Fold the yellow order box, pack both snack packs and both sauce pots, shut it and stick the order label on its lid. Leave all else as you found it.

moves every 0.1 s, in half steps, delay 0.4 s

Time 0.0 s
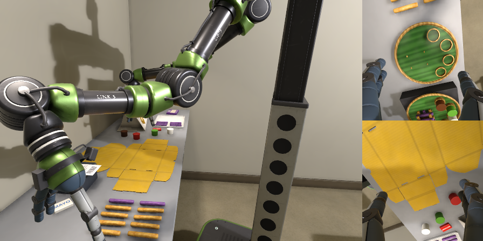C517 R450581516500600500409500541126t500425646i512574647m488574647e517501529 L453574332500600500591500459126t500575645i512426647m488426647e502517396

R504498502 L503498500
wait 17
R504498502501502502500t500501500i500499500m500499500 L499498506500498503500t500499500i500501500m500501500
R501506516502508506500t500509500i500491500m500491500 L471500525495492513500t500491500i500509500m500509500
R500516532504516512500t500512500i500488500m500488500 L440504547491486526500t500488500i500512500m500512500
R498522546505522518500t500511500i500489500m500489500 L416506568491480536500t500489500i500511500m500511500
R499522552507526520500t500510499i500490499m500490499 L410502577491478540500t500489500i500511500m500511500
R502518552507526520500t500511500i500489500m500489500 L411498582494474541500t500489500i500511500m500511500
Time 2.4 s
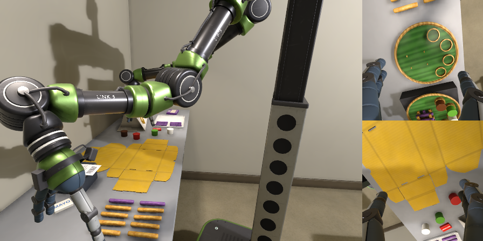C517 R450581516500600500409500541126t500426646i512573647m488573647e518502529 L452574332500600500592500460126t500574646i512427647m488427647e502517397

R504516551505526518500t500511500i500489500m500489500 L416496586496474539500t500489500i500511500m500511500
R507512549505526518500t500512500i500488500m500488500 L419492591499472540500t500489500i500511500m500511500
R510510549505528518500t500511498i500489497m500489497 L426490596503472539500t500489498i500511497m500511497
R514508549507528520500t500511493i500489492m500489492 L432486599505470538500t500489494i500511493m500511493
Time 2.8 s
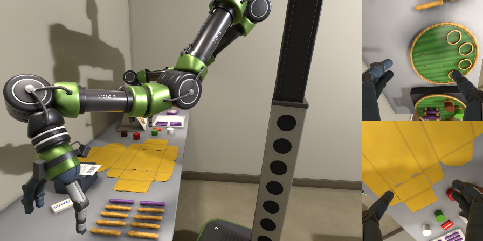C517 R449584523491600504415490552101t500440646i512558647m488558647e525509533 L438575343481598493594516470102t500560646i512441647m488441647e503520403

R517504549505528518500t500512487i500488486m500488486 L439484604508470536500t500488489i500512488m500512488
R522502548504528519500t500512486i500488487m500488487 L445482607511468534500t500488485i500512486m500512486
R523498547504528519500t500511490i500489491m500489491 L453480611516468533500t500489489i500511490m500511490
R525496546504528519500t500511495i500489496m500489496 L461480612519466531500t500489494i500511495m500511495
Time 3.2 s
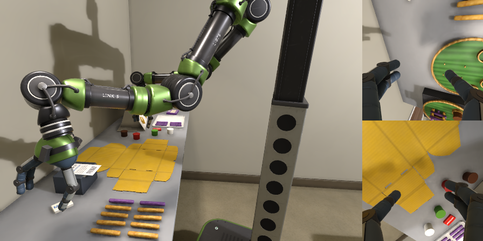C517 R449587531482598509426480564073t500454645i512544645m488544645e533517536 L424574357461591487592537485074t500546645i512455646m488455646e505524411

R527490545503526518500t500510498i500490498m500490498 L469478617522466528500t500490498i500510499m500510499
R531488544503526518500t500508499i500494499m500494499 L478478618524466524500t500489499i500511499m500511499
R534486542503528518500t500506500i500495500m500495500 L484476621528468522500t500495498i500503499m500503499
R537484542503528518500t500503500i500498500m500498500 L496476623530468518500t500497500i500503500m500503500
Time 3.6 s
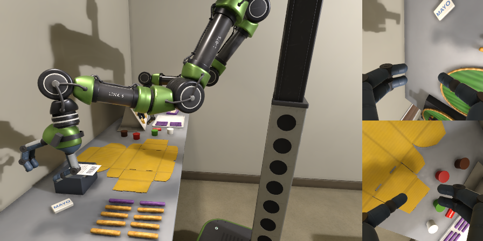C517 R452587540474595515439471574044t500469631i512529631m488529631e544523538 L414572375447583484584554504045t500532631i512470631m488470631e508527418

R539480541501528519500t500504498i500497499m500497499 L504476624530468515500t500496498i500503499m500503499
R542476539501528519500t500502500i500497500m500497500 L513476627532468511500t500491496i500507497m500507497
R544472538501528519500t500504498i500497499m500497499 L523478628535468508500t500499500i500501500m500501500
R547470536500528517500t500501501i500498501m500498501 L532478629538470502500t500496499i500504499m500504499
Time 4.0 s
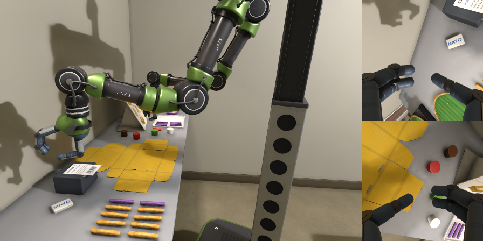C517 R456585547467592521455465582026t500478630i512521630m488521630e554529539 L409568395439578483573563528025t500522629i512479630m488479630e513529424

R548466534500528517500t500503499i500498500m500498500 L541478628539472500500t500503503i500498502m500498502
R550464533500528517500t500499501i500500501m500500501 L548478625538474495500t500502502
R552460532500528517500 L554476623539474492500
R554458528498528518500 L562478620538476488500
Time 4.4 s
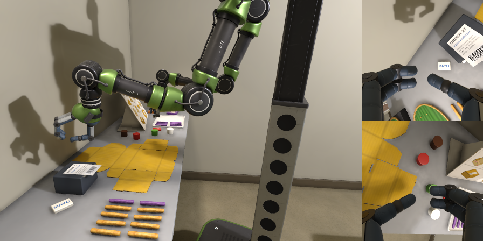C517 R463581554461588527473461588020t500481628i512518630m488518630e566532539 L411564416437576485561560552016t500517627i512483629m488483629e519532429

R556456527498528518500 L570478617539478485500
R559452525499526520500 L576476613538482481500
R559448525499526520500 L581476609536484478500
R561444521498526518500 L586474606534486476500
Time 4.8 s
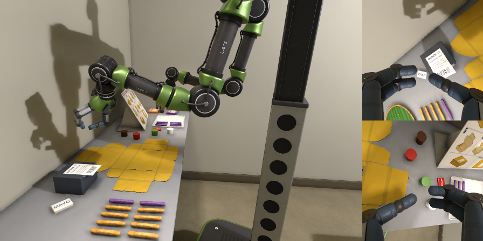C517 R470575559458584533491460591020t500481629i512518631m488518631e577535537 L418561437441580493552545573020t500519629i512482631m488482631e525534433

R563442520497528519500 L590474601532488473500
R563440517497526519500 L595472594531490471500
R565438516497526519500 L599472589530492469500
R565434513497526519500 L603470584529492468500
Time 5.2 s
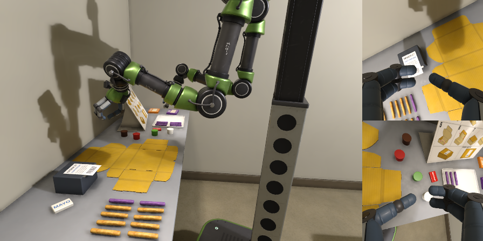C517 R480567564454580539510461592020t500481629i512518631m488518631e589536534 L431557456450587504547523585020t500519629i512482631m488482631e532535434

R563434510497524519500 L602470575524494468500
R546452507498518514500 L573476552517496476500
L541486527
L513496508
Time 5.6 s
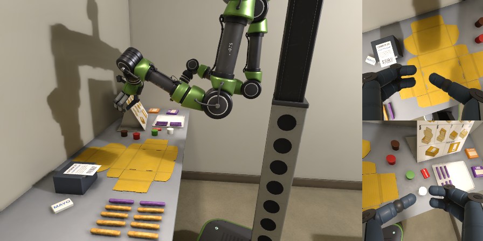C517 R490557567452576544527465590020t500481629i512518631m488518631e601535530 L446553473464592517543500590020t500519630i512482631m488482631e538535435

hold
hold
hold
hold
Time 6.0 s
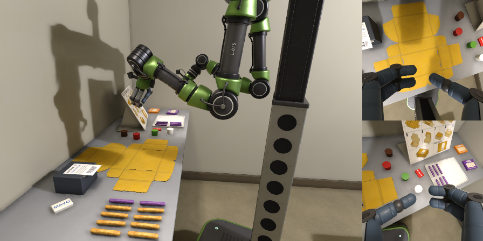C517 R497550568451573548539469587020t500481629i512518631m488518631e606534528 L458549481475594524540487591020t500519630i512482631m488482631e541536434

hold
R506498498 L506496498
R506498498
hold
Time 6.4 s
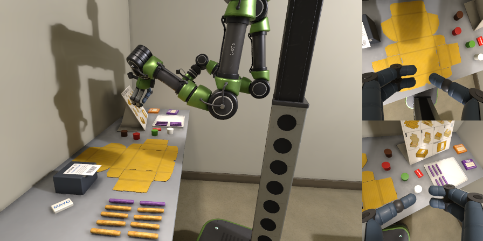C517 R497550568451573548539469587020t500481629i512518631m488518631e606534528 L458550481476594525540486591020t500519630i512482631m488482631e541536434

hold
R502498499
hold
hold
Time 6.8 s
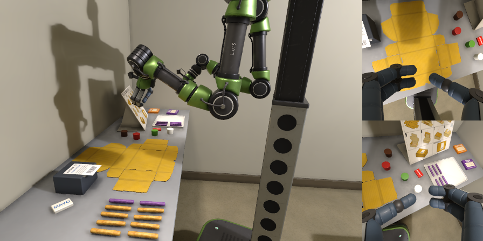C517 R497550568451573548539469587020t500481629i512518631m488518631e607534528 L458549481476594525540486591020t500519630i512482631m488482631e541536434

B500500503
B499499515
B498497533
B497495550
B496494561
B496494567
B496494567
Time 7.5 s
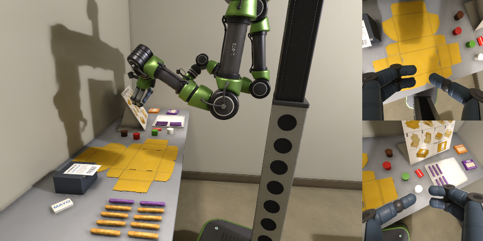C517 R495550566450573546536469588020t500481629i512518631m488518631e605534529 L458549478475594524537487592020t500519630i512482631m488482631e544536433

B497495561
B497496550
B498497534
hold
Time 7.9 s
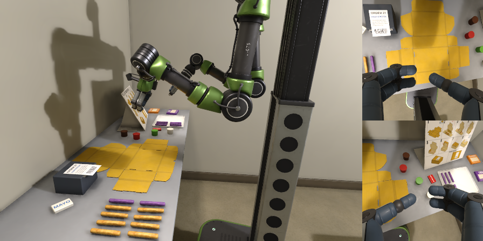C517 R483549550442573537520469593020t500481629i512518631m488518631e597534533 L463549457471594519521486597020t500519630i512482631m488482631e555536427

hold
hold
hold
hold
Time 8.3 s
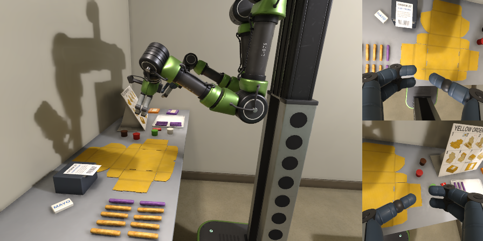C517 R476550537438573530508469595020t500481629i512518631m488518631e592534535 L467549443469594516509486599020t500519630i512482631m488482631e561536425

hold
R503502500 L503502500
R503516500e500516500 L503516500e500516500
R503534500e500534500 L503534500e500534500
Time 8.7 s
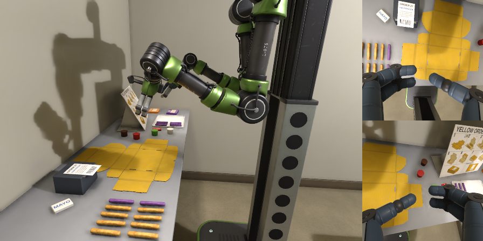C517 R476550538438573529509469595020t500481629i512518631m488518631e593534535 L467549443469594516509486599020t500519630i512482631m488482631e561536425

R502552499e500550500 L503552500e500550500
R500562500e503554500 L502564499e503556500
R502562499e503554500 L502562499e503554500
R503558500e503554500 L502558499e503554500
R503552500e500554500 L503552500e500554500
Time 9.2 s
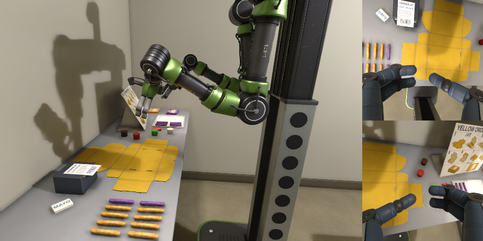C517 R476553538438573529509469595020t500481629i512518631m488518631e593538535 L467553443469594516509486599020t500519630i512482631m488482631e561540425

R503546500e497554500 L503546500e497554500
R503534500e493550500 L503534500e493548500
hold
hold
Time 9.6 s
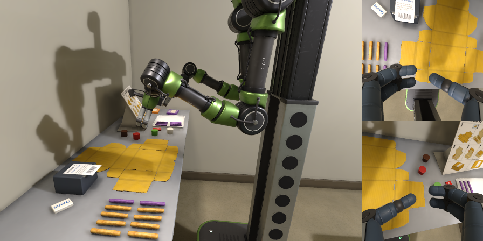C517 R476563538438573530509469595020t500481629i512518631m488518631e593547535 L467563443469594516509486599020t500519630i512482631m488482631e562549425

hold
hold
R510530498492500489500 L511532502499500496500
R518558495482502478500 L521564502499502488500
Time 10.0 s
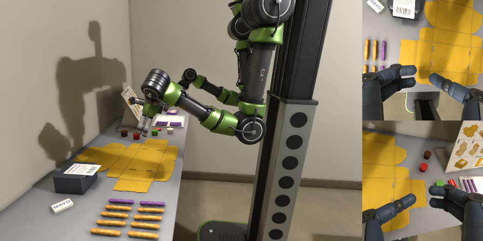C517 R476569538438573529509469595020t500481629i512518631m488518631e593553535 L467569443469594516509486599020t500519630i512482631m488482631e561555425

R523582494475504468500 L528592502499502484500
R524590493473504465500 L528598502499504481500
R526592492473504465500 L531598503499502481500
R526592492473502465500 L531598503499502481500
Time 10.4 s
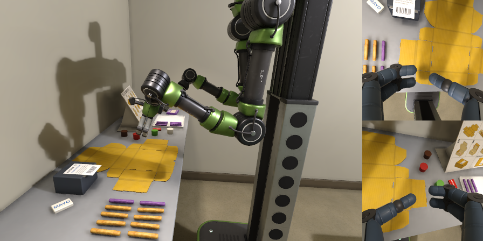C517 R477571537440575528508471595020t500481629i512518631m488518631e592553535 L468571443470594515508486599020t500519630i512482631m488482631e563555425

R526592492473504465500 L531598503497502482500
R527592493472502463500 L531598503497504482500
R526592492472504463500 L531600503497504482500
R524592493473502465500 L531598503499504481500
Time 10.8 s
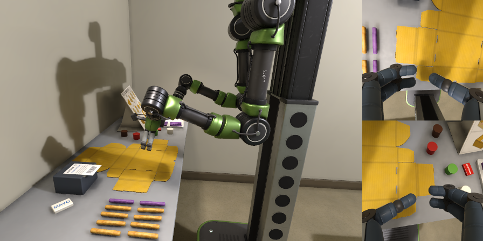C517 R481586536457589517505484599020t500481629i512518631m488518631e589554534 L473587444481597515509486599020t500519630i512482631m488482631e566555426

R524592493473504465500 L528594502497502482500
R524590493474504467500 L527586503499502484500
R523580494478504472500 L521574502499502488500
R518568495483502480500 L514560502500500493500
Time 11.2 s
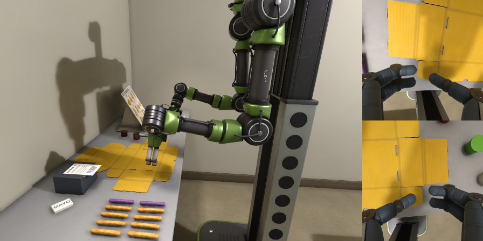C517 R486602534477597503505498600020t500481629i512518631m488518631e583555534 L478604444491599515509486599020t500519630i512482631m488482631e567555426

R509554496489500488500 L507544503
R505544497 L504534502499500498500
R502528499499500498500 L503520500
L503510500
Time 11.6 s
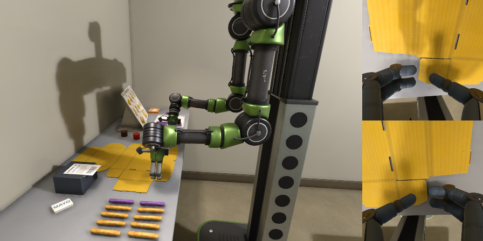C517 R490617533495599489508511599020t500481629i512518631m488518631e577555535 L482618445500599514509486599020t500519630i512482631m488482631e566555426

hold
hold
R503502493 L503502508
R503502490 L505502514
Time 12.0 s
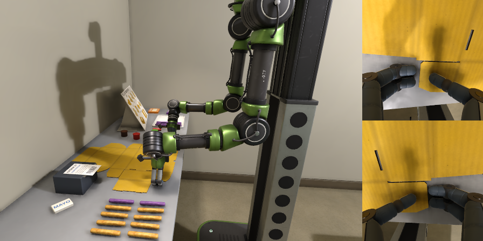C517 R490624532499599486509514599020t500481629i512518630m488518630e574555536 L482624445502599514509486599020t500519629i512482630m488482630e565555426

R504502488 L505502518
R504502488m500501501 L505500518
Ri500501501 L505500514
R504502492 Li500500501
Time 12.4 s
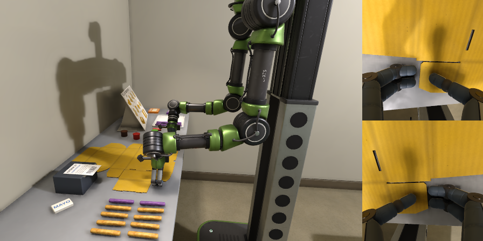C517 R490624532499599486509514599020t500481629i512518630m488517630e575555536 L482624445501599513509486599020t500519629i512482630m488482630e565555426

R504500495 L505500507
R504498495 L503496505i500503500
R504494495i500498500 L503492505m500503500
R504490495m500498500 L503488505i500504500m500504500
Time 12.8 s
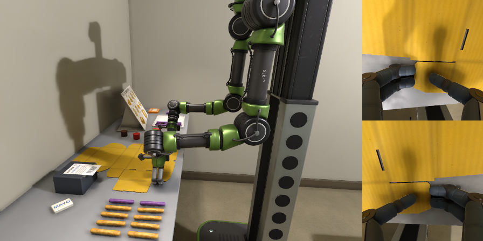C517 R490624531499599486509514599021t500481629i512519631m488519631e575555536 L483623448501599513509487599022t500519629i512480631m488480631e565555426

R503484493i500497499m500497499 L505482507i500505499m500505499
R503478493i500496498 L505478507
R501472492i500495498m500495498 L504474509i500506498m500506498
R501470487i500494498m500494498 L504472512i500507497m500507497
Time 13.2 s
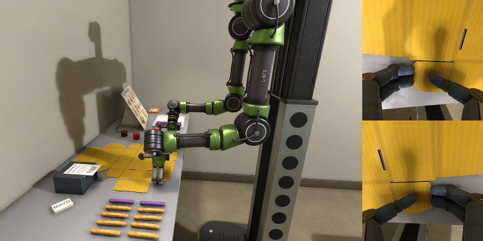C517 R490623530499599486509514599023t500481629i512521632m488521632e575555535 L483623448501599513509487599023t500519629i512479632m488479632e566555426

R500468483i500493497m500493497 L504468517i500508497m500508497
R500466478i500492497m500492497 L505466521i500508496m500508496
R499464471i500491496m500491496 L505464528i500509496m500509496
R499464467i500490496m500490496 L505464535i500509496m500509496
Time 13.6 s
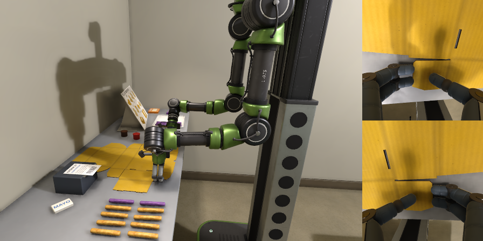C517 R490620530499599486509514599024t500481629i512522632m488522632e576555535 L483620448501599513509487599023t500519629i512479633m488479632e566555426

R497468458 L507468541m500509497
R498472452i500491497m500491497 L507472549i500508498
R497478443i500493499m500493499 L508478553503500500500i500506499
R496484439498500501500i500496501m500496501 L509484558i500503501
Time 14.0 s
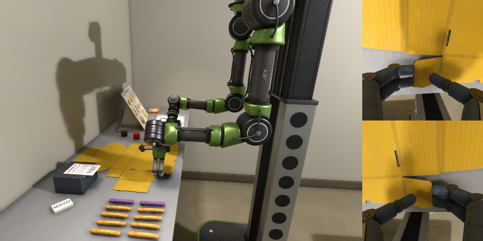C517 R490614528499599487509513599024t500481629i512521631m488521631e577555535 L483613451501599513509487599022t500519629i512480631m488480631e567555426

R495490437495500503500i500500503m500500503 L508490560505500504500i500500502m500500502
R496496439492500506500i500503504m500503504 L509496562510498503500i500497503m500497503
R498506441483500507500i500505504m500505504 L508506560518498505500i500496504m500495504
R497514443476500507500i500506504m500506504 L509514558526498502500i500495503m500494504
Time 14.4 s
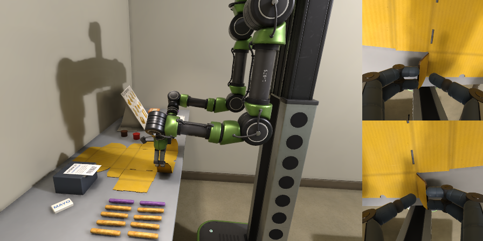C517 R490608520499599487509513599014t500481629i512512626m488512626e578555535 L484608458501599513509487599014t500519629i512488627m488488627e568555425

R498526448467502509500i500506503m500506504 L507526551533500501500i500494503m500494504
R498532455462502509500i500506502m500506504 L507532544539500500500m500494503
R499538467462502509500i500503500m500504502 L505538531540498501500m500496502
R501542480467502509500m500503501 L504542519536496502500i500499500m500497501
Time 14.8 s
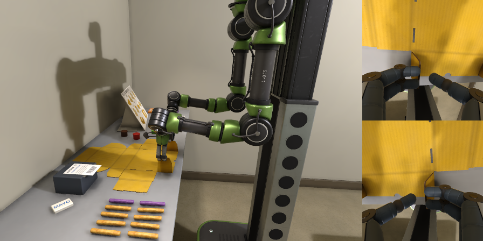C517 R489608510496598481509519598014t500481629i512512629m488512628e579555536 L485607469499598519509481598014t500519630i512488629m488488628e569555425

R502548489476502507500i500500499 L504548509526498502500
R501550494485502506500m500502500 L503550505516498501500
R500538497 L501538502m500499500
R501514502498500501500 L502514499501500502500
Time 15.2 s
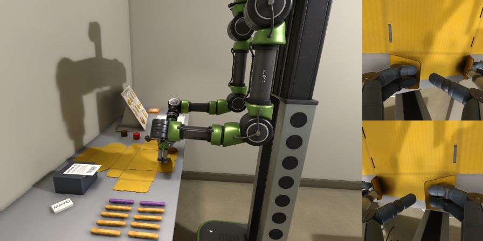C517 R488613502492592462508539592020t500481629i512518631m488518632e579555535 L485613476499592539508461592020t500519630i512482631m488481632e569555425

R501470509507500500500m500502501 L500470490494500502500m500499500
R502430520513500498500 L499428481487500502500
R496400539520500498500 L486400463480500502500m500498501
R489400557528500495500m500501500 L478400447471500501500m500499500
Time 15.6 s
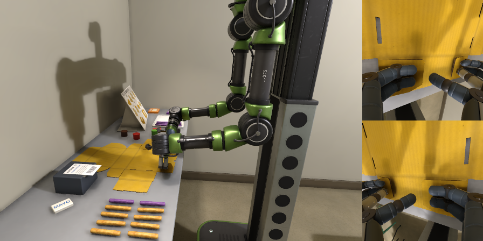C517 R488619502489588454508547588020t500481629i512518630m488517630e578555535 L485619477498588547508453588020t500519630i512482631m488482630e568555425

R468432576530498491500m500499499 L452432431469502497500m500501500
R441466590531498488500 L426464422467502494500
R417494595527498486500 L402494422471502493500
R405508591524498488500 L390508430475502493500
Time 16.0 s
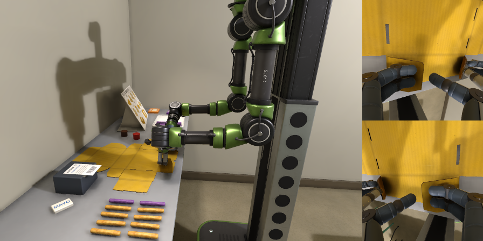C517 R487609506490592462508539592021t500481629i512518630m488519632e580555535 L484609473497592540508461592020t500519630i512482631m488481631e570555425

R397518577517498493500 L383520445482502495500
R394524565512498496500 L380526457486502498500
R389530554509500499500 L379530467
R383534550 L377534474494500502500
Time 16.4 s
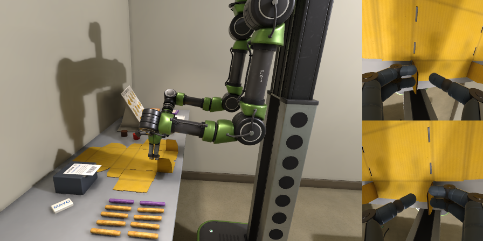C517 R478603520496597477509523597021t500481629i512518630m488519631e564554537 L472603460500597523508477597020t500519630i512482631m488482631e555554426

R383542545506500501500 L379540477
R389548541 L386548480497500502500
R419556527 L416556488497500502500
R453560513 L452560497
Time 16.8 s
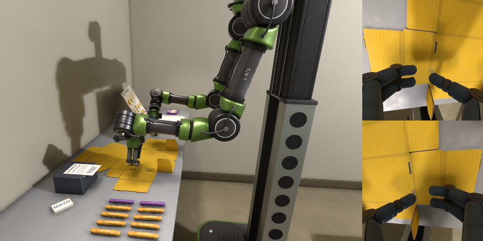C517 R459608531499599484509516598021t500481629i512518630m488519631e544549542 L452608453502599516509484598020t500519630i512482631m488482631e533549426

R485558503 L484558501
R500546497 L500548503
R503528498 L504530502
R503514498
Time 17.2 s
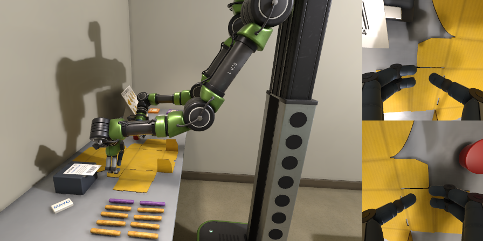C517 R442616537499599485509515599021t500481629i512518630m488519631e525540546 L434616450502599514509485599020t500519630i512482631m488482631e514540425

hold
Li500499500
Rm500500501
hold
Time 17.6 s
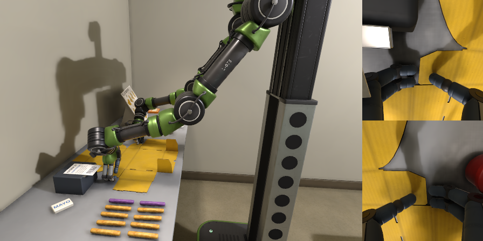C517 R441624537499599486509514599020t500481629i512518630m488518630e521537547 L433624450501599514509486599020t500519630i512483631m488482631e511538425

R502502496i500501501 L505502504
R501502492 L504502509
R504502488m500501502 L506502515t500501500m500499501
R504502485 L507500517i500499501
R505502487i500501502 L508500514
L507500510
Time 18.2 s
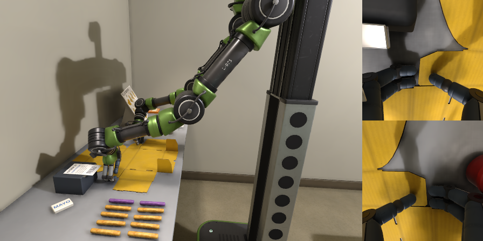C517 R441624537498599486509514599020t500481629i512518630m488518630e521537547 L433624450501599514509486599020t500519629i512482630m488482630e511538425

R504502492i500500501
R505500494 L506498505i500502500
R505496494i500498500 L505496504m500503500
R505492494m500498500 L506492505i500503500
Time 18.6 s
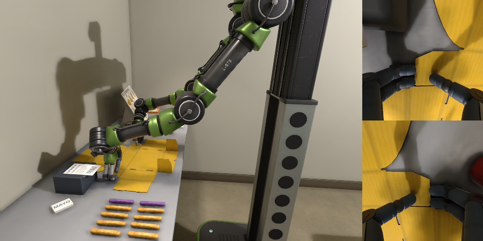C517 R440624536498599486509514599021t500481629i512519631m488519631e522538546 L433623452501599514509486599022t500520629i512480631m488480631e511538426

R504488492 L506486505i500504499m500504499
R504482492i500497499m500497499 L506480505
R505474489i500496498m500496498 L506474508i500505498m500505498
R504470488i500495498m500495498 L505470511i500506498m500506498
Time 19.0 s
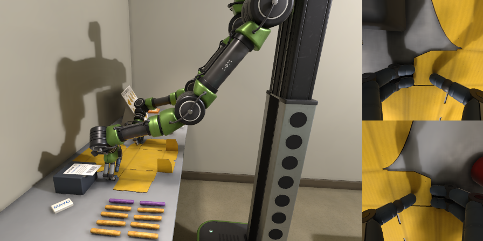C517 R440623535498599486509514599022t500481629i512520632m488520632e522539546 L433623453501599514509486599023t500520629i512479632m488479632e512539426

R501468484i500494497 L506468515i500506497m500506497
R501466480i500493497m500493497 L507466520i500507497m500507497
R500464473 L506464525m500508497
R501464467i500492496m500492496 L507464531i500508497m500508497
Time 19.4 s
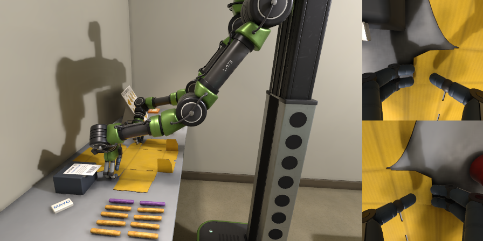C517 R441621535498599486509514599024t500481629i512521632m488521632e524540545 L433620453501599514509486599024t500520629i512479632m488479632e514540427

R501466460i500492496 L508466539i500508497m500508497
R500470454499500498500i500492497m500492497 L508470546i500508497m500508497
R499476447500500500500 L509476552
R499482442500500503500i500495500m500495500 L509482558502500503500i500504500m500504500
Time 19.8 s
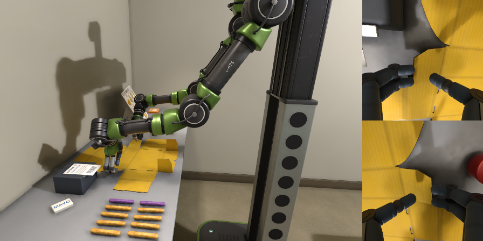C517 R440614533498599486509514599023t500481629i512521632m488521632e526541544 L433614455501599513509487599023t500520629i512479631m488479631e516541427

R498488438497500507500i500498501m500498502 L510488559503500508500i500501502m500501502
R497494436494502512500i500501503m500500503 L509494562507498510500i500499503m500499503
R497502436488502514500i500503503m500503504 L511500561514498512500i500497503m500497504
R499510440480504517500i500504504m500505505 L510510559522496511500i500495503m500495504
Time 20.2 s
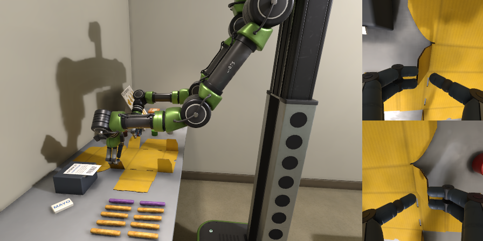C517 R440609526498599487509513599016t500481629i512514627m488514627e527542541 L434608462501599514509486599016t500520629i512487627m488487627e517542430

R500520444473504517500i500505502m500506505 L509520555530496511500i500495503m500494504
R499530450467504519500m500507505 L508530550539496510500i500496501m500493504
R500536461464504518500m500506503 L508536539540496511500m500494503
R500540476464506518500m500504501 L506538525540494511500m500496502
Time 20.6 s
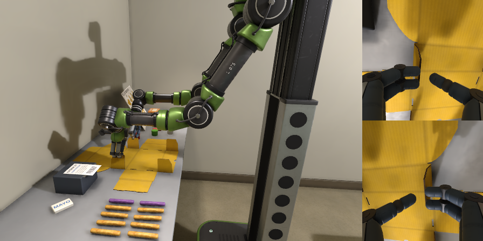C517 R439607516492598483509518598015t500481629i512513629m488511627e531544538 L435607472495598518509483598015t500520629i512487629m488488628e521544432

R501544487471506515500 L504544512531494510500
R503548493481504511500 L503548505520496508500
R502540496490502507500m500501500 L503542500511496505500
R502526499m500501499 L503526500505498504500m500499500
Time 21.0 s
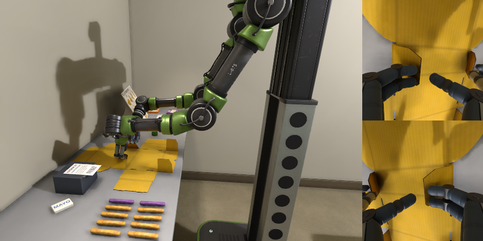C517 R438612508482592466508536593020t500481629i512517631m488518632e533545538 L435612480489592537509464593021t500520629i512483631m488482632e524545431

R502492503502502503500 L502490496498500501500
R504452512510500500500 L501450487491500501500
R507416527518500497500 L500416473483500500500m500498501
R513396547524498496500 L504396453474500501500m500499500
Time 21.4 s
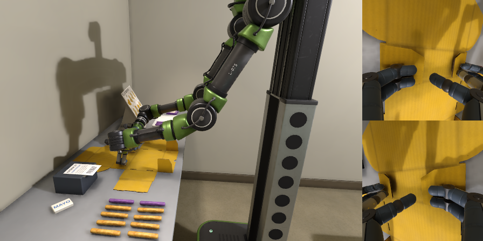C517 R438619506476587456508547588020t500481629i512518631m488518631e532544539 L435619482484587547508454588021t500520629i512482631m488482631e522545431

R531414566529498492500m500499500 L520416430470502499500m500501499
R548448583530498487500 L532448409468504493500
R562480596529496482500 L540480394470504489500
R568502601525496480500 L545502386472504485500
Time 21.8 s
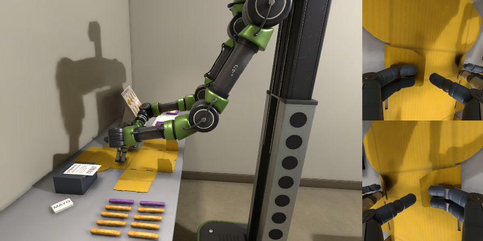C517 R438611509476589462508541591021t500481629i512518631m488520631e537547539 L435611479483589542508459591021t500520629i512482631m488480632e528547430

R572516603519496482500 L551516384478504486500m500501500
R576526601513498484500 L556526388482504485500
R579534599510498486500 L559532388488502486500
R579536596507498485500 L560536390491502487500
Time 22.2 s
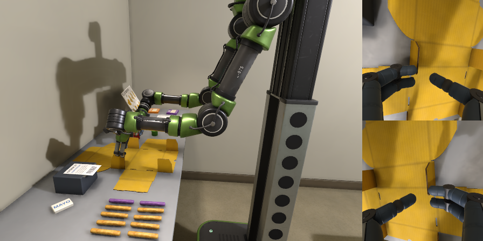C517 R446603523483596477509525596020t500481629i512518631m488519631e543549541 L440602464487596526509475596021t500520629i512482631m488481631e533549427

R579542591505498487500 L559542393492502489500
R575550589504498488500 L558550398495502489500
R563556573503498490500 L549558417496502491500
R543562548 L533562445
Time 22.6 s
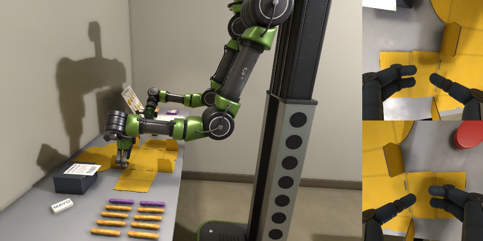C517 R458607540491598484509517598020t500481629i512518631m488519631e548551544 L449607445495598517509483598021t500520629i512482631m488482631e537551423

R525560522 L518560473
R511554505 L509552491
R506538501 L503538498
R502520499 L503520500
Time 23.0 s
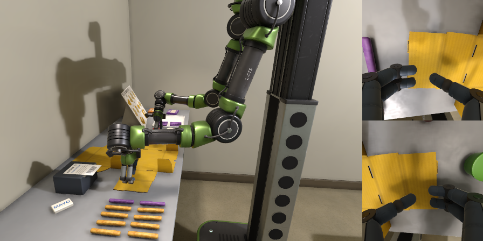C517 R469615554498599486509514599020t500481629i512518631m488519631e551551546 L458615429501599515509485599021t500520629i512482631m488482631e540552420

hold
R502506499
Ri500501501
Li500499501
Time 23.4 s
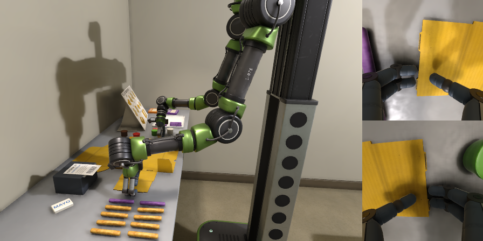C517 R471624556499599486509514599020t500481629i512517630m488518630e550551547 L460624427502599514509486599020t500520629i512482630m488482631e539551420

Ri500502501 Lt500499500m500499501
R501504494 L503502508
R500502490t500500501 L504502512i500498501
R500502486i500502501 L505502518m500498501
R501502484m500500501 L505500518
R501502487m500500501 L506502515
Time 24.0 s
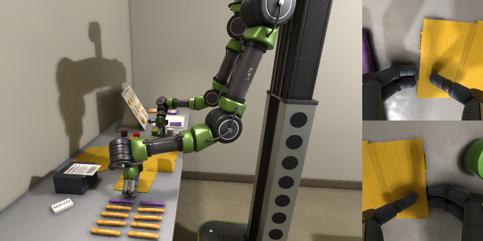C517 R471624556499599487509514599020t500481629i512517630m488518630e550551547 L460624427501599514509486599020t500519629i512483630m488483630e539551420

R502502489 L505502511
R501500492m500497501 L506500508i500501500m500504500
R503498493m500495501 L505498507i500502500m500506500
R503494493 L505494507m500507500
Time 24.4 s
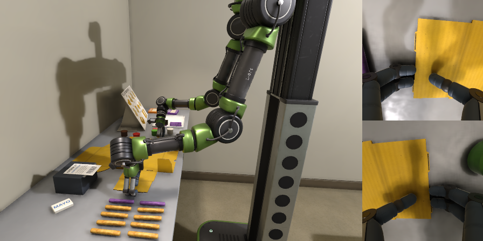C517 R471624555499599487509513599022t500481630i512519631m488521631e551551546 L460623429501599513509487599023t500519629i512480631m488478631e540552421

R503490493i500499500m500493500 L505490507i500503499m500508499
R501484492 L506484508i500504498m500509498
R501478492i500498499m500491497 L505478511i500505498m500510497
R502472489m500489496 L505472511m500511496
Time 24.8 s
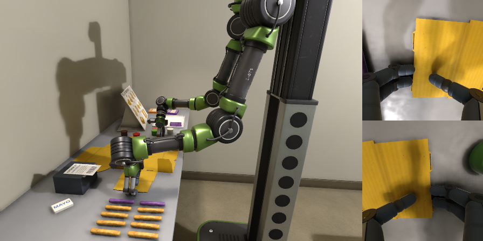C517 R471623554499599487509513599023t500481630i512520631m488522632e551551546 L460623429501599513509486599024t500519629i512479632m488477632e540552421

R502468486m500487494 L505468514i500505498m500512496
R501464480m500485494 L505466518i500501499m500513494
R500464476m500484492 L506464523i500499500m500514494
R498464470m500482491 L506464530m500516493
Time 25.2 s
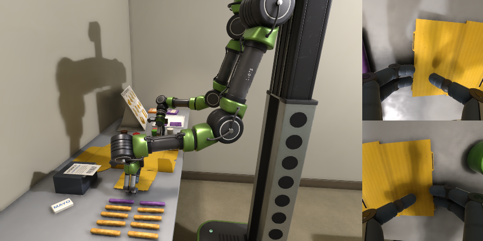C517 R471620554499599487509513599024t500481630i512518631m488525635e552552545 L460620430501599514509486599023t500519629i512482631m488476633e541552421

R499464464m500481490 L505464535m500517492
R498466455m500479490 L507466544m500518492
R498470448m500479491 L507470551m500519492
R496478439m500481493 L509478558
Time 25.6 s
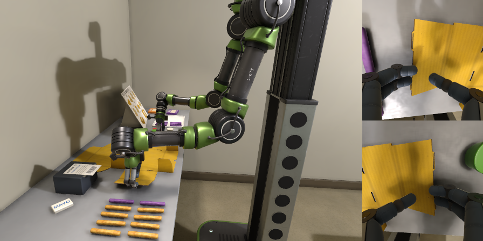C517 R471614552499599487509513599024t500481630i512518631m488526634e553552544 L460614432501599513509487599023t500519629i512483630m488475633e543552422

R497486436497500500500m500487497 L509484562m500511499
R496490435494500502500m500495499 L510490564504498499500m500503502
R497494436490500502500m500500501 L509494565510498500500m500498504
R498502438482500503500m500504504 L509502562517498500500m500495505
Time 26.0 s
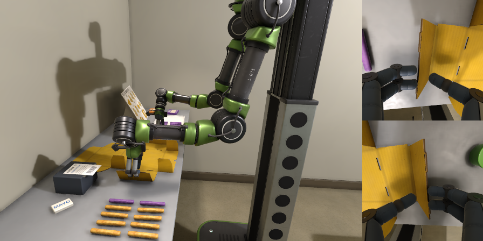C517 R470608545499599487508513599015t500481630i512517630m488508623e554552543 L461608439501599513509487599015t500519629i512483630m488491623e544553423

R498510441475500503500m500506505 L510512559526500499500m500493505
R498522448468500503500m500508506 L508524553532500497500m500492505
R497530453463500504500m500510507 L507532544537500496500m500491505
R498536465466500504500m500510507 L504538534535500498500m500490505
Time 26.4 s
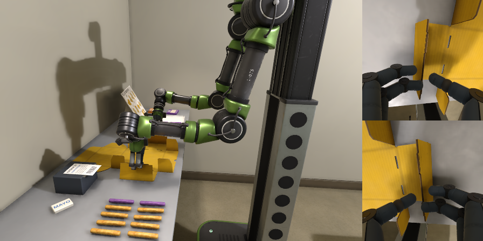C517 R469607534498598482508518598014t500481630i512518630m488505623e556553540 L462607449502598517509482598014t500519629i512483630m488493626e546553425

R499536474473500504500m500510506 L503536525526500499500m500492503
R500526483m500508504 L503526518516500499500m500493502
R503512493 L503510508506500501500m500495502
R503490505509502499500 L502490496491500501500
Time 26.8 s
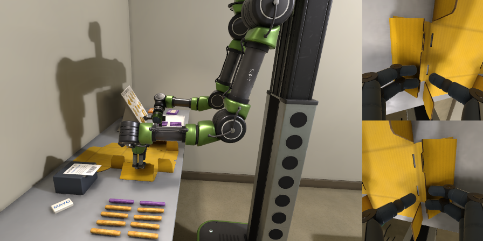C517 R469611526497593464508536593018t500481630i512518630m488514630e554553541 L463611458504593535508464593018t500519629i512483630m488485630e545553425

R504474517520500498500m500503501 L502474482478500503500
R505462531529500497500m500502500 L499462467471500503500
R506458547532500497500 L497458451469500505500m500499500
R508464563529500497500m500500499 L494464436472500502500m500500499
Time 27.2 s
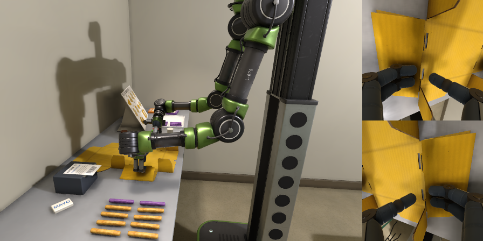C517 R468614524496591459508541591021t500481630i512518630m488520633e554552541 L463614460504591541508459591020t500519629i512483630m488480632e544553425

R509476576526500499500m500498498 L495476423474500501500m500502498
R509494579520500498500m500497498 L494494421478500500500m500503498
R507512573516500499500 L494512429484500501500
R498532546m500498499 L490532458490500502500m500502500
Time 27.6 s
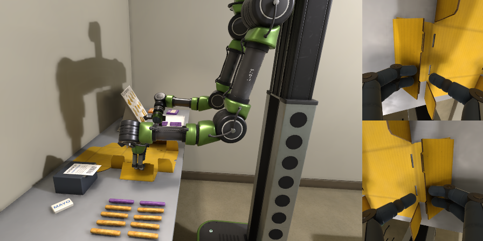C517 R469608531498597475508525597022t500481630i512518630m488522633e555553541 L462608452502597525509475596021t500519629i512482630m488479632e546553425

R489548515 L486548488
R480558492503500500500m500499500 L484558511
R479558483 L484560519
R486542488 L488544514
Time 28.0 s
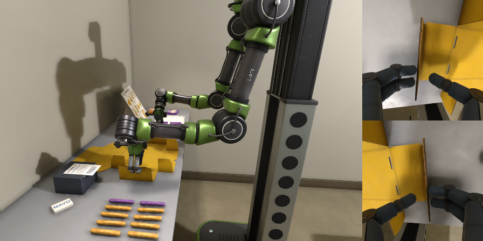C517 R470609543499599485508515598021t500481630i512518630m488519631e554553542 L461609440501599515509485598020t500519629i512482630m488481630e545553424

R495522493
L500506503500500500500
R502500499
R502500499500500500500
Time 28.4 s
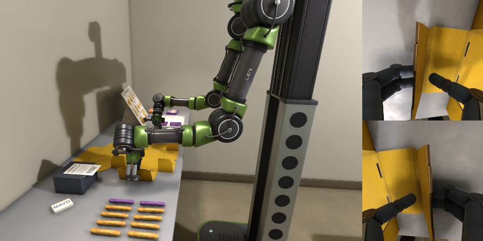C517 R467619542499599486508514599020t500481630i512518630m488518631e551552543 L458619442501599514509486599020t500519629i512482630m488482631e541552424

hold
hold
hold
hold
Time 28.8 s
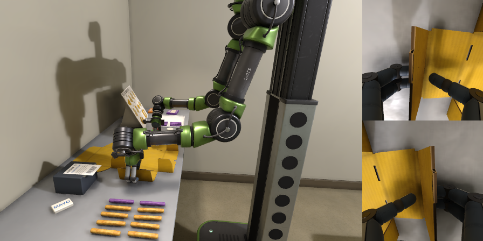C517 R466620542499599486508514599020t500481630i512518630m488518631e550552543 L458619443501599514509486599020t500519629i512482630m488482631e540552424

R499498498 L500498500
hold
hold
R500498500
hold
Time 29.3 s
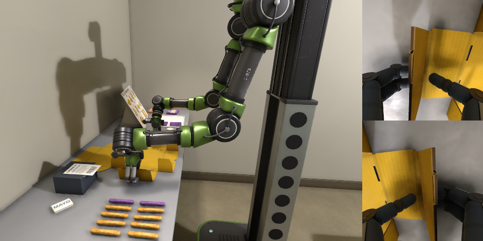C517 R466620541499599486508514599020t500481630i512518630m488518631e550551543 L458619443501599514509486599020t500519629i512482630m488482631e540552424

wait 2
Rt500506499i500495500m500495500 Lt500495500i500505500m500505500
hold
Ri500495500m500495500 Lm500505500
Rt500505500i500495500m500495500 Lt500495500i500505500m500505500
Rt500504500i500495500m500495500 Lt500495500i500505500m500505500
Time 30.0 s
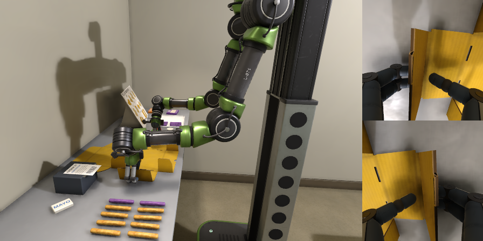C517 R466620541499599486508514599020t500481630i512518630m488518631e550551543 L457619443501599514509486599019t500519629i512482630m488482631e540552424

Rt500504501i500499500m500495500 Lt500495500m500505500
Rt500505500i500501500m500495500 Lt500495500i500499500m500505500
Rt500505500m500501500 Lt500495500m500501499
Rt500501499i500498499m500499499 Lt500498498i500502499m500502498
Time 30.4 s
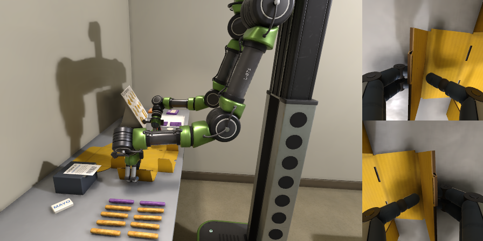C517 R466620541499599486508514599008t500488629i512512631m488512631e550551543 L457619443501599514509486599008t500513629i512488630m488488631e540552424

Rt500506495i500492497m500494496 Lt500493494i500508496m500507495
Rt500510491i500488494m500488493 Lt500488489i500513493m500513492
Rt500513489i500488493m500487492 Lt500487490i500512494
Ri500490494m500488493 Lm500512494
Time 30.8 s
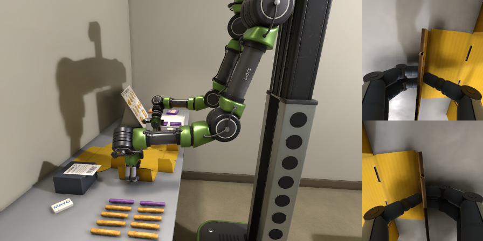C517 R466620541499599486508514599002t500493630i512512631m488510631e550551543 L457619443501599514509486599001t500508630i512489630m488490631e540552424

Rt500512491i500489494
R501496494503500500500m500488494 L502496503498500501500
R501492487506500501500t500512492 L504492512494500502500m500512493
R500484478510500500500 L503484522490500502500
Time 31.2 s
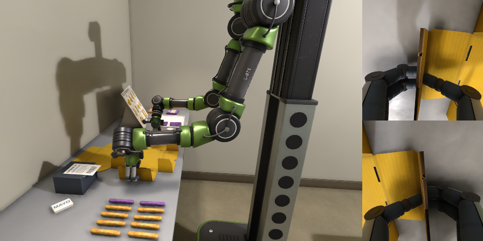C517 R466620541499599486508514599000t500494627i512508629m488508629e550551543 L457619443501599514509486599000t500506627i512492629m488492629e540552424

R499478471513500498500 L505478528487500502500
R500472466516500499500 L506472533484500501500
R500468461516500499500 L506468537484500501500
R500468458516500499500 L506466540484500501500
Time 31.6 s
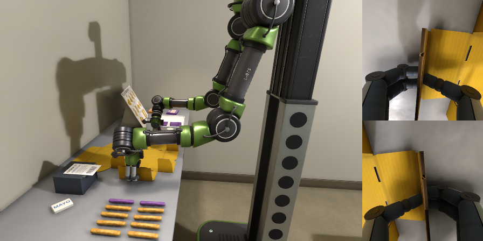C517 R466619541499599488508512599000t500494627i512509629m488508630e551552542 L457619443501599512509488599000t500506627i512492629m488492630e541552424

R500468458516500499500t500515488 L505466543484500501500
R498470455515500497500 L507470544486500500500t500485487i500514493
R498474452513500498500 L506474547488500501500
R499484457 L505484543491500501500
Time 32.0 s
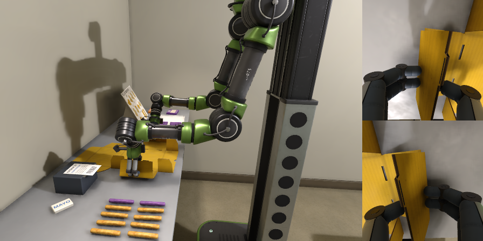C517 R465614537499600498509502600002t500492630i512511630m488511630e552552540 L458614447500600502509498600002t500508629i512489630m488489630e543552426

L505494531
R502506489497500500500t500509493i500492498m500491498 L504506512502500499500t500491494i500508498m500508498
R505514507490500500500t500501500i500500501m500499501 L500512493510500498500t500499500i500500501m500501501
R506520523481500501500t500499500i500501501m500501501 L500520476519500496500t500501500i500499501m500499501
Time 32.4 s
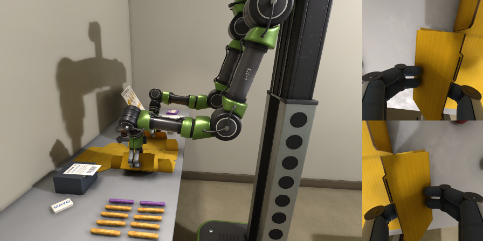C517 R465608532500600508509492599004t500491631i512512629m488512629e552552537 L458608452499600492508508599004t500509630i512489629m488488629e543552429

R506526537474500501500t500498499i500503501m500503501 L498524462528500498500t500502499i500497501m500498501
R507526541471500503500t500497499i500504501m500504501 L497526458530500498500t500503499i500496501m500496501
R507526541469500505500t500490498i500508500m500508500 L499524460530500498500t500509499i500493501m500493501
R507500534475500503500t500492499i500508501m500506501 L501506467525500497500t500507499m500493501
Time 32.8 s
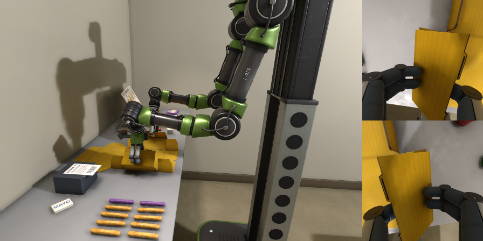C517 R465608531500600507509493599006t500489632i512512629m488512629e552552538 L458608453499600492509508599006t500511632i512488628m488488629e542552428

R506454525484500501500i500505501m500503501 L501474477i500495501m500496501
R504416517t500496499i500504501m500503501 L500442486507500500500i500499501m500501500
R506402508500500503500i500500501m500501500 L499424488i500501500m500502500
R514420495502500510500 L498424494500500500500t500503499i500499500m500499500
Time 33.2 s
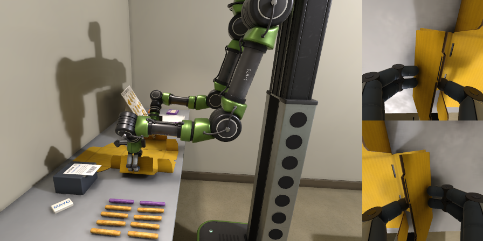C517 R465612537499600491509509599017t500483631i512518630m488518630e552552541 L458612447501600509509491599017t500516631i512483630m488483630e542552425

R522448480506502523500i500499500 L496430501497500500500
R531474464510502532500 L485446518495500496500
R533488457512502538500 L473468538493500493500t500501500
R537496452513502542500 L463486555489502491500m500499500
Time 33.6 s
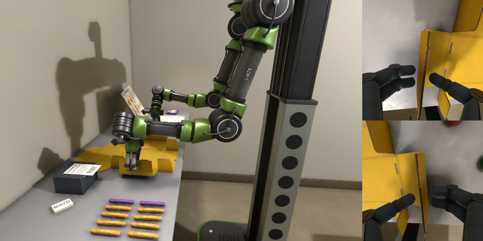C517 R466600540497599486508514599026t500478630i512522631m488521631e553552542 L457604445501599514509486599021t500519630i512481630m488482630e542552424

R539500451512504545500 L454496564488502489500
R545506449512504545500 L451502563488502489500
R550510453511504544500 L449508560489500491500
R559516456510502539500 L448516551490500492500
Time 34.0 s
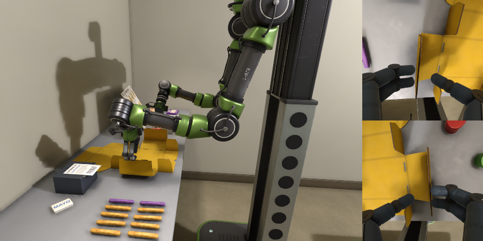C517 R470595534480598492507510599026t500478630i512521631m488521630e568555537 L454595448503599511508489599026t500522629i512479630m488480631e536550426

R568524462510502535500 L445524543491500494500
R580536464510502532500 L441530538494500495500
R590546464509502533500 L439534535495500496500
R581542470507502527500 L449528528496500498500
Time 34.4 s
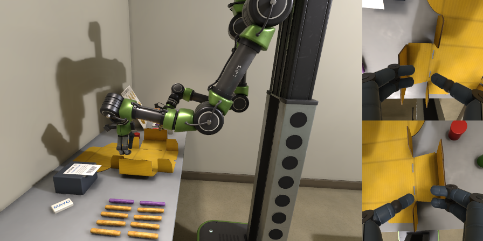C517 R476596526456590499508505600026t500478630i512521631m488521630e590554534 L446596458510599504509495600026t500522629i512479630m488479631e524545430

R555526481 L471518518
R526510492501500509500
hold
hold
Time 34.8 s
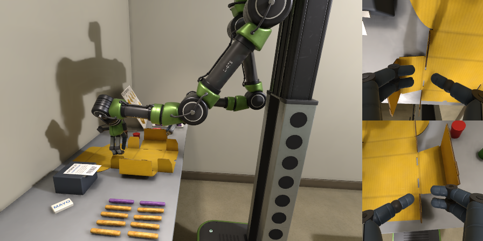C517 R489602520440580504508501600026t500478630i512521631m488521630e612547537 L436602464514599500509499600026t500522629i512479630m488479631e511537434

hold
R490514500t500504500i500496500m500496500 L503516498t500496500i500504500m500504500
R478528500t500504498i500497499m500498499 L506536498t500497499i500502500m500503499
R467540501t500503500i500497500m500497500 L509552499t500497500i500503500m500503500
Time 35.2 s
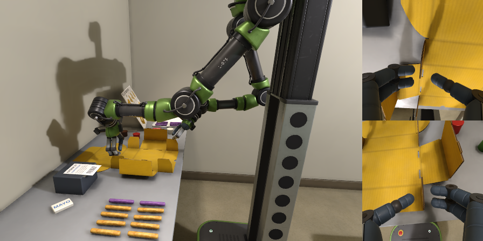C517 R494604519436576505509500600026t500478630i512521631m488521630e616546538 L434603466514599499509500600026t500522629i512479630m488479631e509536435

R466542500t500504498i500497499m500497499 L509552499t500496498i500503499m500503499
R476530500t500507497i500494498m500494498 L507538500t500492496i500506498m500506498
Rt500501500i500499500m500499500 Lt500499500i500501500m500501500
Rt500498502m500501501 Lt500502502i500499501
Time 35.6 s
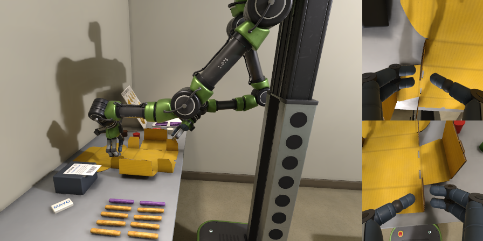C517 R491607519436576505508500600021t500481629i512518630m488518630e612547538 L434607466514599499509500600021t500519629i512482630m488482630e508536435

Rt500501502i500498501m500498501 Lt500500503i500502501m500502501
Rt500503501i500496501m500496501 Lt500497502i500504501m500504501
Rt500504500
Rt500504500i500495500m500495500 Lt500495500i500505500m500505500
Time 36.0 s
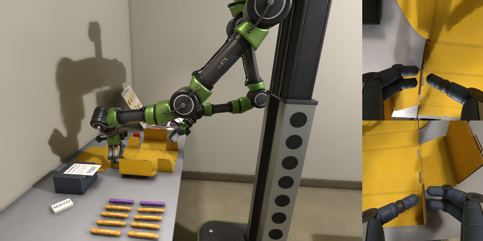C517 R487612519436577505509500600013t500485627i512515630m488515629e609549537 L435613466514599499509500600013t500515627i512485629m488485629e508536435

Rt500504500i500495500m500495500 Lt500495500i500505500m500505500
Rt500504500i500495500m500495500 Lt500495500i500505500m500505500
Rt500504500i500495500m500495500 Lt500495500i500505500m500505500
Ri500499500m500495500 Lt500499500i500501500m500501500
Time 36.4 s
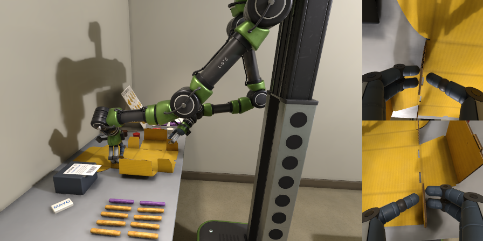C517 R487612519436576505508500600009t500487629i512512631m488512631e609549537 L435613466514599499509500600009t500513630i512488631m488488631e508536435

Rt500505496i500496497m500496497 Lt500494495i500504497m500504497
Rt500511492i500492494m500493495 Lt500488490i500508494m500509494
Rt500515488i500488492m500489492 Lt500484487i500512492m500512492
Rm500490493 Lt500486489i500511493
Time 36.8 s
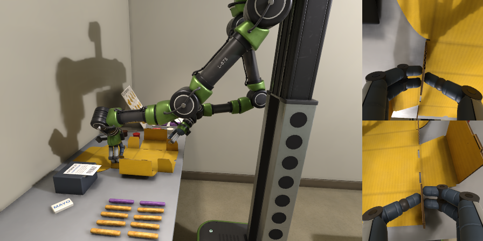C517 R487612519436577505509500600000t500490630i512508631m488507631e609549537 L435613466514599499509500600000t500509630i512492631m488492631e508536435

Ri500488493m500489493
R502498499 Lt500487491i500511494
hold
hold
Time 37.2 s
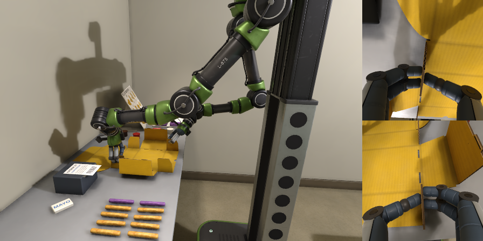C517 R487612519436577505509500600000t500492628i512507630m488506630e609549537 L435613466514599499509500600000t500507628i512493629m488493630e508536435

R492496499499500484500 L509496499501500516500
R484494499497500468500 L516492499503500532500
R477490502495500455500 L526492499505500545500
R477492502494500450500 L529490499506500550500
R475492503496500449500 L530494501506500550500
R472496502496500449500 L530496501506500550500i500512493
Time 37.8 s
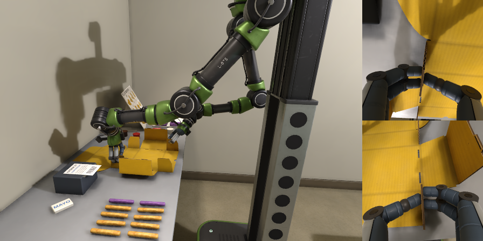C517 R487612519439579505509500600000t500492628i512507630m488506630e606550537 L435613466510600499509500600000t500507628i512493630m488493630e514539434

R472498502495500447500 L530498501506500550500
R471498501495500447500 L530498501505502553500i500513491
R471500501495500447500 L532500500505502553500
R473502500495500447500 L532504500505502553500
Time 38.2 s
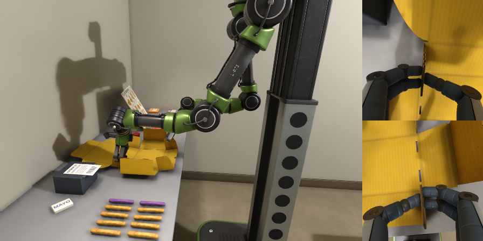C517 R484611519462593503509500600000t500492628i512507629m488507630e590554536 L438612465483598501508500600000t500507628i512492631m488493629e534549431

R473504500493502449500t500513491i500489494m500487491 L530506501507502551500
R476506500494502450500 L527508500506502550500
R483504500495502465500 L523506501504500537500
R490502500 L516504501502500520500
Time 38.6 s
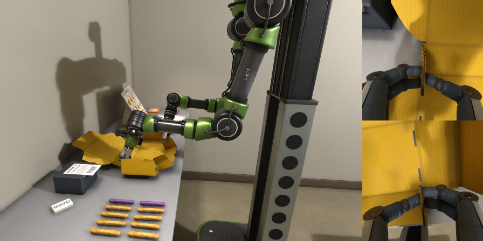C517 R480612519491600501508500600000t500492627i512507629m488508630e570555536 L442611465455589503509501600000t500507628i512492631m488493629e552554428

hold
hold
hold
R492502499499500506500t500511493i500491496m500488492 L511506502t500489492i500512491m500509495
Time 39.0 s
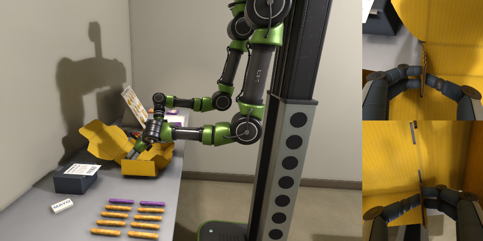C517 R477613519516599499509500600000t500492628i512507629m488508630e555553536 L445612465435576505508501600000t500507628i512492631m488493629e563555426

R484508499501500512500t500509495i500492497m500490494 L517510500t500490494i500511492m500508496
R478514500501500519500t500508495i500493497 L524516500502502499500t500491495i500510493m500507497
R476520500502500523500t500508496i500494497m500491495 L529522499499502496500t500492496i500509494
R476526500503502525500t500507496m500492496 L530528498500502493500t500493496m500506498
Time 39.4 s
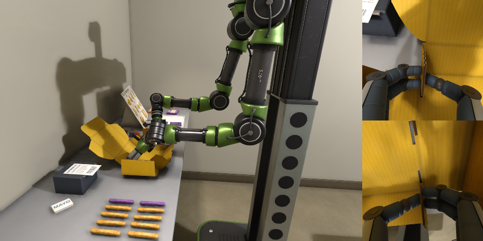C517 R477613519517599499509500600000t500492628i512507629m488507630e555553536 L445612465433575505508500600000t500507628i512492631m488493629e564555426

R477530502502502523500 L529534499m500506497
R480534502502502520500 L526540499500502493500i500508496m500505497
R484534501500500517500t500506497m500492497 L522540500499502491500t500493496i500508497
R487532499501500512500 L516538499
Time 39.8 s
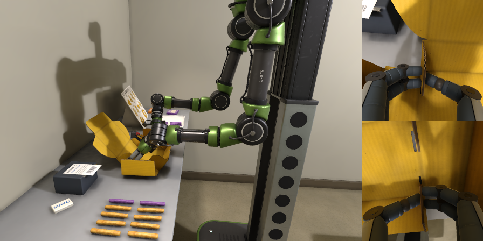C517 R473614520507600499508500600000t500492628i512507631m488508629e557553536 L448613465434575505508500600000t500508629i512492629m488493630e566555425

R490528500t500505498i500494496 L510532500499500496500t500494497
L506526501501500509500
L504520502501500519500
L503514500501502519500
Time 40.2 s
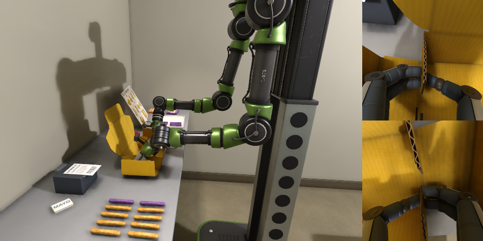C517 R470619520497600500508500600000t500492628i512507631m488508629e559554536 L452617464436577506509500600000t500507628i512492629m488493631e567555425

hold
R502506499
Rm500493498
Lt500495498i500508496m500506496
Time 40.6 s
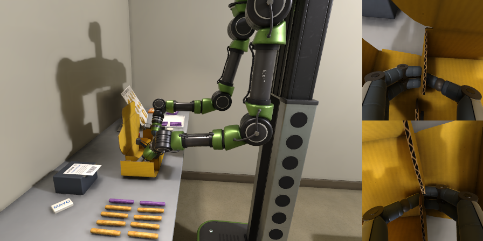C517 R469621520495600501508500600000t500492628i512507631m488508629e558553536 L452620465432573506508500600000t500507628i512492629m488492631e570555424

hold
Rt500503499i500497498m500497499 L503512500501500504500
R503502500t500499500i500499500m500499500
Rt500498500i500501500m500501500
R503500500t500497500i500503500m500503500
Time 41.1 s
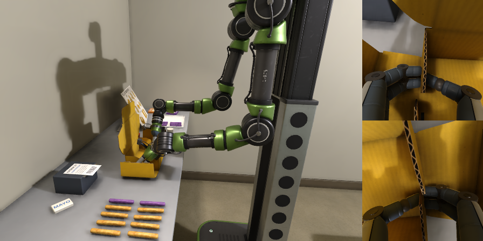C517 R469621520495600501508500600000t500492628i512507631m488508629e558553536 L452620464431572506509500600000t500507628i512492630m488492630e570555425

R502488499t500497500i500504500m500504500
R500468500t500492500i500510499m500509500
R496444501497500507500
R487422502493502515500t500494501m500506501 Lm500507496
R480406502489502522500i500503500
R473394504488502528500
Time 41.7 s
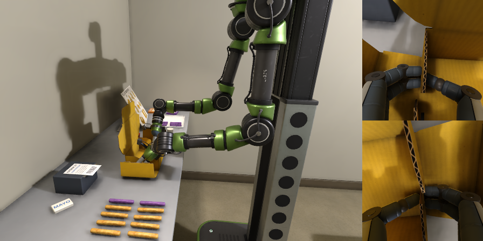C517 R469620520495600501508500600008t500487628i512511631m488512629e559554536 L452620464431572506509500600000t500507628i512492630m488492630e570555424

R472400519483502531500t500501500i500499500 Lt500496499
R477422543479504532500t500503498i500497499m500498499
R482448569473506531500t500501500i500499500m500499500
R485470586469506529500t500503499i500497499m500497499
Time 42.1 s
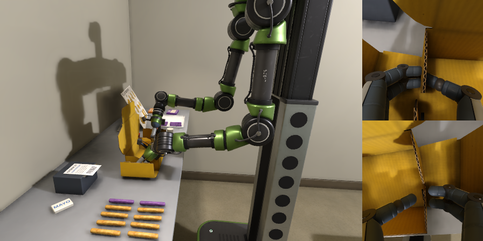C517 R466605520484599496509506599019t500481629i512518630m488517630e562554536 L452620464431572506509500600000t500507628i512492630m488492630e570555424

R486480595467508530500t500501502i500499501m500498501
R488488598466508529500t500501500i500499500m500499500
R491496592465508527500t500499501i500501501m500501501
R494510582466508524500i500500501m500500501
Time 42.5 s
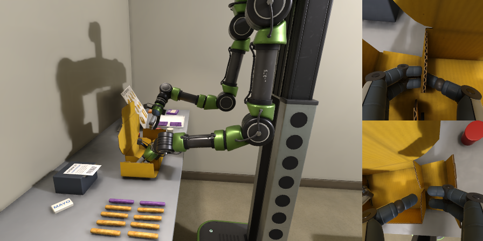C517 R461594529467593483509522597016t500483628i512516630m488516630e565555538 L452620464431572506509500600000t500508629i512492630m488493630e570555424

R497528568464508522500
R500546559463508521500m500499500
R503548542467508516500
R503532525i500500499
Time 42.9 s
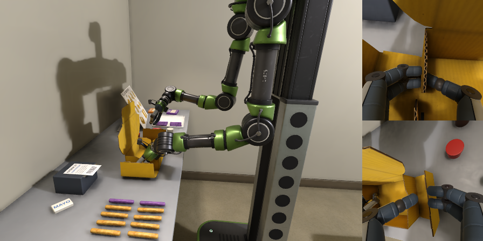C517 R459593544452581466508542590015t500484629i512515631m488516630e565554541 L452620464431572506509500600000t500508629i512492630m488493630e570555424

R501514509491502504500
hold
hold
hold
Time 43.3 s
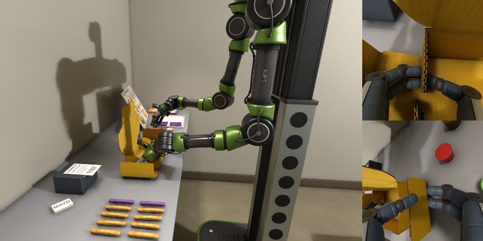C517 R459600552443568454507560580015t500483629i512515631m488515631e562554544 L452620464431572506509500600000t500508629i512492630m488493630e570555424

hold
hold
R500500497
R500502497
hold
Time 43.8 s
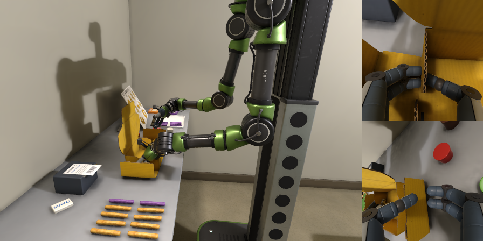C517 R459600552443568454507560579015t500483629i512515630m488515631e561554545 L452620464431572506509500600000t500508629i512492630m488493630e570555424

hold
Li500507497m500507495
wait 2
R490530497491498504500
R483560493483498507500 L503512500
R483576483477498509500
R489568474480500507500
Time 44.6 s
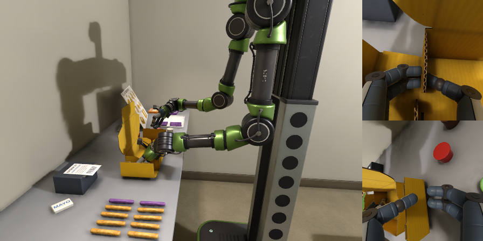C517 R459601552443568454507560579015t500483629i512515630m488515631e561554545 L452620464431572506509500600000t500508629i512492630m488493630e570555424

R495548472486502505500
R499528474494502502500t500499500i500501500m500502500
R499504471
R501486463t500497500i500503500m500503500
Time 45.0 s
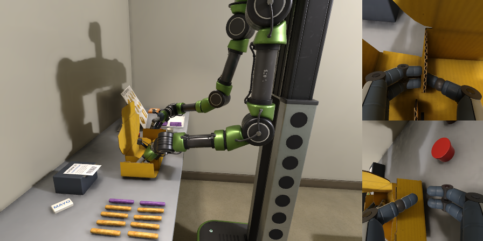C517 R456609550441561447504568574015t500483629i512515630m488515631e554552549 L452620464431572506509500600000t500508629i512492630m488493630e570555424

R500478454
R498476452t500496500i500504500m500504500
R498476452t500496500i500504500
R498478452t500495500i500504500m500504500
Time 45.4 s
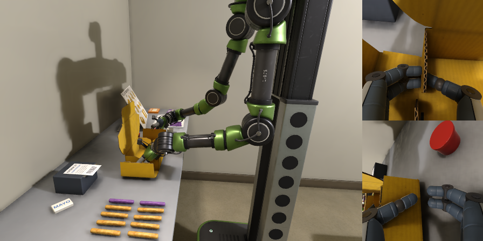C517 R456614545440558445503571571017t500483629i512516630m488516631e554552548 L452620464431572506509500600000t500508629i512492630m488493630e570555424

R498480448t500494501i500504500m500504500
R498484445t500493501i500503500m500504500
R498488441
R498492438501500502500
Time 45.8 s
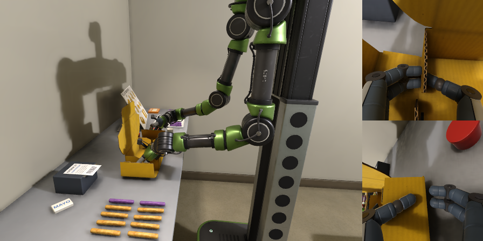C517 R456610538440558445504571571024t500479629i512520630m488520631e559553544 L452620464431572506509500600000t500508629i512492630m488493630e570555424

R499492442510500500500i500501500
R500490451519500499500i500499500
R499494464525500497500t500503499i500498500m500497499
R499498474526498499500t500506498i500496499m500495499
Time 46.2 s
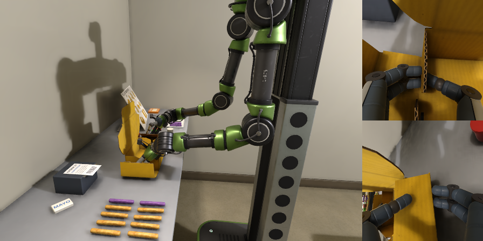C517 R455607529440558445503571571034t500473629i512523630m488525631e563554541 L452620464431572506509500600000t500508629i512492630m488493630e570555424

R499504481527498496500t500508497i500496499m500493498
R500506486527498496500t500505498i500498499m500495498
R501508487527498496500t500502500i500499500m500496499
R500512490525498494500i500499500
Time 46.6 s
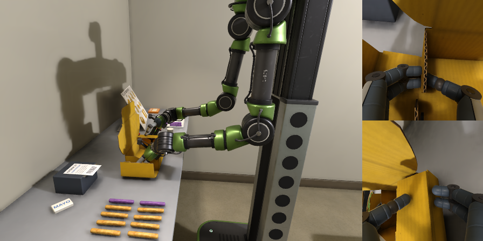C517 R455606522441564451504563578035t500473629i512522630m488526631e567555538 L452620464431572506509500600000t500508629i512492630m488493630e570555424

R501516492527498493500t500499501
R500518493527498493500t500501500m500498500
R500526493528496491500i500499500
R501534494527496486500t500502500m500498500
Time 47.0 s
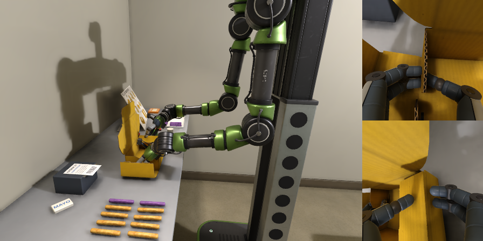C517 R455607519442572461504550587026t500478628i512520630m488522630e569555537 L452620464431572506509500600000t500508629i512492630m488493630e570555424

R499540496525494483500i500499500
R500540497522496482500t500502500i500499500m500497500
R499534498516496484500t500503500i500498500
R500524503512498489500t500503499m500497499
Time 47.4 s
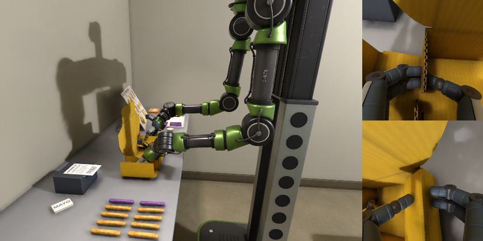C517 R455611519447580472504536593025t500478628i512519630m488521630e568555537 L452620464431572506509500600000t500508629i512492630m488493630e570555424

R501518504507498493500t500504499i500497499m500496499
R502514506507500495500t500505499
R502512506505500497500t500505499i500497499
R502512506505500497500
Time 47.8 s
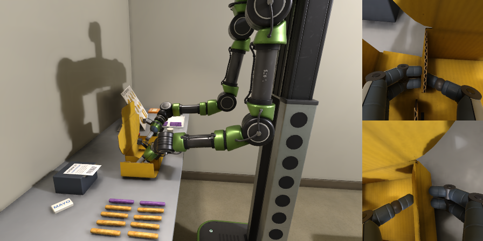C517 R455617518455587480504524597023t500479628i512518629m488520630e564554537 L452620464431572506509500600000t500508629i512492630m488493630e570555424

R502510506505500497500t500505498m500497499
R502510506507500495500t500506498i500497499m500496499
R501510504t500507498i500497499
R501510504505498497500t500507498i500497499
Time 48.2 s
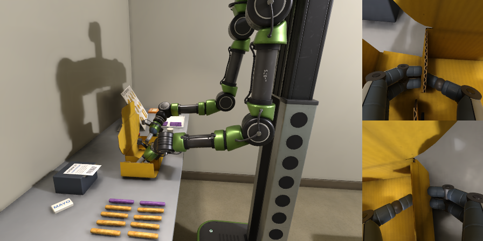C517 R455618519457589484505520598019t500480627i512515629m488517629e563554537 L452620464431572506509500600000t500508629i512492630m488493630e570555424

R502508503506498498500t500507498i500496499m500496499
R502508503506500498500t500507498i500496499
R502510503511500502500t500507498i500495499m500496499
R502510503513502505500t500508497i500495498m500495499
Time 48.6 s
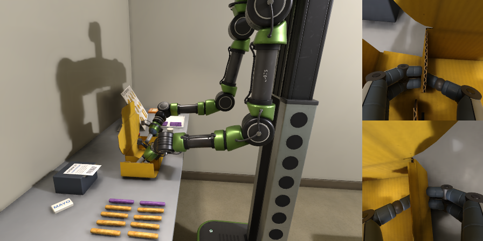C517 R455619519459590486505517598015t500482627i512513628m488515629e562554537 L452620464431572506509500600000t500508629i512492630m488493630e570555424

R501510502517500510500t500508497i500494498m500495499
R503510500517500510500t500508497i500494498m500495499
R503510500514500510500i500493498m500495499
R503510500510500508500t500508497i500492497m500494498
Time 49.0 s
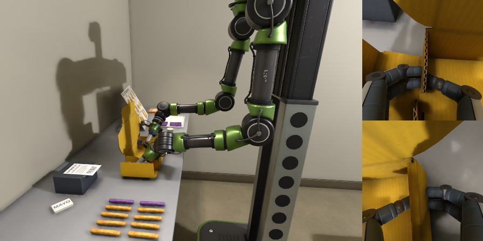C517 R455619520459591491505512599012t500484626i512512628m488513628e563554536 L452620464431572506509500600000t500508629i512492630m488493630e570555424

R503510500507500507500i500491496m500494498
R503510500506500505500t500508497m500493498
Rt500508497i500490495
hold
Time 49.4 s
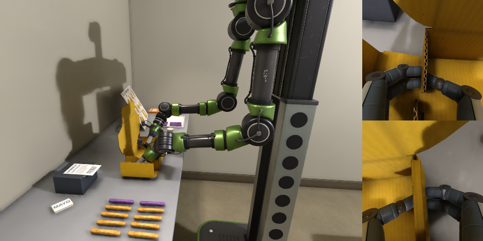C517 R455620520454589499505503600008t500487626i512511628m488512628e566555536 L452620464431572506509500600000t500508629i512492630m488493630e570555425

Rt500509497i500489495m500493498
Lm500508494
Rt500509496i500488494m500492497
hold
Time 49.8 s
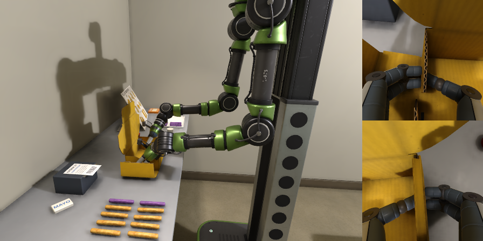C517 R455620520452588503505500600005t500489625i512510628m488510628e567555536 L452620464431572506509500600000t500508629i512492630m488493630e570555425

R502512499499500506500t500507497i500489494m500493498
R502514499500500514500t500505498i500490495m500494499
R503518498502500523500t500504499i500491495m500495499
R503524498501498526500t500503500i500492496m500496500
R503528498501498526500
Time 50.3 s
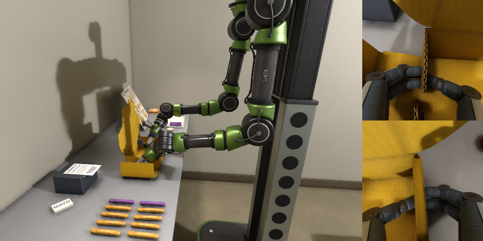C517 R455620520452587503505500600004t500489626i512510628m488510628e567555536 L452620464431572506509500600000t500508629i512492630m488493630e570555425

R503528498499498523500t500505498i500495499m500496499
R503532498501500519500t500503498i500497499m500498499
R503532498500500517500t500500499i500499500m500499500
Rt500499500i500501500m500501500
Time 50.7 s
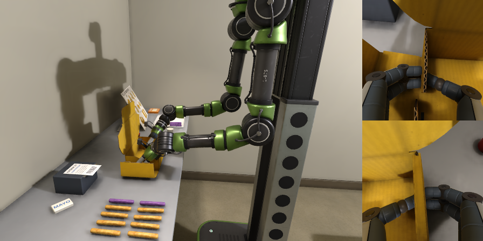C517 R454620520441581503505500600005t500489627i512510628m488510629e572555536 L452620464431572506509500600000t500508629i512492630m488493630e570555425

R505530497500498514500t500497500i500503500m500503500
R505524497500498507500t500497500i500504500m500504500
R505514497499496496500t500494501i500507501m500507501
R507492495499496484500t500494501m500507501
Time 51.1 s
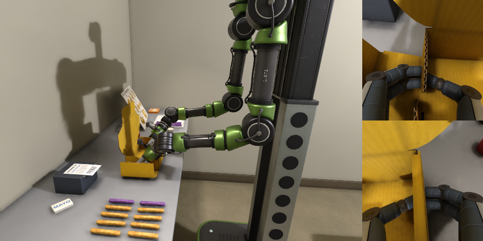C517 R454620521438578504506500600006t500488627i512510628m488511628e572555536 L452619464431572506509500600000t500508629i512492630m488493630e569555425

R512456496497498475500t500495502i500505502m500505502
R520422498497500468500
R533402499499502460500i500502501
R540412494495500457500t500501500i500500501
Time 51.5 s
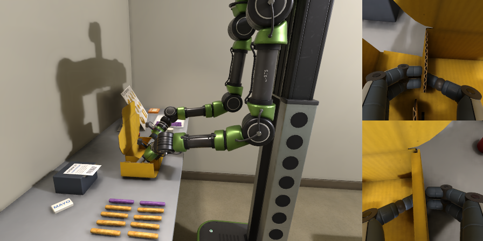C517 R455621520443582503505500600016t500483627i512516629m488516629e571555536 L452620464431572506509500600000t500508629i512492630m488493630e570555424

R540432484489500456500t500503499i500498500m500498499
R537458469480498461500t500501500i500499500m500499500
R531480457474498462500t500503499i500498499m500497499
R523502457475498471500t500499501i500500501m500500501
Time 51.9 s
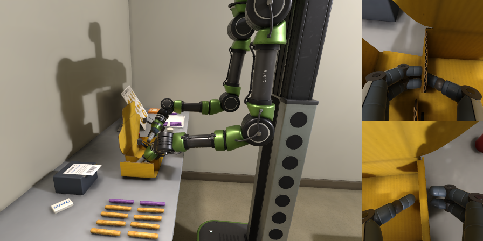C517 R459610520460592502504500600023t500480629i512519630m488519631e568555536 L452620464431572506509500600000t500508629i512492630m488493630e570555424

R514516471482498481500i500500501
R508524487t500499501
R503528498
R503532498
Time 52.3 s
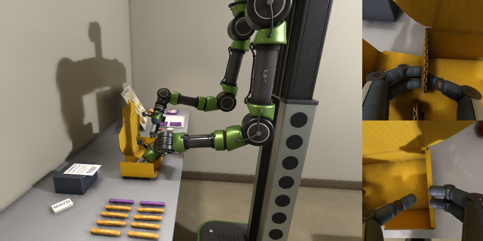C517 R466603514482598491505510599019t500482628i512518630m488518630e562554536 L452620464431572506509500600000t500508629i512492630m488493630e570555424

R503536498
R503536498i500501500m500502504
hold
R503514498m500504506
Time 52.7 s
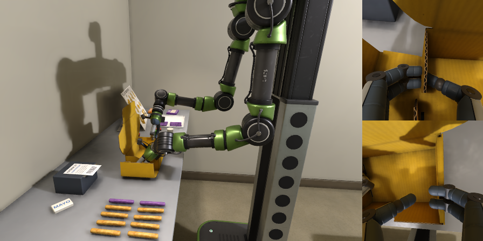C517 R466605512487598486505515599019t500481629i512517631m488516628e560554536 L452620464431572506509500600000t500508629i512492630m488493630e570555425

R503480498i500503502m500504508
R500464510501500504500t500497500i500506502m500508508 Lt500498499i500503498m500504498
R491466536514502512500m500508506 L503510500t500500501i500500501m500500501
R481492550522502521500t500501500i500499500m500501500 L503508500t500502500i500498500m500498500
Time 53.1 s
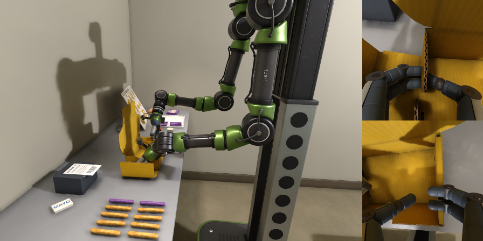C517 R466606512487598487505513599018t500481629i512516629m488515626e560554536 L452620464431572506509500600000t500508629i512492630m488493630e569555425

R475530544526502526500t500502500m500497498 L503506500t500503500i500497501m500497500
R471564528524500527500m500495497 L503494500t500504499i500496500m500496499
R470586513522500528500 L503472500501500504500t500508500i500492500m500492500
R475578506517500525500t500505500i500495500m500493499 L503442500503498498500t500508500i500492500m500492500
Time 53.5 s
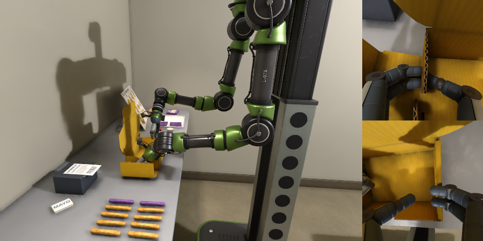C517 R466602515484598491505510599026t500479629i512521631m488523634e562554536 L452620464431572506509500600000t500509630i512492630m488493630e570555424

R486550500 L500410500509498489500m500494501
Rt500505500i500495500m500494500 L499392496514496478500t500499500i500500501m500500501
R500506500t500505500i500495500m500494500 L498386487518496473500t500498500m500501501
Rt500505500i500495500m500495500 L496400463524498471500
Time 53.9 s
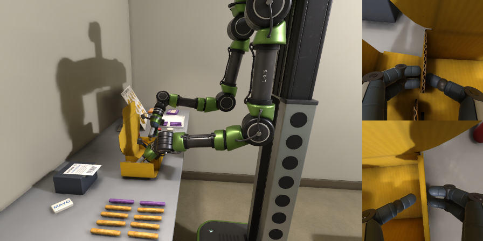C517 R460612520470595504504498600020t500481629i512518630m488518631e564555536 L452618464431572506509500600011t500515629i512486630m488487630e571555424

Rt500505500i500495500m500497500 L494428429530500474500i500501500
Rt500501499i500499499m500498499 L494458397537502476500
Rt500504496i500497497m500496497 L493474378542504480500
Rt500507494i500495496m500494496 L493490378543504485500
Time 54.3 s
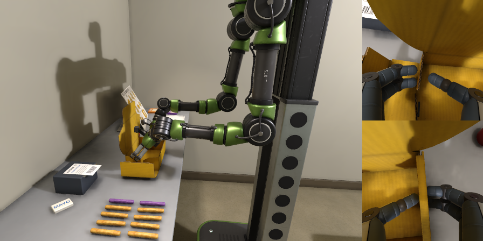C517 R459616520465593507505495600008t500487629i512513631m488512631e565555535 L452600464439579511506491599015t500517629i512484631m488485631e570555425

L492504391544502489500
Rt500507496i500495498m500494497 L496524410544498496500
L497546429546496502500
R503498500 L499548450539494507500
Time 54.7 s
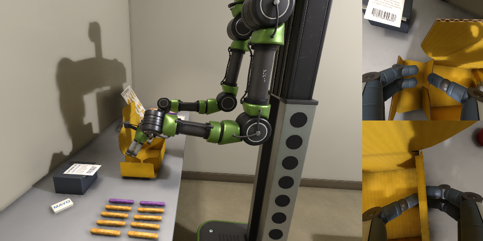C517 R459616520465593506505495600006t500488629i512511630m488510631e565555535 L452593448450582529505469595015t500516629i512485631m488485631e563555425

L500534473
hold
L502504499
hold
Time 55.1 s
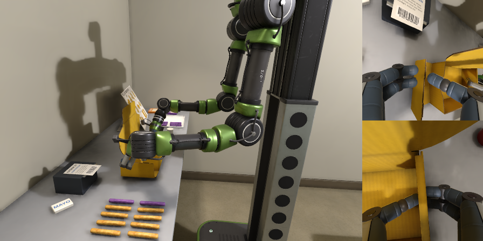C517 R458616520465593507505495600005t500489628i512511630m488510630e565555535 L451597434452572549504445584015t500516629i512485631m488485631e556555422

hold
hold
hold
hold
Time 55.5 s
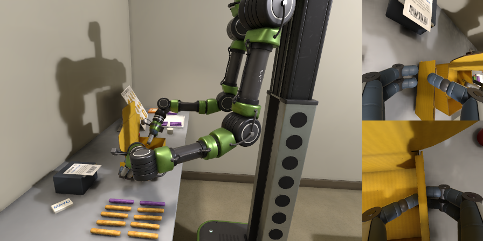C517 R459616520465593507505495600005t500489628i512511630m488510630e565555535 L450600431450568554504440580015t500516629i512485631m488485631e555554421

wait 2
L503530500510498503500
L503560500518494505500
R501498502 L502576510523494506500
L502568520521494505500
L504548534514496502500
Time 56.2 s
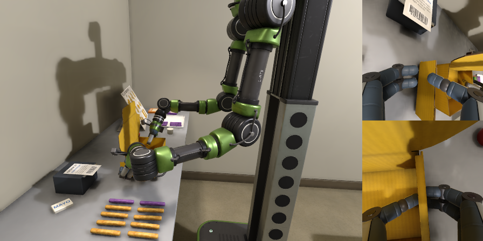C517 R459616520465593507505495600005t500489628i512511630m488510630e565555535 L450601431449567554504439579015t500516629i512485631m488485631e555554421

R503498500 L504528541t500501500i500499500m500499500
L505504545
L506486547t500503500i500497500m500497500
L506476547t500503500
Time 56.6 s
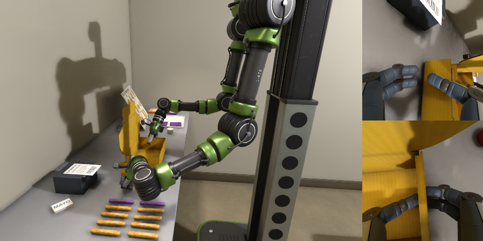C517 R458616520465593507505495600005t500489628i512511630m488510630e565555535 L450612434446559560503430571015t500516629i512485631m488485631e551554420

L506474547t500505501i500496500m500496500
L504476548t500505501i500496500m500496500
L504478548t500506501i500496500m500496500
L504480551501500502500t500506500i500496500m500497500
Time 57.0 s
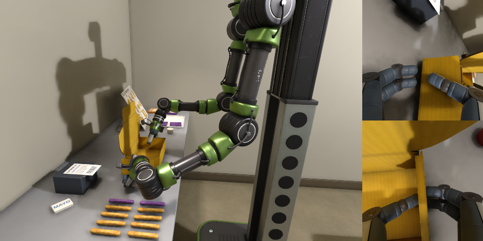C517 R459616520465593507505495600005t500489628i512511630m488510630e565555535 L451612442446559560503430571019t500518629i512483631m488483631e554554422

L505482553t500506500m500497500
L507488559t500505500m500498500
L506492561500500500500t500503500m500498500
L506492557491500501500
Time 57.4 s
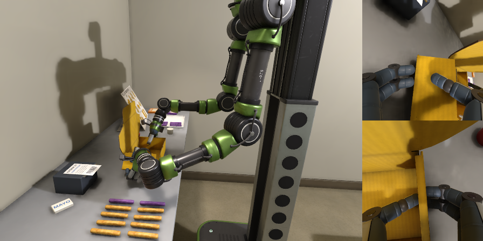C517 R459616520465593507505495600005t500489628i512511630m488510630e565555535 L451608450446559560503430571029t500524630i512478631m488478631e558555424

L504490548481500501500
L505492535474500501500t500499499i500502499m500502499
L504496524474502501500t500495498i500504498m500505498
L503502518474502501500t500492497i500505498m500507498
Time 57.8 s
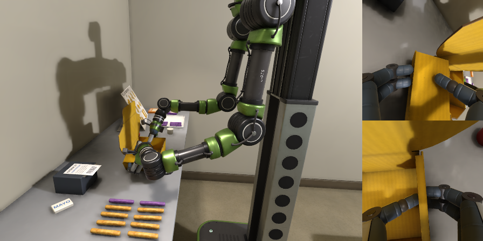C517 R459616520465593507505495600005t500489628i512511630m488510630e565555535 L452606459446559560503430572036t500528630i512477631m488474631e561555425

L503506515473502500500t500492497i500505498m500508498
L501508512473502500500t500497500i500502500m500505499
L502510510473502497500t500500501
L502514506473502497500i500501501m500503500
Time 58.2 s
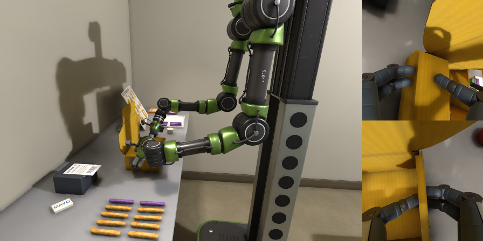C517 R459616520465593507505495600005t500489628i512511630m488510630e565555535 L452606464446567551504442581031t500525628i512480630m488475630e565555426

L502518506472502495500t500499501
L501526504471504493500m500502500
L502532506470504489500t500498500i500501500m500502500
L502538503474506487500t500498500i500501500m500502500
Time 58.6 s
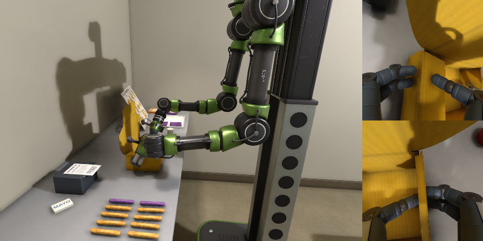C517 R459616520465593507505495600005t500489628i512511630m488510630e565555535 L452608465447575540504455589025t500522628i512482630m488479630e565555426

L502540503477506484500i500502500m500503500
L503534500484504487500t500497499
L500524497489502491500t500497499i500503499m500503499
L502518496493502493500t500496499m500503499
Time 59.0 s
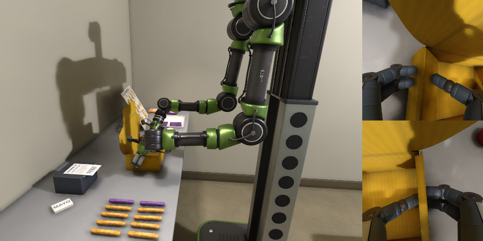C517 R459616520465593507505495600005t500489628i512511630m488510630e565555535 L452613466452583528505470595023t500521628i512483630m488480630e563555426

Rt500506497i500494497 L503514493494500495500t500496499i500503499m500503499
L503512493494500495500t500495499i500503499
L503512493493500497500i500503499
L503510493493500497500t500495499m500502500
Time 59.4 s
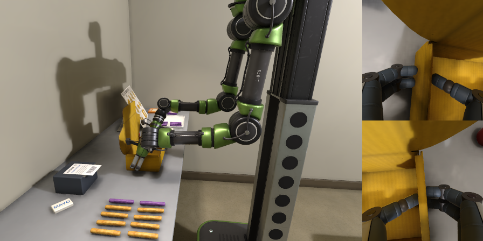C517 R459616520465593507505495600005t500489628i512511630m488510630e565554535 L452617466458588522505478597021t500521627i512484629m488482629e559555426

L503510493493502497500t500495498i500503499
L503510493t500493498i500504499m500503500
L502510496493500497500t500493498m500503499
Lt500493498i500504499m500503499
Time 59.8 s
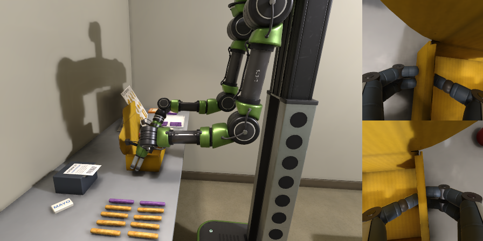C517 R459616520465593506505495600005t500488629i512510630m488510630e565555535 L452618465460590519505481598017t500519627i512486629m488484629e558555427

L503508498493500500500t500492498i500505499m500503499
L503508498491500504500m500504499
L503510498486500508500t500492498i500506498m500504499
L503510498485500510500t500492497i500507498m500505499
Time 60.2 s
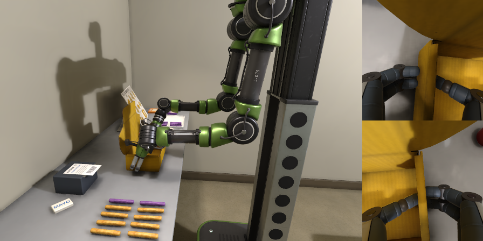C517 R459616520465593507505495600005t500488629i512510630m488510630e565555535 L452619465461591516504485599013t500517626i512488628m488486629e557555427

L503510498484500511500i500508497m500505498
L503510498488500511500t500492497i500508497m500506498
L504510499490500510500i500509496
L504510499493500507500
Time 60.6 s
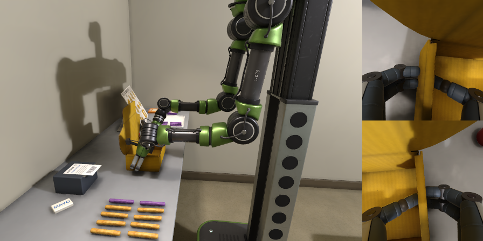C517 R459616520465593507505495600005t500488629i512510630m488510630e565555535 L452619465458590510505492600009t500514626i512489628m488488628e558555427

L504508499495500506500t500492497i500510496m500506499
hold
Li500511495m500507498
Lt500491496i500512494m500508498
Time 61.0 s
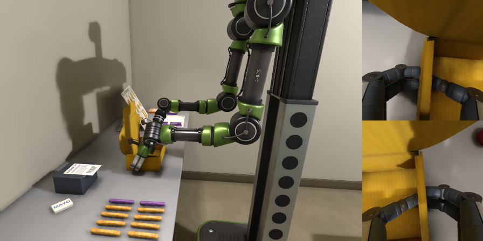C517 R459616520465593507505495600005t500488629i512511630m488510630e565555535 L452619464453588503505499600005t500512625i512490628m488489627e560555427

hold
hold
L504512499500500510500t500493497i500510495m500506498
L504516499501500519500t500494498i500508496m500504499
Ri500495498m500495498 L504520499502500528500t500496499
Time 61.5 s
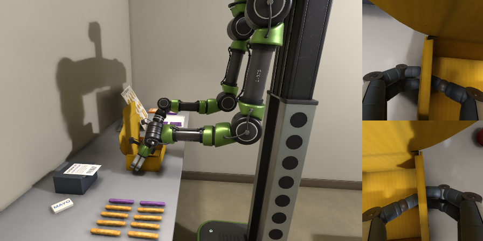C517 R459616520465593507505495600005t500488629i512511630m488510630e565555535 L452619464452588502504500600004t500511626i512490629m488490628e561555427

L504526499502502528500t500497500i500507496m500503500
Rt500506497 L504528499503502525500t500498500i500507497m500502500
Ri500495497 L504528499502502520500t500498500i500505498
L506530498500500517500t500499500i500502500m500501500
L506530498t500500499i500499500m500499500
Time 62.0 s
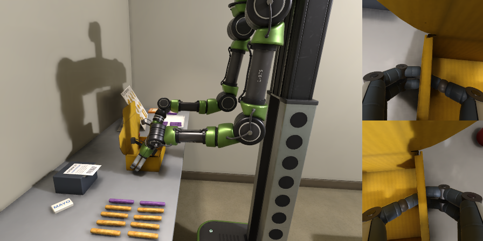C517 R459616520465593506505495600005t500488629i512511630m488510630e565554535 L452620464443582502504500600004t500512626i512490628m488490628e565555426

Lt500501499i500498500m500498500
L506526501501502509500t500502499i500496500m500496500
L506516501501502502500t500504500i500495501m500495500
L506502501500504490500t500507501i500493501m500493501
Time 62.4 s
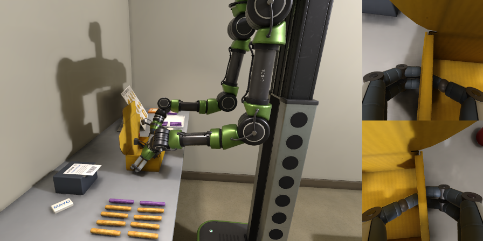C517 R459616520465593506505495600005t500488629i512511630m488510631e565554535 L451620464438578502504500600006t500513627i512491628m488490629e566555425

L511472502500502478500t500507502i500493501m500494501
L517436500500502468500t500504502i500495501m500495501
L529408499498500462500t500501502i500497501m500497501
L540402499499500460500t500498501i500500501m500500501
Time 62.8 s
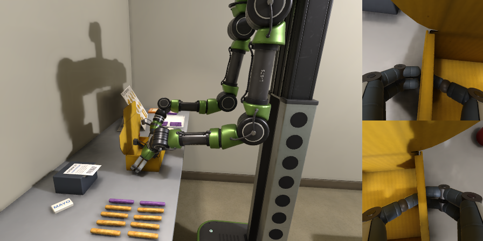C517 R459616520465593507505495600005t500488629i512511630m488510631e565555535 L452621464441581502504501600013t500516627i512486629m488486629e565555426

L543418506503500459500t500499500
L543442519512500458500t500498501
L538470534520502459500t500498499i500502499
Rt500504497i500497498m500496498 L533490543525502463500t500501500i500500501
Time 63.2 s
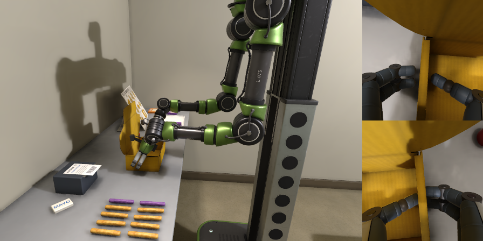C517 R458616520465593507505495600005t500488629i512511630m488510631e565555535 L455612464458591502505500600024t500521629i512481630m488481630e562555426

R500498500t500501499i500499499m500499499 L524508534519502475500t500499500
Rt500499500i500501500m500501500 L514520520t500500501i500500501
R503494500t500498500i500502500m500502500 L507526507504502495500
Rt500497500i500503500m500503500 L506528501
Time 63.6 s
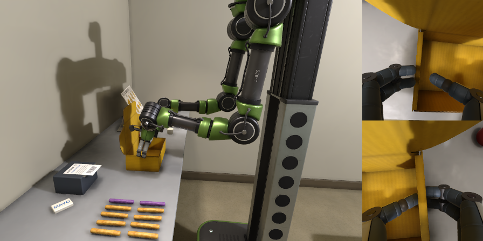C517 R459616520465593507505495600005t500488629i512511630m488510631e565555535 L462603468480598509505492600020t500519629i512482630m488482630e557555427

Rt500496500i500504500m500504500 L504532499m500499503
R502492499t500496500i500504500m500505500 L504534499
R504460499497500500500t500489500i500512500m500512500 L504532502m500498504
R510422500494500499500t500496500i500504500m500504500 L504524502i500498502
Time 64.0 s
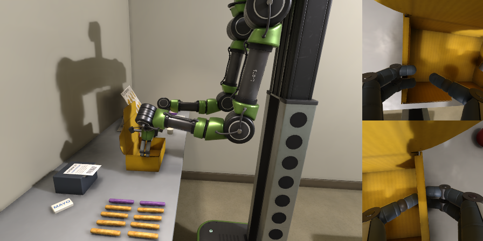C517 R459616520465593507505495600009t500486629i512512630m488512631e565554535 L465605471488598515505485599020t500519630i512482631m488483628e555554428

R518398505492500499500t500490500i500510500m500510499 L505490504m500497506
R525394514490500497500t500485506i500515506m500515505 L506454501t500505500i500492503m500490509
R534402535492500499500t500480515i500521515m500521514 L510426483502498503500t500513500i500482502m500479508
R549412556492500499500i500517514 L513410459500498510500t500521510i500477510m500474511
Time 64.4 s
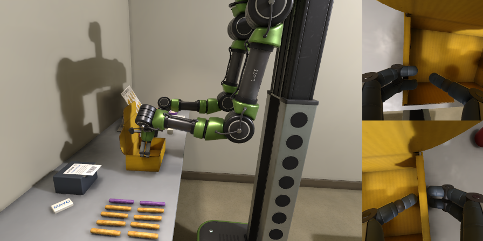C517 R459612520464593506505495600024t500479629i512520630m488519631e566554536 L464606471488598514505486599018t500519630i512484629m488485626e554554428

R561420570 L521418432497498517500t500519514i500480514m500480512
R563426576494500499500t500497503m500503503 L525430414494498519500m500489509
R562428578496500501500 L526438404492498520500t500507506
R557434575494500499500t500499500 L525442400490498521500
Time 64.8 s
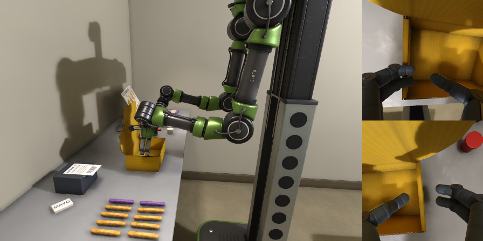C517 R463595523465594501505501600059t500462639i512538640m488537640e570555536 L465599470488598515505486599037t500526630i512473632m488472634e556555427

R539454553 L524442398490498521500
R522476528 L526446404490498521500
L518462431491498516500
L511480463
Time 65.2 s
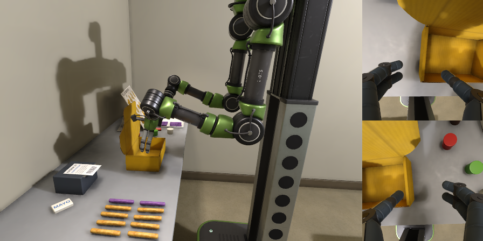C517 R473583536465594497505504600070t500456644i512543645m488543645e574555536 L469587456477597512505489599070t500543644i512457645m488456645e565555426

hold
hold
hold
hold
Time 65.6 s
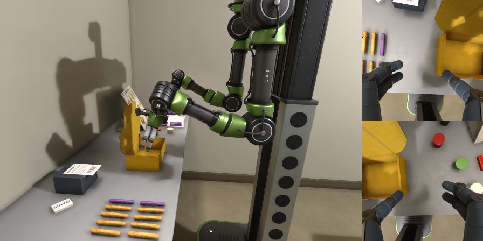C517 R477578541466594496505506600070t500456644i512543645m488543645e575555536 L472579442467594507505494600071t500544644i512457645m488457645e571555426

Lt500501501i500498501m500499501
Lt500509503i500491502m500491503
Lt500516503i500485502m500483503
Lt500526501i500475501m500474501
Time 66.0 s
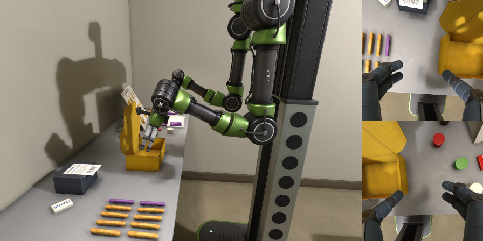C517 R477578541466594496505505600070t500456644i512543645m488543645e574555536 L472578441466594506505495600071t500544644i512457645m488457645e571555426

Li500477499m500481500
L502498499t500513499m500486499
Lt500507499m500494499
Lm500497499
Li500499500
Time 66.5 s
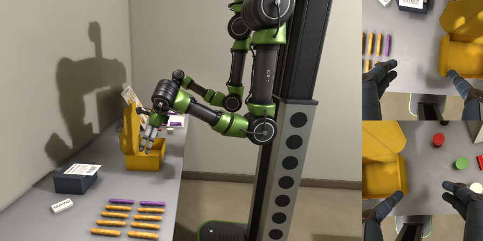C517 R477578541466594496505505600070t500456644i512543645m488543645e574555536 L472578441466594506505495600112t500565647i512437648m488436648e571555426

Rt500498501i500502501m500501501
Rt500491502i500509502m500509502
Rt500481503i500515503m500515503
Rt500477502i500525501m500525501
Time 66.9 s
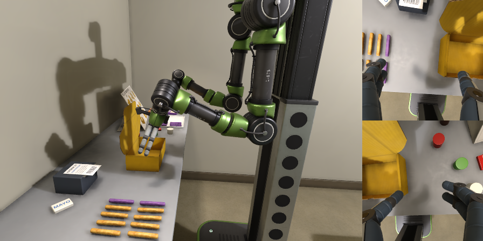C517 R477578541466594496505505600070t500456644i512543645m488543645e574555536 L472578441466594506505495600126t500576646i512426646m488427647e571555426

Rt500479500i500523499m500523499
Rt500486498i500516498
hold
hold
hold
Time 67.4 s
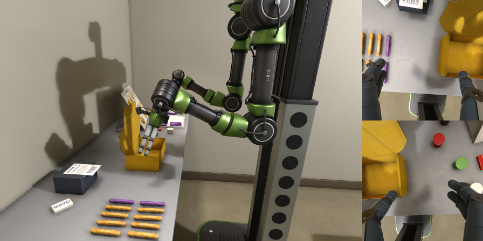C517 R477578541466594496505505600111t500435647i512563648m488563648e574555536 L472578441466594506505495600126t500576646i512426647m488426647e571555426

R528510481500502497500t500505500i500495500m500495500 L527510510499502496500t500494500i500505500m500505500
R555522459503502493500 L553522524498502494500
R576530442503502490500t500505500i500495500m500495500 L575532533496504491500i500505500m500505500
R585532436505502489500t500501500i500499500m500499500 L583534535494504492500i500501500m500501500
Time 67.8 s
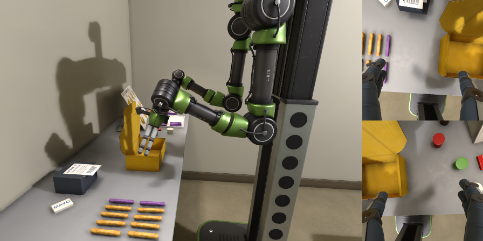C517 R477578541466594496505505600126t500425645i512574647m488573647e574555536 L472578441466594506505495600126t500576646i512426647m488426647e571555426

R586532438503504490500t500506501i500496501m500496501 L583532535493504490500t500497501i500503501m500503501
R583534437503504490500t500502500i500499500m500499500 L581534536495504489500t500499500i500501500m500501500
R581534438503504490500t500505501i500496501m500496501 L578534535495504489500t500496501i500503501m500503501
R578532441503502490500t500498499i500501499m500501499 L575534533496504491500t500493501i500506501m500506501
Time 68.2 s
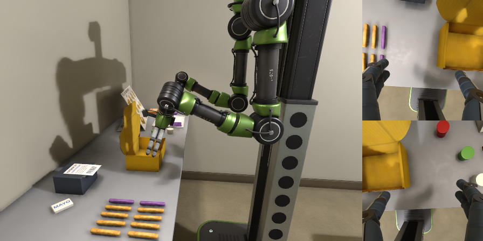C517 R487583533470595499506503600120t500431646i512568647m488568647e585554533 L482582445470595505506497600121t500570646i512432647m488432647e580554426

R556522458501502492500 L555524523t500489503i500508502m500508502
R531512478 Lt500501500i500499500m500499500
R510502493m500501500 Lt500506498i500496498m500495498
L501500502m500494498
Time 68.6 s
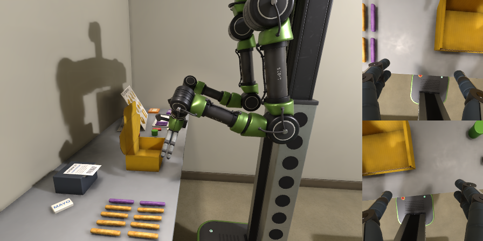C517 R501588523475597502508501600114t500435646i512565647m488565647e600552534 L495588451476597502508500600114t500566647i512434648m488435648e590551423

Li500497499
hold
Li500499500 B501499499
B504494495
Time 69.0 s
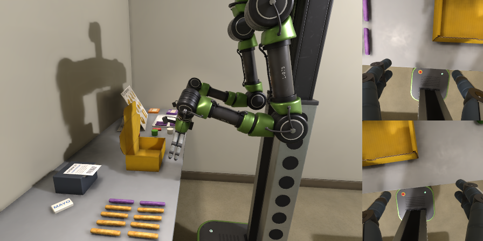C517 R505590520477597502509500600118t500432645i512567646m488567647e603551535 L499590453477597502509500600116t500567646i512435647m488434647e594550421

B508487490
L500500503499500498500 B513480484
L497500507 B518474479
B522467473
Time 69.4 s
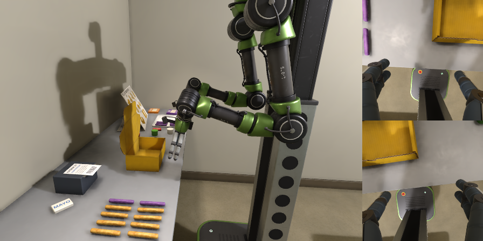C517 R504590521477597502509500600118t500432645i512567646m488567647e603551536 L498590454477597502509500600118t500568645i512433647m488433647e593550422

B526461468
B529456464
B532451460
B534447457
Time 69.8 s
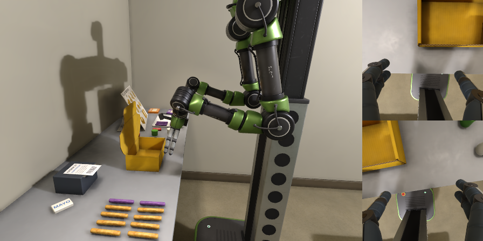C517 R501590537478597503515500599118t500432645i512567646m488567647e601551545 L491590470478597503515500599118t500568645i512433647m488433647e583551433

B536443454
B538440452
B539438449
B540437448
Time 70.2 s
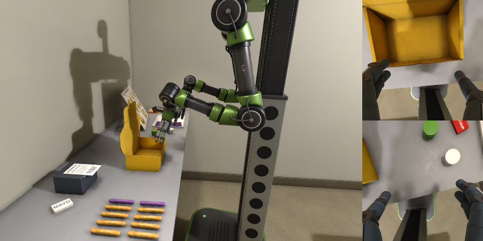C517 R498590567478597506526500597118t500432645i512567646m488567647e597551565 L480590502478597506526500597118t500568645i512433647m488433647e568551455

B540436448
B540436449
B539438450
B538440451
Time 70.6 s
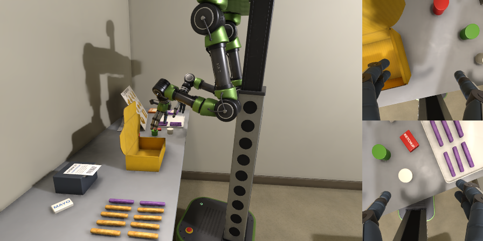C517 R498590607479597509540500592118t500432645i512567646m488567647e597551590 L471590545480598508540500592118t500568645i512433647m488433647e551551485

B537443453
B535446456
B532450460
B529455464
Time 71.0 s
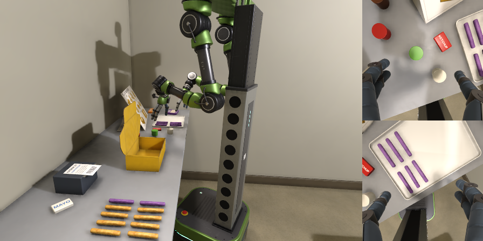C517 R505590647481597511552500585118t500432645i512567646m488567647e600551615 L469590589481598511552501585118t500568645i512433647m488433647e540551518

B526461468
B522467472
B518473477
B514479483
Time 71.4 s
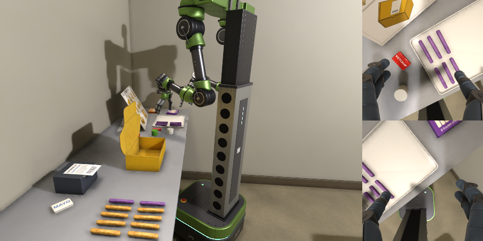C517 R514590678482597514562500578118t500432645i512567646m488567647e605551635 L472590625482598513562501578118t500568645i512433647m488433647e534551546

B509486489
B504493494
hold
hold
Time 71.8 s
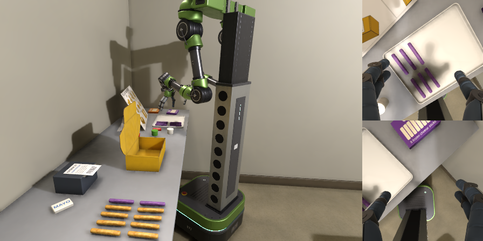C517 R521590695483597515567501574118t500432645i512567646m488567647e609551646 L476590645483598514567501574118t500568645i512433647m488433647e532551562

hold
hold
hold
R461506518500512503500
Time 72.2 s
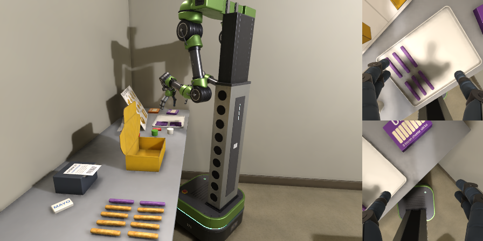C517 R523590697483597515568500573118t500432645i512567646m488567647e610551648 L476590647483597515568501573118t500568645i512433647m488433647e532551564

R420510532499522506500
R384514544499530508500
R374516547499534508500
R372516548499534508500
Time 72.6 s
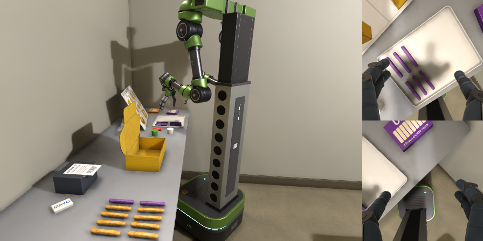C517 R521590698483597515569500572118t500432645i512567646m488567647e609551649 L476590648483598515568500573118t500568645i512433647m488433647e532551564

R374516547499534508500
R375514548499534508500
R375514548500536510500
R375514548500536510500
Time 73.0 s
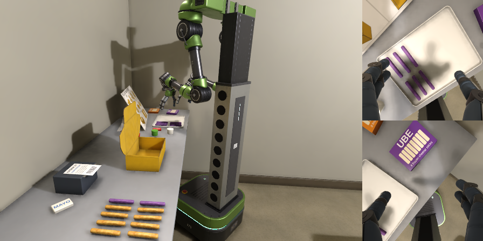C517 R502593705483597517581504558118t500432645i512567646m488567647e597554660 L476590648483598515568500573118t500568645i512433647m488433647e532551564

R374514547498536511500
R374514547498534511500
R375514548500534510500
R375516548500534510500
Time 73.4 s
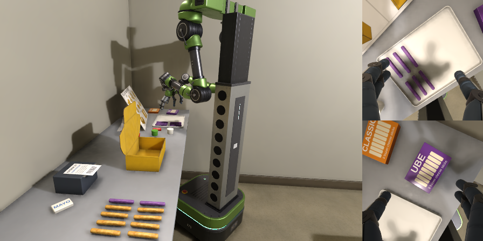C517 R481596713483596520591508541118t500432645i512567646m488567647e582555669 L476590648483597515568501573118t500568645i512433647m488433647e532551564

R375514548500534510500
R375514548500534510500
R383512545499532508500
R417508531500524507500
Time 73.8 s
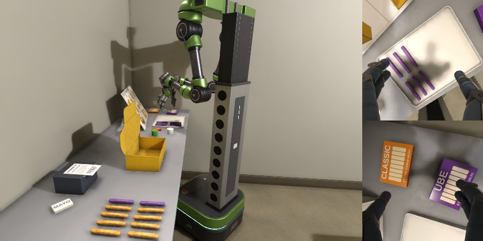C517 R459599721482596522597513522118t500432645i512567646m488567647e565552676 L476590648483598515568500573118t500568645i512433647m488433647e532551564

R455504517
hold
hold
hold
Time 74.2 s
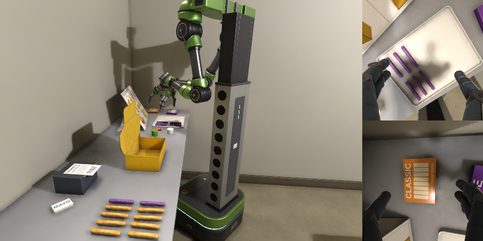C517 R440601729483595525598517504118t500432645i512567646m488567647e547544683 L476590647483598515568500573118t500568645i512433647m488433647e532551564

hold
hold
hold
R503500500
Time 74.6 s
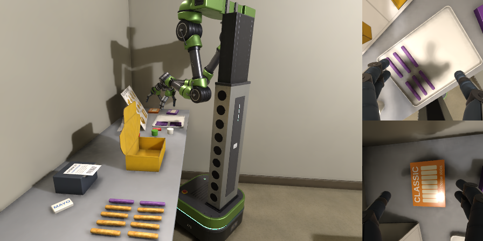C517 R438601729482595526598518502118t500432645i512567646m488567647e545543683 L476590647483597515568500573118t500568645i512433647m488433647e532550564

hold
hold
R500528493490502490500
R496558488482502481500t500504500i500496500m500496500
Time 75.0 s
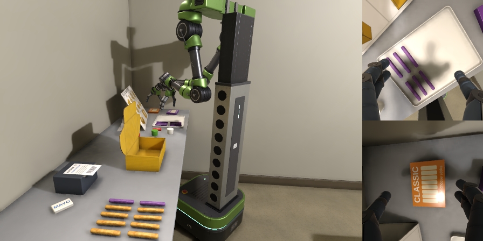C517 R438601730482595526598518502118t500432645i512567646m488567647e545543683 L476590647484598515568500573118t500568645i512433647m488433647e532551564

R495576486476502476500t500504501i500497501m500498501
R495574489478502479500t500503500i500497500m500498500
R498564494482502481500t500504501i500497501m500498501
R500554497485502486500t500507501i500494501m500494501
R503534500491500491500t500501500i500499500m500501500
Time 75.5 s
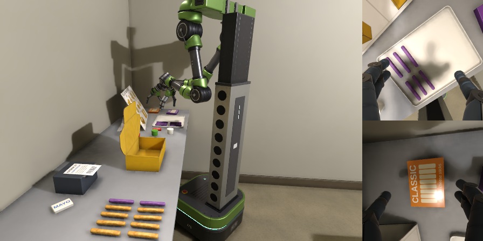C517 R438607728488597520599512500115t500434645i512565646m488565647e539539686 L476590647483597515568500573118t500568645i512433647m488433647e532551564

Rt500504500i500497500m500498500
Rt500496499i500502499m500501499
R502500499m500500499
Rm500501499
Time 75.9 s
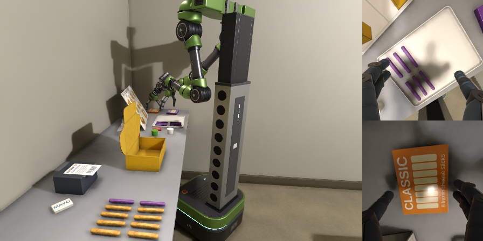C517 R437618727499600510600501499105t500439646i512561647m488562648e529530691 L476590647483598515568500573118t500568645i512433647m488433647e532550564

hold
hold
Rt500509500i500491500m500492500
Rt500512500i500488500m500488500
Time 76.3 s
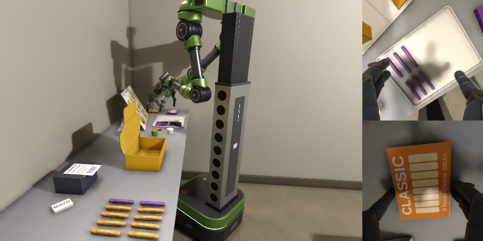C517 R437620727500600509600500499108t500437646i512562647m488562647e528529691 L476590647483598515568500573118t500568645i512433647m488433647e532550564

Rt500512500i500488500m500488500
Rt500503500i500498500m500497500
Rt500506501i500495501m500496501
R502498499t500512501i500490501m500492501
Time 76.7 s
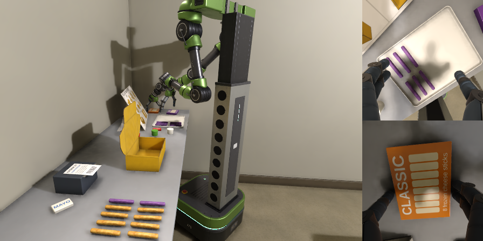C517 R437620727500600509600500499097t500443646i512556647m488558646e528529691 L476590647484598515568500573118t500568645i512433647m488433647e532550564

Rt500515501i500487501m500489502
Rt500517500i500484501m500486501
R502486499502500503500i500484500
R503462498506500508500
R505434497513500515500
R508410497522500524500
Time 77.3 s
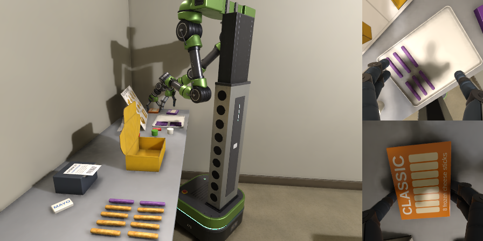C517 R437620727500600509600500499090t500447646i512554647m488554647e528529691 L476590647483598515568500573118t500568645i512433647m488433647e532550564

R521404495527498528500
R538410495526494526500
R565428499520486518500 L503502522500508503500
R592452502513480508500 L506508561499522506500
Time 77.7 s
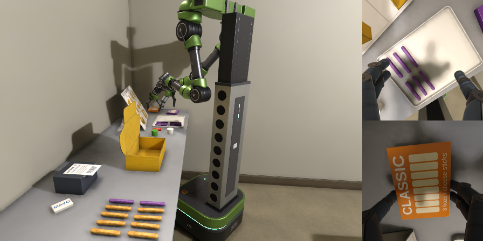C517 R437612727493599515600507499089t500448646i512553647m488554647e537538687 L476590648484598515568500573118t500568645i512433647m488433647e532551564

R616472505507474500500 L508514599497536507500
R631482506503470493500 L512518621497544510500
R638486506501466492500 L513518627497548510500
R643486505502466489500 L513518627497548510500
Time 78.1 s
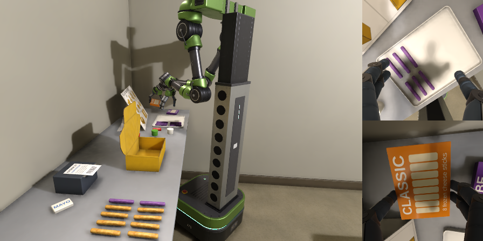C517 R446599727480595526598519507089t500448646i512553647m488554647e554548680 L476590650483597515571501570118t500568645i512433647m488433647e529551566

R644486504502466489500 L512516626497548510500
R643486502502466489500 L512516626499546508500
R643488502500466490500 L512518626499546508500
R642488503500466490500 L512518626499546508500
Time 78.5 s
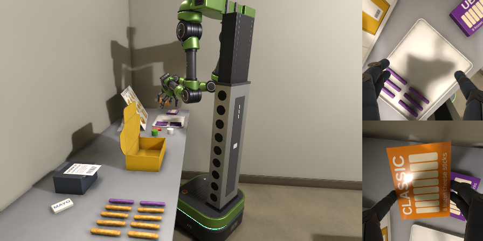C517 R468596728479595524596515525089t500448646i512553647m488554647e571553676 L478594671482597517587507550118t500568645i512433647m488433647e515555579

R643488505500466490500 L511518624497548510500
R643488505500466490500 L511516624497548510500
R642488503502466489500 L511516624499548508500
R642488503502466489500 L509516625500548510500
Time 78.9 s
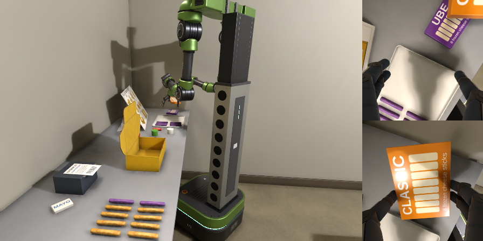C517 R491594729480596521590510543089t500448646i512553647m488554647e583555669 L479597692482596521596513525118t500568645i512433647m488433647e506554598

R642486503502466489500 L511512602499538508500
R642486503501466487500 L508506563499524506500
R618488501500472490500
R575494499
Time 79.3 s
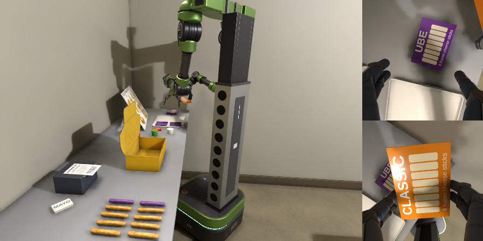C517 R515592730481596518580505560089t500448646i512553647m488554647e590555662 L481600714483596524598518497118t500568645i512433647m488433647e501548619

R532498497499492496500
hold
hold
hold
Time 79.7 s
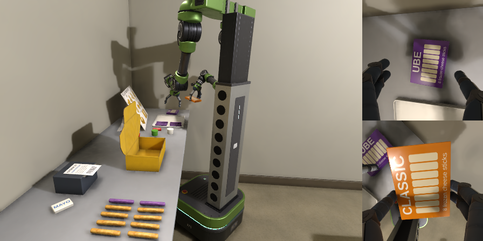C517 R535590731482597516569501572089t500448646i512553647m488554647e591555657 L482601722483595524597521487118t500568645i512433647m488433647e499544628

R502498499 L499530496491500491500
L500558493483500480500t500496500i500504500m500504500
L499576491478500476500t500496501i500503501m500503501
L498574494480500478500t500497500i500503500m500503500
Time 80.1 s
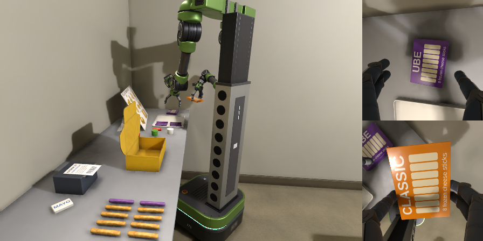C517 R536590731483597515568500573089t500448646i512553647m488554647e591555658 L482601722483595525597520487118t500568645i512433647m488433647e499544628

L499566496482500481500t500495501i500503501m500503501
L499556496487500485500t500490501i500508501m500508501
L499536496491500491500t500498500i500501500m500501500
L499518496497500495500t500503499i500499499m500499499
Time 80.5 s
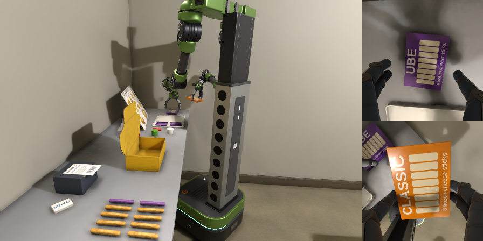C517 R536590731484597515568500573089t500448646i512553647m488554647e591555658 L482612721494599515599508485112t500565646i512436647m488436647e495539635

hold
hold
Lm500498500
hold
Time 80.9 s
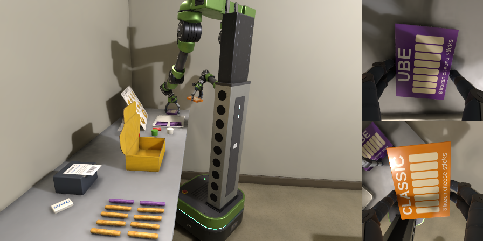C517 R536590731484597515568500573089t500448646i512553647m488554647e591555658 L482620721501600508599501485104t500560646i512439647m488439647e491533643

hold
Lt500496500i500504500m500504500
Lt500488500i500512500m500512500
Lt500488500i500512500
Lt500496500i500501500m500501500
Lt500496501i500503501m500503501
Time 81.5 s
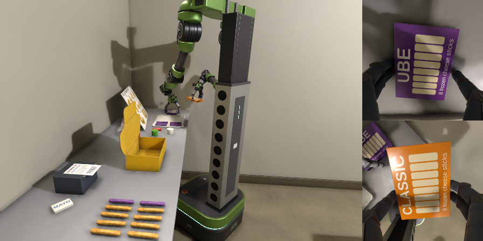C517 R536590731484597515568500573089t500448646i512553647m488554647e591555658 L482620721501600508599500485109t500563645i512438647m488437647e491532643

Lt500490501i500509501m500507501
Lt500484500i500514500m500513501
Li500513500
L500496497t500484499i500515500m500514500
R500498497 L502476496504500502500i500516500m500515500
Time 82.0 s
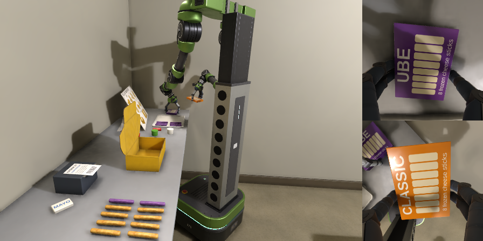C517 R536590731483597515568500573089t500448646i512553647m488554647e591555658 L482620721501600508599500485093t500554646i512445647m488444647e491532643

L502452496509500509500
L504424495517500517500
L503410490524498524500
L502410479526494526500i500514500m500512501
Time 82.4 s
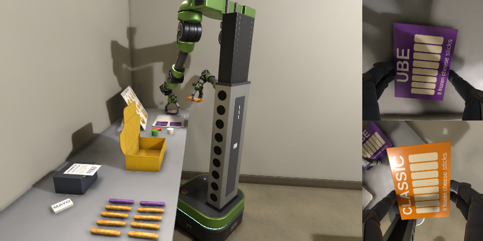C517 R536590731484597515568500573089t500448646i512553647m488554647e591555658 L482620721501600508599501485089t500552646i512446647m488445646e491533642

L498418465523488523500
L491438445516478513500
L483456427512468504500t500486500
L477472408507462495500
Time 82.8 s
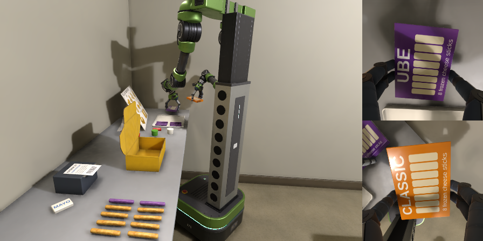C517 R536590731483597515568500573089t500448646i512553647m488554647e591555658 L482608720491598518598512486089t500552645i512447646m488446646e498543629

L474478401504458492500
L473482395503456490500
L474484393502454489500
L474484393502454489500
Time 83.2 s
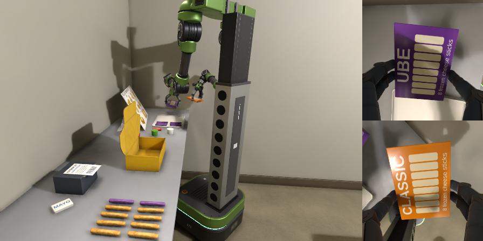C517 R536590731483597515568500573089t500448646i512553647m488554647e591555658 L480598712481595525598520500089t500552645i512447646m488446647e502550614

L474484393502454489500
L473484395502456489500
L473484395502456489500
L474484396503454490500
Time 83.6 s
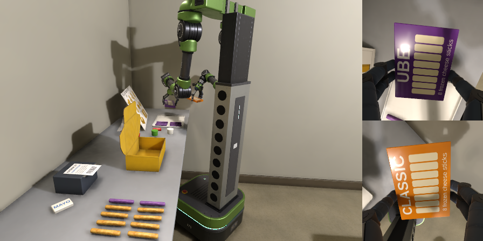C517 R536590731483597515568500573089t500448646i512553647m488554647e591555658 L475595694480596522596514526089t500552645i512447646m488446647e506554598

L475484395503454490500
L474486393502454489500
L476486400502458489500
L482490429500470493500
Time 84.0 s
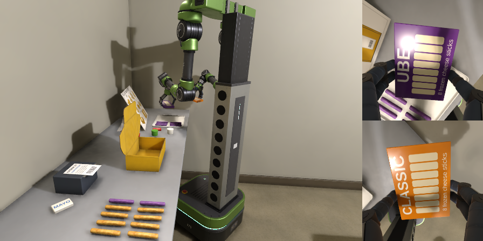C517 R536590731483597515568500573089t500448646i512553647m488554647e591555658 L471593677482597519587507549089t500552645i512447646m488446647e512555585

L492494461500484497500
hold
hold
L502498499
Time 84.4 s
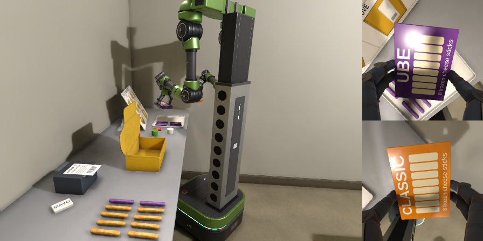C517 R536590731483597515568500573089t500448646i512553647m488554647e591555658 L467590660484597516571500570089t500552645i512447646m488446647e521554576

hold
B498502502
B491507508
B480514518
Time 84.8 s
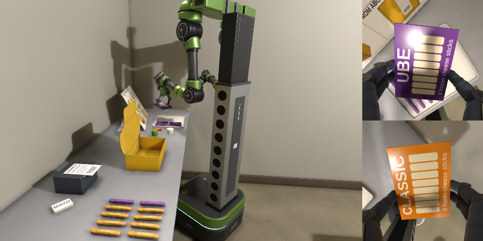C517 R536590731484597515568500573089t500448646i512553647m488554647e591555658 L466590657484597515568500573089t500552645i512447646m488446647e522554575

B469521527
B460527535
B453532541
B448535546
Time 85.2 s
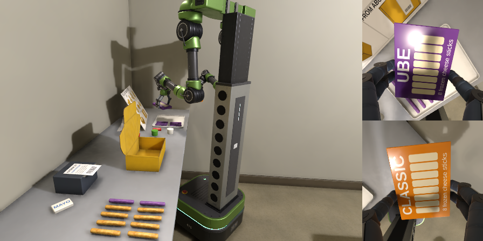C517 R534591728483598515567500574089t500448646i512553647m488554647e591555654 L466590654484598515567500574089t500552645i512447646m488446647e524554570

B445537549
B444537550
B445537549
B449534546
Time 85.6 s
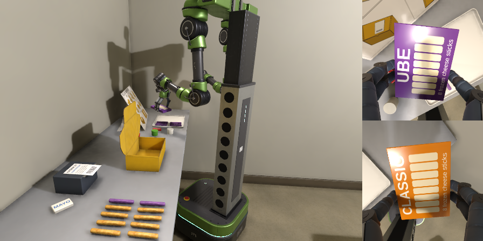C517 R528590703482597513559500581089t500448646i512553647m488554647e591555635 L467590622482597513559500581089t500552645i512447646m488446647e534554544

B455530541
B463525533
B472520525
B482513516
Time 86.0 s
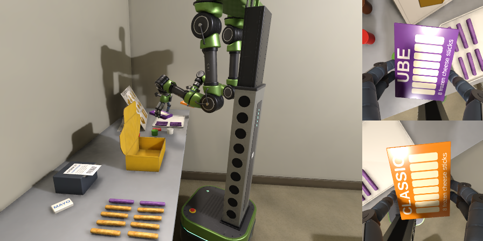C517 R522590671480597511547500588089t500448646i512553647m488554647e594555613 L474590582480597511547500588089t500552645i512447646m488446647e551554514

B492506508
B496508508
B493517516
B486531528
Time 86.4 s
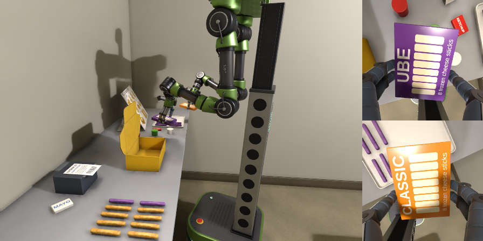C517 R521589649479597509539500592089t500448646i512553647m488554647e598555600 L481590557479597509539500592089t500552645i512447646m488446647e562554499

B480542538
B474551547
B471556553
B470559555
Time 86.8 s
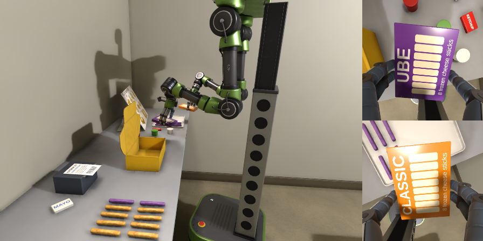C517 R517591644479598507536501593089t500448646i512553647m488554647e596555593 L481590550479598507536501593089t500552645i512447646m488446647e564554490

B471558554
B472554552
B476548546
B480540538
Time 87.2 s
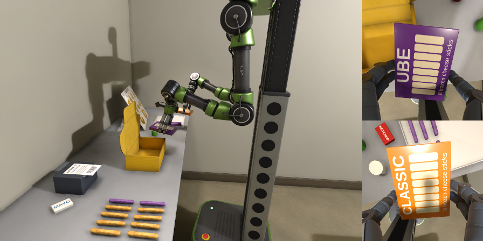C517 R508590607478597505523500597089t500448646i512553647m488554647e592555569 L485590509478597505523500597089t500552645i512447646m488446647e576554462

B486530528
B492517517
hold
hold
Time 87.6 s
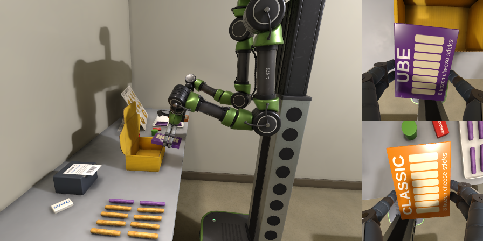C517 R502590571478597502509500600089t500448646i512553647m488554647e591555547 L493590471478597502509500600089t500552645i512447646m488446647e589554439

hold
hold
hold
hold
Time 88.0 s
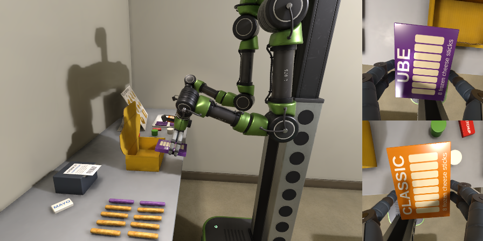C517 R502590561477597501505500600089t500448646i512553647m488554647e591555542 L497590460477597502505500600089t500552645i512447646m488446647e592554434

hold
hold
hold
hold
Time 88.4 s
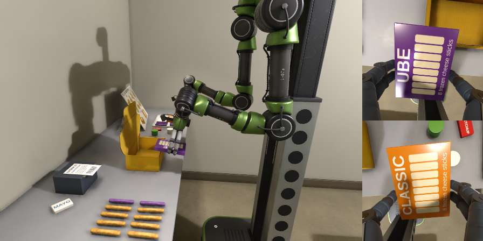C517 R502590562478597501505500600089t500448646i512553647m488554647e591555542 L496590461478597501505500600089t500552645i512447646m488446647e592554434

hold
hold
R476496487 L475500527
R448494475 L445502558499500498500
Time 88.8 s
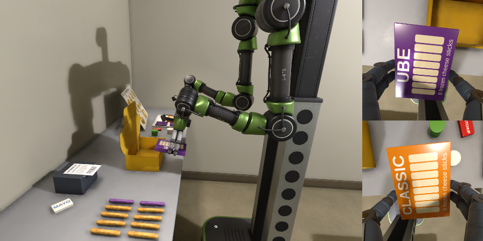C517 R502590561478597501505500600089t500448646i512553647m488554647e591555542 L496590461478597501505500600089t500552645i512447646m488446647e592554434

R425494467 L420504585
R417494465499500498500 L412506591500500497500
R417494465 L413506592
R419492464 L415504591502500499500
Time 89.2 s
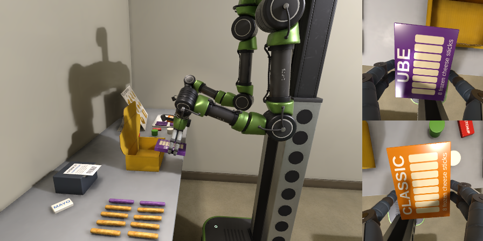C517 R500590561477597501505500600089t500448646i512553647m488554647e589555543 L495590462478597501505500600089t500552645i512447646m488446647e588555434

R422492462500500500500 L415502591502500499500
R426492464 L420500585
R447494473 L442500560
R471496486 L471500532t500485500m500511500
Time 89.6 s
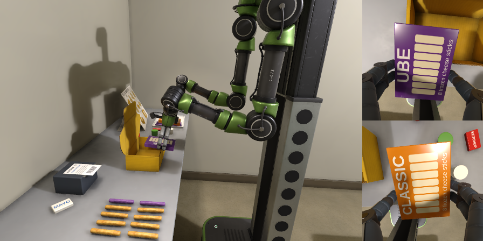C517 R486589555479598501505500600089t500448646i512553647m488554647e578555547 L480592477480598500505501600089t500552645i512447646m488446647e570555438

hold
L503496500500500500500
hold
Li500513501
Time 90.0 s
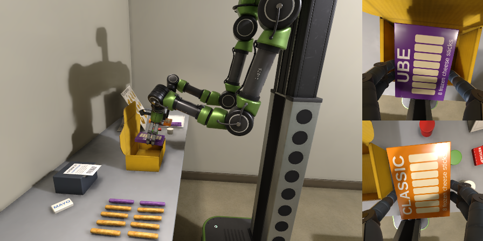C517 R475589550479598501505500600089t500448646i512553647m488554647e569554549 L467592490481598501505500600089t500552645i512447646m488446647e557552443

Lm500510501
hold
hold
R503496498 Li500514500m500512500
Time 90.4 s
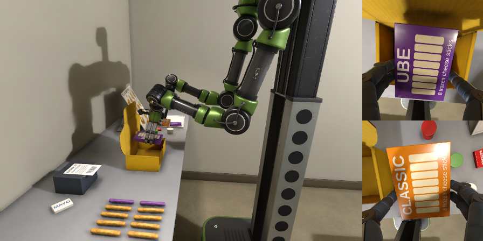C517 R474588549479598501505500600089t500448646i512553647m488554647e569554549 L467592491481598501505500600089t500552645i512447646m488446646e557552443

L504498499t500484500i500515500
hold
hold
Li500514500
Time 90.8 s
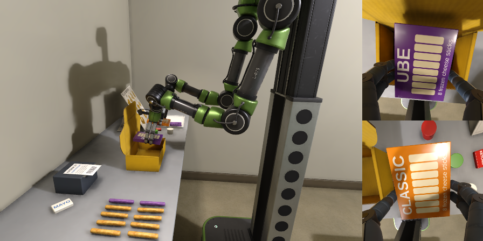C517 R474589549479598501505500600089t500448646i512553647m488554647e569554549 L467592491481598501505500600089t500552645i512446647m488446646e557552443

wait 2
L491530504500498490500t500485500i500513500m500511500
L481562508501498480500
L481586508500498478500
L489592505m500510501
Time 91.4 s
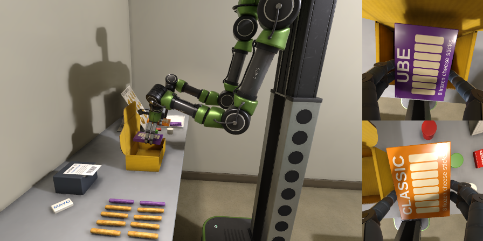C517 R474588549479598501505500600089t500448646i512553647m488554647e569554549 L467592491481598501505500600089t500552645i512447647m488446646e557552443

L498590501t500486501
L502584499
L503568498
L503552498t500489500i500510500m500508500
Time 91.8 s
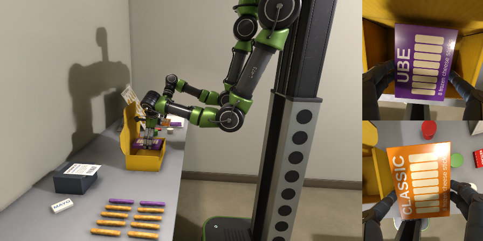C517 R474588549479598501505500600089t500448646i512553647m488554647e569554549 L465604492491600500504500600089t500552645i512446646m488446646e551550445

L502532499t500496500i500503500m500503500
Lt500501500i500499500m500499500
Lt500502500i500498500m500498500
Lt500503500i500497500m500497500
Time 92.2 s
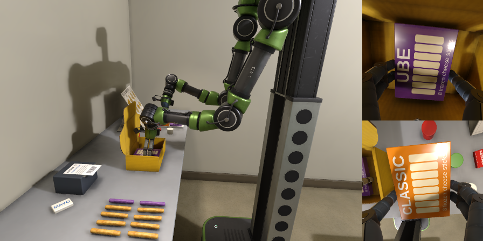C517 R474588549479598501505500600089t500448646i512553647m488554647e569554549 L465617492491600500504500600089t500553646i512446646m488446646e550550446

Lt500504500i500496500m500496500
Rm500488500 Lt500508500i500494500m500494500
R502498499 Lt500506500i500496500m500496500
Li500498500m500498500
hold
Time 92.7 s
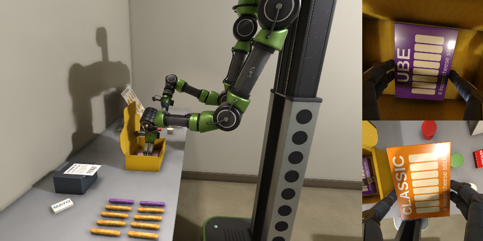C517 R474588549479598501505500600089t500448646i512553647m488554647e569554549 L464619492491600500504500600095t500556645i512444646m488443646e550550446

hold
hold
L504466499
R501498492 L506432498500500503500
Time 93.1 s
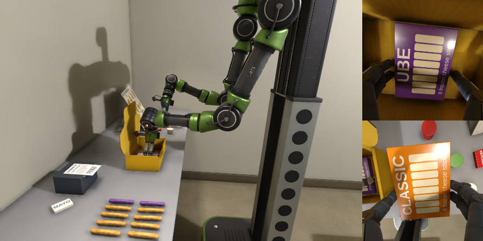C517 R474588549479598501505500600089t500447646i512553647m488553647e569554549 L464619492491600500504500600106t500562646i512439646m488439646e550550446

R495500455 L512398496500500507500
R489504410 L516386491500500510500t500496500i500505500m500505500
R484506377500498500500 L511394468500500514500t500488500i500512500m500513500
R484506362499498498500 L502414440500502517500t500488500i500513500m500513500
R483506361 L489440408499502523500t500488500i500512500m500513500
R482506359 L480458387498502528500t500488500i500512500m500513500
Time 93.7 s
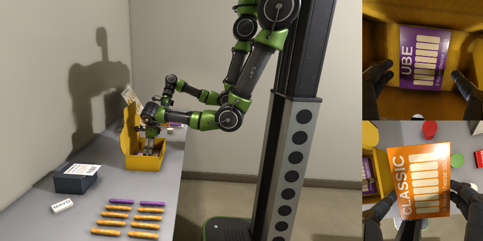C517 R474589546479598501505500600089t500447646i512553647m488553647e569554548 L465608492489599500504500600106t500562646i512439646m488439646e553551444

R483508361500500500500 L476468375497500531500t500488500i500511500m500511500
R483508361500500500500 L474470372497500531500t500497500i500503500m500503500
R483512368499500498500 L474470372497500531500t500492499i500507500m500506500
R481522379498500494500 L474472372496500529500t500498500i500501500m500501500
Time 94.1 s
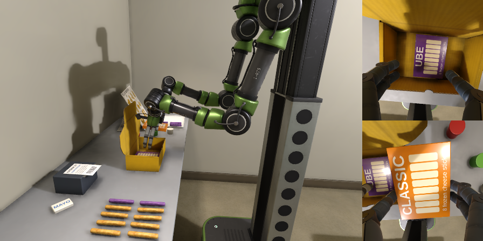C517 R471590524480598501504500600089t500447646i512553647m488553647e566554544 L465594482478598500504501600078t500549646i512453646m488454646e560553440

R479546414498500487500 L474472372496500529500t500492499i500506500m500506500
R480570451496500481500 L474472372495500531500t500500501i500501500m500501500
R485590481497500482500 L472472373496500532500t500501500
R492594496 L473472375496500532500m500499500
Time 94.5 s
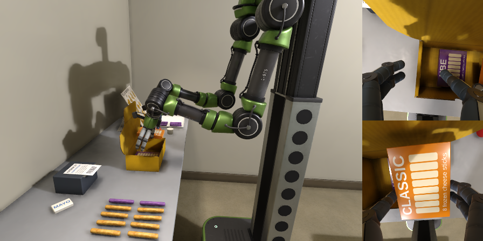C517 R468592501481598502504499600089t500447646i512553647m488553647e560552539 L460589461461592500505502600061t500539645i512461646m488462646e566554436

R500582503 L475472374497500531500t500501500
R504562502t500512500i500488500m500491500 L477472380496502529500
R504536502t500504500i500496500m500497500 L484480414498500521500
Rt500499500i500501500m500501500 L492488454
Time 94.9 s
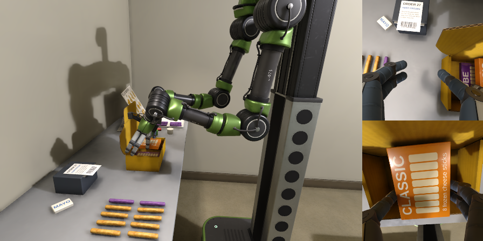C517 R465604492491600501504499600089t500447646i512553647m488553647e552549536 L455585439445584498504505600057t500538646i512464646m488464646e569555434

Rt500498500i500502500m500502500 L498496487
Rt500497500i500503500m500503500
Rt500496500i500504500m500504500 L501498502
Rt500494500i500505500m500505500
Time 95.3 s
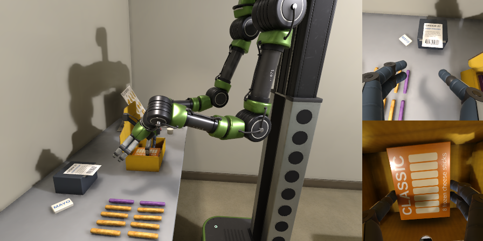C517 R465614492492600501504500600091t500446646i512554647m488554646e552549536 L451581421433575498504506600058t500538646i512463646m488464646e568554432

hold
hold
hold
hold
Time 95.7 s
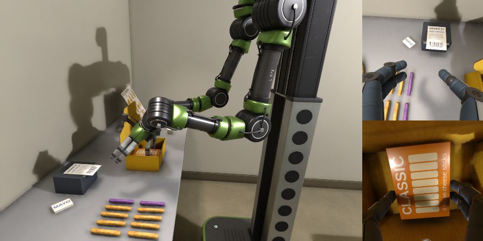C517 R464615492491600501504500600098t500443646i512557647m488557647e552549536 L451580420433574497504507600058t500538646i512463646m488464646e568554432

hold
hold
hold
L502498503
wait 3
R506466501500500503500 L495502496503494498500
R510432503t500504500i500496500m500496500 L488508489508486494500
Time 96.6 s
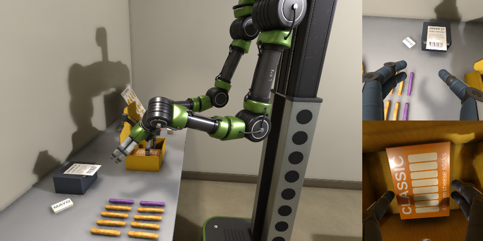C517 R465615492491600501504500600105t500439646i512560647m488560647e552549536 L451580420433574497504507600058t500538646i512463646m488464646e568554432

R517402510500502507500t500511500i500488500m500488500 L480512482511480492500
R523398523500508510500t500511500m500488500 L479514480513478491500
R527414552498518511500t500501500i500499500m500499500 L479514480511478492500
R528436583495530511500t500505500i500496500m500496500 L480514482511478492500
R528458610493540507500t500503500m500497500 L479514480511478492500
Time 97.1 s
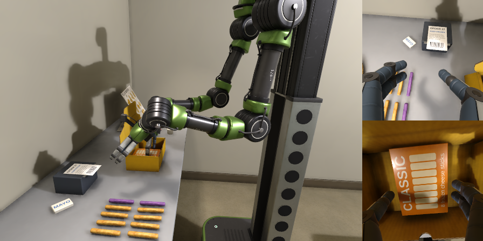C517 R465608492490600500504500600101t500440646i512558647m488559647e554550536 L449581419434575496499504600058t500538646i512463646m488464646e566554431

R527470623493544507500t500505500i500496500 L480516482513478491500
R526474628493546507500t500510500i500492500m500491500 L479514480513478491500
R525476629493546507500t500502500i500498500m500498500 L479514480513478491500
R525476629493546507500t500507500i500494500m500494500 L479514480511480492500
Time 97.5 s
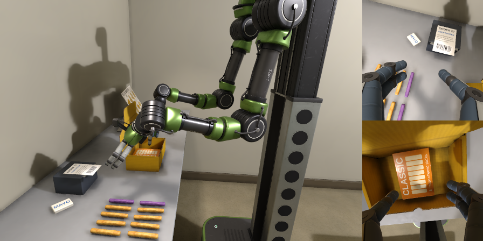C517 R469595501484599500515502599086t500448646i512551647m488551647e565553541 L446584415439579494487497599058t500538646i512463646m488464646e562554430

R526478628493546507500t500496500i500502500m500503500 L478514479511478492500
R526484628494546509500 L479516480511478492500
R526490628494546509500 L478516479511478492500
R525498629493548507500 L479514480511478492500
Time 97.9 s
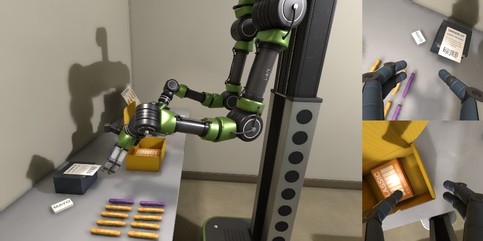C517 R473590522480598500540508591073t500455646i512545647m488544647e576555545 L442587412444583493474491596058t500538646i512463646m488464646e558553428

R523504628493546507500 L478514479513478491500
R523512628493546507500 L478514479513478491500
R525520626496546508500 L478516479513478491500
R526524628496548508500 L478514479511478492500
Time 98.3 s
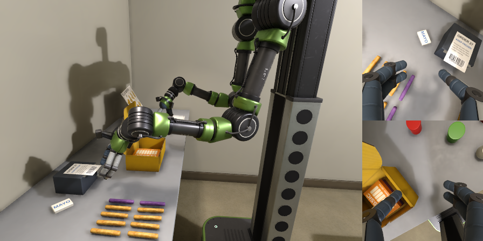C517 R476588543476597501562515577077t500452646i512546647m488546647e585555545 L438590409449586492462486591058t500538646i512463646m488464646e553551426

R526526628495548506500 L479514480511478492500
R525526629493546507500 L479514480511478492500
R525528629493546507500 L479514480513480491500
R523528628494546509500 L478514479513480491500
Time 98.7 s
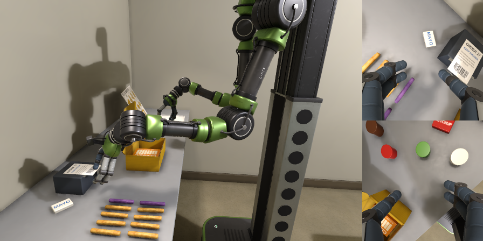C517 R480590565472596504579521557078t500452646i512546647m488547647e589555543 L434593405455589493450481584058t500538646i512463646m488464646e548550424

R523526620496544508500 L481514479511480492500
R516518586496532505500 L487510485508484494500
R509510548 L495504493
R504502517
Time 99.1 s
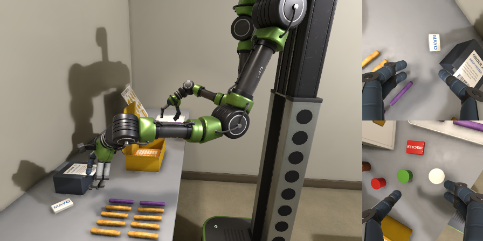C517 R483594586470595507590527533078t500452646i512546647m488547647e588555542 L430596402461592494439479576058t500538646i512463646m488464646e543547422

hold
hold
hold
B504500500
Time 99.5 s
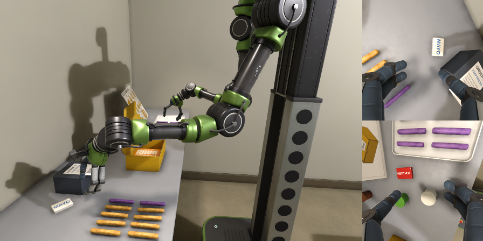C517 R486597599468594509594530517078t500452646i512546647m488547647e587555543 L428597399464593495432477570058t500538646i512463646m488464646e541546421

B514499501
B527498501
B539497502
B545496502
B544496502
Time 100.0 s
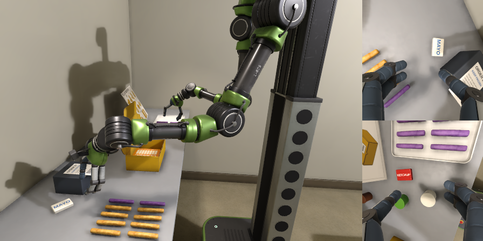C517 R485597600468594510594530517078t500452646i512546647m488547647e585555543 L428597399464593495432477570058t500538646i512463646m488464646e539546421

B536497502
B524498501
hold
hold
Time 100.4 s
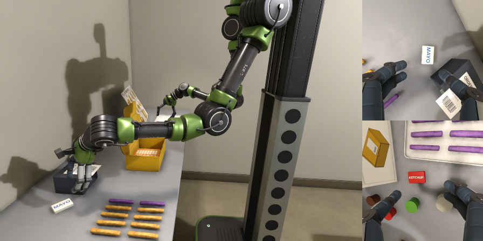C517 R468597601469594510594530517078t500452646i512546647m488547647e567555545 L412598400464593495432477569058t500538646i512463646m488464646e522546423

hold
hold
hold
hold
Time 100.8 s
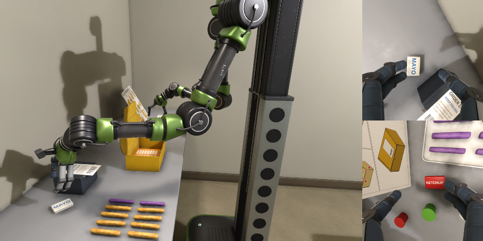C517 R459597602469595509594529517078t500452646i512546647m488547647e562555545 L403598401464593495431478569058t500538646i512463646m488464646e517547424

hold
hold
hold
hold
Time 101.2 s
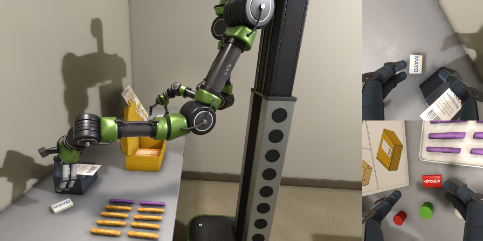C517 R460597602469594510594530517078t500452646i512546647m488547647e561555546 L404597401464593495431477569058t500538646i512463646m488464646e516546424

hold
hold
R500528500499500488500 L498526501499500488500
R499554498498502477500 L498552501498498477500
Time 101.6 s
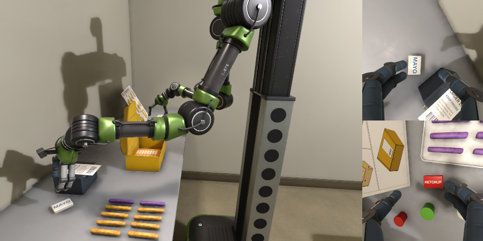C517 R460597602468594510594530517078t500452646i512546647m488547647e562555546 L404597401464593495431477569058t500538646i512463646m488464646e517546424

R499574498499502467500 L498572501499498467500
R497578500499502467500t500503500i500498500m500498500 L497576500499498467500
R497572500498500470500i500497500m500497500 L497570500499498471500t500496499i500503500m500503500
R499566498499500474500t500502500i500498500m500498500 L499564498500498476500t500498500i500502500m500502500
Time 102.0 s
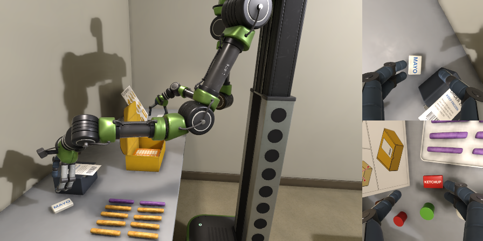C517 R460599602471595509595527517078t500452646i512546647m488547647e560555547 L404599401467594495431479569058t500538646i512463646m488464646e514545423

R500556500501500480500t500504500i500497500m500496500 L500554500499500481500t500495500i500504500m500504500
R502548499500500486500t500501500i500500499m500499500 L501548502499500484500t500500501i500501500m500501500
R503532500500500490500i500501500 L501530502
Rt500499500i500501500m500501500 Lt500501500m500499500
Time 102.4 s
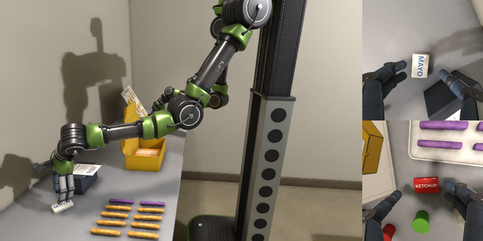C517 R460612602490599509598509516074t500454646i512545647m488545647e554555552 L403612401485599494427493568055t500537645i512464647m488465646e503538420

R500504500 L503502500499500498500
Rm500501500
Lm500499501
Rm500501500
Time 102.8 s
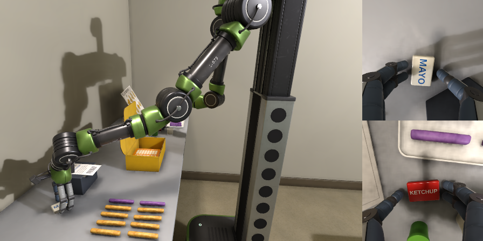C517 R460620602498600509599500516072t500455646i512544646m488544647e551555553 L403620401493600494427499568052t500535646i512466647m488466646e497533419

Rt500508499i500492500m500491500 Lt500491500i500508500m500508501
Rt500511499i500488500m500488500 Lt500498500i500501500m500501500
Rt500507500i500493500m500493500 Lt500495499i500504500m500504500
Rt500503500i500497500m500496500 Lt500491498i500507499m500509499
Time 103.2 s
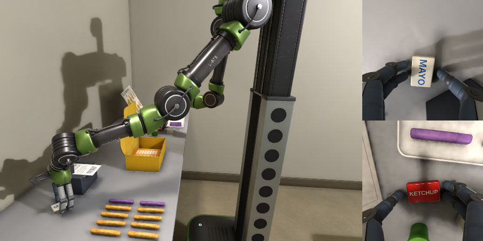C517 R460620601499600509599499516073t500455646i512545647m488544646e550555554 L403620401494600493427500568052t500535646i512466647m488466646e496533419

Rt500507499i500495499m500494500 L503502500t500488497i500510498m500511498
Rt500511498i500492499m500491499
Lt500491498i500509498m500509499
Rt500511498i500490499m500489499 Lm500508499
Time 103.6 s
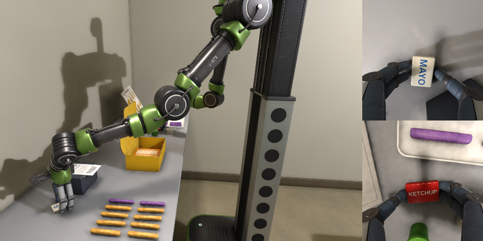C517 R460620601499600509599499516059t500462645i512537647m488538646e550555554 L404620401494600493427501568042t500529645i512471647m488469646e496533419

R503488500499500506500 L503494500
R503466500500500510500 L503480500501500502500
R506438501501500519500 L503462500501500509500
R507414500502500530500 L504442499501500519500
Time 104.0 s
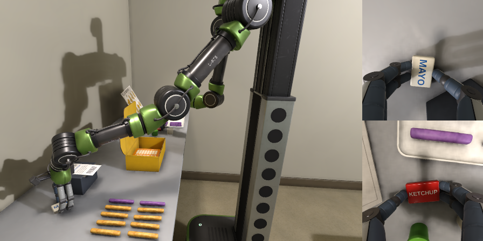C517 R460620601499600509599499516056t500464645i512537647m488537646e550555554 L404620401494600493427500568036t500526644i512473646m488473646e496533419

R511408492502498538500 L508430501502502528500
R511412478502492538500 L511426502502502530500
R512430455502482528500 L515428504502506530500
R512452430504474517500 L520434508500508527500
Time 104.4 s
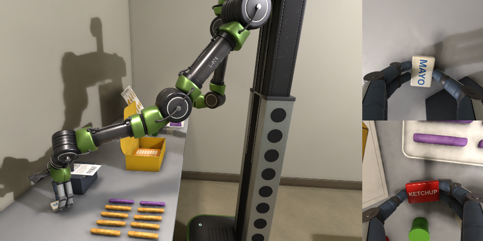C517 R460612601490599509598508516055t500464645i512536647m488537646e554555551 L403615401490599494427497568036t500526645i512473646m488473646e501537420

R512472409506464505500 L532446514499512520500
R513484393507460500500 L544458521498516514500
R516490384507456495500 L559470529497522507500
R517490381507454495500 L571478536496526501500
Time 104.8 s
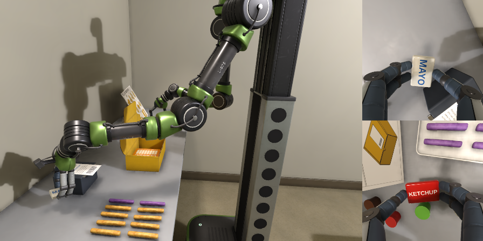C517 R461599595472596509594525524055t500464645i512536647m488537646e563555545 L405603402474596495430485570036t500526645i512473646m488473646e513544423

R518490380508454494500 L582482540495530496500
R516490379508454494500 L585484541494530495500
R516492379508454494500 L586486542494532495500
R516492379507454495500 L586486542493532493500
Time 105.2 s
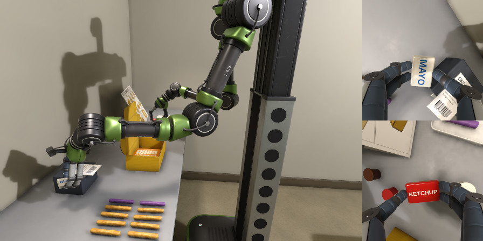C517 R463597577472596507586522547055t500464645i512536647m488537646e571554542 L413598406467594496440482578036t500526645i512473646m488473646e523549426

R517492381507454495500 L586486542493532493500
R516490379505454494500 L586486542493532493500
R516490379507454493500 L586486542495532493500
R516490379507454493500 L586486542495532493500
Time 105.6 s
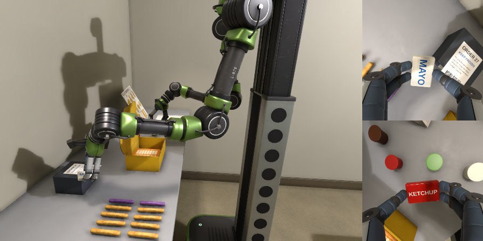C517 R466596557473596505571516569055t500464645i512536647m488537646e576553544 L427595413469595498454487588036t500526645i512473646m488473646e533552430

R516490379507454495500 L586486542494532492500
R516492379507454495500 L586486542493532493500
R516490379507454495500 L587486541493530493500
R516492379507454493500 L587486541494530495500
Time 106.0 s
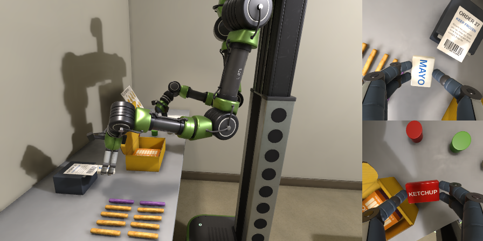C517 R469594537476597503551510586055t500464645i512536647m488537646e577553548 L441593420472596500470492595036t500526645i512473646m488473646e542554434

R516490379507454493500 L586486542494530495500
R514490378507454493500 L586486542494532495500
R514492398507462495500 L571488536495526493500
R509494435 L547492521
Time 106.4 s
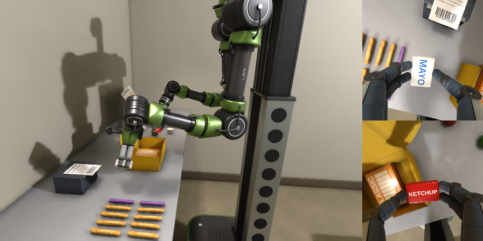C517 R471593517478597502527504596055t500464645i512536647m488537646e571554552 L456591427476597500488497599036t500526645i512473646m488473646e551555438

hold
hold
R502498499497498500500 L501498502500502500500
hold
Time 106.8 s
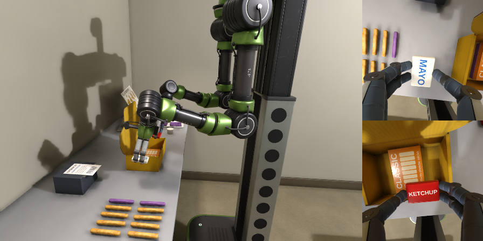C517 R474592499480598502505499600055t500464645i512536647m488537646e562555551 L468589433479598501503500600036t500526645i512474646m488473646e559555440

hold
hold
R494532499499502488500
R486564498500502478500
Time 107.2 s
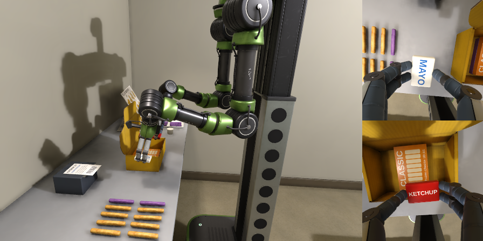C517 R474592498481598501503500600055t500464645i512536647m488537646e562555551 L468589433479598501504500600036t500526645i512474646m488473646e559555440

R486586498500502478500
R492586499
R497572500
R503554500t500508499i500493499m500493499
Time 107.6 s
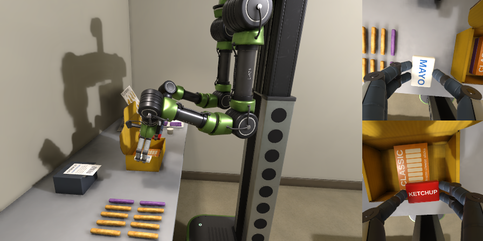C517 R473596498486599500504500600055t500464645i512536647m488537646e560555550 L468589433479598501504500600036t500526645i512474646m488473646e559555440

R504532502t500503500i500497500m500497500
Rt500499500i500501500m500501500
Rt500498500i500502500m500502500
Rt500497500i500504500m500504500
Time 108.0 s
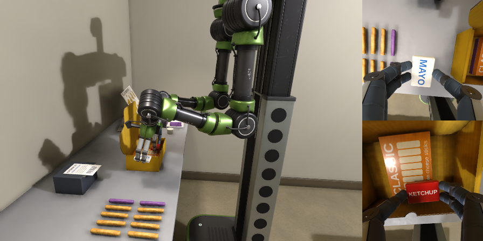C517 R472609498491600500504500600055t500464645i512536647m488537646e557555548 L468589433479598501504500600036t500526645i512474646m488473646e559555440

Rt500496500i500505500m500505500
Rt500494500
hold
hold
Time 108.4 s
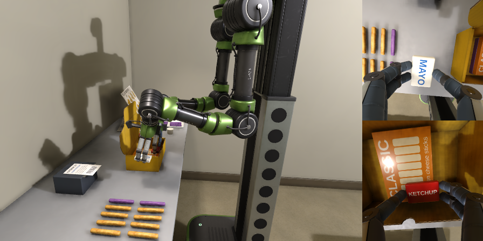C517 R472611498491600500504500600060t500462645i512538647m488539647e557555549 L468589433479598501504500600036t500526645i512474646m488473646e559555440

hold
R502498499
hold
hold
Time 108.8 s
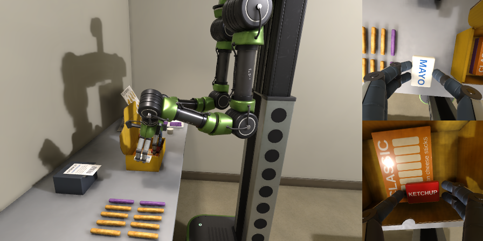C517 R472611498491600500504500600070t500456645i512542647m488543647e557555549 L468589433479598501504500600036t500526645i512474646m488473646e559555440

hold
R496466501 L500502546
R489434505501500504500t500505500i500496500m500496500 L497504593
R482412523501500509500t500512500i500489500m500488500 L496506630
R483416546501500512500t500504500i500497500m500497500 L494506641500500500500
R492436583500500510500t500502500i500498500m500498500 L495506643
R506458613500500507500t500501500i500499500m500499500 L494506645
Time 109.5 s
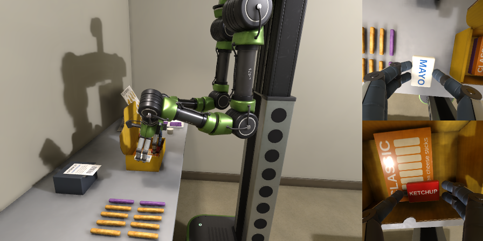C517 R471606498491600500504500600069t500457645i512542647m488542647e557555548 L468589439479598501504500600036t500526645i512474646m488473646e560555440

R515472633502500506500t500506500i500495500m500495500 L494508645
R520478640502500506500t500503500i500497500m500497500 L494512641502502499500
R520478640502500506500t500501500m500499500 L490528615502502496500
R520480640501500504500t500505499i500495499m500495499 L487550582503500493500
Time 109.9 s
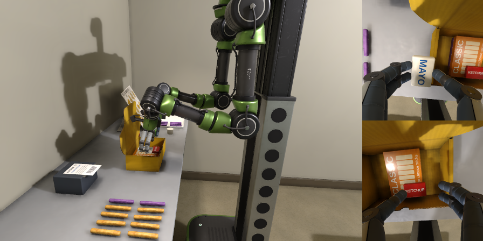C517 R469595509485599500504501600057t500463645i512537647m488537647e560555549 L466590462480598500504501600036t500526645i512474646m488473646e561555438

R518480641501500504500t500502500i500497500m500497500 L486576546503500493500
R520482633502500503500t500504500i500497500m500497500 L489590520501500494500
R515486595t500499500i500500501m500501500 L495582506
R509492552t500499500m500500501 L500564500502500499500t500493498i500505499m500506499
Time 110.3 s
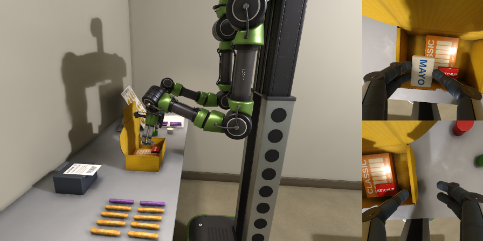C517 R471591532481598500504501600050t500466645i512533647m488533647e567555549 L464595482482598500505501600036t500526645i512474646m488473646e555555438

R504496517503500500500m500500501 L502536499t500498500i500502500m500502500
Ri500500499m500499500 Lt500501500i500499500m500499500
R502500499 L502504499t500502500i500498500m500498500
Lt500503500i500497500m500496500
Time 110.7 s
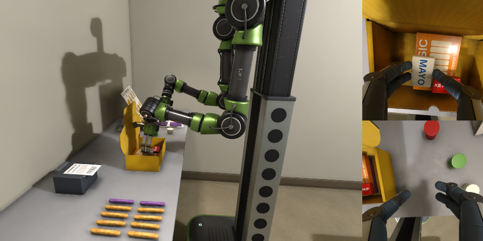C517 R474589550480598500504501600046t500468645i512531647m488531646e567555546 L463608485485599500505501600036t500526645i512473646m488473646e552555439

Rm500501500 Lt500504500i500496500m500496500
Rm500501500
Lt500503500
hold
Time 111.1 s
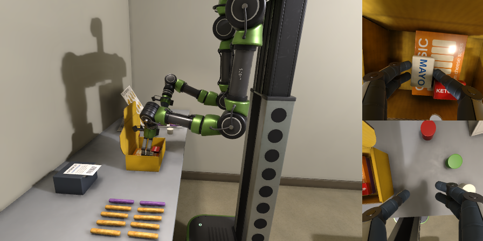C517 R474589550479598501504500600046t500468645i512531646m488530647e567555546 L463611485484599501505500600040t500528645i512471646m488471646e552555439

hold
Lt500501500
hold
Lt500501500i500499500
Lm500499500
Lt500502501
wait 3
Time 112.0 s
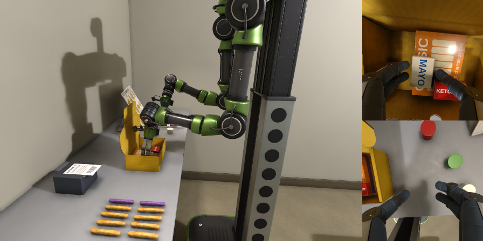C517 R474589550480598501504500600046t500468645i512531646m488531647e567555546 L463611485484599501505500600049t500534645i512468646m488467646e552555439

hold
L502502499
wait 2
R502500482 L506474498
R504500463 L509446496
R507502447500500503500 L521420488t500496499i500503500m500503500
R509502443 L533416474t500492498i500506499m500505499
R510502442 L540426445500500503500t500498500i500501500m500501500
R508502441 L540442418500500507500
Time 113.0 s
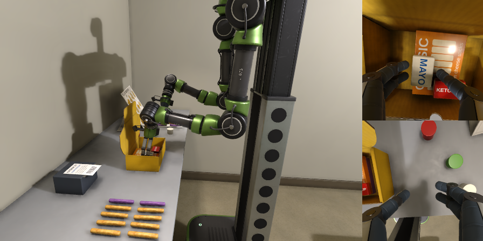C517 R474589548480598501504500600046t500468645i512531646m488531647e568555547 L463607485484599501505500600050t500534646i512468646m488467646e553555439

R506502442 L538456398500498510500t500503501
R505504445500500503500 L534464395500498510500
R506502459 L525476424499498508500
L513486459499500506500
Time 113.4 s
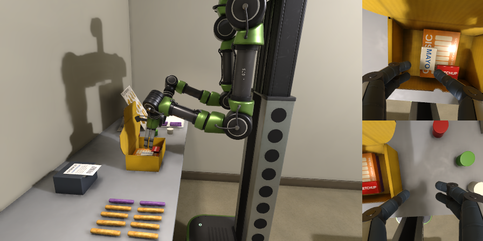C517 R475589538479598501504500600046t500468645i512531646m488531647e571554547 L469595477483598501505500600043t500530645i512470646m488470646e560555437

L505496487
hold
hold
hold
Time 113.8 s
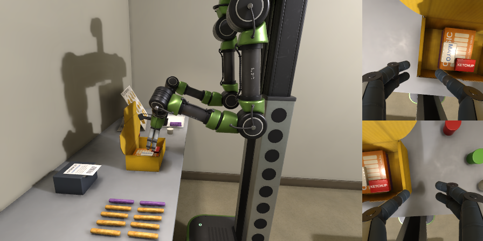C517 R475590531478597501504500600046t500468645i512531646m488531647e573554549 L473590463478597501504500600046t500532645i512469646m488469646e569554437

R503494500 L503494500
R503480500e497482500 L503480500e498482501
R503462500e497464500 L503462500e498464501
R500446500e497450500 L500448500e497450500
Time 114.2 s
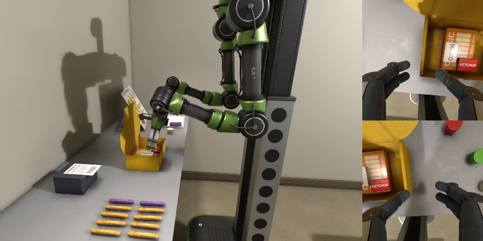C517 R475590531478597501504500600046t500468645i512531646m488531647e573554549 L473590463477597501504500600046t500532645i512469646m488469646e569554437

R502444499e497446500 L502444499e497446500
R502448499e500446500 L502448499e500446500
R503464500e500458500 L503464500e500458500
R503482500
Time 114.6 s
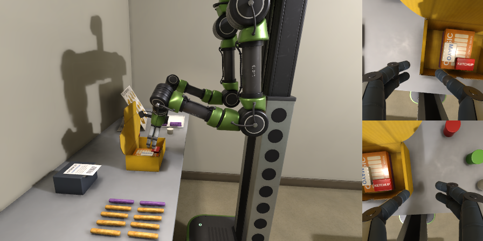C517 R475585531478597501504500600046t500468645i512531646m488531647e573549549 L473585463477597501504500600046t500532645i512469646m488469646e569549437

hold
hold
hold
B495501500
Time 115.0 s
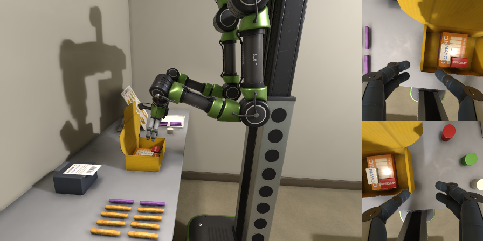C517 R475578531478597501504500600046t500468645i512531646m488531647e573542549 L473579463477597501504500600046t500532645i512469646m488469646e569542437

B483503499
B467506499
B454509498
B446511498
B444511497
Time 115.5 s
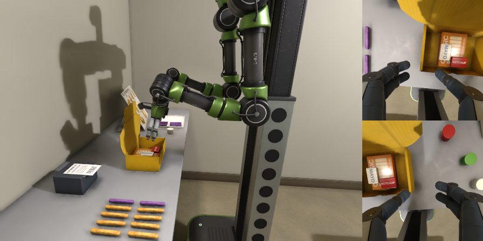C517 R476579531478598501504500600046t500468645i512531646m488531647e576542548 L474579463478597501504500600046t500532645i512469646m488469646e572542436

B448510498
B460508498
B476505499
hold
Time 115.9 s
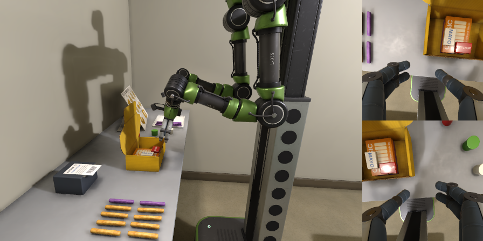C517 R496578527477597501505500600046t500468645i512531646m488531647e597542544 L494578459477597501504500600046t500532645i512469646m488469646e592542431

hold
hold
hold
hold
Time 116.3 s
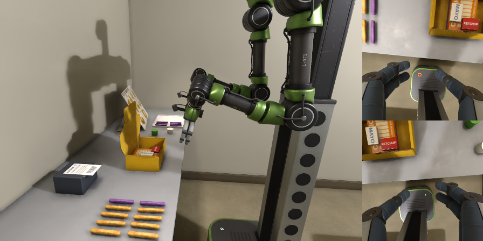C517 R512577523477597501505500600046t500468645i512531646m488531647e608542541 L509578456477597501505500600046t500532645i512469646m488469646e603542429

hold
hold
hold
hold
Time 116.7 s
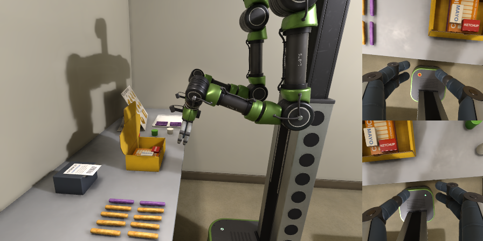C517 R509579524478598501505500600046t500468645i512531646m488531647e608542541 L506579456478597501505500600046t500532645i512469646m488469646e603542429

hold
hold
hold
hold
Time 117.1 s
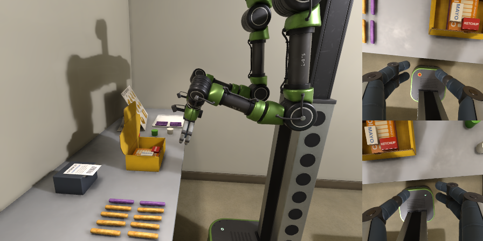C517 R510578524477597501505500600046t500468645i512531646m488531647e608542541 L507578456477597501505500600046t500532645i512469646m488469646e603542429

R468516496496500505500m500499500 L487490509496514508500t500496500i500504500m500504500
R429536493491500511500t500505499i500496499m500495499 L470482516491526516500
R398552491487500516500t500502501i500497501m500497500 L456474524488538521500t500496500i500504500m500504500
R389556492487500519500t500505499i500496499m500496499 L452474526486540522500t500497499
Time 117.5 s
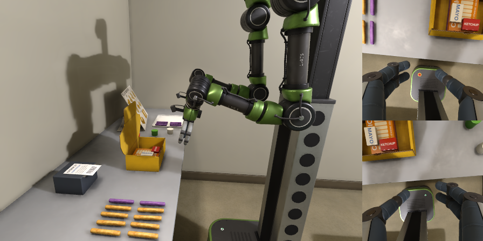C517 R510578524478597501505500600046t500468645i512531646m488531647e608542541 L507578456477597501505500600046t500532645i512469646m488469646e603542429

R388556490488500521500t500512497i500491498m500490498 L451472527487542524500t500492498i500505499m500505499
R393554490488500521500t500502500i500498500m500498500 L454472525487540524500t500498500i500501500m500501500
R401554491488502518500t500508498i500493499m500493499 L457470525487540524500t500495499i500504499m500504499
R414554492490502517500t500500502i500498501m500498501 L457470525487540524500t500504501i500499501m500499501
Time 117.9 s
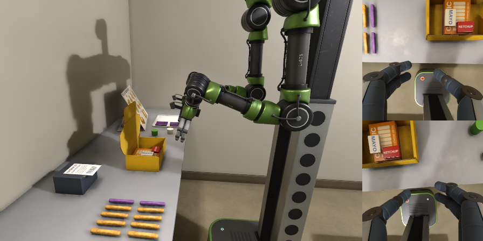C517 R499584523472596496505505600041t500471645i512529646m488528646e599543541 L502576459469595500519506598038t500528645i512473646m488473646e597543429

R441562492i500497501m500498501 L454472525487542524500
R467566494496500508500t500501501i500499501m500499501 L452472526487542524500i500498501
R489560495t500511497i500492498m500491498 L452472526487542524500
R498546497t500504500i500496500m500496500 L454470525487540524500
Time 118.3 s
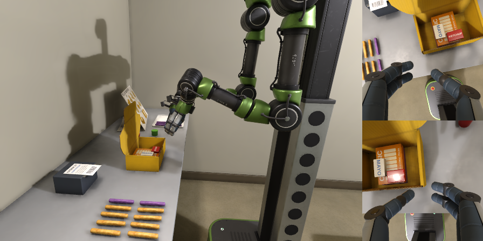C517 R481593521462592490504513599028t500478644i512523645m488522645e587543541 L493571463457590502540517590031t500523644i512476646m488475646e590543430

R502532499t500502501m500496500 L454472525487540524500
R503522498t500500502i500498501m500498501 L453472523486540522500
R502512499t500502501i500497501m500497501 L453472523486542522500
Rt500504501i500496501m500496501 L453472523487542524500
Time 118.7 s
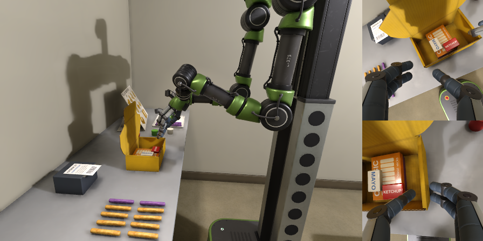C517 R474604520459590488504515599018t500483644i512518645m488517646e583543541 L485566467446584507557530576036t500527645i512474647m488474647e583543432

Rt500504500i500496500m500496500 L454472525487542524500
Rt500505500i500495500m500499500 L451472524487540524500
Rt500505500i500495500 L453472523487540524500
Rt500501500i500495500 L453472523487540524500
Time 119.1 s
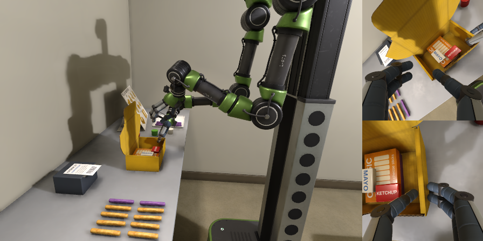C517 R474608519459590488504516599014t500484645i512516646m488515647e583543541 L476562472438577514568544559036t500527645i512474647m488474647e576543433

Rt500507497i500495498m500493498 L453472523487542524500
Rt500516492i500487494m500485494 L451472524487542524500
Rt500524486i500481490m500479490 L451470524487542524500
Rt500524486i500481490m500479490 L450470523487540524500
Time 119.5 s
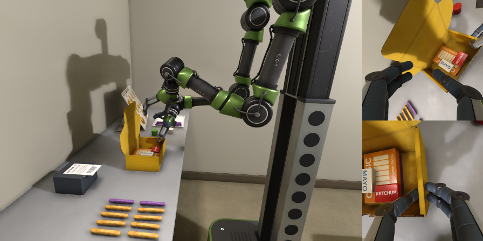C517 R474608520458590488504516599008t500488646i512512647m488514647e583543541 L468557476433570524573557538036t500527645i512474647m488474647e569541435

Rt500524486i500481490 L446472523488538521500
Ri500481491 L439478521489534520500t500497500i500504500m500505500
L428488516493524515500t500496500i500505500
L426502510494514509500t500496500
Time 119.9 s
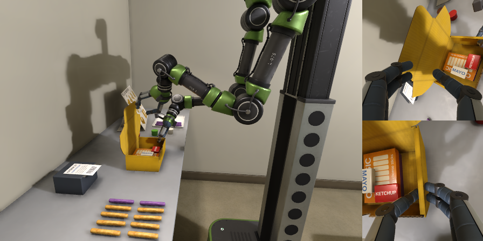C517 R474608520459590488504515599004t500490645i512510646m488512646e583543541 L459553480431563536571569516036t500527645i512474647m488474647e561539437

L445526505i500502499m500502499
L470544502t500493498i500506498m500506498
L492540499t500499500i500502500m500502500
L500522497t500496499i500504500m500504500
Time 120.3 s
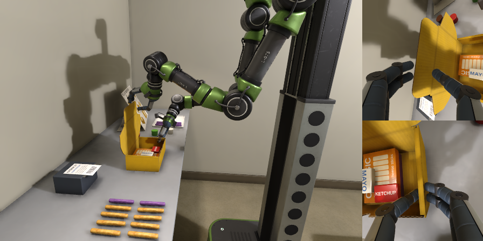C517 R474608519459590488504515599004t500490645i512510646m488512646e583543541 L448550484432558545565576499030t500524645i512478647m488478647e551536440

L503506498t500502501i500497501m500497501
Lt500502501
hold
hold
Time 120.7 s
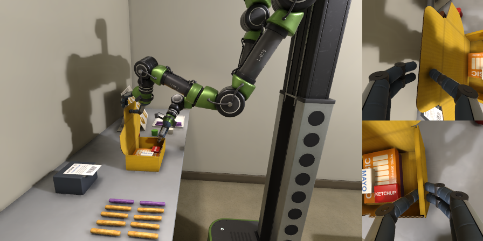C517 R474608519459590488504515599004t500490645i512510646m488512646e583543541 L442556484433558545564577497022t500520644i512482646m488481646e549535440

L513500501501502502500t500496500i500504500m500505500
L521500502m500505500
L528500502502502506500t500495500
L529500499501502509500t500495500i500505500m500505500
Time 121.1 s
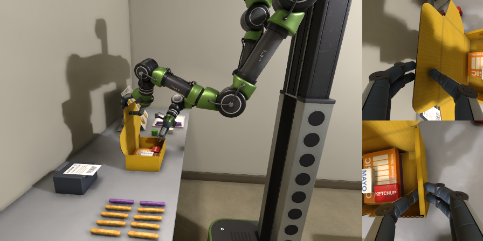C517 R474608519459590488504515599004t500490645i512510646m488512646e583543541 L443556484432558545564577497026t500522645i512479646m488479646e550535440

L530502498500500514500t500496500i500505500m500505500
L537504496500500517500t500495500i500499500m500505500
L542510497500500522500t500501500i500499500m500505500
L549514497502500523500t500501500m500505500
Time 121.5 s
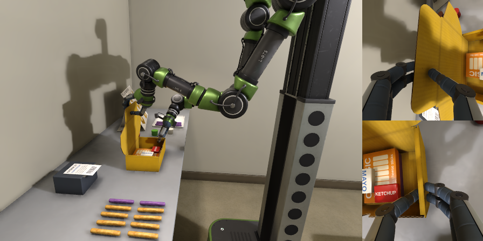C517 R474608519459590488504515599004t500490645i512510646m488512646e583543541 L445556484432557546563578497017t500517645i512483646m488484646e554537439

L552520498503500525500m500505500
L551524496502500528500m500505500
L544528496502500528500t500499500i500502499m500501500
L537530496502500528500t500489496i500510497m500507497
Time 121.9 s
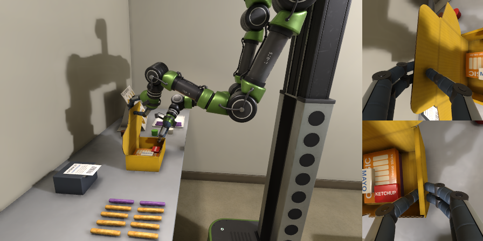C517 R474608519459590488504515599004t500490645i512510646m488512646e583543541 L451557484427550546555584497012t500515646i512482647m488489647e564540437

L528534498502500528500t500480491i500517494m500514493
L523536498502500530500t500476486i500520491m500519489
L516538499502500530500t500481489
L510540498502500530500t500483491i500520491m500519490
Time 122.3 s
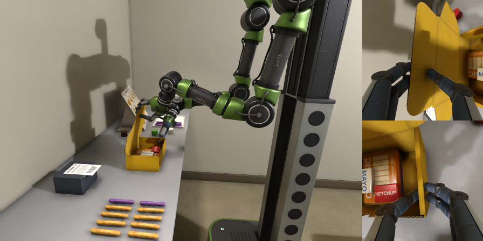C517 R474608519459590488504515599004t500490645i512510646m488512646e583543541 L458561484420538547542591498011t500515645i512482647m488492647e578543433

L503544498502500530500t500485493m500520490
L500548497501500529500t500487494i500520491m500522489
L495550496501498529500t500490496m500523488
R503500500 L493552497500498524500t500488493i500519492m500521489
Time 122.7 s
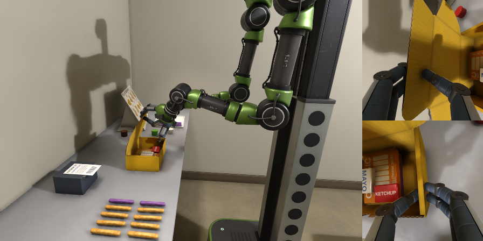C517 R474608519458590488504515599004t500490645i512510646m488512646e582543541 L462566484415523547526597499000t500505641i512486646m488493646e587543431

L493542497
Rt500518491i500485493m500485494 Lt500490494i500512495m500518492
Rt500506497i500495498m500495498 L498510497498500494500t500496498i500504499m500508498
Rt500499500i500501500m500501500 L499498498500500486500t500501500i500499500m500502500
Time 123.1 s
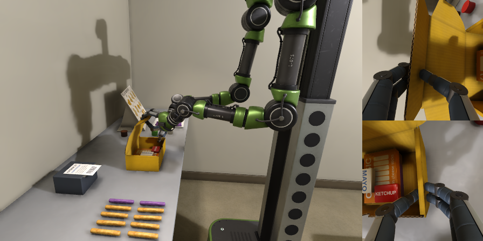C517 R474608519458590488504515599004t500490645i512510646m488512646e582543541 L462570484412507547508600500000t500503641i512488645m488490647e590543429

R502496499t500498500i500502500m500502500 L499488498499500481500t500502500i500497500m500501500
Rt500497500i500503500m500503500 L497480500499500481500t500500499i500500499m500504499
Rt500497500i500504500m500504500 L499470498499500484500t500501500i500500499m500503499
Rt500487500i500512500m500512500 L503458498499500488500t500504500i500498499m500500498
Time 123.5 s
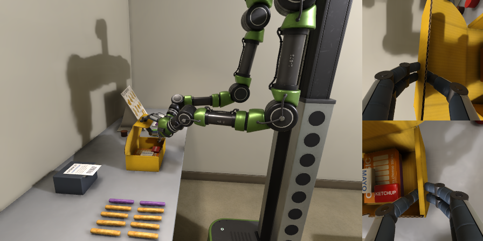C517 R474608520458590488504515599006t500489645i512511646m488512646e582543541 L461573484412503547503600500000t500504641i512488645m488486648e590543429

R503496500t500485500i500514500m500513500 L524446496500500486500t500517503i500487500m500487498
L543440492501500480500t500524504i500478500m500481498
L548448474507498471500t500521503i500477500m500484499
R503494500 L538464456515496465500t500513502i500487500m500492500
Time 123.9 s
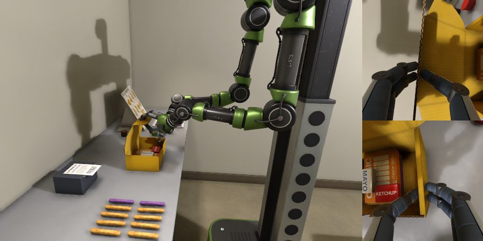C517 R474608519459590488504515599013t500485645i512515646m488516646e583543541 L461570484412511547512599499003t500505641i512484646m488486648e589543430

R503484500 L520480437521496463500t500506501i500500501
R504470502 L506494428524494461500t500503501i500507501
R505456504 L497500422527494462500
R506448508501500502500t500497500i500503500m500503500 L494502421527492462500
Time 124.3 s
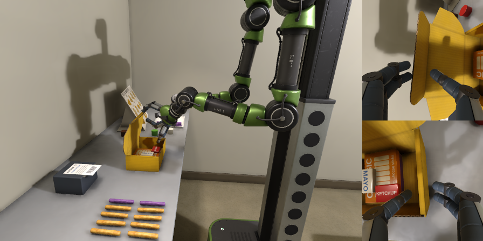C517 R474607519458590487504516599039t500471645i512527646m488527647e583543541 L466561481414521547525597501044t500527645i512464646m488470646e592543429

R504448517505496507500 L495502423525492463500t500501500
R504452527508490511500i500503500 L496504425525492463500
R504458537511482516500 L492504430524490464500
R504464544514478520500 L487508436522490465500
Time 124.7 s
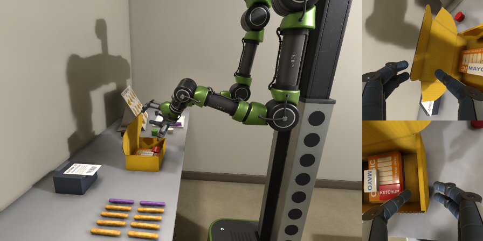C517 R475602520459590488504516599040t500471645i512528646m488528647e584543541 L468561470419533548545588515046t500531646i512468647m488469646e589543430

R500466549516476523500 L480510443521488463500
R499466552516474523500 L473514451519486465500
R492464552516472523500 L469516459518482463500
R487464551517470520500 L463520465517480461500
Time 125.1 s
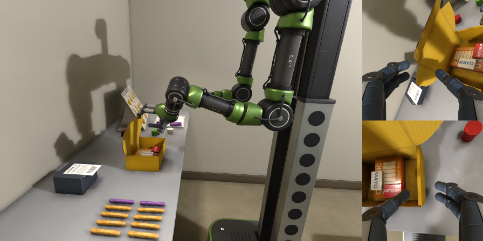C517 R475594524453588489497511599045t500468645i512531646m488531647e587543541 L467562457424543549561573530046t500532646i512469647m488469646e581543430

R476464546513470518500 L456524472516478460500
R467466540510472515500 L450526477513476459500
R452470533507472510500 L447528483511476460500
R441472527503472505500 L445528487511476460500
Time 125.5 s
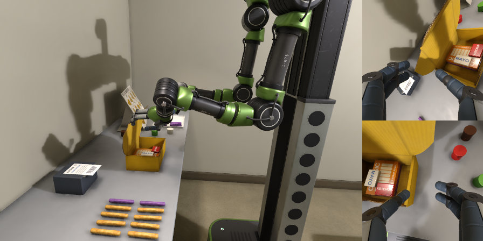C517 R474589533444582488481501598046t500468645i512531646m488531647e587543542 L462564449430552549571555543046t500532646i512469647m488469646e571542428

R426470523501468502500 L446528489511476460500
R416468520499466498500 L446528489511474460500
R408466518499464498500 L446528489510474461500
R409468517499464498500 L449526490509476464500
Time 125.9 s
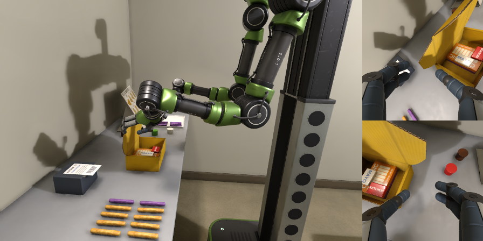C517 R468583539439578483465493593046t500468645i512531646m488531647e577542545 L454569445437564544575534557046t500532646i512469647m488469646e558539425

R436476513499474498500 L464518491507484475500
hold
R494492502
hold
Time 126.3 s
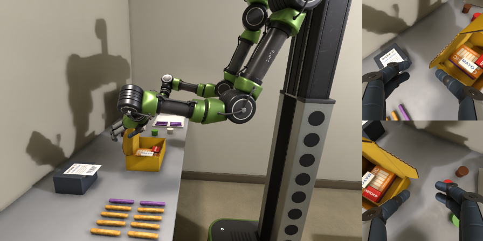C517 R453579542444578471447494585046t500468645i512531646m488531647e556535551 L445575443447575541571513569046t500532646i512469647m488469646e545533423

hold
hold
R503504490497488507500t500504500i500495500m500495500 L505502507502512506500t500495500i500505500m500505500
R506506484498474514500 L511504512504526512500
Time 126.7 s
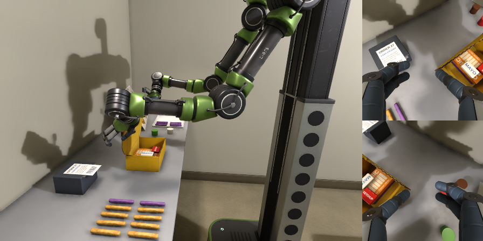C517 R447577543447578466440495580046t500468645i512531646m488531647e550532553 L441577442451578540568505573047t500532646i512469647m488469646e542531422

R509508474495462518500t500504500m500496500 L517508517505538518500t500498500i500501500m500501500
R511508470497458519500t500505499i500496499m500496499 L519508521507542520500t500494498i500504499m500504499
R510506466497462517500t500502500i500497500m500497500 L517506527507536517500t500496500i500503500m500503500
R509506460498470514500t500504499i500496499m500496499 L514502534506526513500t500494498i500505499m500505499
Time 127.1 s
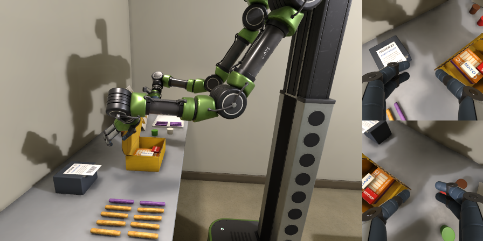C517 R447576543447577464438494578042t500470645i512529646m488529647e549532553 L441577443451577542570506571043t500530646i512471647m488471646e542531422

R502502447t500512497i500490498m500490498 L510500549503514508500t500486495i500512497m500511497
R501500438t500501500i500499500m500499500 L509498558t500499500i500501500m500501500
R500498451t500507498i500494499m500494499 L506498547t500493499i500506499m500506499
Rt500495502i500504501m500504501 Lt500507503i500496502m500496502
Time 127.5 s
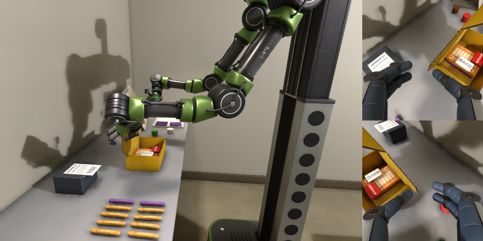C517 R449578537449570451423488563033t500474645i512524646m488524646e547531553 L444578447454570555583512554033t500525645i512475646m488475646e540530422

Ri500503501m500503501 Lt500505502
Rt500499502i500499501m500499501 Lt500501502i500501501m500501501
Rt500502501i500497501 Lt500497501i500504501m500503501
R502498499
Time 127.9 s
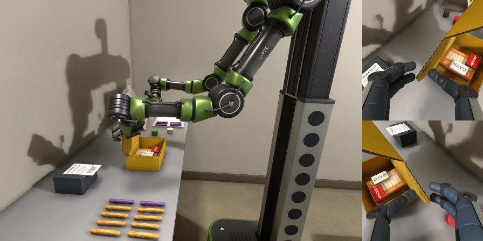C517 R448578529450569448420486559022t500480643i512519645m488519645e547531550 L445578455455569557585514551021t500518643i512480645m488480645e541531425

Rt500504500i500496500m500496500 Lt500495500i500505500m500504500
Rt500505500i500495500m500496500 Lt500495500i500506500m500505500
Ri500495500m500496500 Lt500495500i500506500m500505500
Rt500504500i500495500m500496500 Lt500495500i500505500m500505500
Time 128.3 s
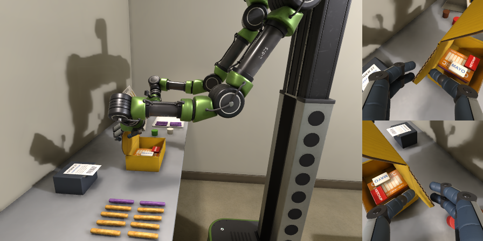C517 R448578528450569448420486559023t500479645i512519646m488519646e547531550 L445578455455569557585514551022t500520645i512481647m488480647e541531425

Rt500505500i500495500m500496500 Lt500495500i500506500m500505500
Ri500495500m500496500 Lt500495500i500506500m500506500
Rt500504500i500495500m500495500 Lt500500499i500506500m500501500
Rt500499500i500495500m500501500 Lt500498499i500501499m500502499
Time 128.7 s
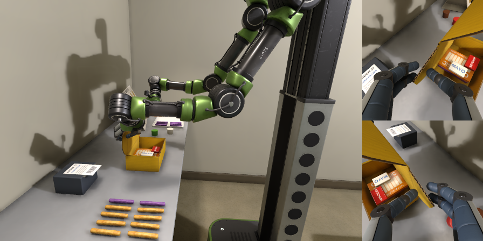C517 R448578528450569448420486559014t500484645i512514647m488515646e547531550 L445578455455568557585514551012t500514645i512487647m488485647e541531425

Rt500499500i500495500m500501500 Lt500489495i500507496m500510496
Rt500505498i500497498m500495498 Lt500480490i500513492m500517492
Rt500515493i500491495m500487495 Lt500475486i500517491m500522490
Rt500524487i500485491m500480491 Lm500521490
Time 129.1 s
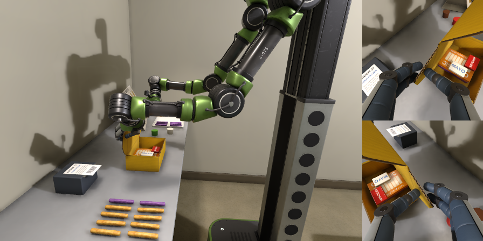C517 R448578528450569448420486559006t500487646i512509647m488513647e547531550 L445578455455569557585514551005t500512646i512493647m488487648e541531425

Rt500524487i500484492m500480491 L502496499500500500500t500478488
Rt500522488i500485492m500481491 Lm500519491
hold
Rt500520489
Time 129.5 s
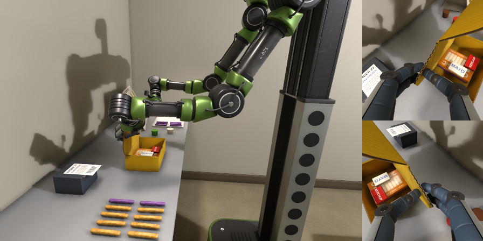C517 R448578528450569448420486559000t500490644i512504645m488511646e547531550 L445578456455569557585514551000t500508644i512496645m488489646e541531425

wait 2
R507498500499510498500 L507498500500490497500
R512498499498520497500 L513498501500480497500
R519498496498534494500 L519498503501466494500
R525498494498542494500 L525498504501458494500
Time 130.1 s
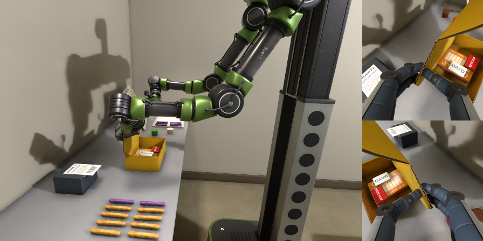C517 R448578528450569448420486558000t500492643i512504645m488510646e547531550 L445578456455569557585513550000t500508644i512496645m488490646e541531425

R529498489497546492500 L530498508501452492500
R530498487495548493500 L531498513503452490500
R528500481495548493500 L530498515504452492500
R526500474495550493500 L529500521504452492500
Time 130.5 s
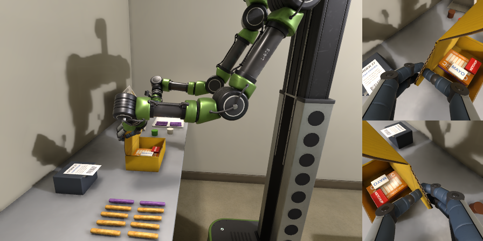C517 R450578527445570455429489570000t500492643i512504645m488510646e554535548 L447578456449570550577511563000t500508644i512496645m488489646e548535426

R524500471496550491500 L526500526504450492500
R521500468496548491500 L523500530503452490500t500480489i500517491m500520490
R515500470495540493500i500483491 L517500527503458493500
R509500474497532495500 L512500524503466493500
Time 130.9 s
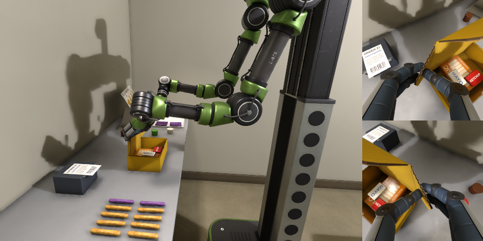C517 R454578525437572471451493587000t500492643i512504645m488510646e566539545 L451578458441572536557507582000t500507644i512495645m488489646e561539429

R507500478497528495500 L508500519502472496500i500518490m500517492
R505500479497526495500i500481490m500485493 L508500519502474496500
R506500477497532495500 L508500521504468495500
R503500473495540496500 L506500525504460495500
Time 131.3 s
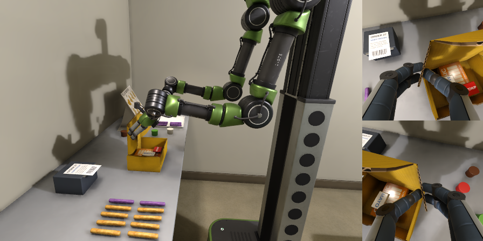C517 R457578522435575485474496596000t500492643i512506645m488507645e575542542 L454578461437575521535503594000t500507644i512494645m488492645e569542431

R502500472495546496500 L506500525504454495500
R503502473496544501500 L506502523504456499500i500520490m500515493
R517510479498530514500 L519510516505468514500
R533520484499516530500 L533520509505484531500
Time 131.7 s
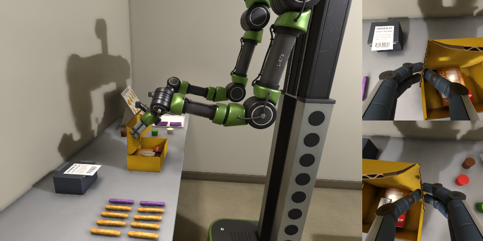C517 R457578519435576496492499600000t500492643i512506645m488507645e578542541 L455578464436576510517501599000t500507644i512494645m488492645e573542432

R545528488501504543500i500480490m500487494 L544528503504496544500
R549536493503500549500 L547534501503500549500
R546540492504498551500 L544538501501502550500
R541544493504498548500 L542542500501502550500
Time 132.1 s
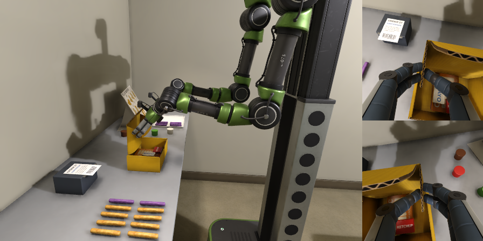C517 R459579516431572508513502599000t500492643i512507645m488506645e585543540 L457579466431572499496498600000t500507644i512494645m488493645e580543432

R537546494504498544500 L536544499500502546500
R531546495504498541500 L530544498500500542500i500521489m500513494
R527546496505498538500i500479489m500488494 L526542499500500539500
R522548497504498537500 L522544500501500536500
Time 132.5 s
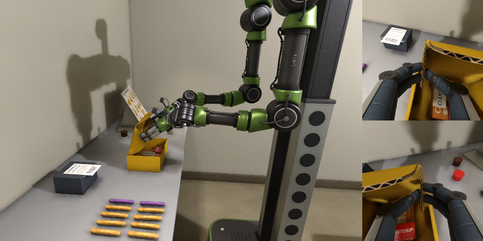C517 R466583516414550509513505599000t500492643i512507645m488506644e600543542 L464584466413550500497495600000t500507644i512493645m488493645e595543429

R518548497504498537500 L517542500501502536500
R516542501506498533500 L513536498497504534500
R512534504511494529500 L510528498492506530500
R509528506513490522500 L509522496488510525500
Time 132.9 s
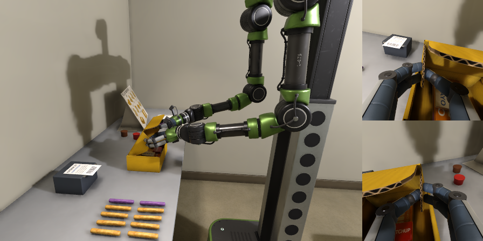C517 R471589515405529509511506599000t500492643i512507644m488506644e604543543 L468590466404529500498493600000t500507644i512493645m488493645e599542427

R506524505517488520500 L507520495486512522500
R505520504513490515500 L506514498488512518500
hold
hold
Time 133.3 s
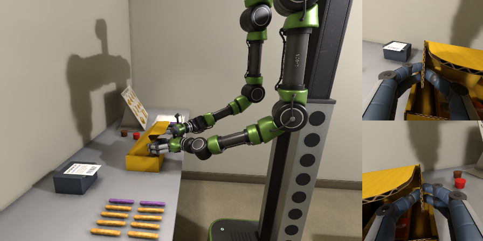C517 R473594516401511507508504600000t500492643i512506644m488506645e601543542 L470595465401512501501496600000t500508644i512493644m488493645e596543428

hold
hold
Rt500514493i500485494m500491496
Rt500504498i500495498m500497499
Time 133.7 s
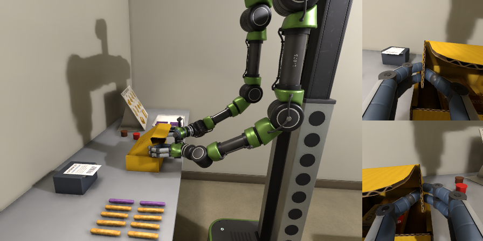C517 R474596516400503504504499600000t500492643i512506644m488506645e599543542 L471597464400504506506500600000t500508644i512493644m488494645e594543429

R499506498t500499500i500501500m500501500
Rt500498500i500502500m500502500 Lm500512494
Rt500497500i500503500m500503500
Rt500495500i500503500m500505500
Rt500486501i500515501m500516501
Rt500478501i500527500m500527500
Rt500478501i500531499m500526500
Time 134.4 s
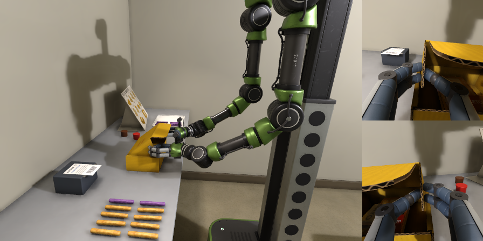C517 R473597516400504504504499600002t500490644i512509645m488509645e598543542 L471596464400504506506501600000t500508644i512494644m488493645e594543429

Rt500485501i500517501m500515501
Ri500505501m500505501
Ri500497501
Rm500499500
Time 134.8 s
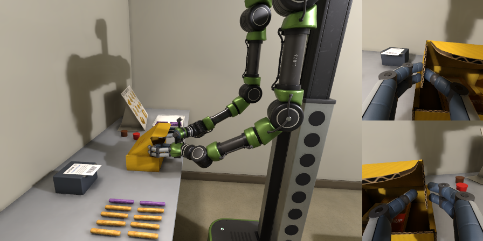C517 R473597516400504504504499600036t500474645i512527646m488527646e598543542 L471596465400504506506501600000t500508644i512494644m488493645e594543429

Rm500499500
hold
hold
hold
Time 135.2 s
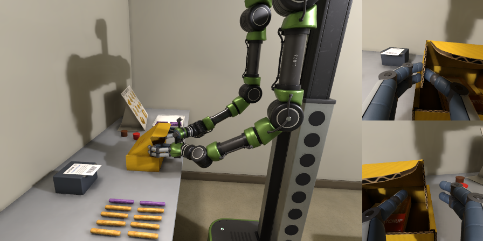C517 R473597516400504504503499600056t500464646i512537646m488537647e598543542 L471596465400504506506501600000t500508644i512494644m488493645e594543429

hold
R510500500
R543498502
R576494503502500499500
R592488509498500494500
R586480518496500488500
R562470532493500476500
R540462547490500465500
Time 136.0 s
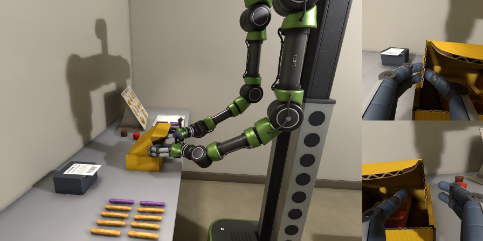C517 R478597516400504504503498600056t500464646i512536646m488536647e603543542 L471596465400504506506501600000t500508644i512494644m488493645e594543429

R525454556489502459500
R517454559486502456500
R509456552487502453500
R498456543488502452500 Li500521489m500511495
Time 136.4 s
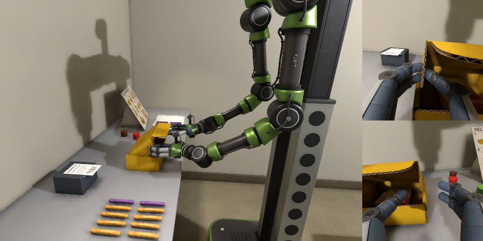C517 R490593521401516503503501600056t500463646i512536646m488536647e619539543 L471596465400504506506501600000t500508644i512494644m488493645e594543429

R484458526493502451500
R470456509496500452500
R454456490497500453500
R443454479498498452500
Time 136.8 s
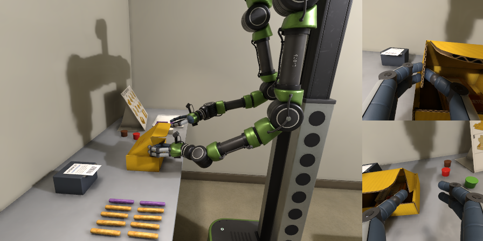C517 R492586529409541501504508600056t500463646i512536646m488536647e625537537 L471596465400504506506501600000t500508644i512494644m488493645e594543429

R436454471497498451500
R434454468499498450500
R434458461499498450500
R433464454502498450500
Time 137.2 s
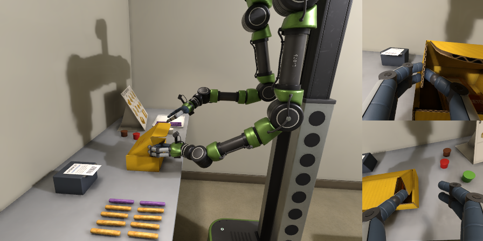C517 R486579529423563499506508600056t500463646i512536646m488536647e615540539 L471596465400504506506501600000t500508644i512494644m488493645e594543429

R437478444503500452500
R441494434507500454500
R447514417512500458500
R448528405516500460500
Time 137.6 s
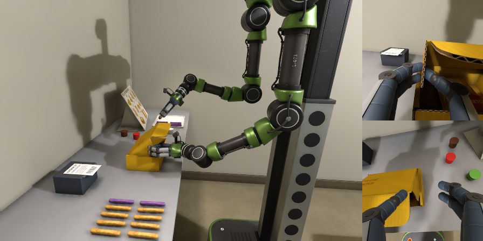C517 R475573523444583498506506600056t500463646i512536646m488536647e592543541 L471596465400504506506501600000t500508644i512494644m488493645e594543429

R448538395517502459500
R450542393517502459500
R458542402518502463500
R474542421514500471500
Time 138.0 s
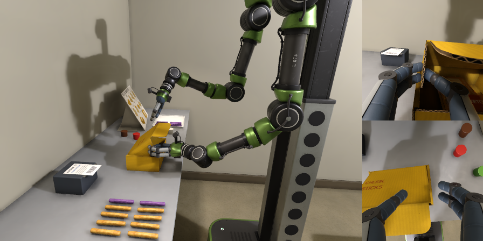C517 R466574510466594504507498600056t500463646i512536646m488536647e569540537 L471596465400504506506501600000t500508644i512494644m488493645e594543429

R498542448509500481500
R516540474
R520528493
R514516500
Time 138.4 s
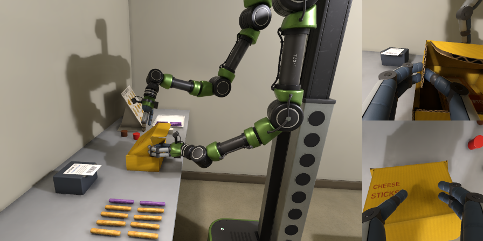C517 R459582494488598515507486599056t500463646i512536646m488536647e549532528 L471596465400504506506501600000t500508644i512494644m488493645e594543429

Rt500499500 Li500522488
hold
R507506503
Rt500498500 Lt500480489i500521489m500510496
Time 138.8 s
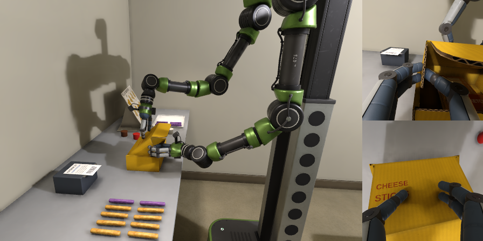C517 R460586490492598516507484599055t500464645i512536646m488536647e548531526 L471597465400504506506501600000t500508644i512494644m488493645e594543429

Rt500497501 Lt500490495i500510495m500505498
L498498501t500501500i500500501m500499500
Lt500502500i500499500m500498500
Lt500502500i500497500m500497500
Rt500497500 Lt500503500i500497500m500496500
Lt500509500i500490500m500491500
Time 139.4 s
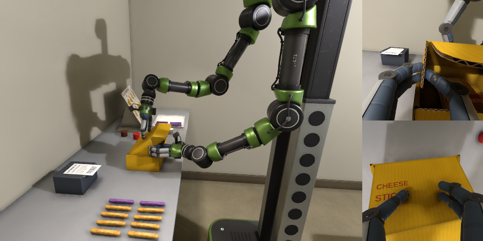C517 R460587490491598516507485599055t500464645i512536646m488536647e548531526 L471597465400504506506501600000t500509644i512494644m488493645e594543429

Lt500510501i500489502m500491501
Li500491502
Rt500497501 Lm500496501
hold
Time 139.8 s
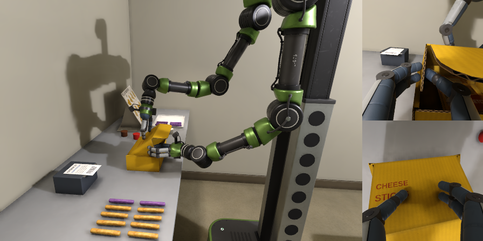C517 R461587491492598516507485599056t500463645i512536646m488536647e548531526 L471597465400504506506501600007t500513644i512489645m488488645e594543429

Lm500498500
Li500499500
Lm500499500
Rt500498500
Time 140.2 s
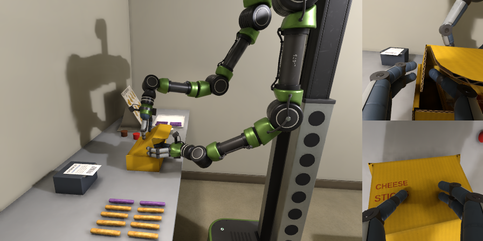C517 R461587491492598516506485599057t500463646i512536646m488536647e548531526 L471597465400504506506501600023t500521645i512481646m488481646e594543429

hold
L503500500
L525498497
L559496493i500501500
L588494490497502500500t500495500i500505500m500504500
Rt500499500 L598492490495504496500
L591488495489512491500i500505500m500504500
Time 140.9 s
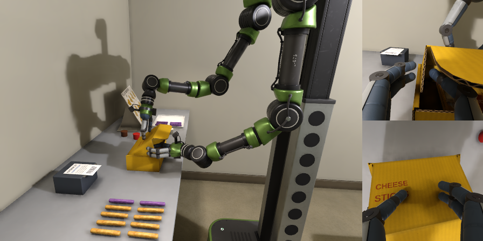C517 R461587491492598516506484599057t500462646i512536646m488536647e548531526 L471597465400504506506501600024t500521645i512480647m488480646e594543429

L579486498482518485500t500495500i500505500m500504500
L569484501476524480500t500495500i500505500m500504500
L562484501472526478500m500504500
L554484504472528478500i500503500m500505500
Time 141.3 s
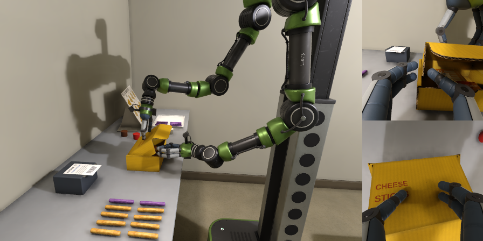C517 R461587490492598516506484599057t500462646i512536646m488536647e548531526 L486596463401507509509504600015t500516645i512484647m488483646e608541426

L547486508473528480500t500496498i500504499m500503499
L538488515475530478500t500499500i500501500m500502500
Rt500501500 L528488522475532478500t500496499i500503499m500502499
L518488529477536477500t500494498i500505498m500504499
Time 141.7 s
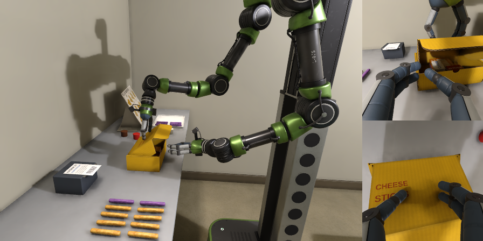C517 R461587490492598516506485599057t500462646i512536646m488536647e548531526 L497593464404521521524515596006t500512645i512489647m488488646e621537426

L510488535478538479500t500501501i500499501m500500501
L503488539478540479500i500498501
L498488543479540480500
L497490544479538480500
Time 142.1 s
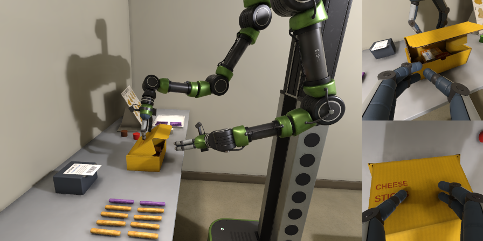C517 R461587490492598516506485599057t500462645i512536646m488536647e548531526 L502592468413536533543524587000t500508644i512492646m488491646e623536428

L495488545481538479500t500501500
L495488545481538479500
L495488545481538479500
Rt500501500 L495488545481538479500
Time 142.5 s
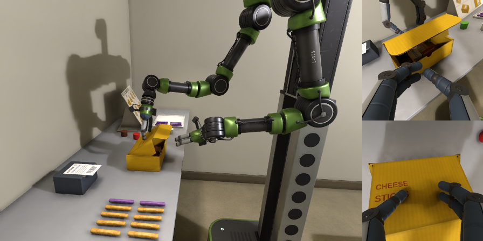C517 R461587490492598516506485599057t500462645i512536646m488536647e548531526 L502590475427550546564527572003t500510646i512491647m488490647e616539428

L495488545481538479500
L495488545481538479500
L494488548481538479500
L495490538484530484500
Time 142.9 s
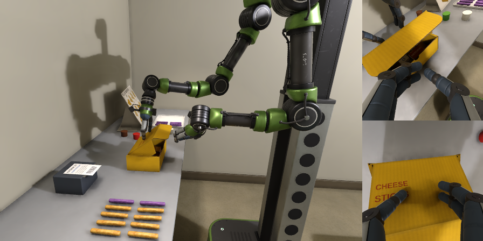C517 R461587490492598516506485599057t500462645i512536646m488536647e548531526 L502589482444563554581526553004t500511645i512490647m488490647e603542428

L497494524
hold
Rt500501500 L504498502
L503498500500502500500
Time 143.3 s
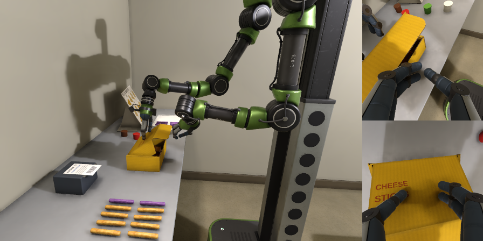C517 R461587490492598516506485599057t500462645i512536646m488536647e549531526 L501587490464574556592521532004t500511645i512490647m488490647e588543430

L503498500
Rt500501500
hold
R502500503 L496498505500498497500
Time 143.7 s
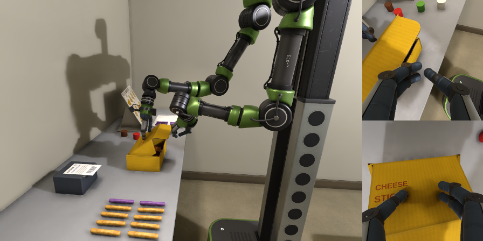C517 R461587491492598516506484599056t500463645i512536646m488536647e549531526 L501587491467576556594520529004t500511645i512490647m488490647e586543431

R506500505500496500500 L487496509500496493500
L478504510
L471516508
L469530505
Rt500500501 L466538504500500507500
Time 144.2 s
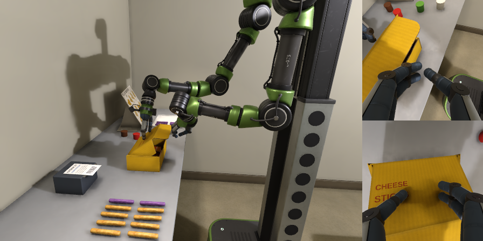C517 R461587491492598516506485599056t500463645i512536646m488536647e549531526 L500587491468576556594519529004t500511645i512490647m488490647e585543431

L465540502499500513500i500498500
R507504503t500499501 L462536502501500519500m500493502
L461528503501500526500i500497501m500491502
Rt500498500 L461520503502500530500m500490503
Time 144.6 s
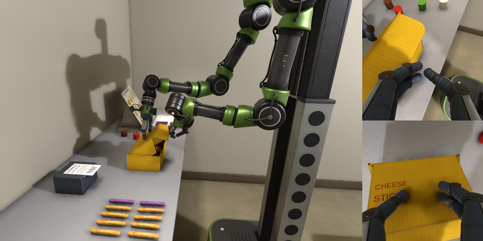C517 R461587491491598515505485599055t500464645i512536646m488536647e549531527 L496590492469577556594516530001t500511645i512492646m488495646e580543433

R507506503 L463512504502500538500i500500501m500488503
R508508501t500498500 L470508502501500543500i500501500m500488503
R508508501499498498500 L478508500502500548500m500490502
R513512501497498500500 L488508501503500549500m500491502
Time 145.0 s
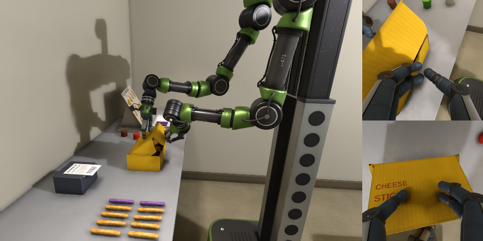C517 R461587491491598515505485599055t500464646i512536646m488536647e549531527 L490597492461573556592526530001t500511645i512490647m488496645e579543433

R516516501494500499500t500498500 L496508501503500547500
R518520502494500499500 L500508500501500543500m500493502
R520522501494500499500 L503506500501500536500
R517522500494498499500 L504504499501500526500
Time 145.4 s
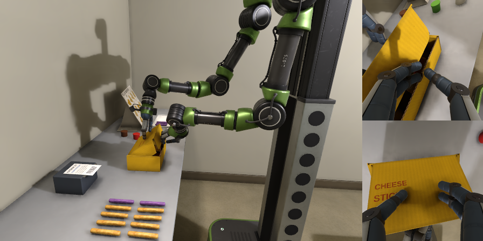C517 R461587491491599515505486599056t500463646i512536646m488536647e549532527 L485598493445561557583547530004t500511645i512490647m488490646e584543431

R517522500 L507502500501500516500m500494503
R516520501497498500500 L507500500
R514518500 L507500500
Rt500498500
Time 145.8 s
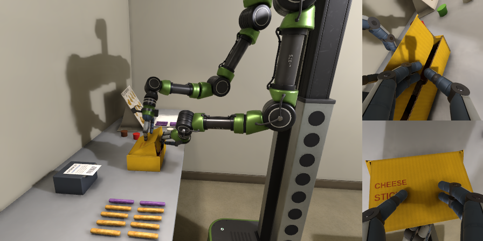C517 R463590491491599511506489599056t500463645i512536646m488536647e552533528 L485599493432546557570565531004t500511645i512490647m488489646e591543429

hold
hold
hold
R510514500499498498500 L514494500
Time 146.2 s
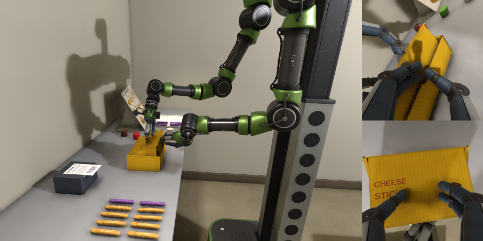C517 R465593491491599509505491599056t500463645i512536646m488536647e554534529 L486600492430542557567568531004t500511645i512490647m488491646e593543429

R513522501496498498500 L530488498497498500500t500504500i500496500m500487503
R516530501494498499500 L544480489489496498500t500510500i500490500m500480502
R514530500493500500500 L548470481479492498500m500485500
R513530501494500502500 L547460470468490496500m500497498
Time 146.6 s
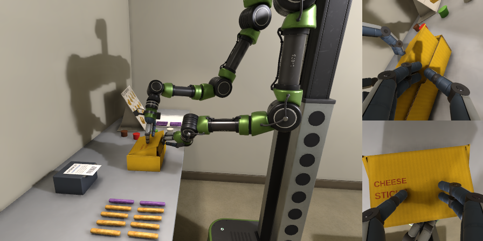C517 R465593491491599509505492600056t500463645i512536646m488536647e554534529 L486599492430542557566568531004t500511645i512490647m488491647e593543428

R510532500494500502500t500499501 L545452463461486496500m500504498
R508532501496500501500 L545448459457484494500m500506499
R504532502 L540448460458484495500m500504499
R504522502497500500500 L528462471469488497500
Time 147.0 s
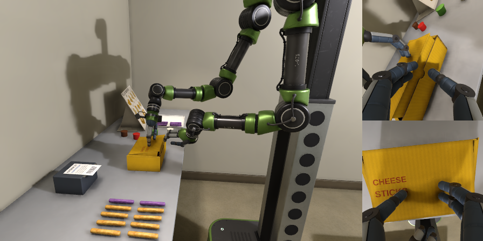C517 R467598491491599505505496600057t500462645i512536646m488536647e556535530 L493595490429549550566570527026t500520645i512481647m488474648e601542425

hold
hold
hold
R503514500 L500500500
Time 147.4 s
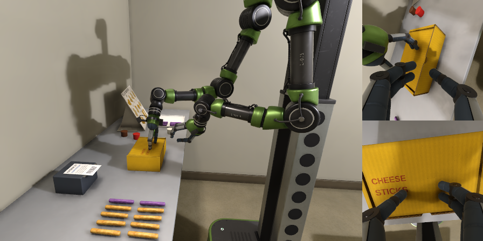C517 R468602491491600502505499600057t500463646i512536646m488536647e556535531 L500587483427560532567573516024t500521645i512480647m488479647e605541421

hold
Rt500500501
hold
R502498503 L482500485498498501500t500501500i500499500m500499500
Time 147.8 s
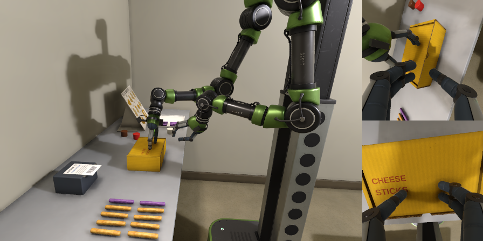C517 R468602491491600501505499600057t500462646i512536646m488536646e556535531 L500587482426561529567573514024t500521645i512480647m488480646e604541421

R503468508t500499500 L449502458493498505500
R507448527 L419502432487496506500
R509436555501500504500t500500499 L401502418486496508500
R515448585502500506500 L400502413486494508500
R518460607500500507500t500501500 L398502413486494508500
R520466616500500507500 L398504413484494509500
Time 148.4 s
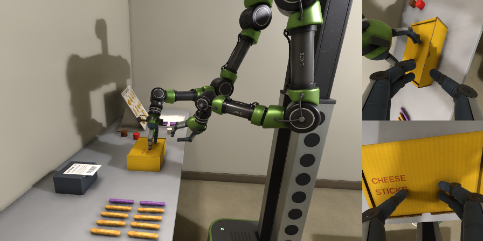C517 R468600492491600501505499600057t500462646i512536646m488536647e557536531 L496587478426561528566574514025t500522646i512480647m488479646e603542424

R519470618500500507500 L395504412484494509500
R518470617 L396504411484494509500
R518470617502500506500 L396502411484494509500
R518470617502500506500 L398502413485494510500
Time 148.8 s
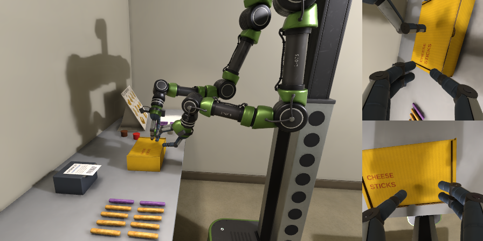C517 R470591505488599501505499600057t500462645i512536646m488536647e563539537 L479588464422559521562578509026t500522646i512479647m488479646e593543429

R519470618500500507500 L398502413485494510500
R521470617500500507500 L398504413484494509500
R521470617500500507500 L398504413486494508500
R516474596 L415502428487496506500
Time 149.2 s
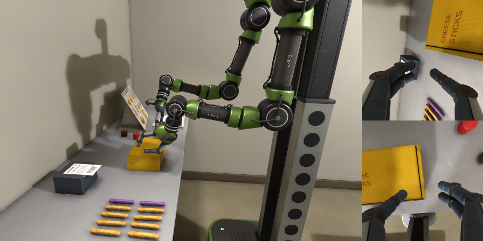C517 R472586525484599501505500600056t500463646i512536646m488536647e569540542 L461589449419557514558581504026t500522646i512479647m488479646e580543431

R510482559 L448500453
R506492525
L497498495498498501500
hold
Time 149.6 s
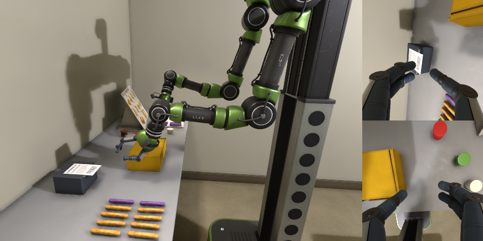C517 R475581545480598501505500600056t500463646i512536646m488536647e571541546 L443590434416554507554584499026t500522646i512479647m488479646e566541430

hold
L488532504500500514500t500499500i500501500
L470564506502500528500m500501500
L457584508502500535500
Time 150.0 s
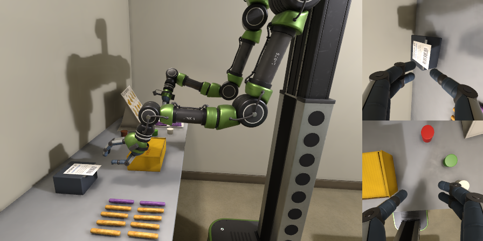C517 R476580550479598501505500600056t500463646i512536646m488536647e571541546 L439590430415553505553585497026t500522646i512479647m488479646e563540430

L451578507503500532500
L450554506500500522500m500501500
L449532504501500512500
L452512504
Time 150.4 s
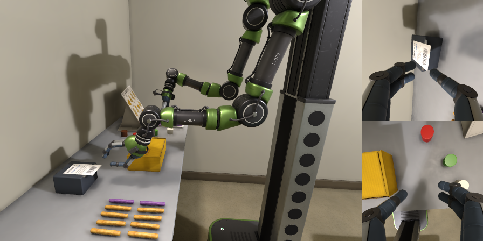C517 R476580550479598501505500600056t500463646i512536646m488536647e571541546 L436596431411545505545589498025t500521645i512480647m488479646e562540430

L458504503
L474498501
hold
hold
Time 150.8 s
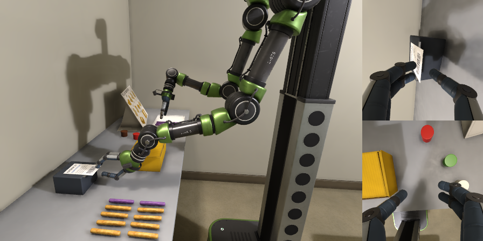C517 R476580550479598501505500600056t500463646i512536646m488536647e571541546 L427604432406534505534594498024t500521645i512480647m488480646e553537430

hold
hold
L500498500
Lt500495500i500506500m500505500
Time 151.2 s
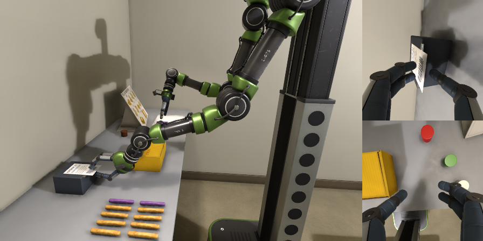C517 R475580550479598501505500600056t500463646i512536646m488536647e571541546 L422605432406534505534594498024t500521645i512480647m488480646e548535430

hold
Lt500495500i500506500
Lt500495500i500506500m500505500
Lt500495500i500506500m500505500
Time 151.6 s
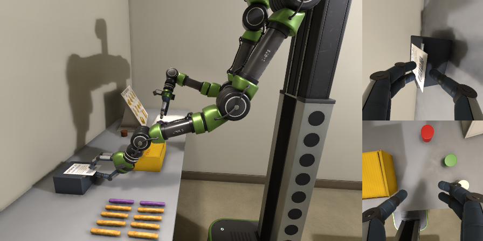C517 R476580550479598501505500600056t500463646i512536646m488536647e571541546 L422605432406534505534594498024t500521645i512480647m488480646e548535430

Lt500495500i500506500
Lt500495500i500506499m500505500
Lt500495500i500506499m500505500
Lt500495500i500501500m500505500
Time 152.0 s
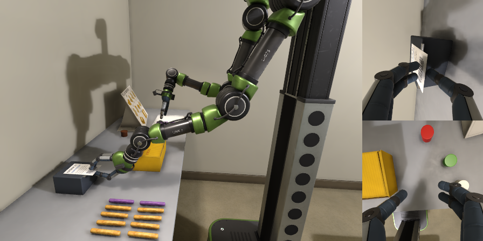C517 R476580550479598501505500600056t500463646i512536646m488536647e571541546 L422605432406534505534594498011t500514646i512487647m488486646e548535430

Lm500505500
Lt500495498i500505498m500503499
Lt500486492i500514494m500510495
Lt500478486i500521489m500517490
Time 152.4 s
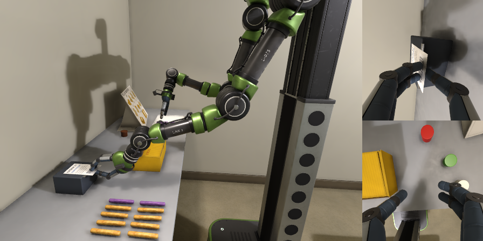C517 R476580550479598501505500600056t500463646i512536646m488536647e571541546 L422605432406534505534594498000t500509646i512492647m488491647e548535430

Lt500477485i500522488m500519489
L503494500t500477486m500519490
L503484500
L500470500t500478487
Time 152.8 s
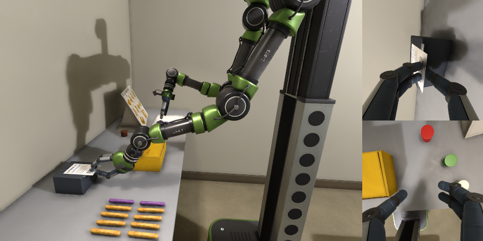C517 R476580550479598501505500600056t500463646i512536646m488536647e571541546 L422605432406534505534594498000t500507645i512493647m488493646e548535430

L497460500
L496452501
L491448501
L491442501
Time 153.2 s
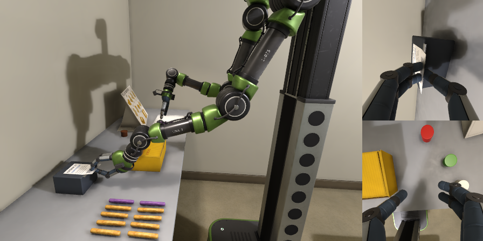C517 R476580550479598501505500600056t500463646i512536646m488536647e571541546 L421603432406534505534594498000t500505644i512494646m488494646e549535430

L493432500
L500426503
L511424509
L530432525
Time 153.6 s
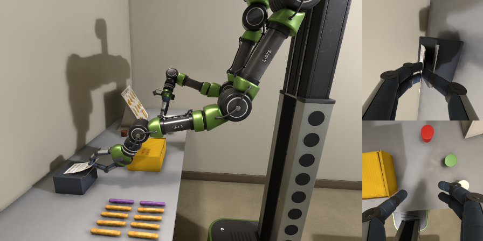C517 R476580550479598501505500600056t500463646i512536646m488536647e571541546 L420596432406534505534594498000t500505644i512494646m488493646e550536430

L552450547
L571466567
L585478582
L593482591t500480488m500519490
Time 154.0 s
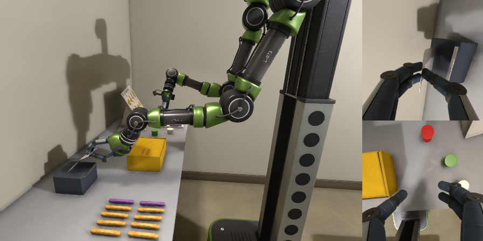C517 R475580550479598501505500600056t500463646i512536646m488536647e571541546 L420584433406534505534594498000t500505644i512494646m488493646e554537431

L595486594
L597486593
L597486593
L597486593
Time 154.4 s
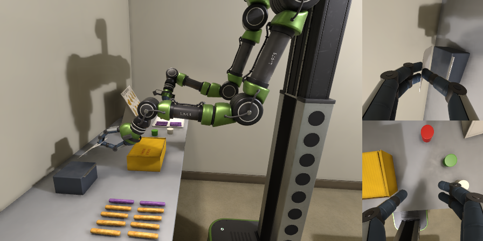C517 R476580550479598501505500600056t500463646i512536646m488536647e571541546 L432578444406534505534594498000t500505644i512494646m488493646e566541433

L597486593
L597486593
L597486593
L597486593500498500500
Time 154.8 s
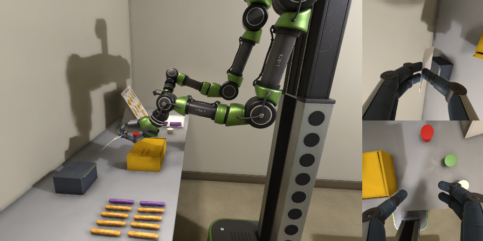C517 R476580550479598501505500600056t500463646i512536646m488536647e571541546 L447576460406534505534594498000t500505644i512494646m488493646e578543433

L597486593
L595486594
L598488595
L581488578t500480489i500522488
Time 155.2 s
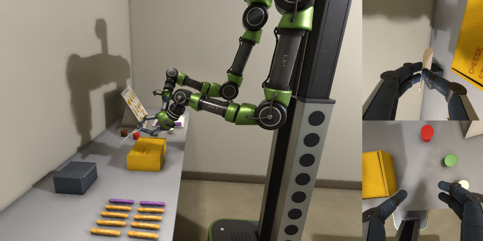C517 R476580550479598501505500600056t500463646i512536646m488536647e571541546 L463574476406534505534594498000t500505644i512494646m488493646e586543431

L550492548
L521496520
hold
hold
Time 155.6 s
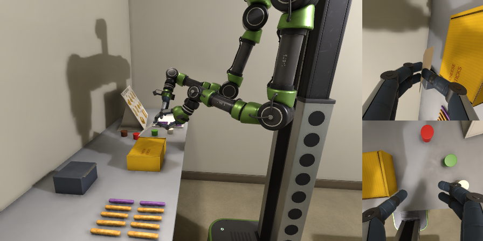C517 R476580550479598501505500600056t500463646i512536646m488536647e571541546 L479572492406534504534594498000t500505644i512494646m488493646e588543430

hold
R479498459499500498500t500509500i500492500m500491500 L468522500t500484492i500518491m500516492
R454498420499498496500t500502500i500499500m500498500 L435546501t500487494i500516492m500514493
R433498386500498493500t500506499i500495500m500495499 L412566503t500489495i500514493m500512494
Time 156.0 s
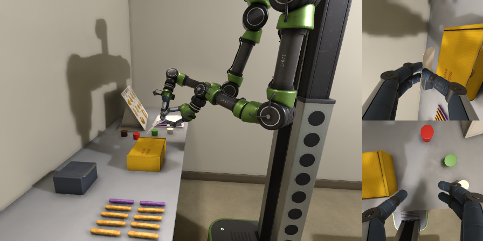C517 R476580550479598501505500600056t500463646i512536646m488536647e571540546 L483571496406534504534594498000t500505644i512494646m488493646e588543430

R424498377500498493500t500506500i500495500m500494500 L412570500500498500500t500491496m500511495
R424496375500498493500t500505500i500495500m500495500 L438570499i500513494
R431498377500498493500t500504500i500495500m500495500 L470566499t500492497m500510496
R453510387499500491500t500503500i500498500m500498500 L502556499501500494500t500493497i500512495m500509496
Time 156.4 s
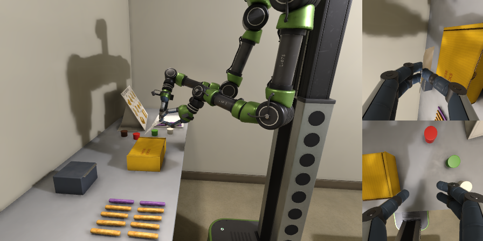C517 R471580543481598501504500600048t500467646i512533647m488532647e565539545 L477575496406534504534594498000t500505644i512494646m488493646e583543434

R474524396499500491500t500507498i500495499m500495499 L519546499500500490500
R490536405498500490500t500502500i500499500m500498500 L528538498500500483500t500493497i500511495
R495542409498500490500t500499500i500499500m500499500 L529536499500502476500
R494544411498500490500 L526530499500502468500i500510495
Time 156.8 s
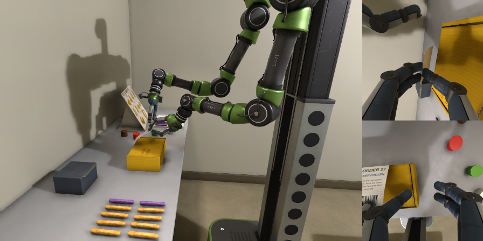C517 R459580522486599501503499600038t500473646i512528647m488527647e552534540 L467587496406534503534594499000t500506644i512494646m488493646e578543438

R494546414499500491500m500501500 L523526498499500467500t500495498i500508496m500507497
R496554439 L516516499499500474500t500498499i500503499m500502499
R499562467 Lt500501500i500499500m500499500
R503558490499500498500 Lt500502500i500498500m500498500
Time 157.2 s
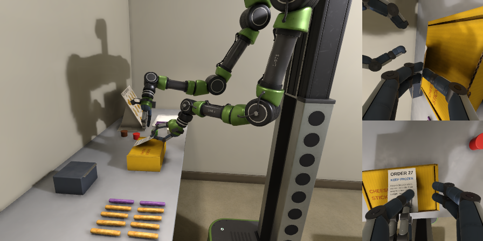C517 R456586506493600500503500600033t500475645i512526646m488524646e546531534 L471594496410543503543590499000t500506645i512495647m488493646e578542439

R503548498 Lt500503500i500496500m500496500
R503536500 L503498500t500505500i500495500m500495500
R503526500 Lt500508500i500493500m500494500
R503516500 Lt500509501i500494500
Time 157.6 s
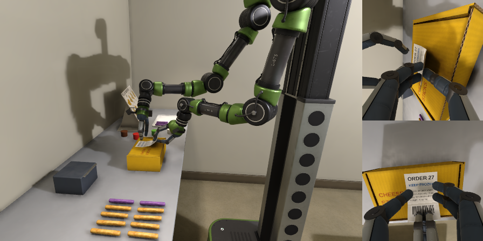C517 R455596497496600500503500600035t500474645i512526646m488525646e542528531 L473598496417555503555583498000t500507645i512493647m488492646e576542440

Lt500507500
Lt500504500
Rt500499501m500501502
hold
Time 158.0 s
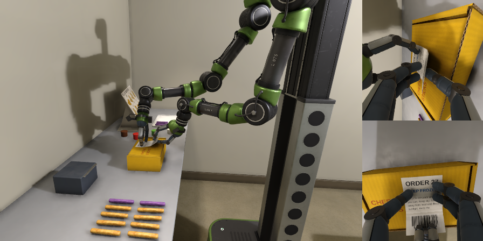C517 R455601496497600500503500600034t500474645i512526646m488525646e541527531 L474598496417556503556583498010t500514645i512488647m488487646e576542440

Lt500498500
Lt500497500
Rt500498501 L506498501
L510498500t500496499
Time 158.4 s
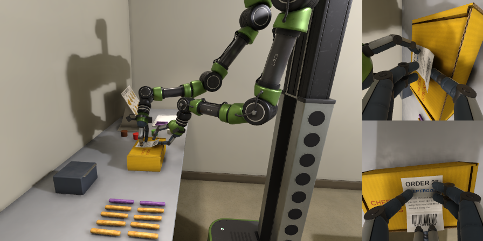C517 R456601496497600500503500600034t500474645i512526646m488525646e541527530 L474598496417555503555583498018t500521646i512485647m488486646e576542440

L513498501t500496499
L514498500
Rt500497501 L514496500t500495498
L514496500
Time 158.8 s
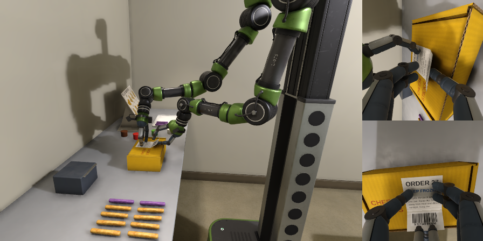C517 R456601496497600500503500600034t500474645i512526646m488525646e541527531 L474598496417555503555583498017t500519646i512485647m488486646e576542440

Ri500499501m500502502 L514496500t500495498
Lt500494498
L514498500t500494497
R503512500
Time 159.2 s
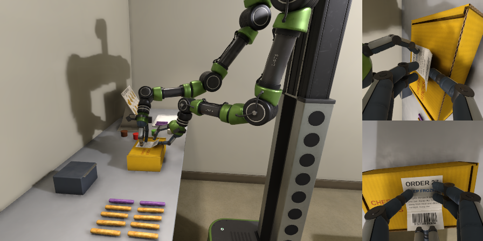C517 R456601496497600500503500600034t500474645i512526646m488525646e541527531 L475598496417555503555583498017t500519647i512485647m488486646e577542439

L514498500t500495497
Rt500497500
Rm500503501
hold
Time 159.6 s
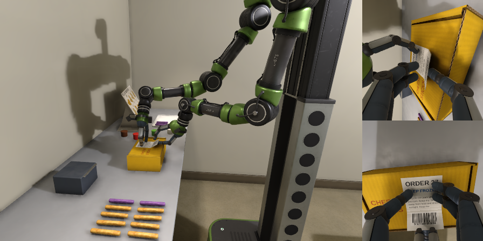C517 R456601497497600500504500600034t500474646i512525647m488525647e541527531 L475598496417555503555583498015t500517646i512485647m488486646e578542439

Ri500501500m500504501
Lt500496498
Rt500498501
Rt500498501m500504502
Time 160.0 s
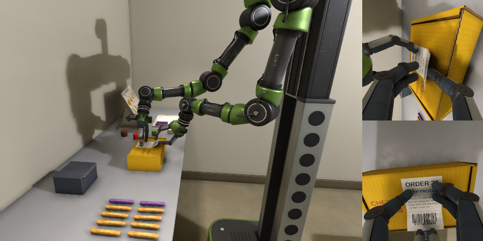C517 R456601497497600500504500600035t500473645i512525647m488524647e541527530 L476598496417555503555583498014t500516645i512485647m488486646e578542439

L512498499
Ri500501500m500504502 L520498498t500498499
Rt500498501 L538496495t500507500i500492500m500491501
Rm500505502 L555496491499500498500t500510502
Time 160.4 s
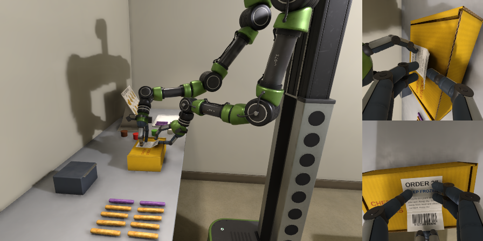C517 R456601496497600500504500600035t500473645i512525646m488525646e541527530 L476598496417555503555583498013t500515645i512485647m488486646e578542438

R503504500 L563492471499500496500t500510501m500493500
R503492500 L561482438500500493500t500505501
R522486500 L556472405499500491500
R552484498 L553464387500500490500
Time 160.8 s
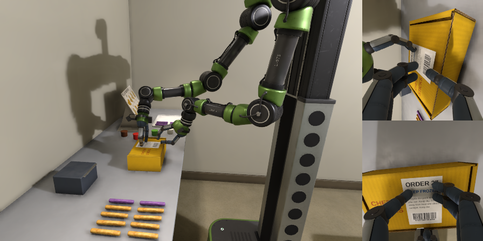C517 R455601496497600500504500600035t500473645i512526646m488525646e540527530 L482597495417556503556583498022t500519645i512480647m488480647e581543436

R567490497t500501499m500500499 L554462382500500490500
R558502499m500497498 L556460381499498488500
R532512500 L546468402499498491500
R513520501t500501500m500498499 L526480440
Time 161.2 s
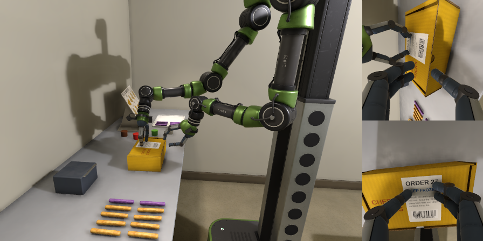C517 R458600496497600500504500600039t500472646i512526646m488529648e544529531 L491594483420560503560580498030t500524646i512477647m488477646e592543426

R503518500500500500500m500499500 L509492474
L501498494
R501500502i500499500
R501490502
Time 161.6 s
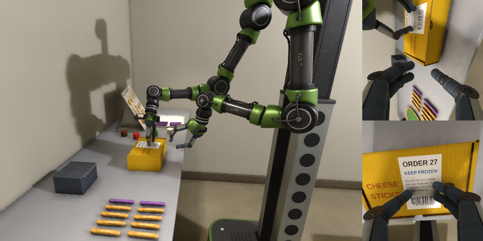C517 R465601496496600500503500600036t500473645i512526646m488526646e551533532 L499588466423564503564577498030t500524646i512477647m488477646e604541420

R517484500
R548482498
R565492499
R556504500
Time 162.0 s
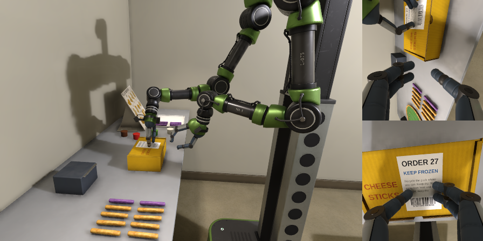C517 R465601496497600500503500600036t500473645i512525646m488526646e551533532 L499588465423564503564577498030t500524646i512477647m488477646e605541420

R532514500
R512520499
R503518498
R500510500
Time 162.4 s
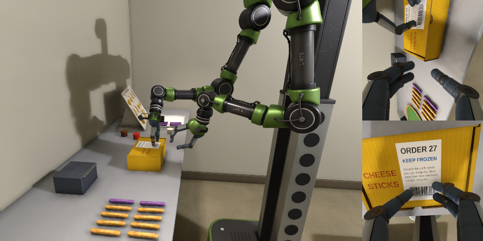C517 R473600496496600500504500600035t500473645i512525646m488526647e559537533 L499588465423564503564577498030t500524646i512477647m488477646e605541420

hold
hold
R505470507500500503500t500489500i500510500m500509500
R508436519500500507500t500483500i500517500m500515500
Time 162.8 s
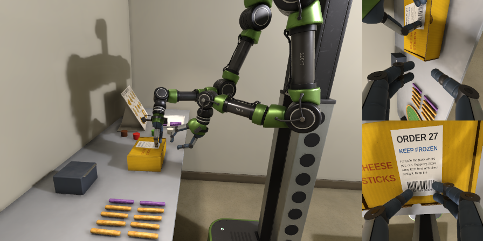C517 R474602496496600500503500600035t500474645i512525646m488526646e560537533 L499588465423564503564577498030t500524646i512477647m488477646e605541420

R520412547501500516500t500485500i500514500
R537412577503500525500t500494500i500507500m500507500
R547420602501500533500i500501500m500501500
R551422611502500538500t500502500i500499500
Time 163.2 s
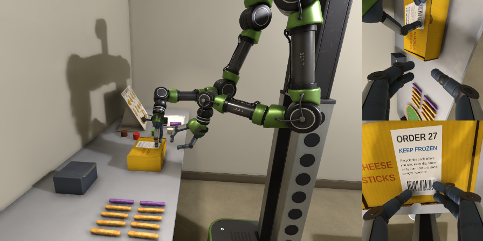C517 R474598497495600500503500600049t500466645i512532646m488532646e562538534 L499588465423564503564577498030t500524646i512477647m488477646e605541420

R551426615502500538500
R547430609502500535500
R533450579503500525500
hold
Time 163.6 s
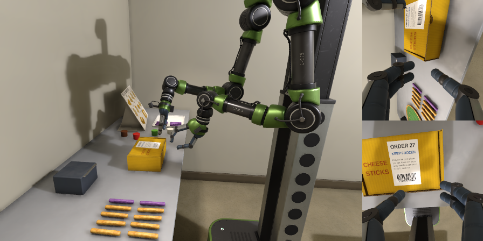C517 R480584511478598500503501600062t500460645i512539646m488539646e577542539 L499588465423564503564577498030t500524646i512477647m488477646e605541420

hold
hold
hold
hold
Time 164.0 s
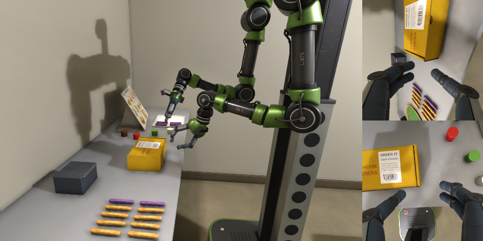C517 R485575525463593501503500600061t500460645i512538646m488539646e590543541 L499588465423564503564577498030t500524646i512477647m488477646e605541420

hold
hold
hold
hold
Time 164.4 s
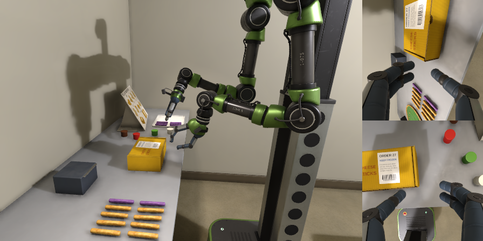C517 R485575526463593501503500600061t500460645i512538646m488539646e590543541 L499588465423564503564577498030t500524646i512477647m488477646e605541420

hold
hold
hold
hold
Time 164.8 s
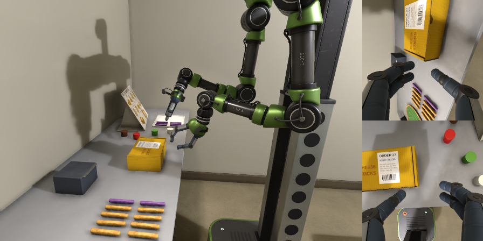C517 R485575526463593501503500600061t500460645i512538646m488539646e590543541 L499588465423564503564577498030t500524646i512477647m488477646e605541420

hold
hold
hold
hold
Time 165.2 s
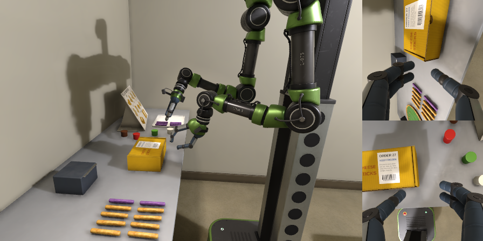C517 R485575526463593501503500600061t500460645i512538646m488539646e590543541 L499588465423564503564577498030t500524646i512477647m488477646e605541420

done
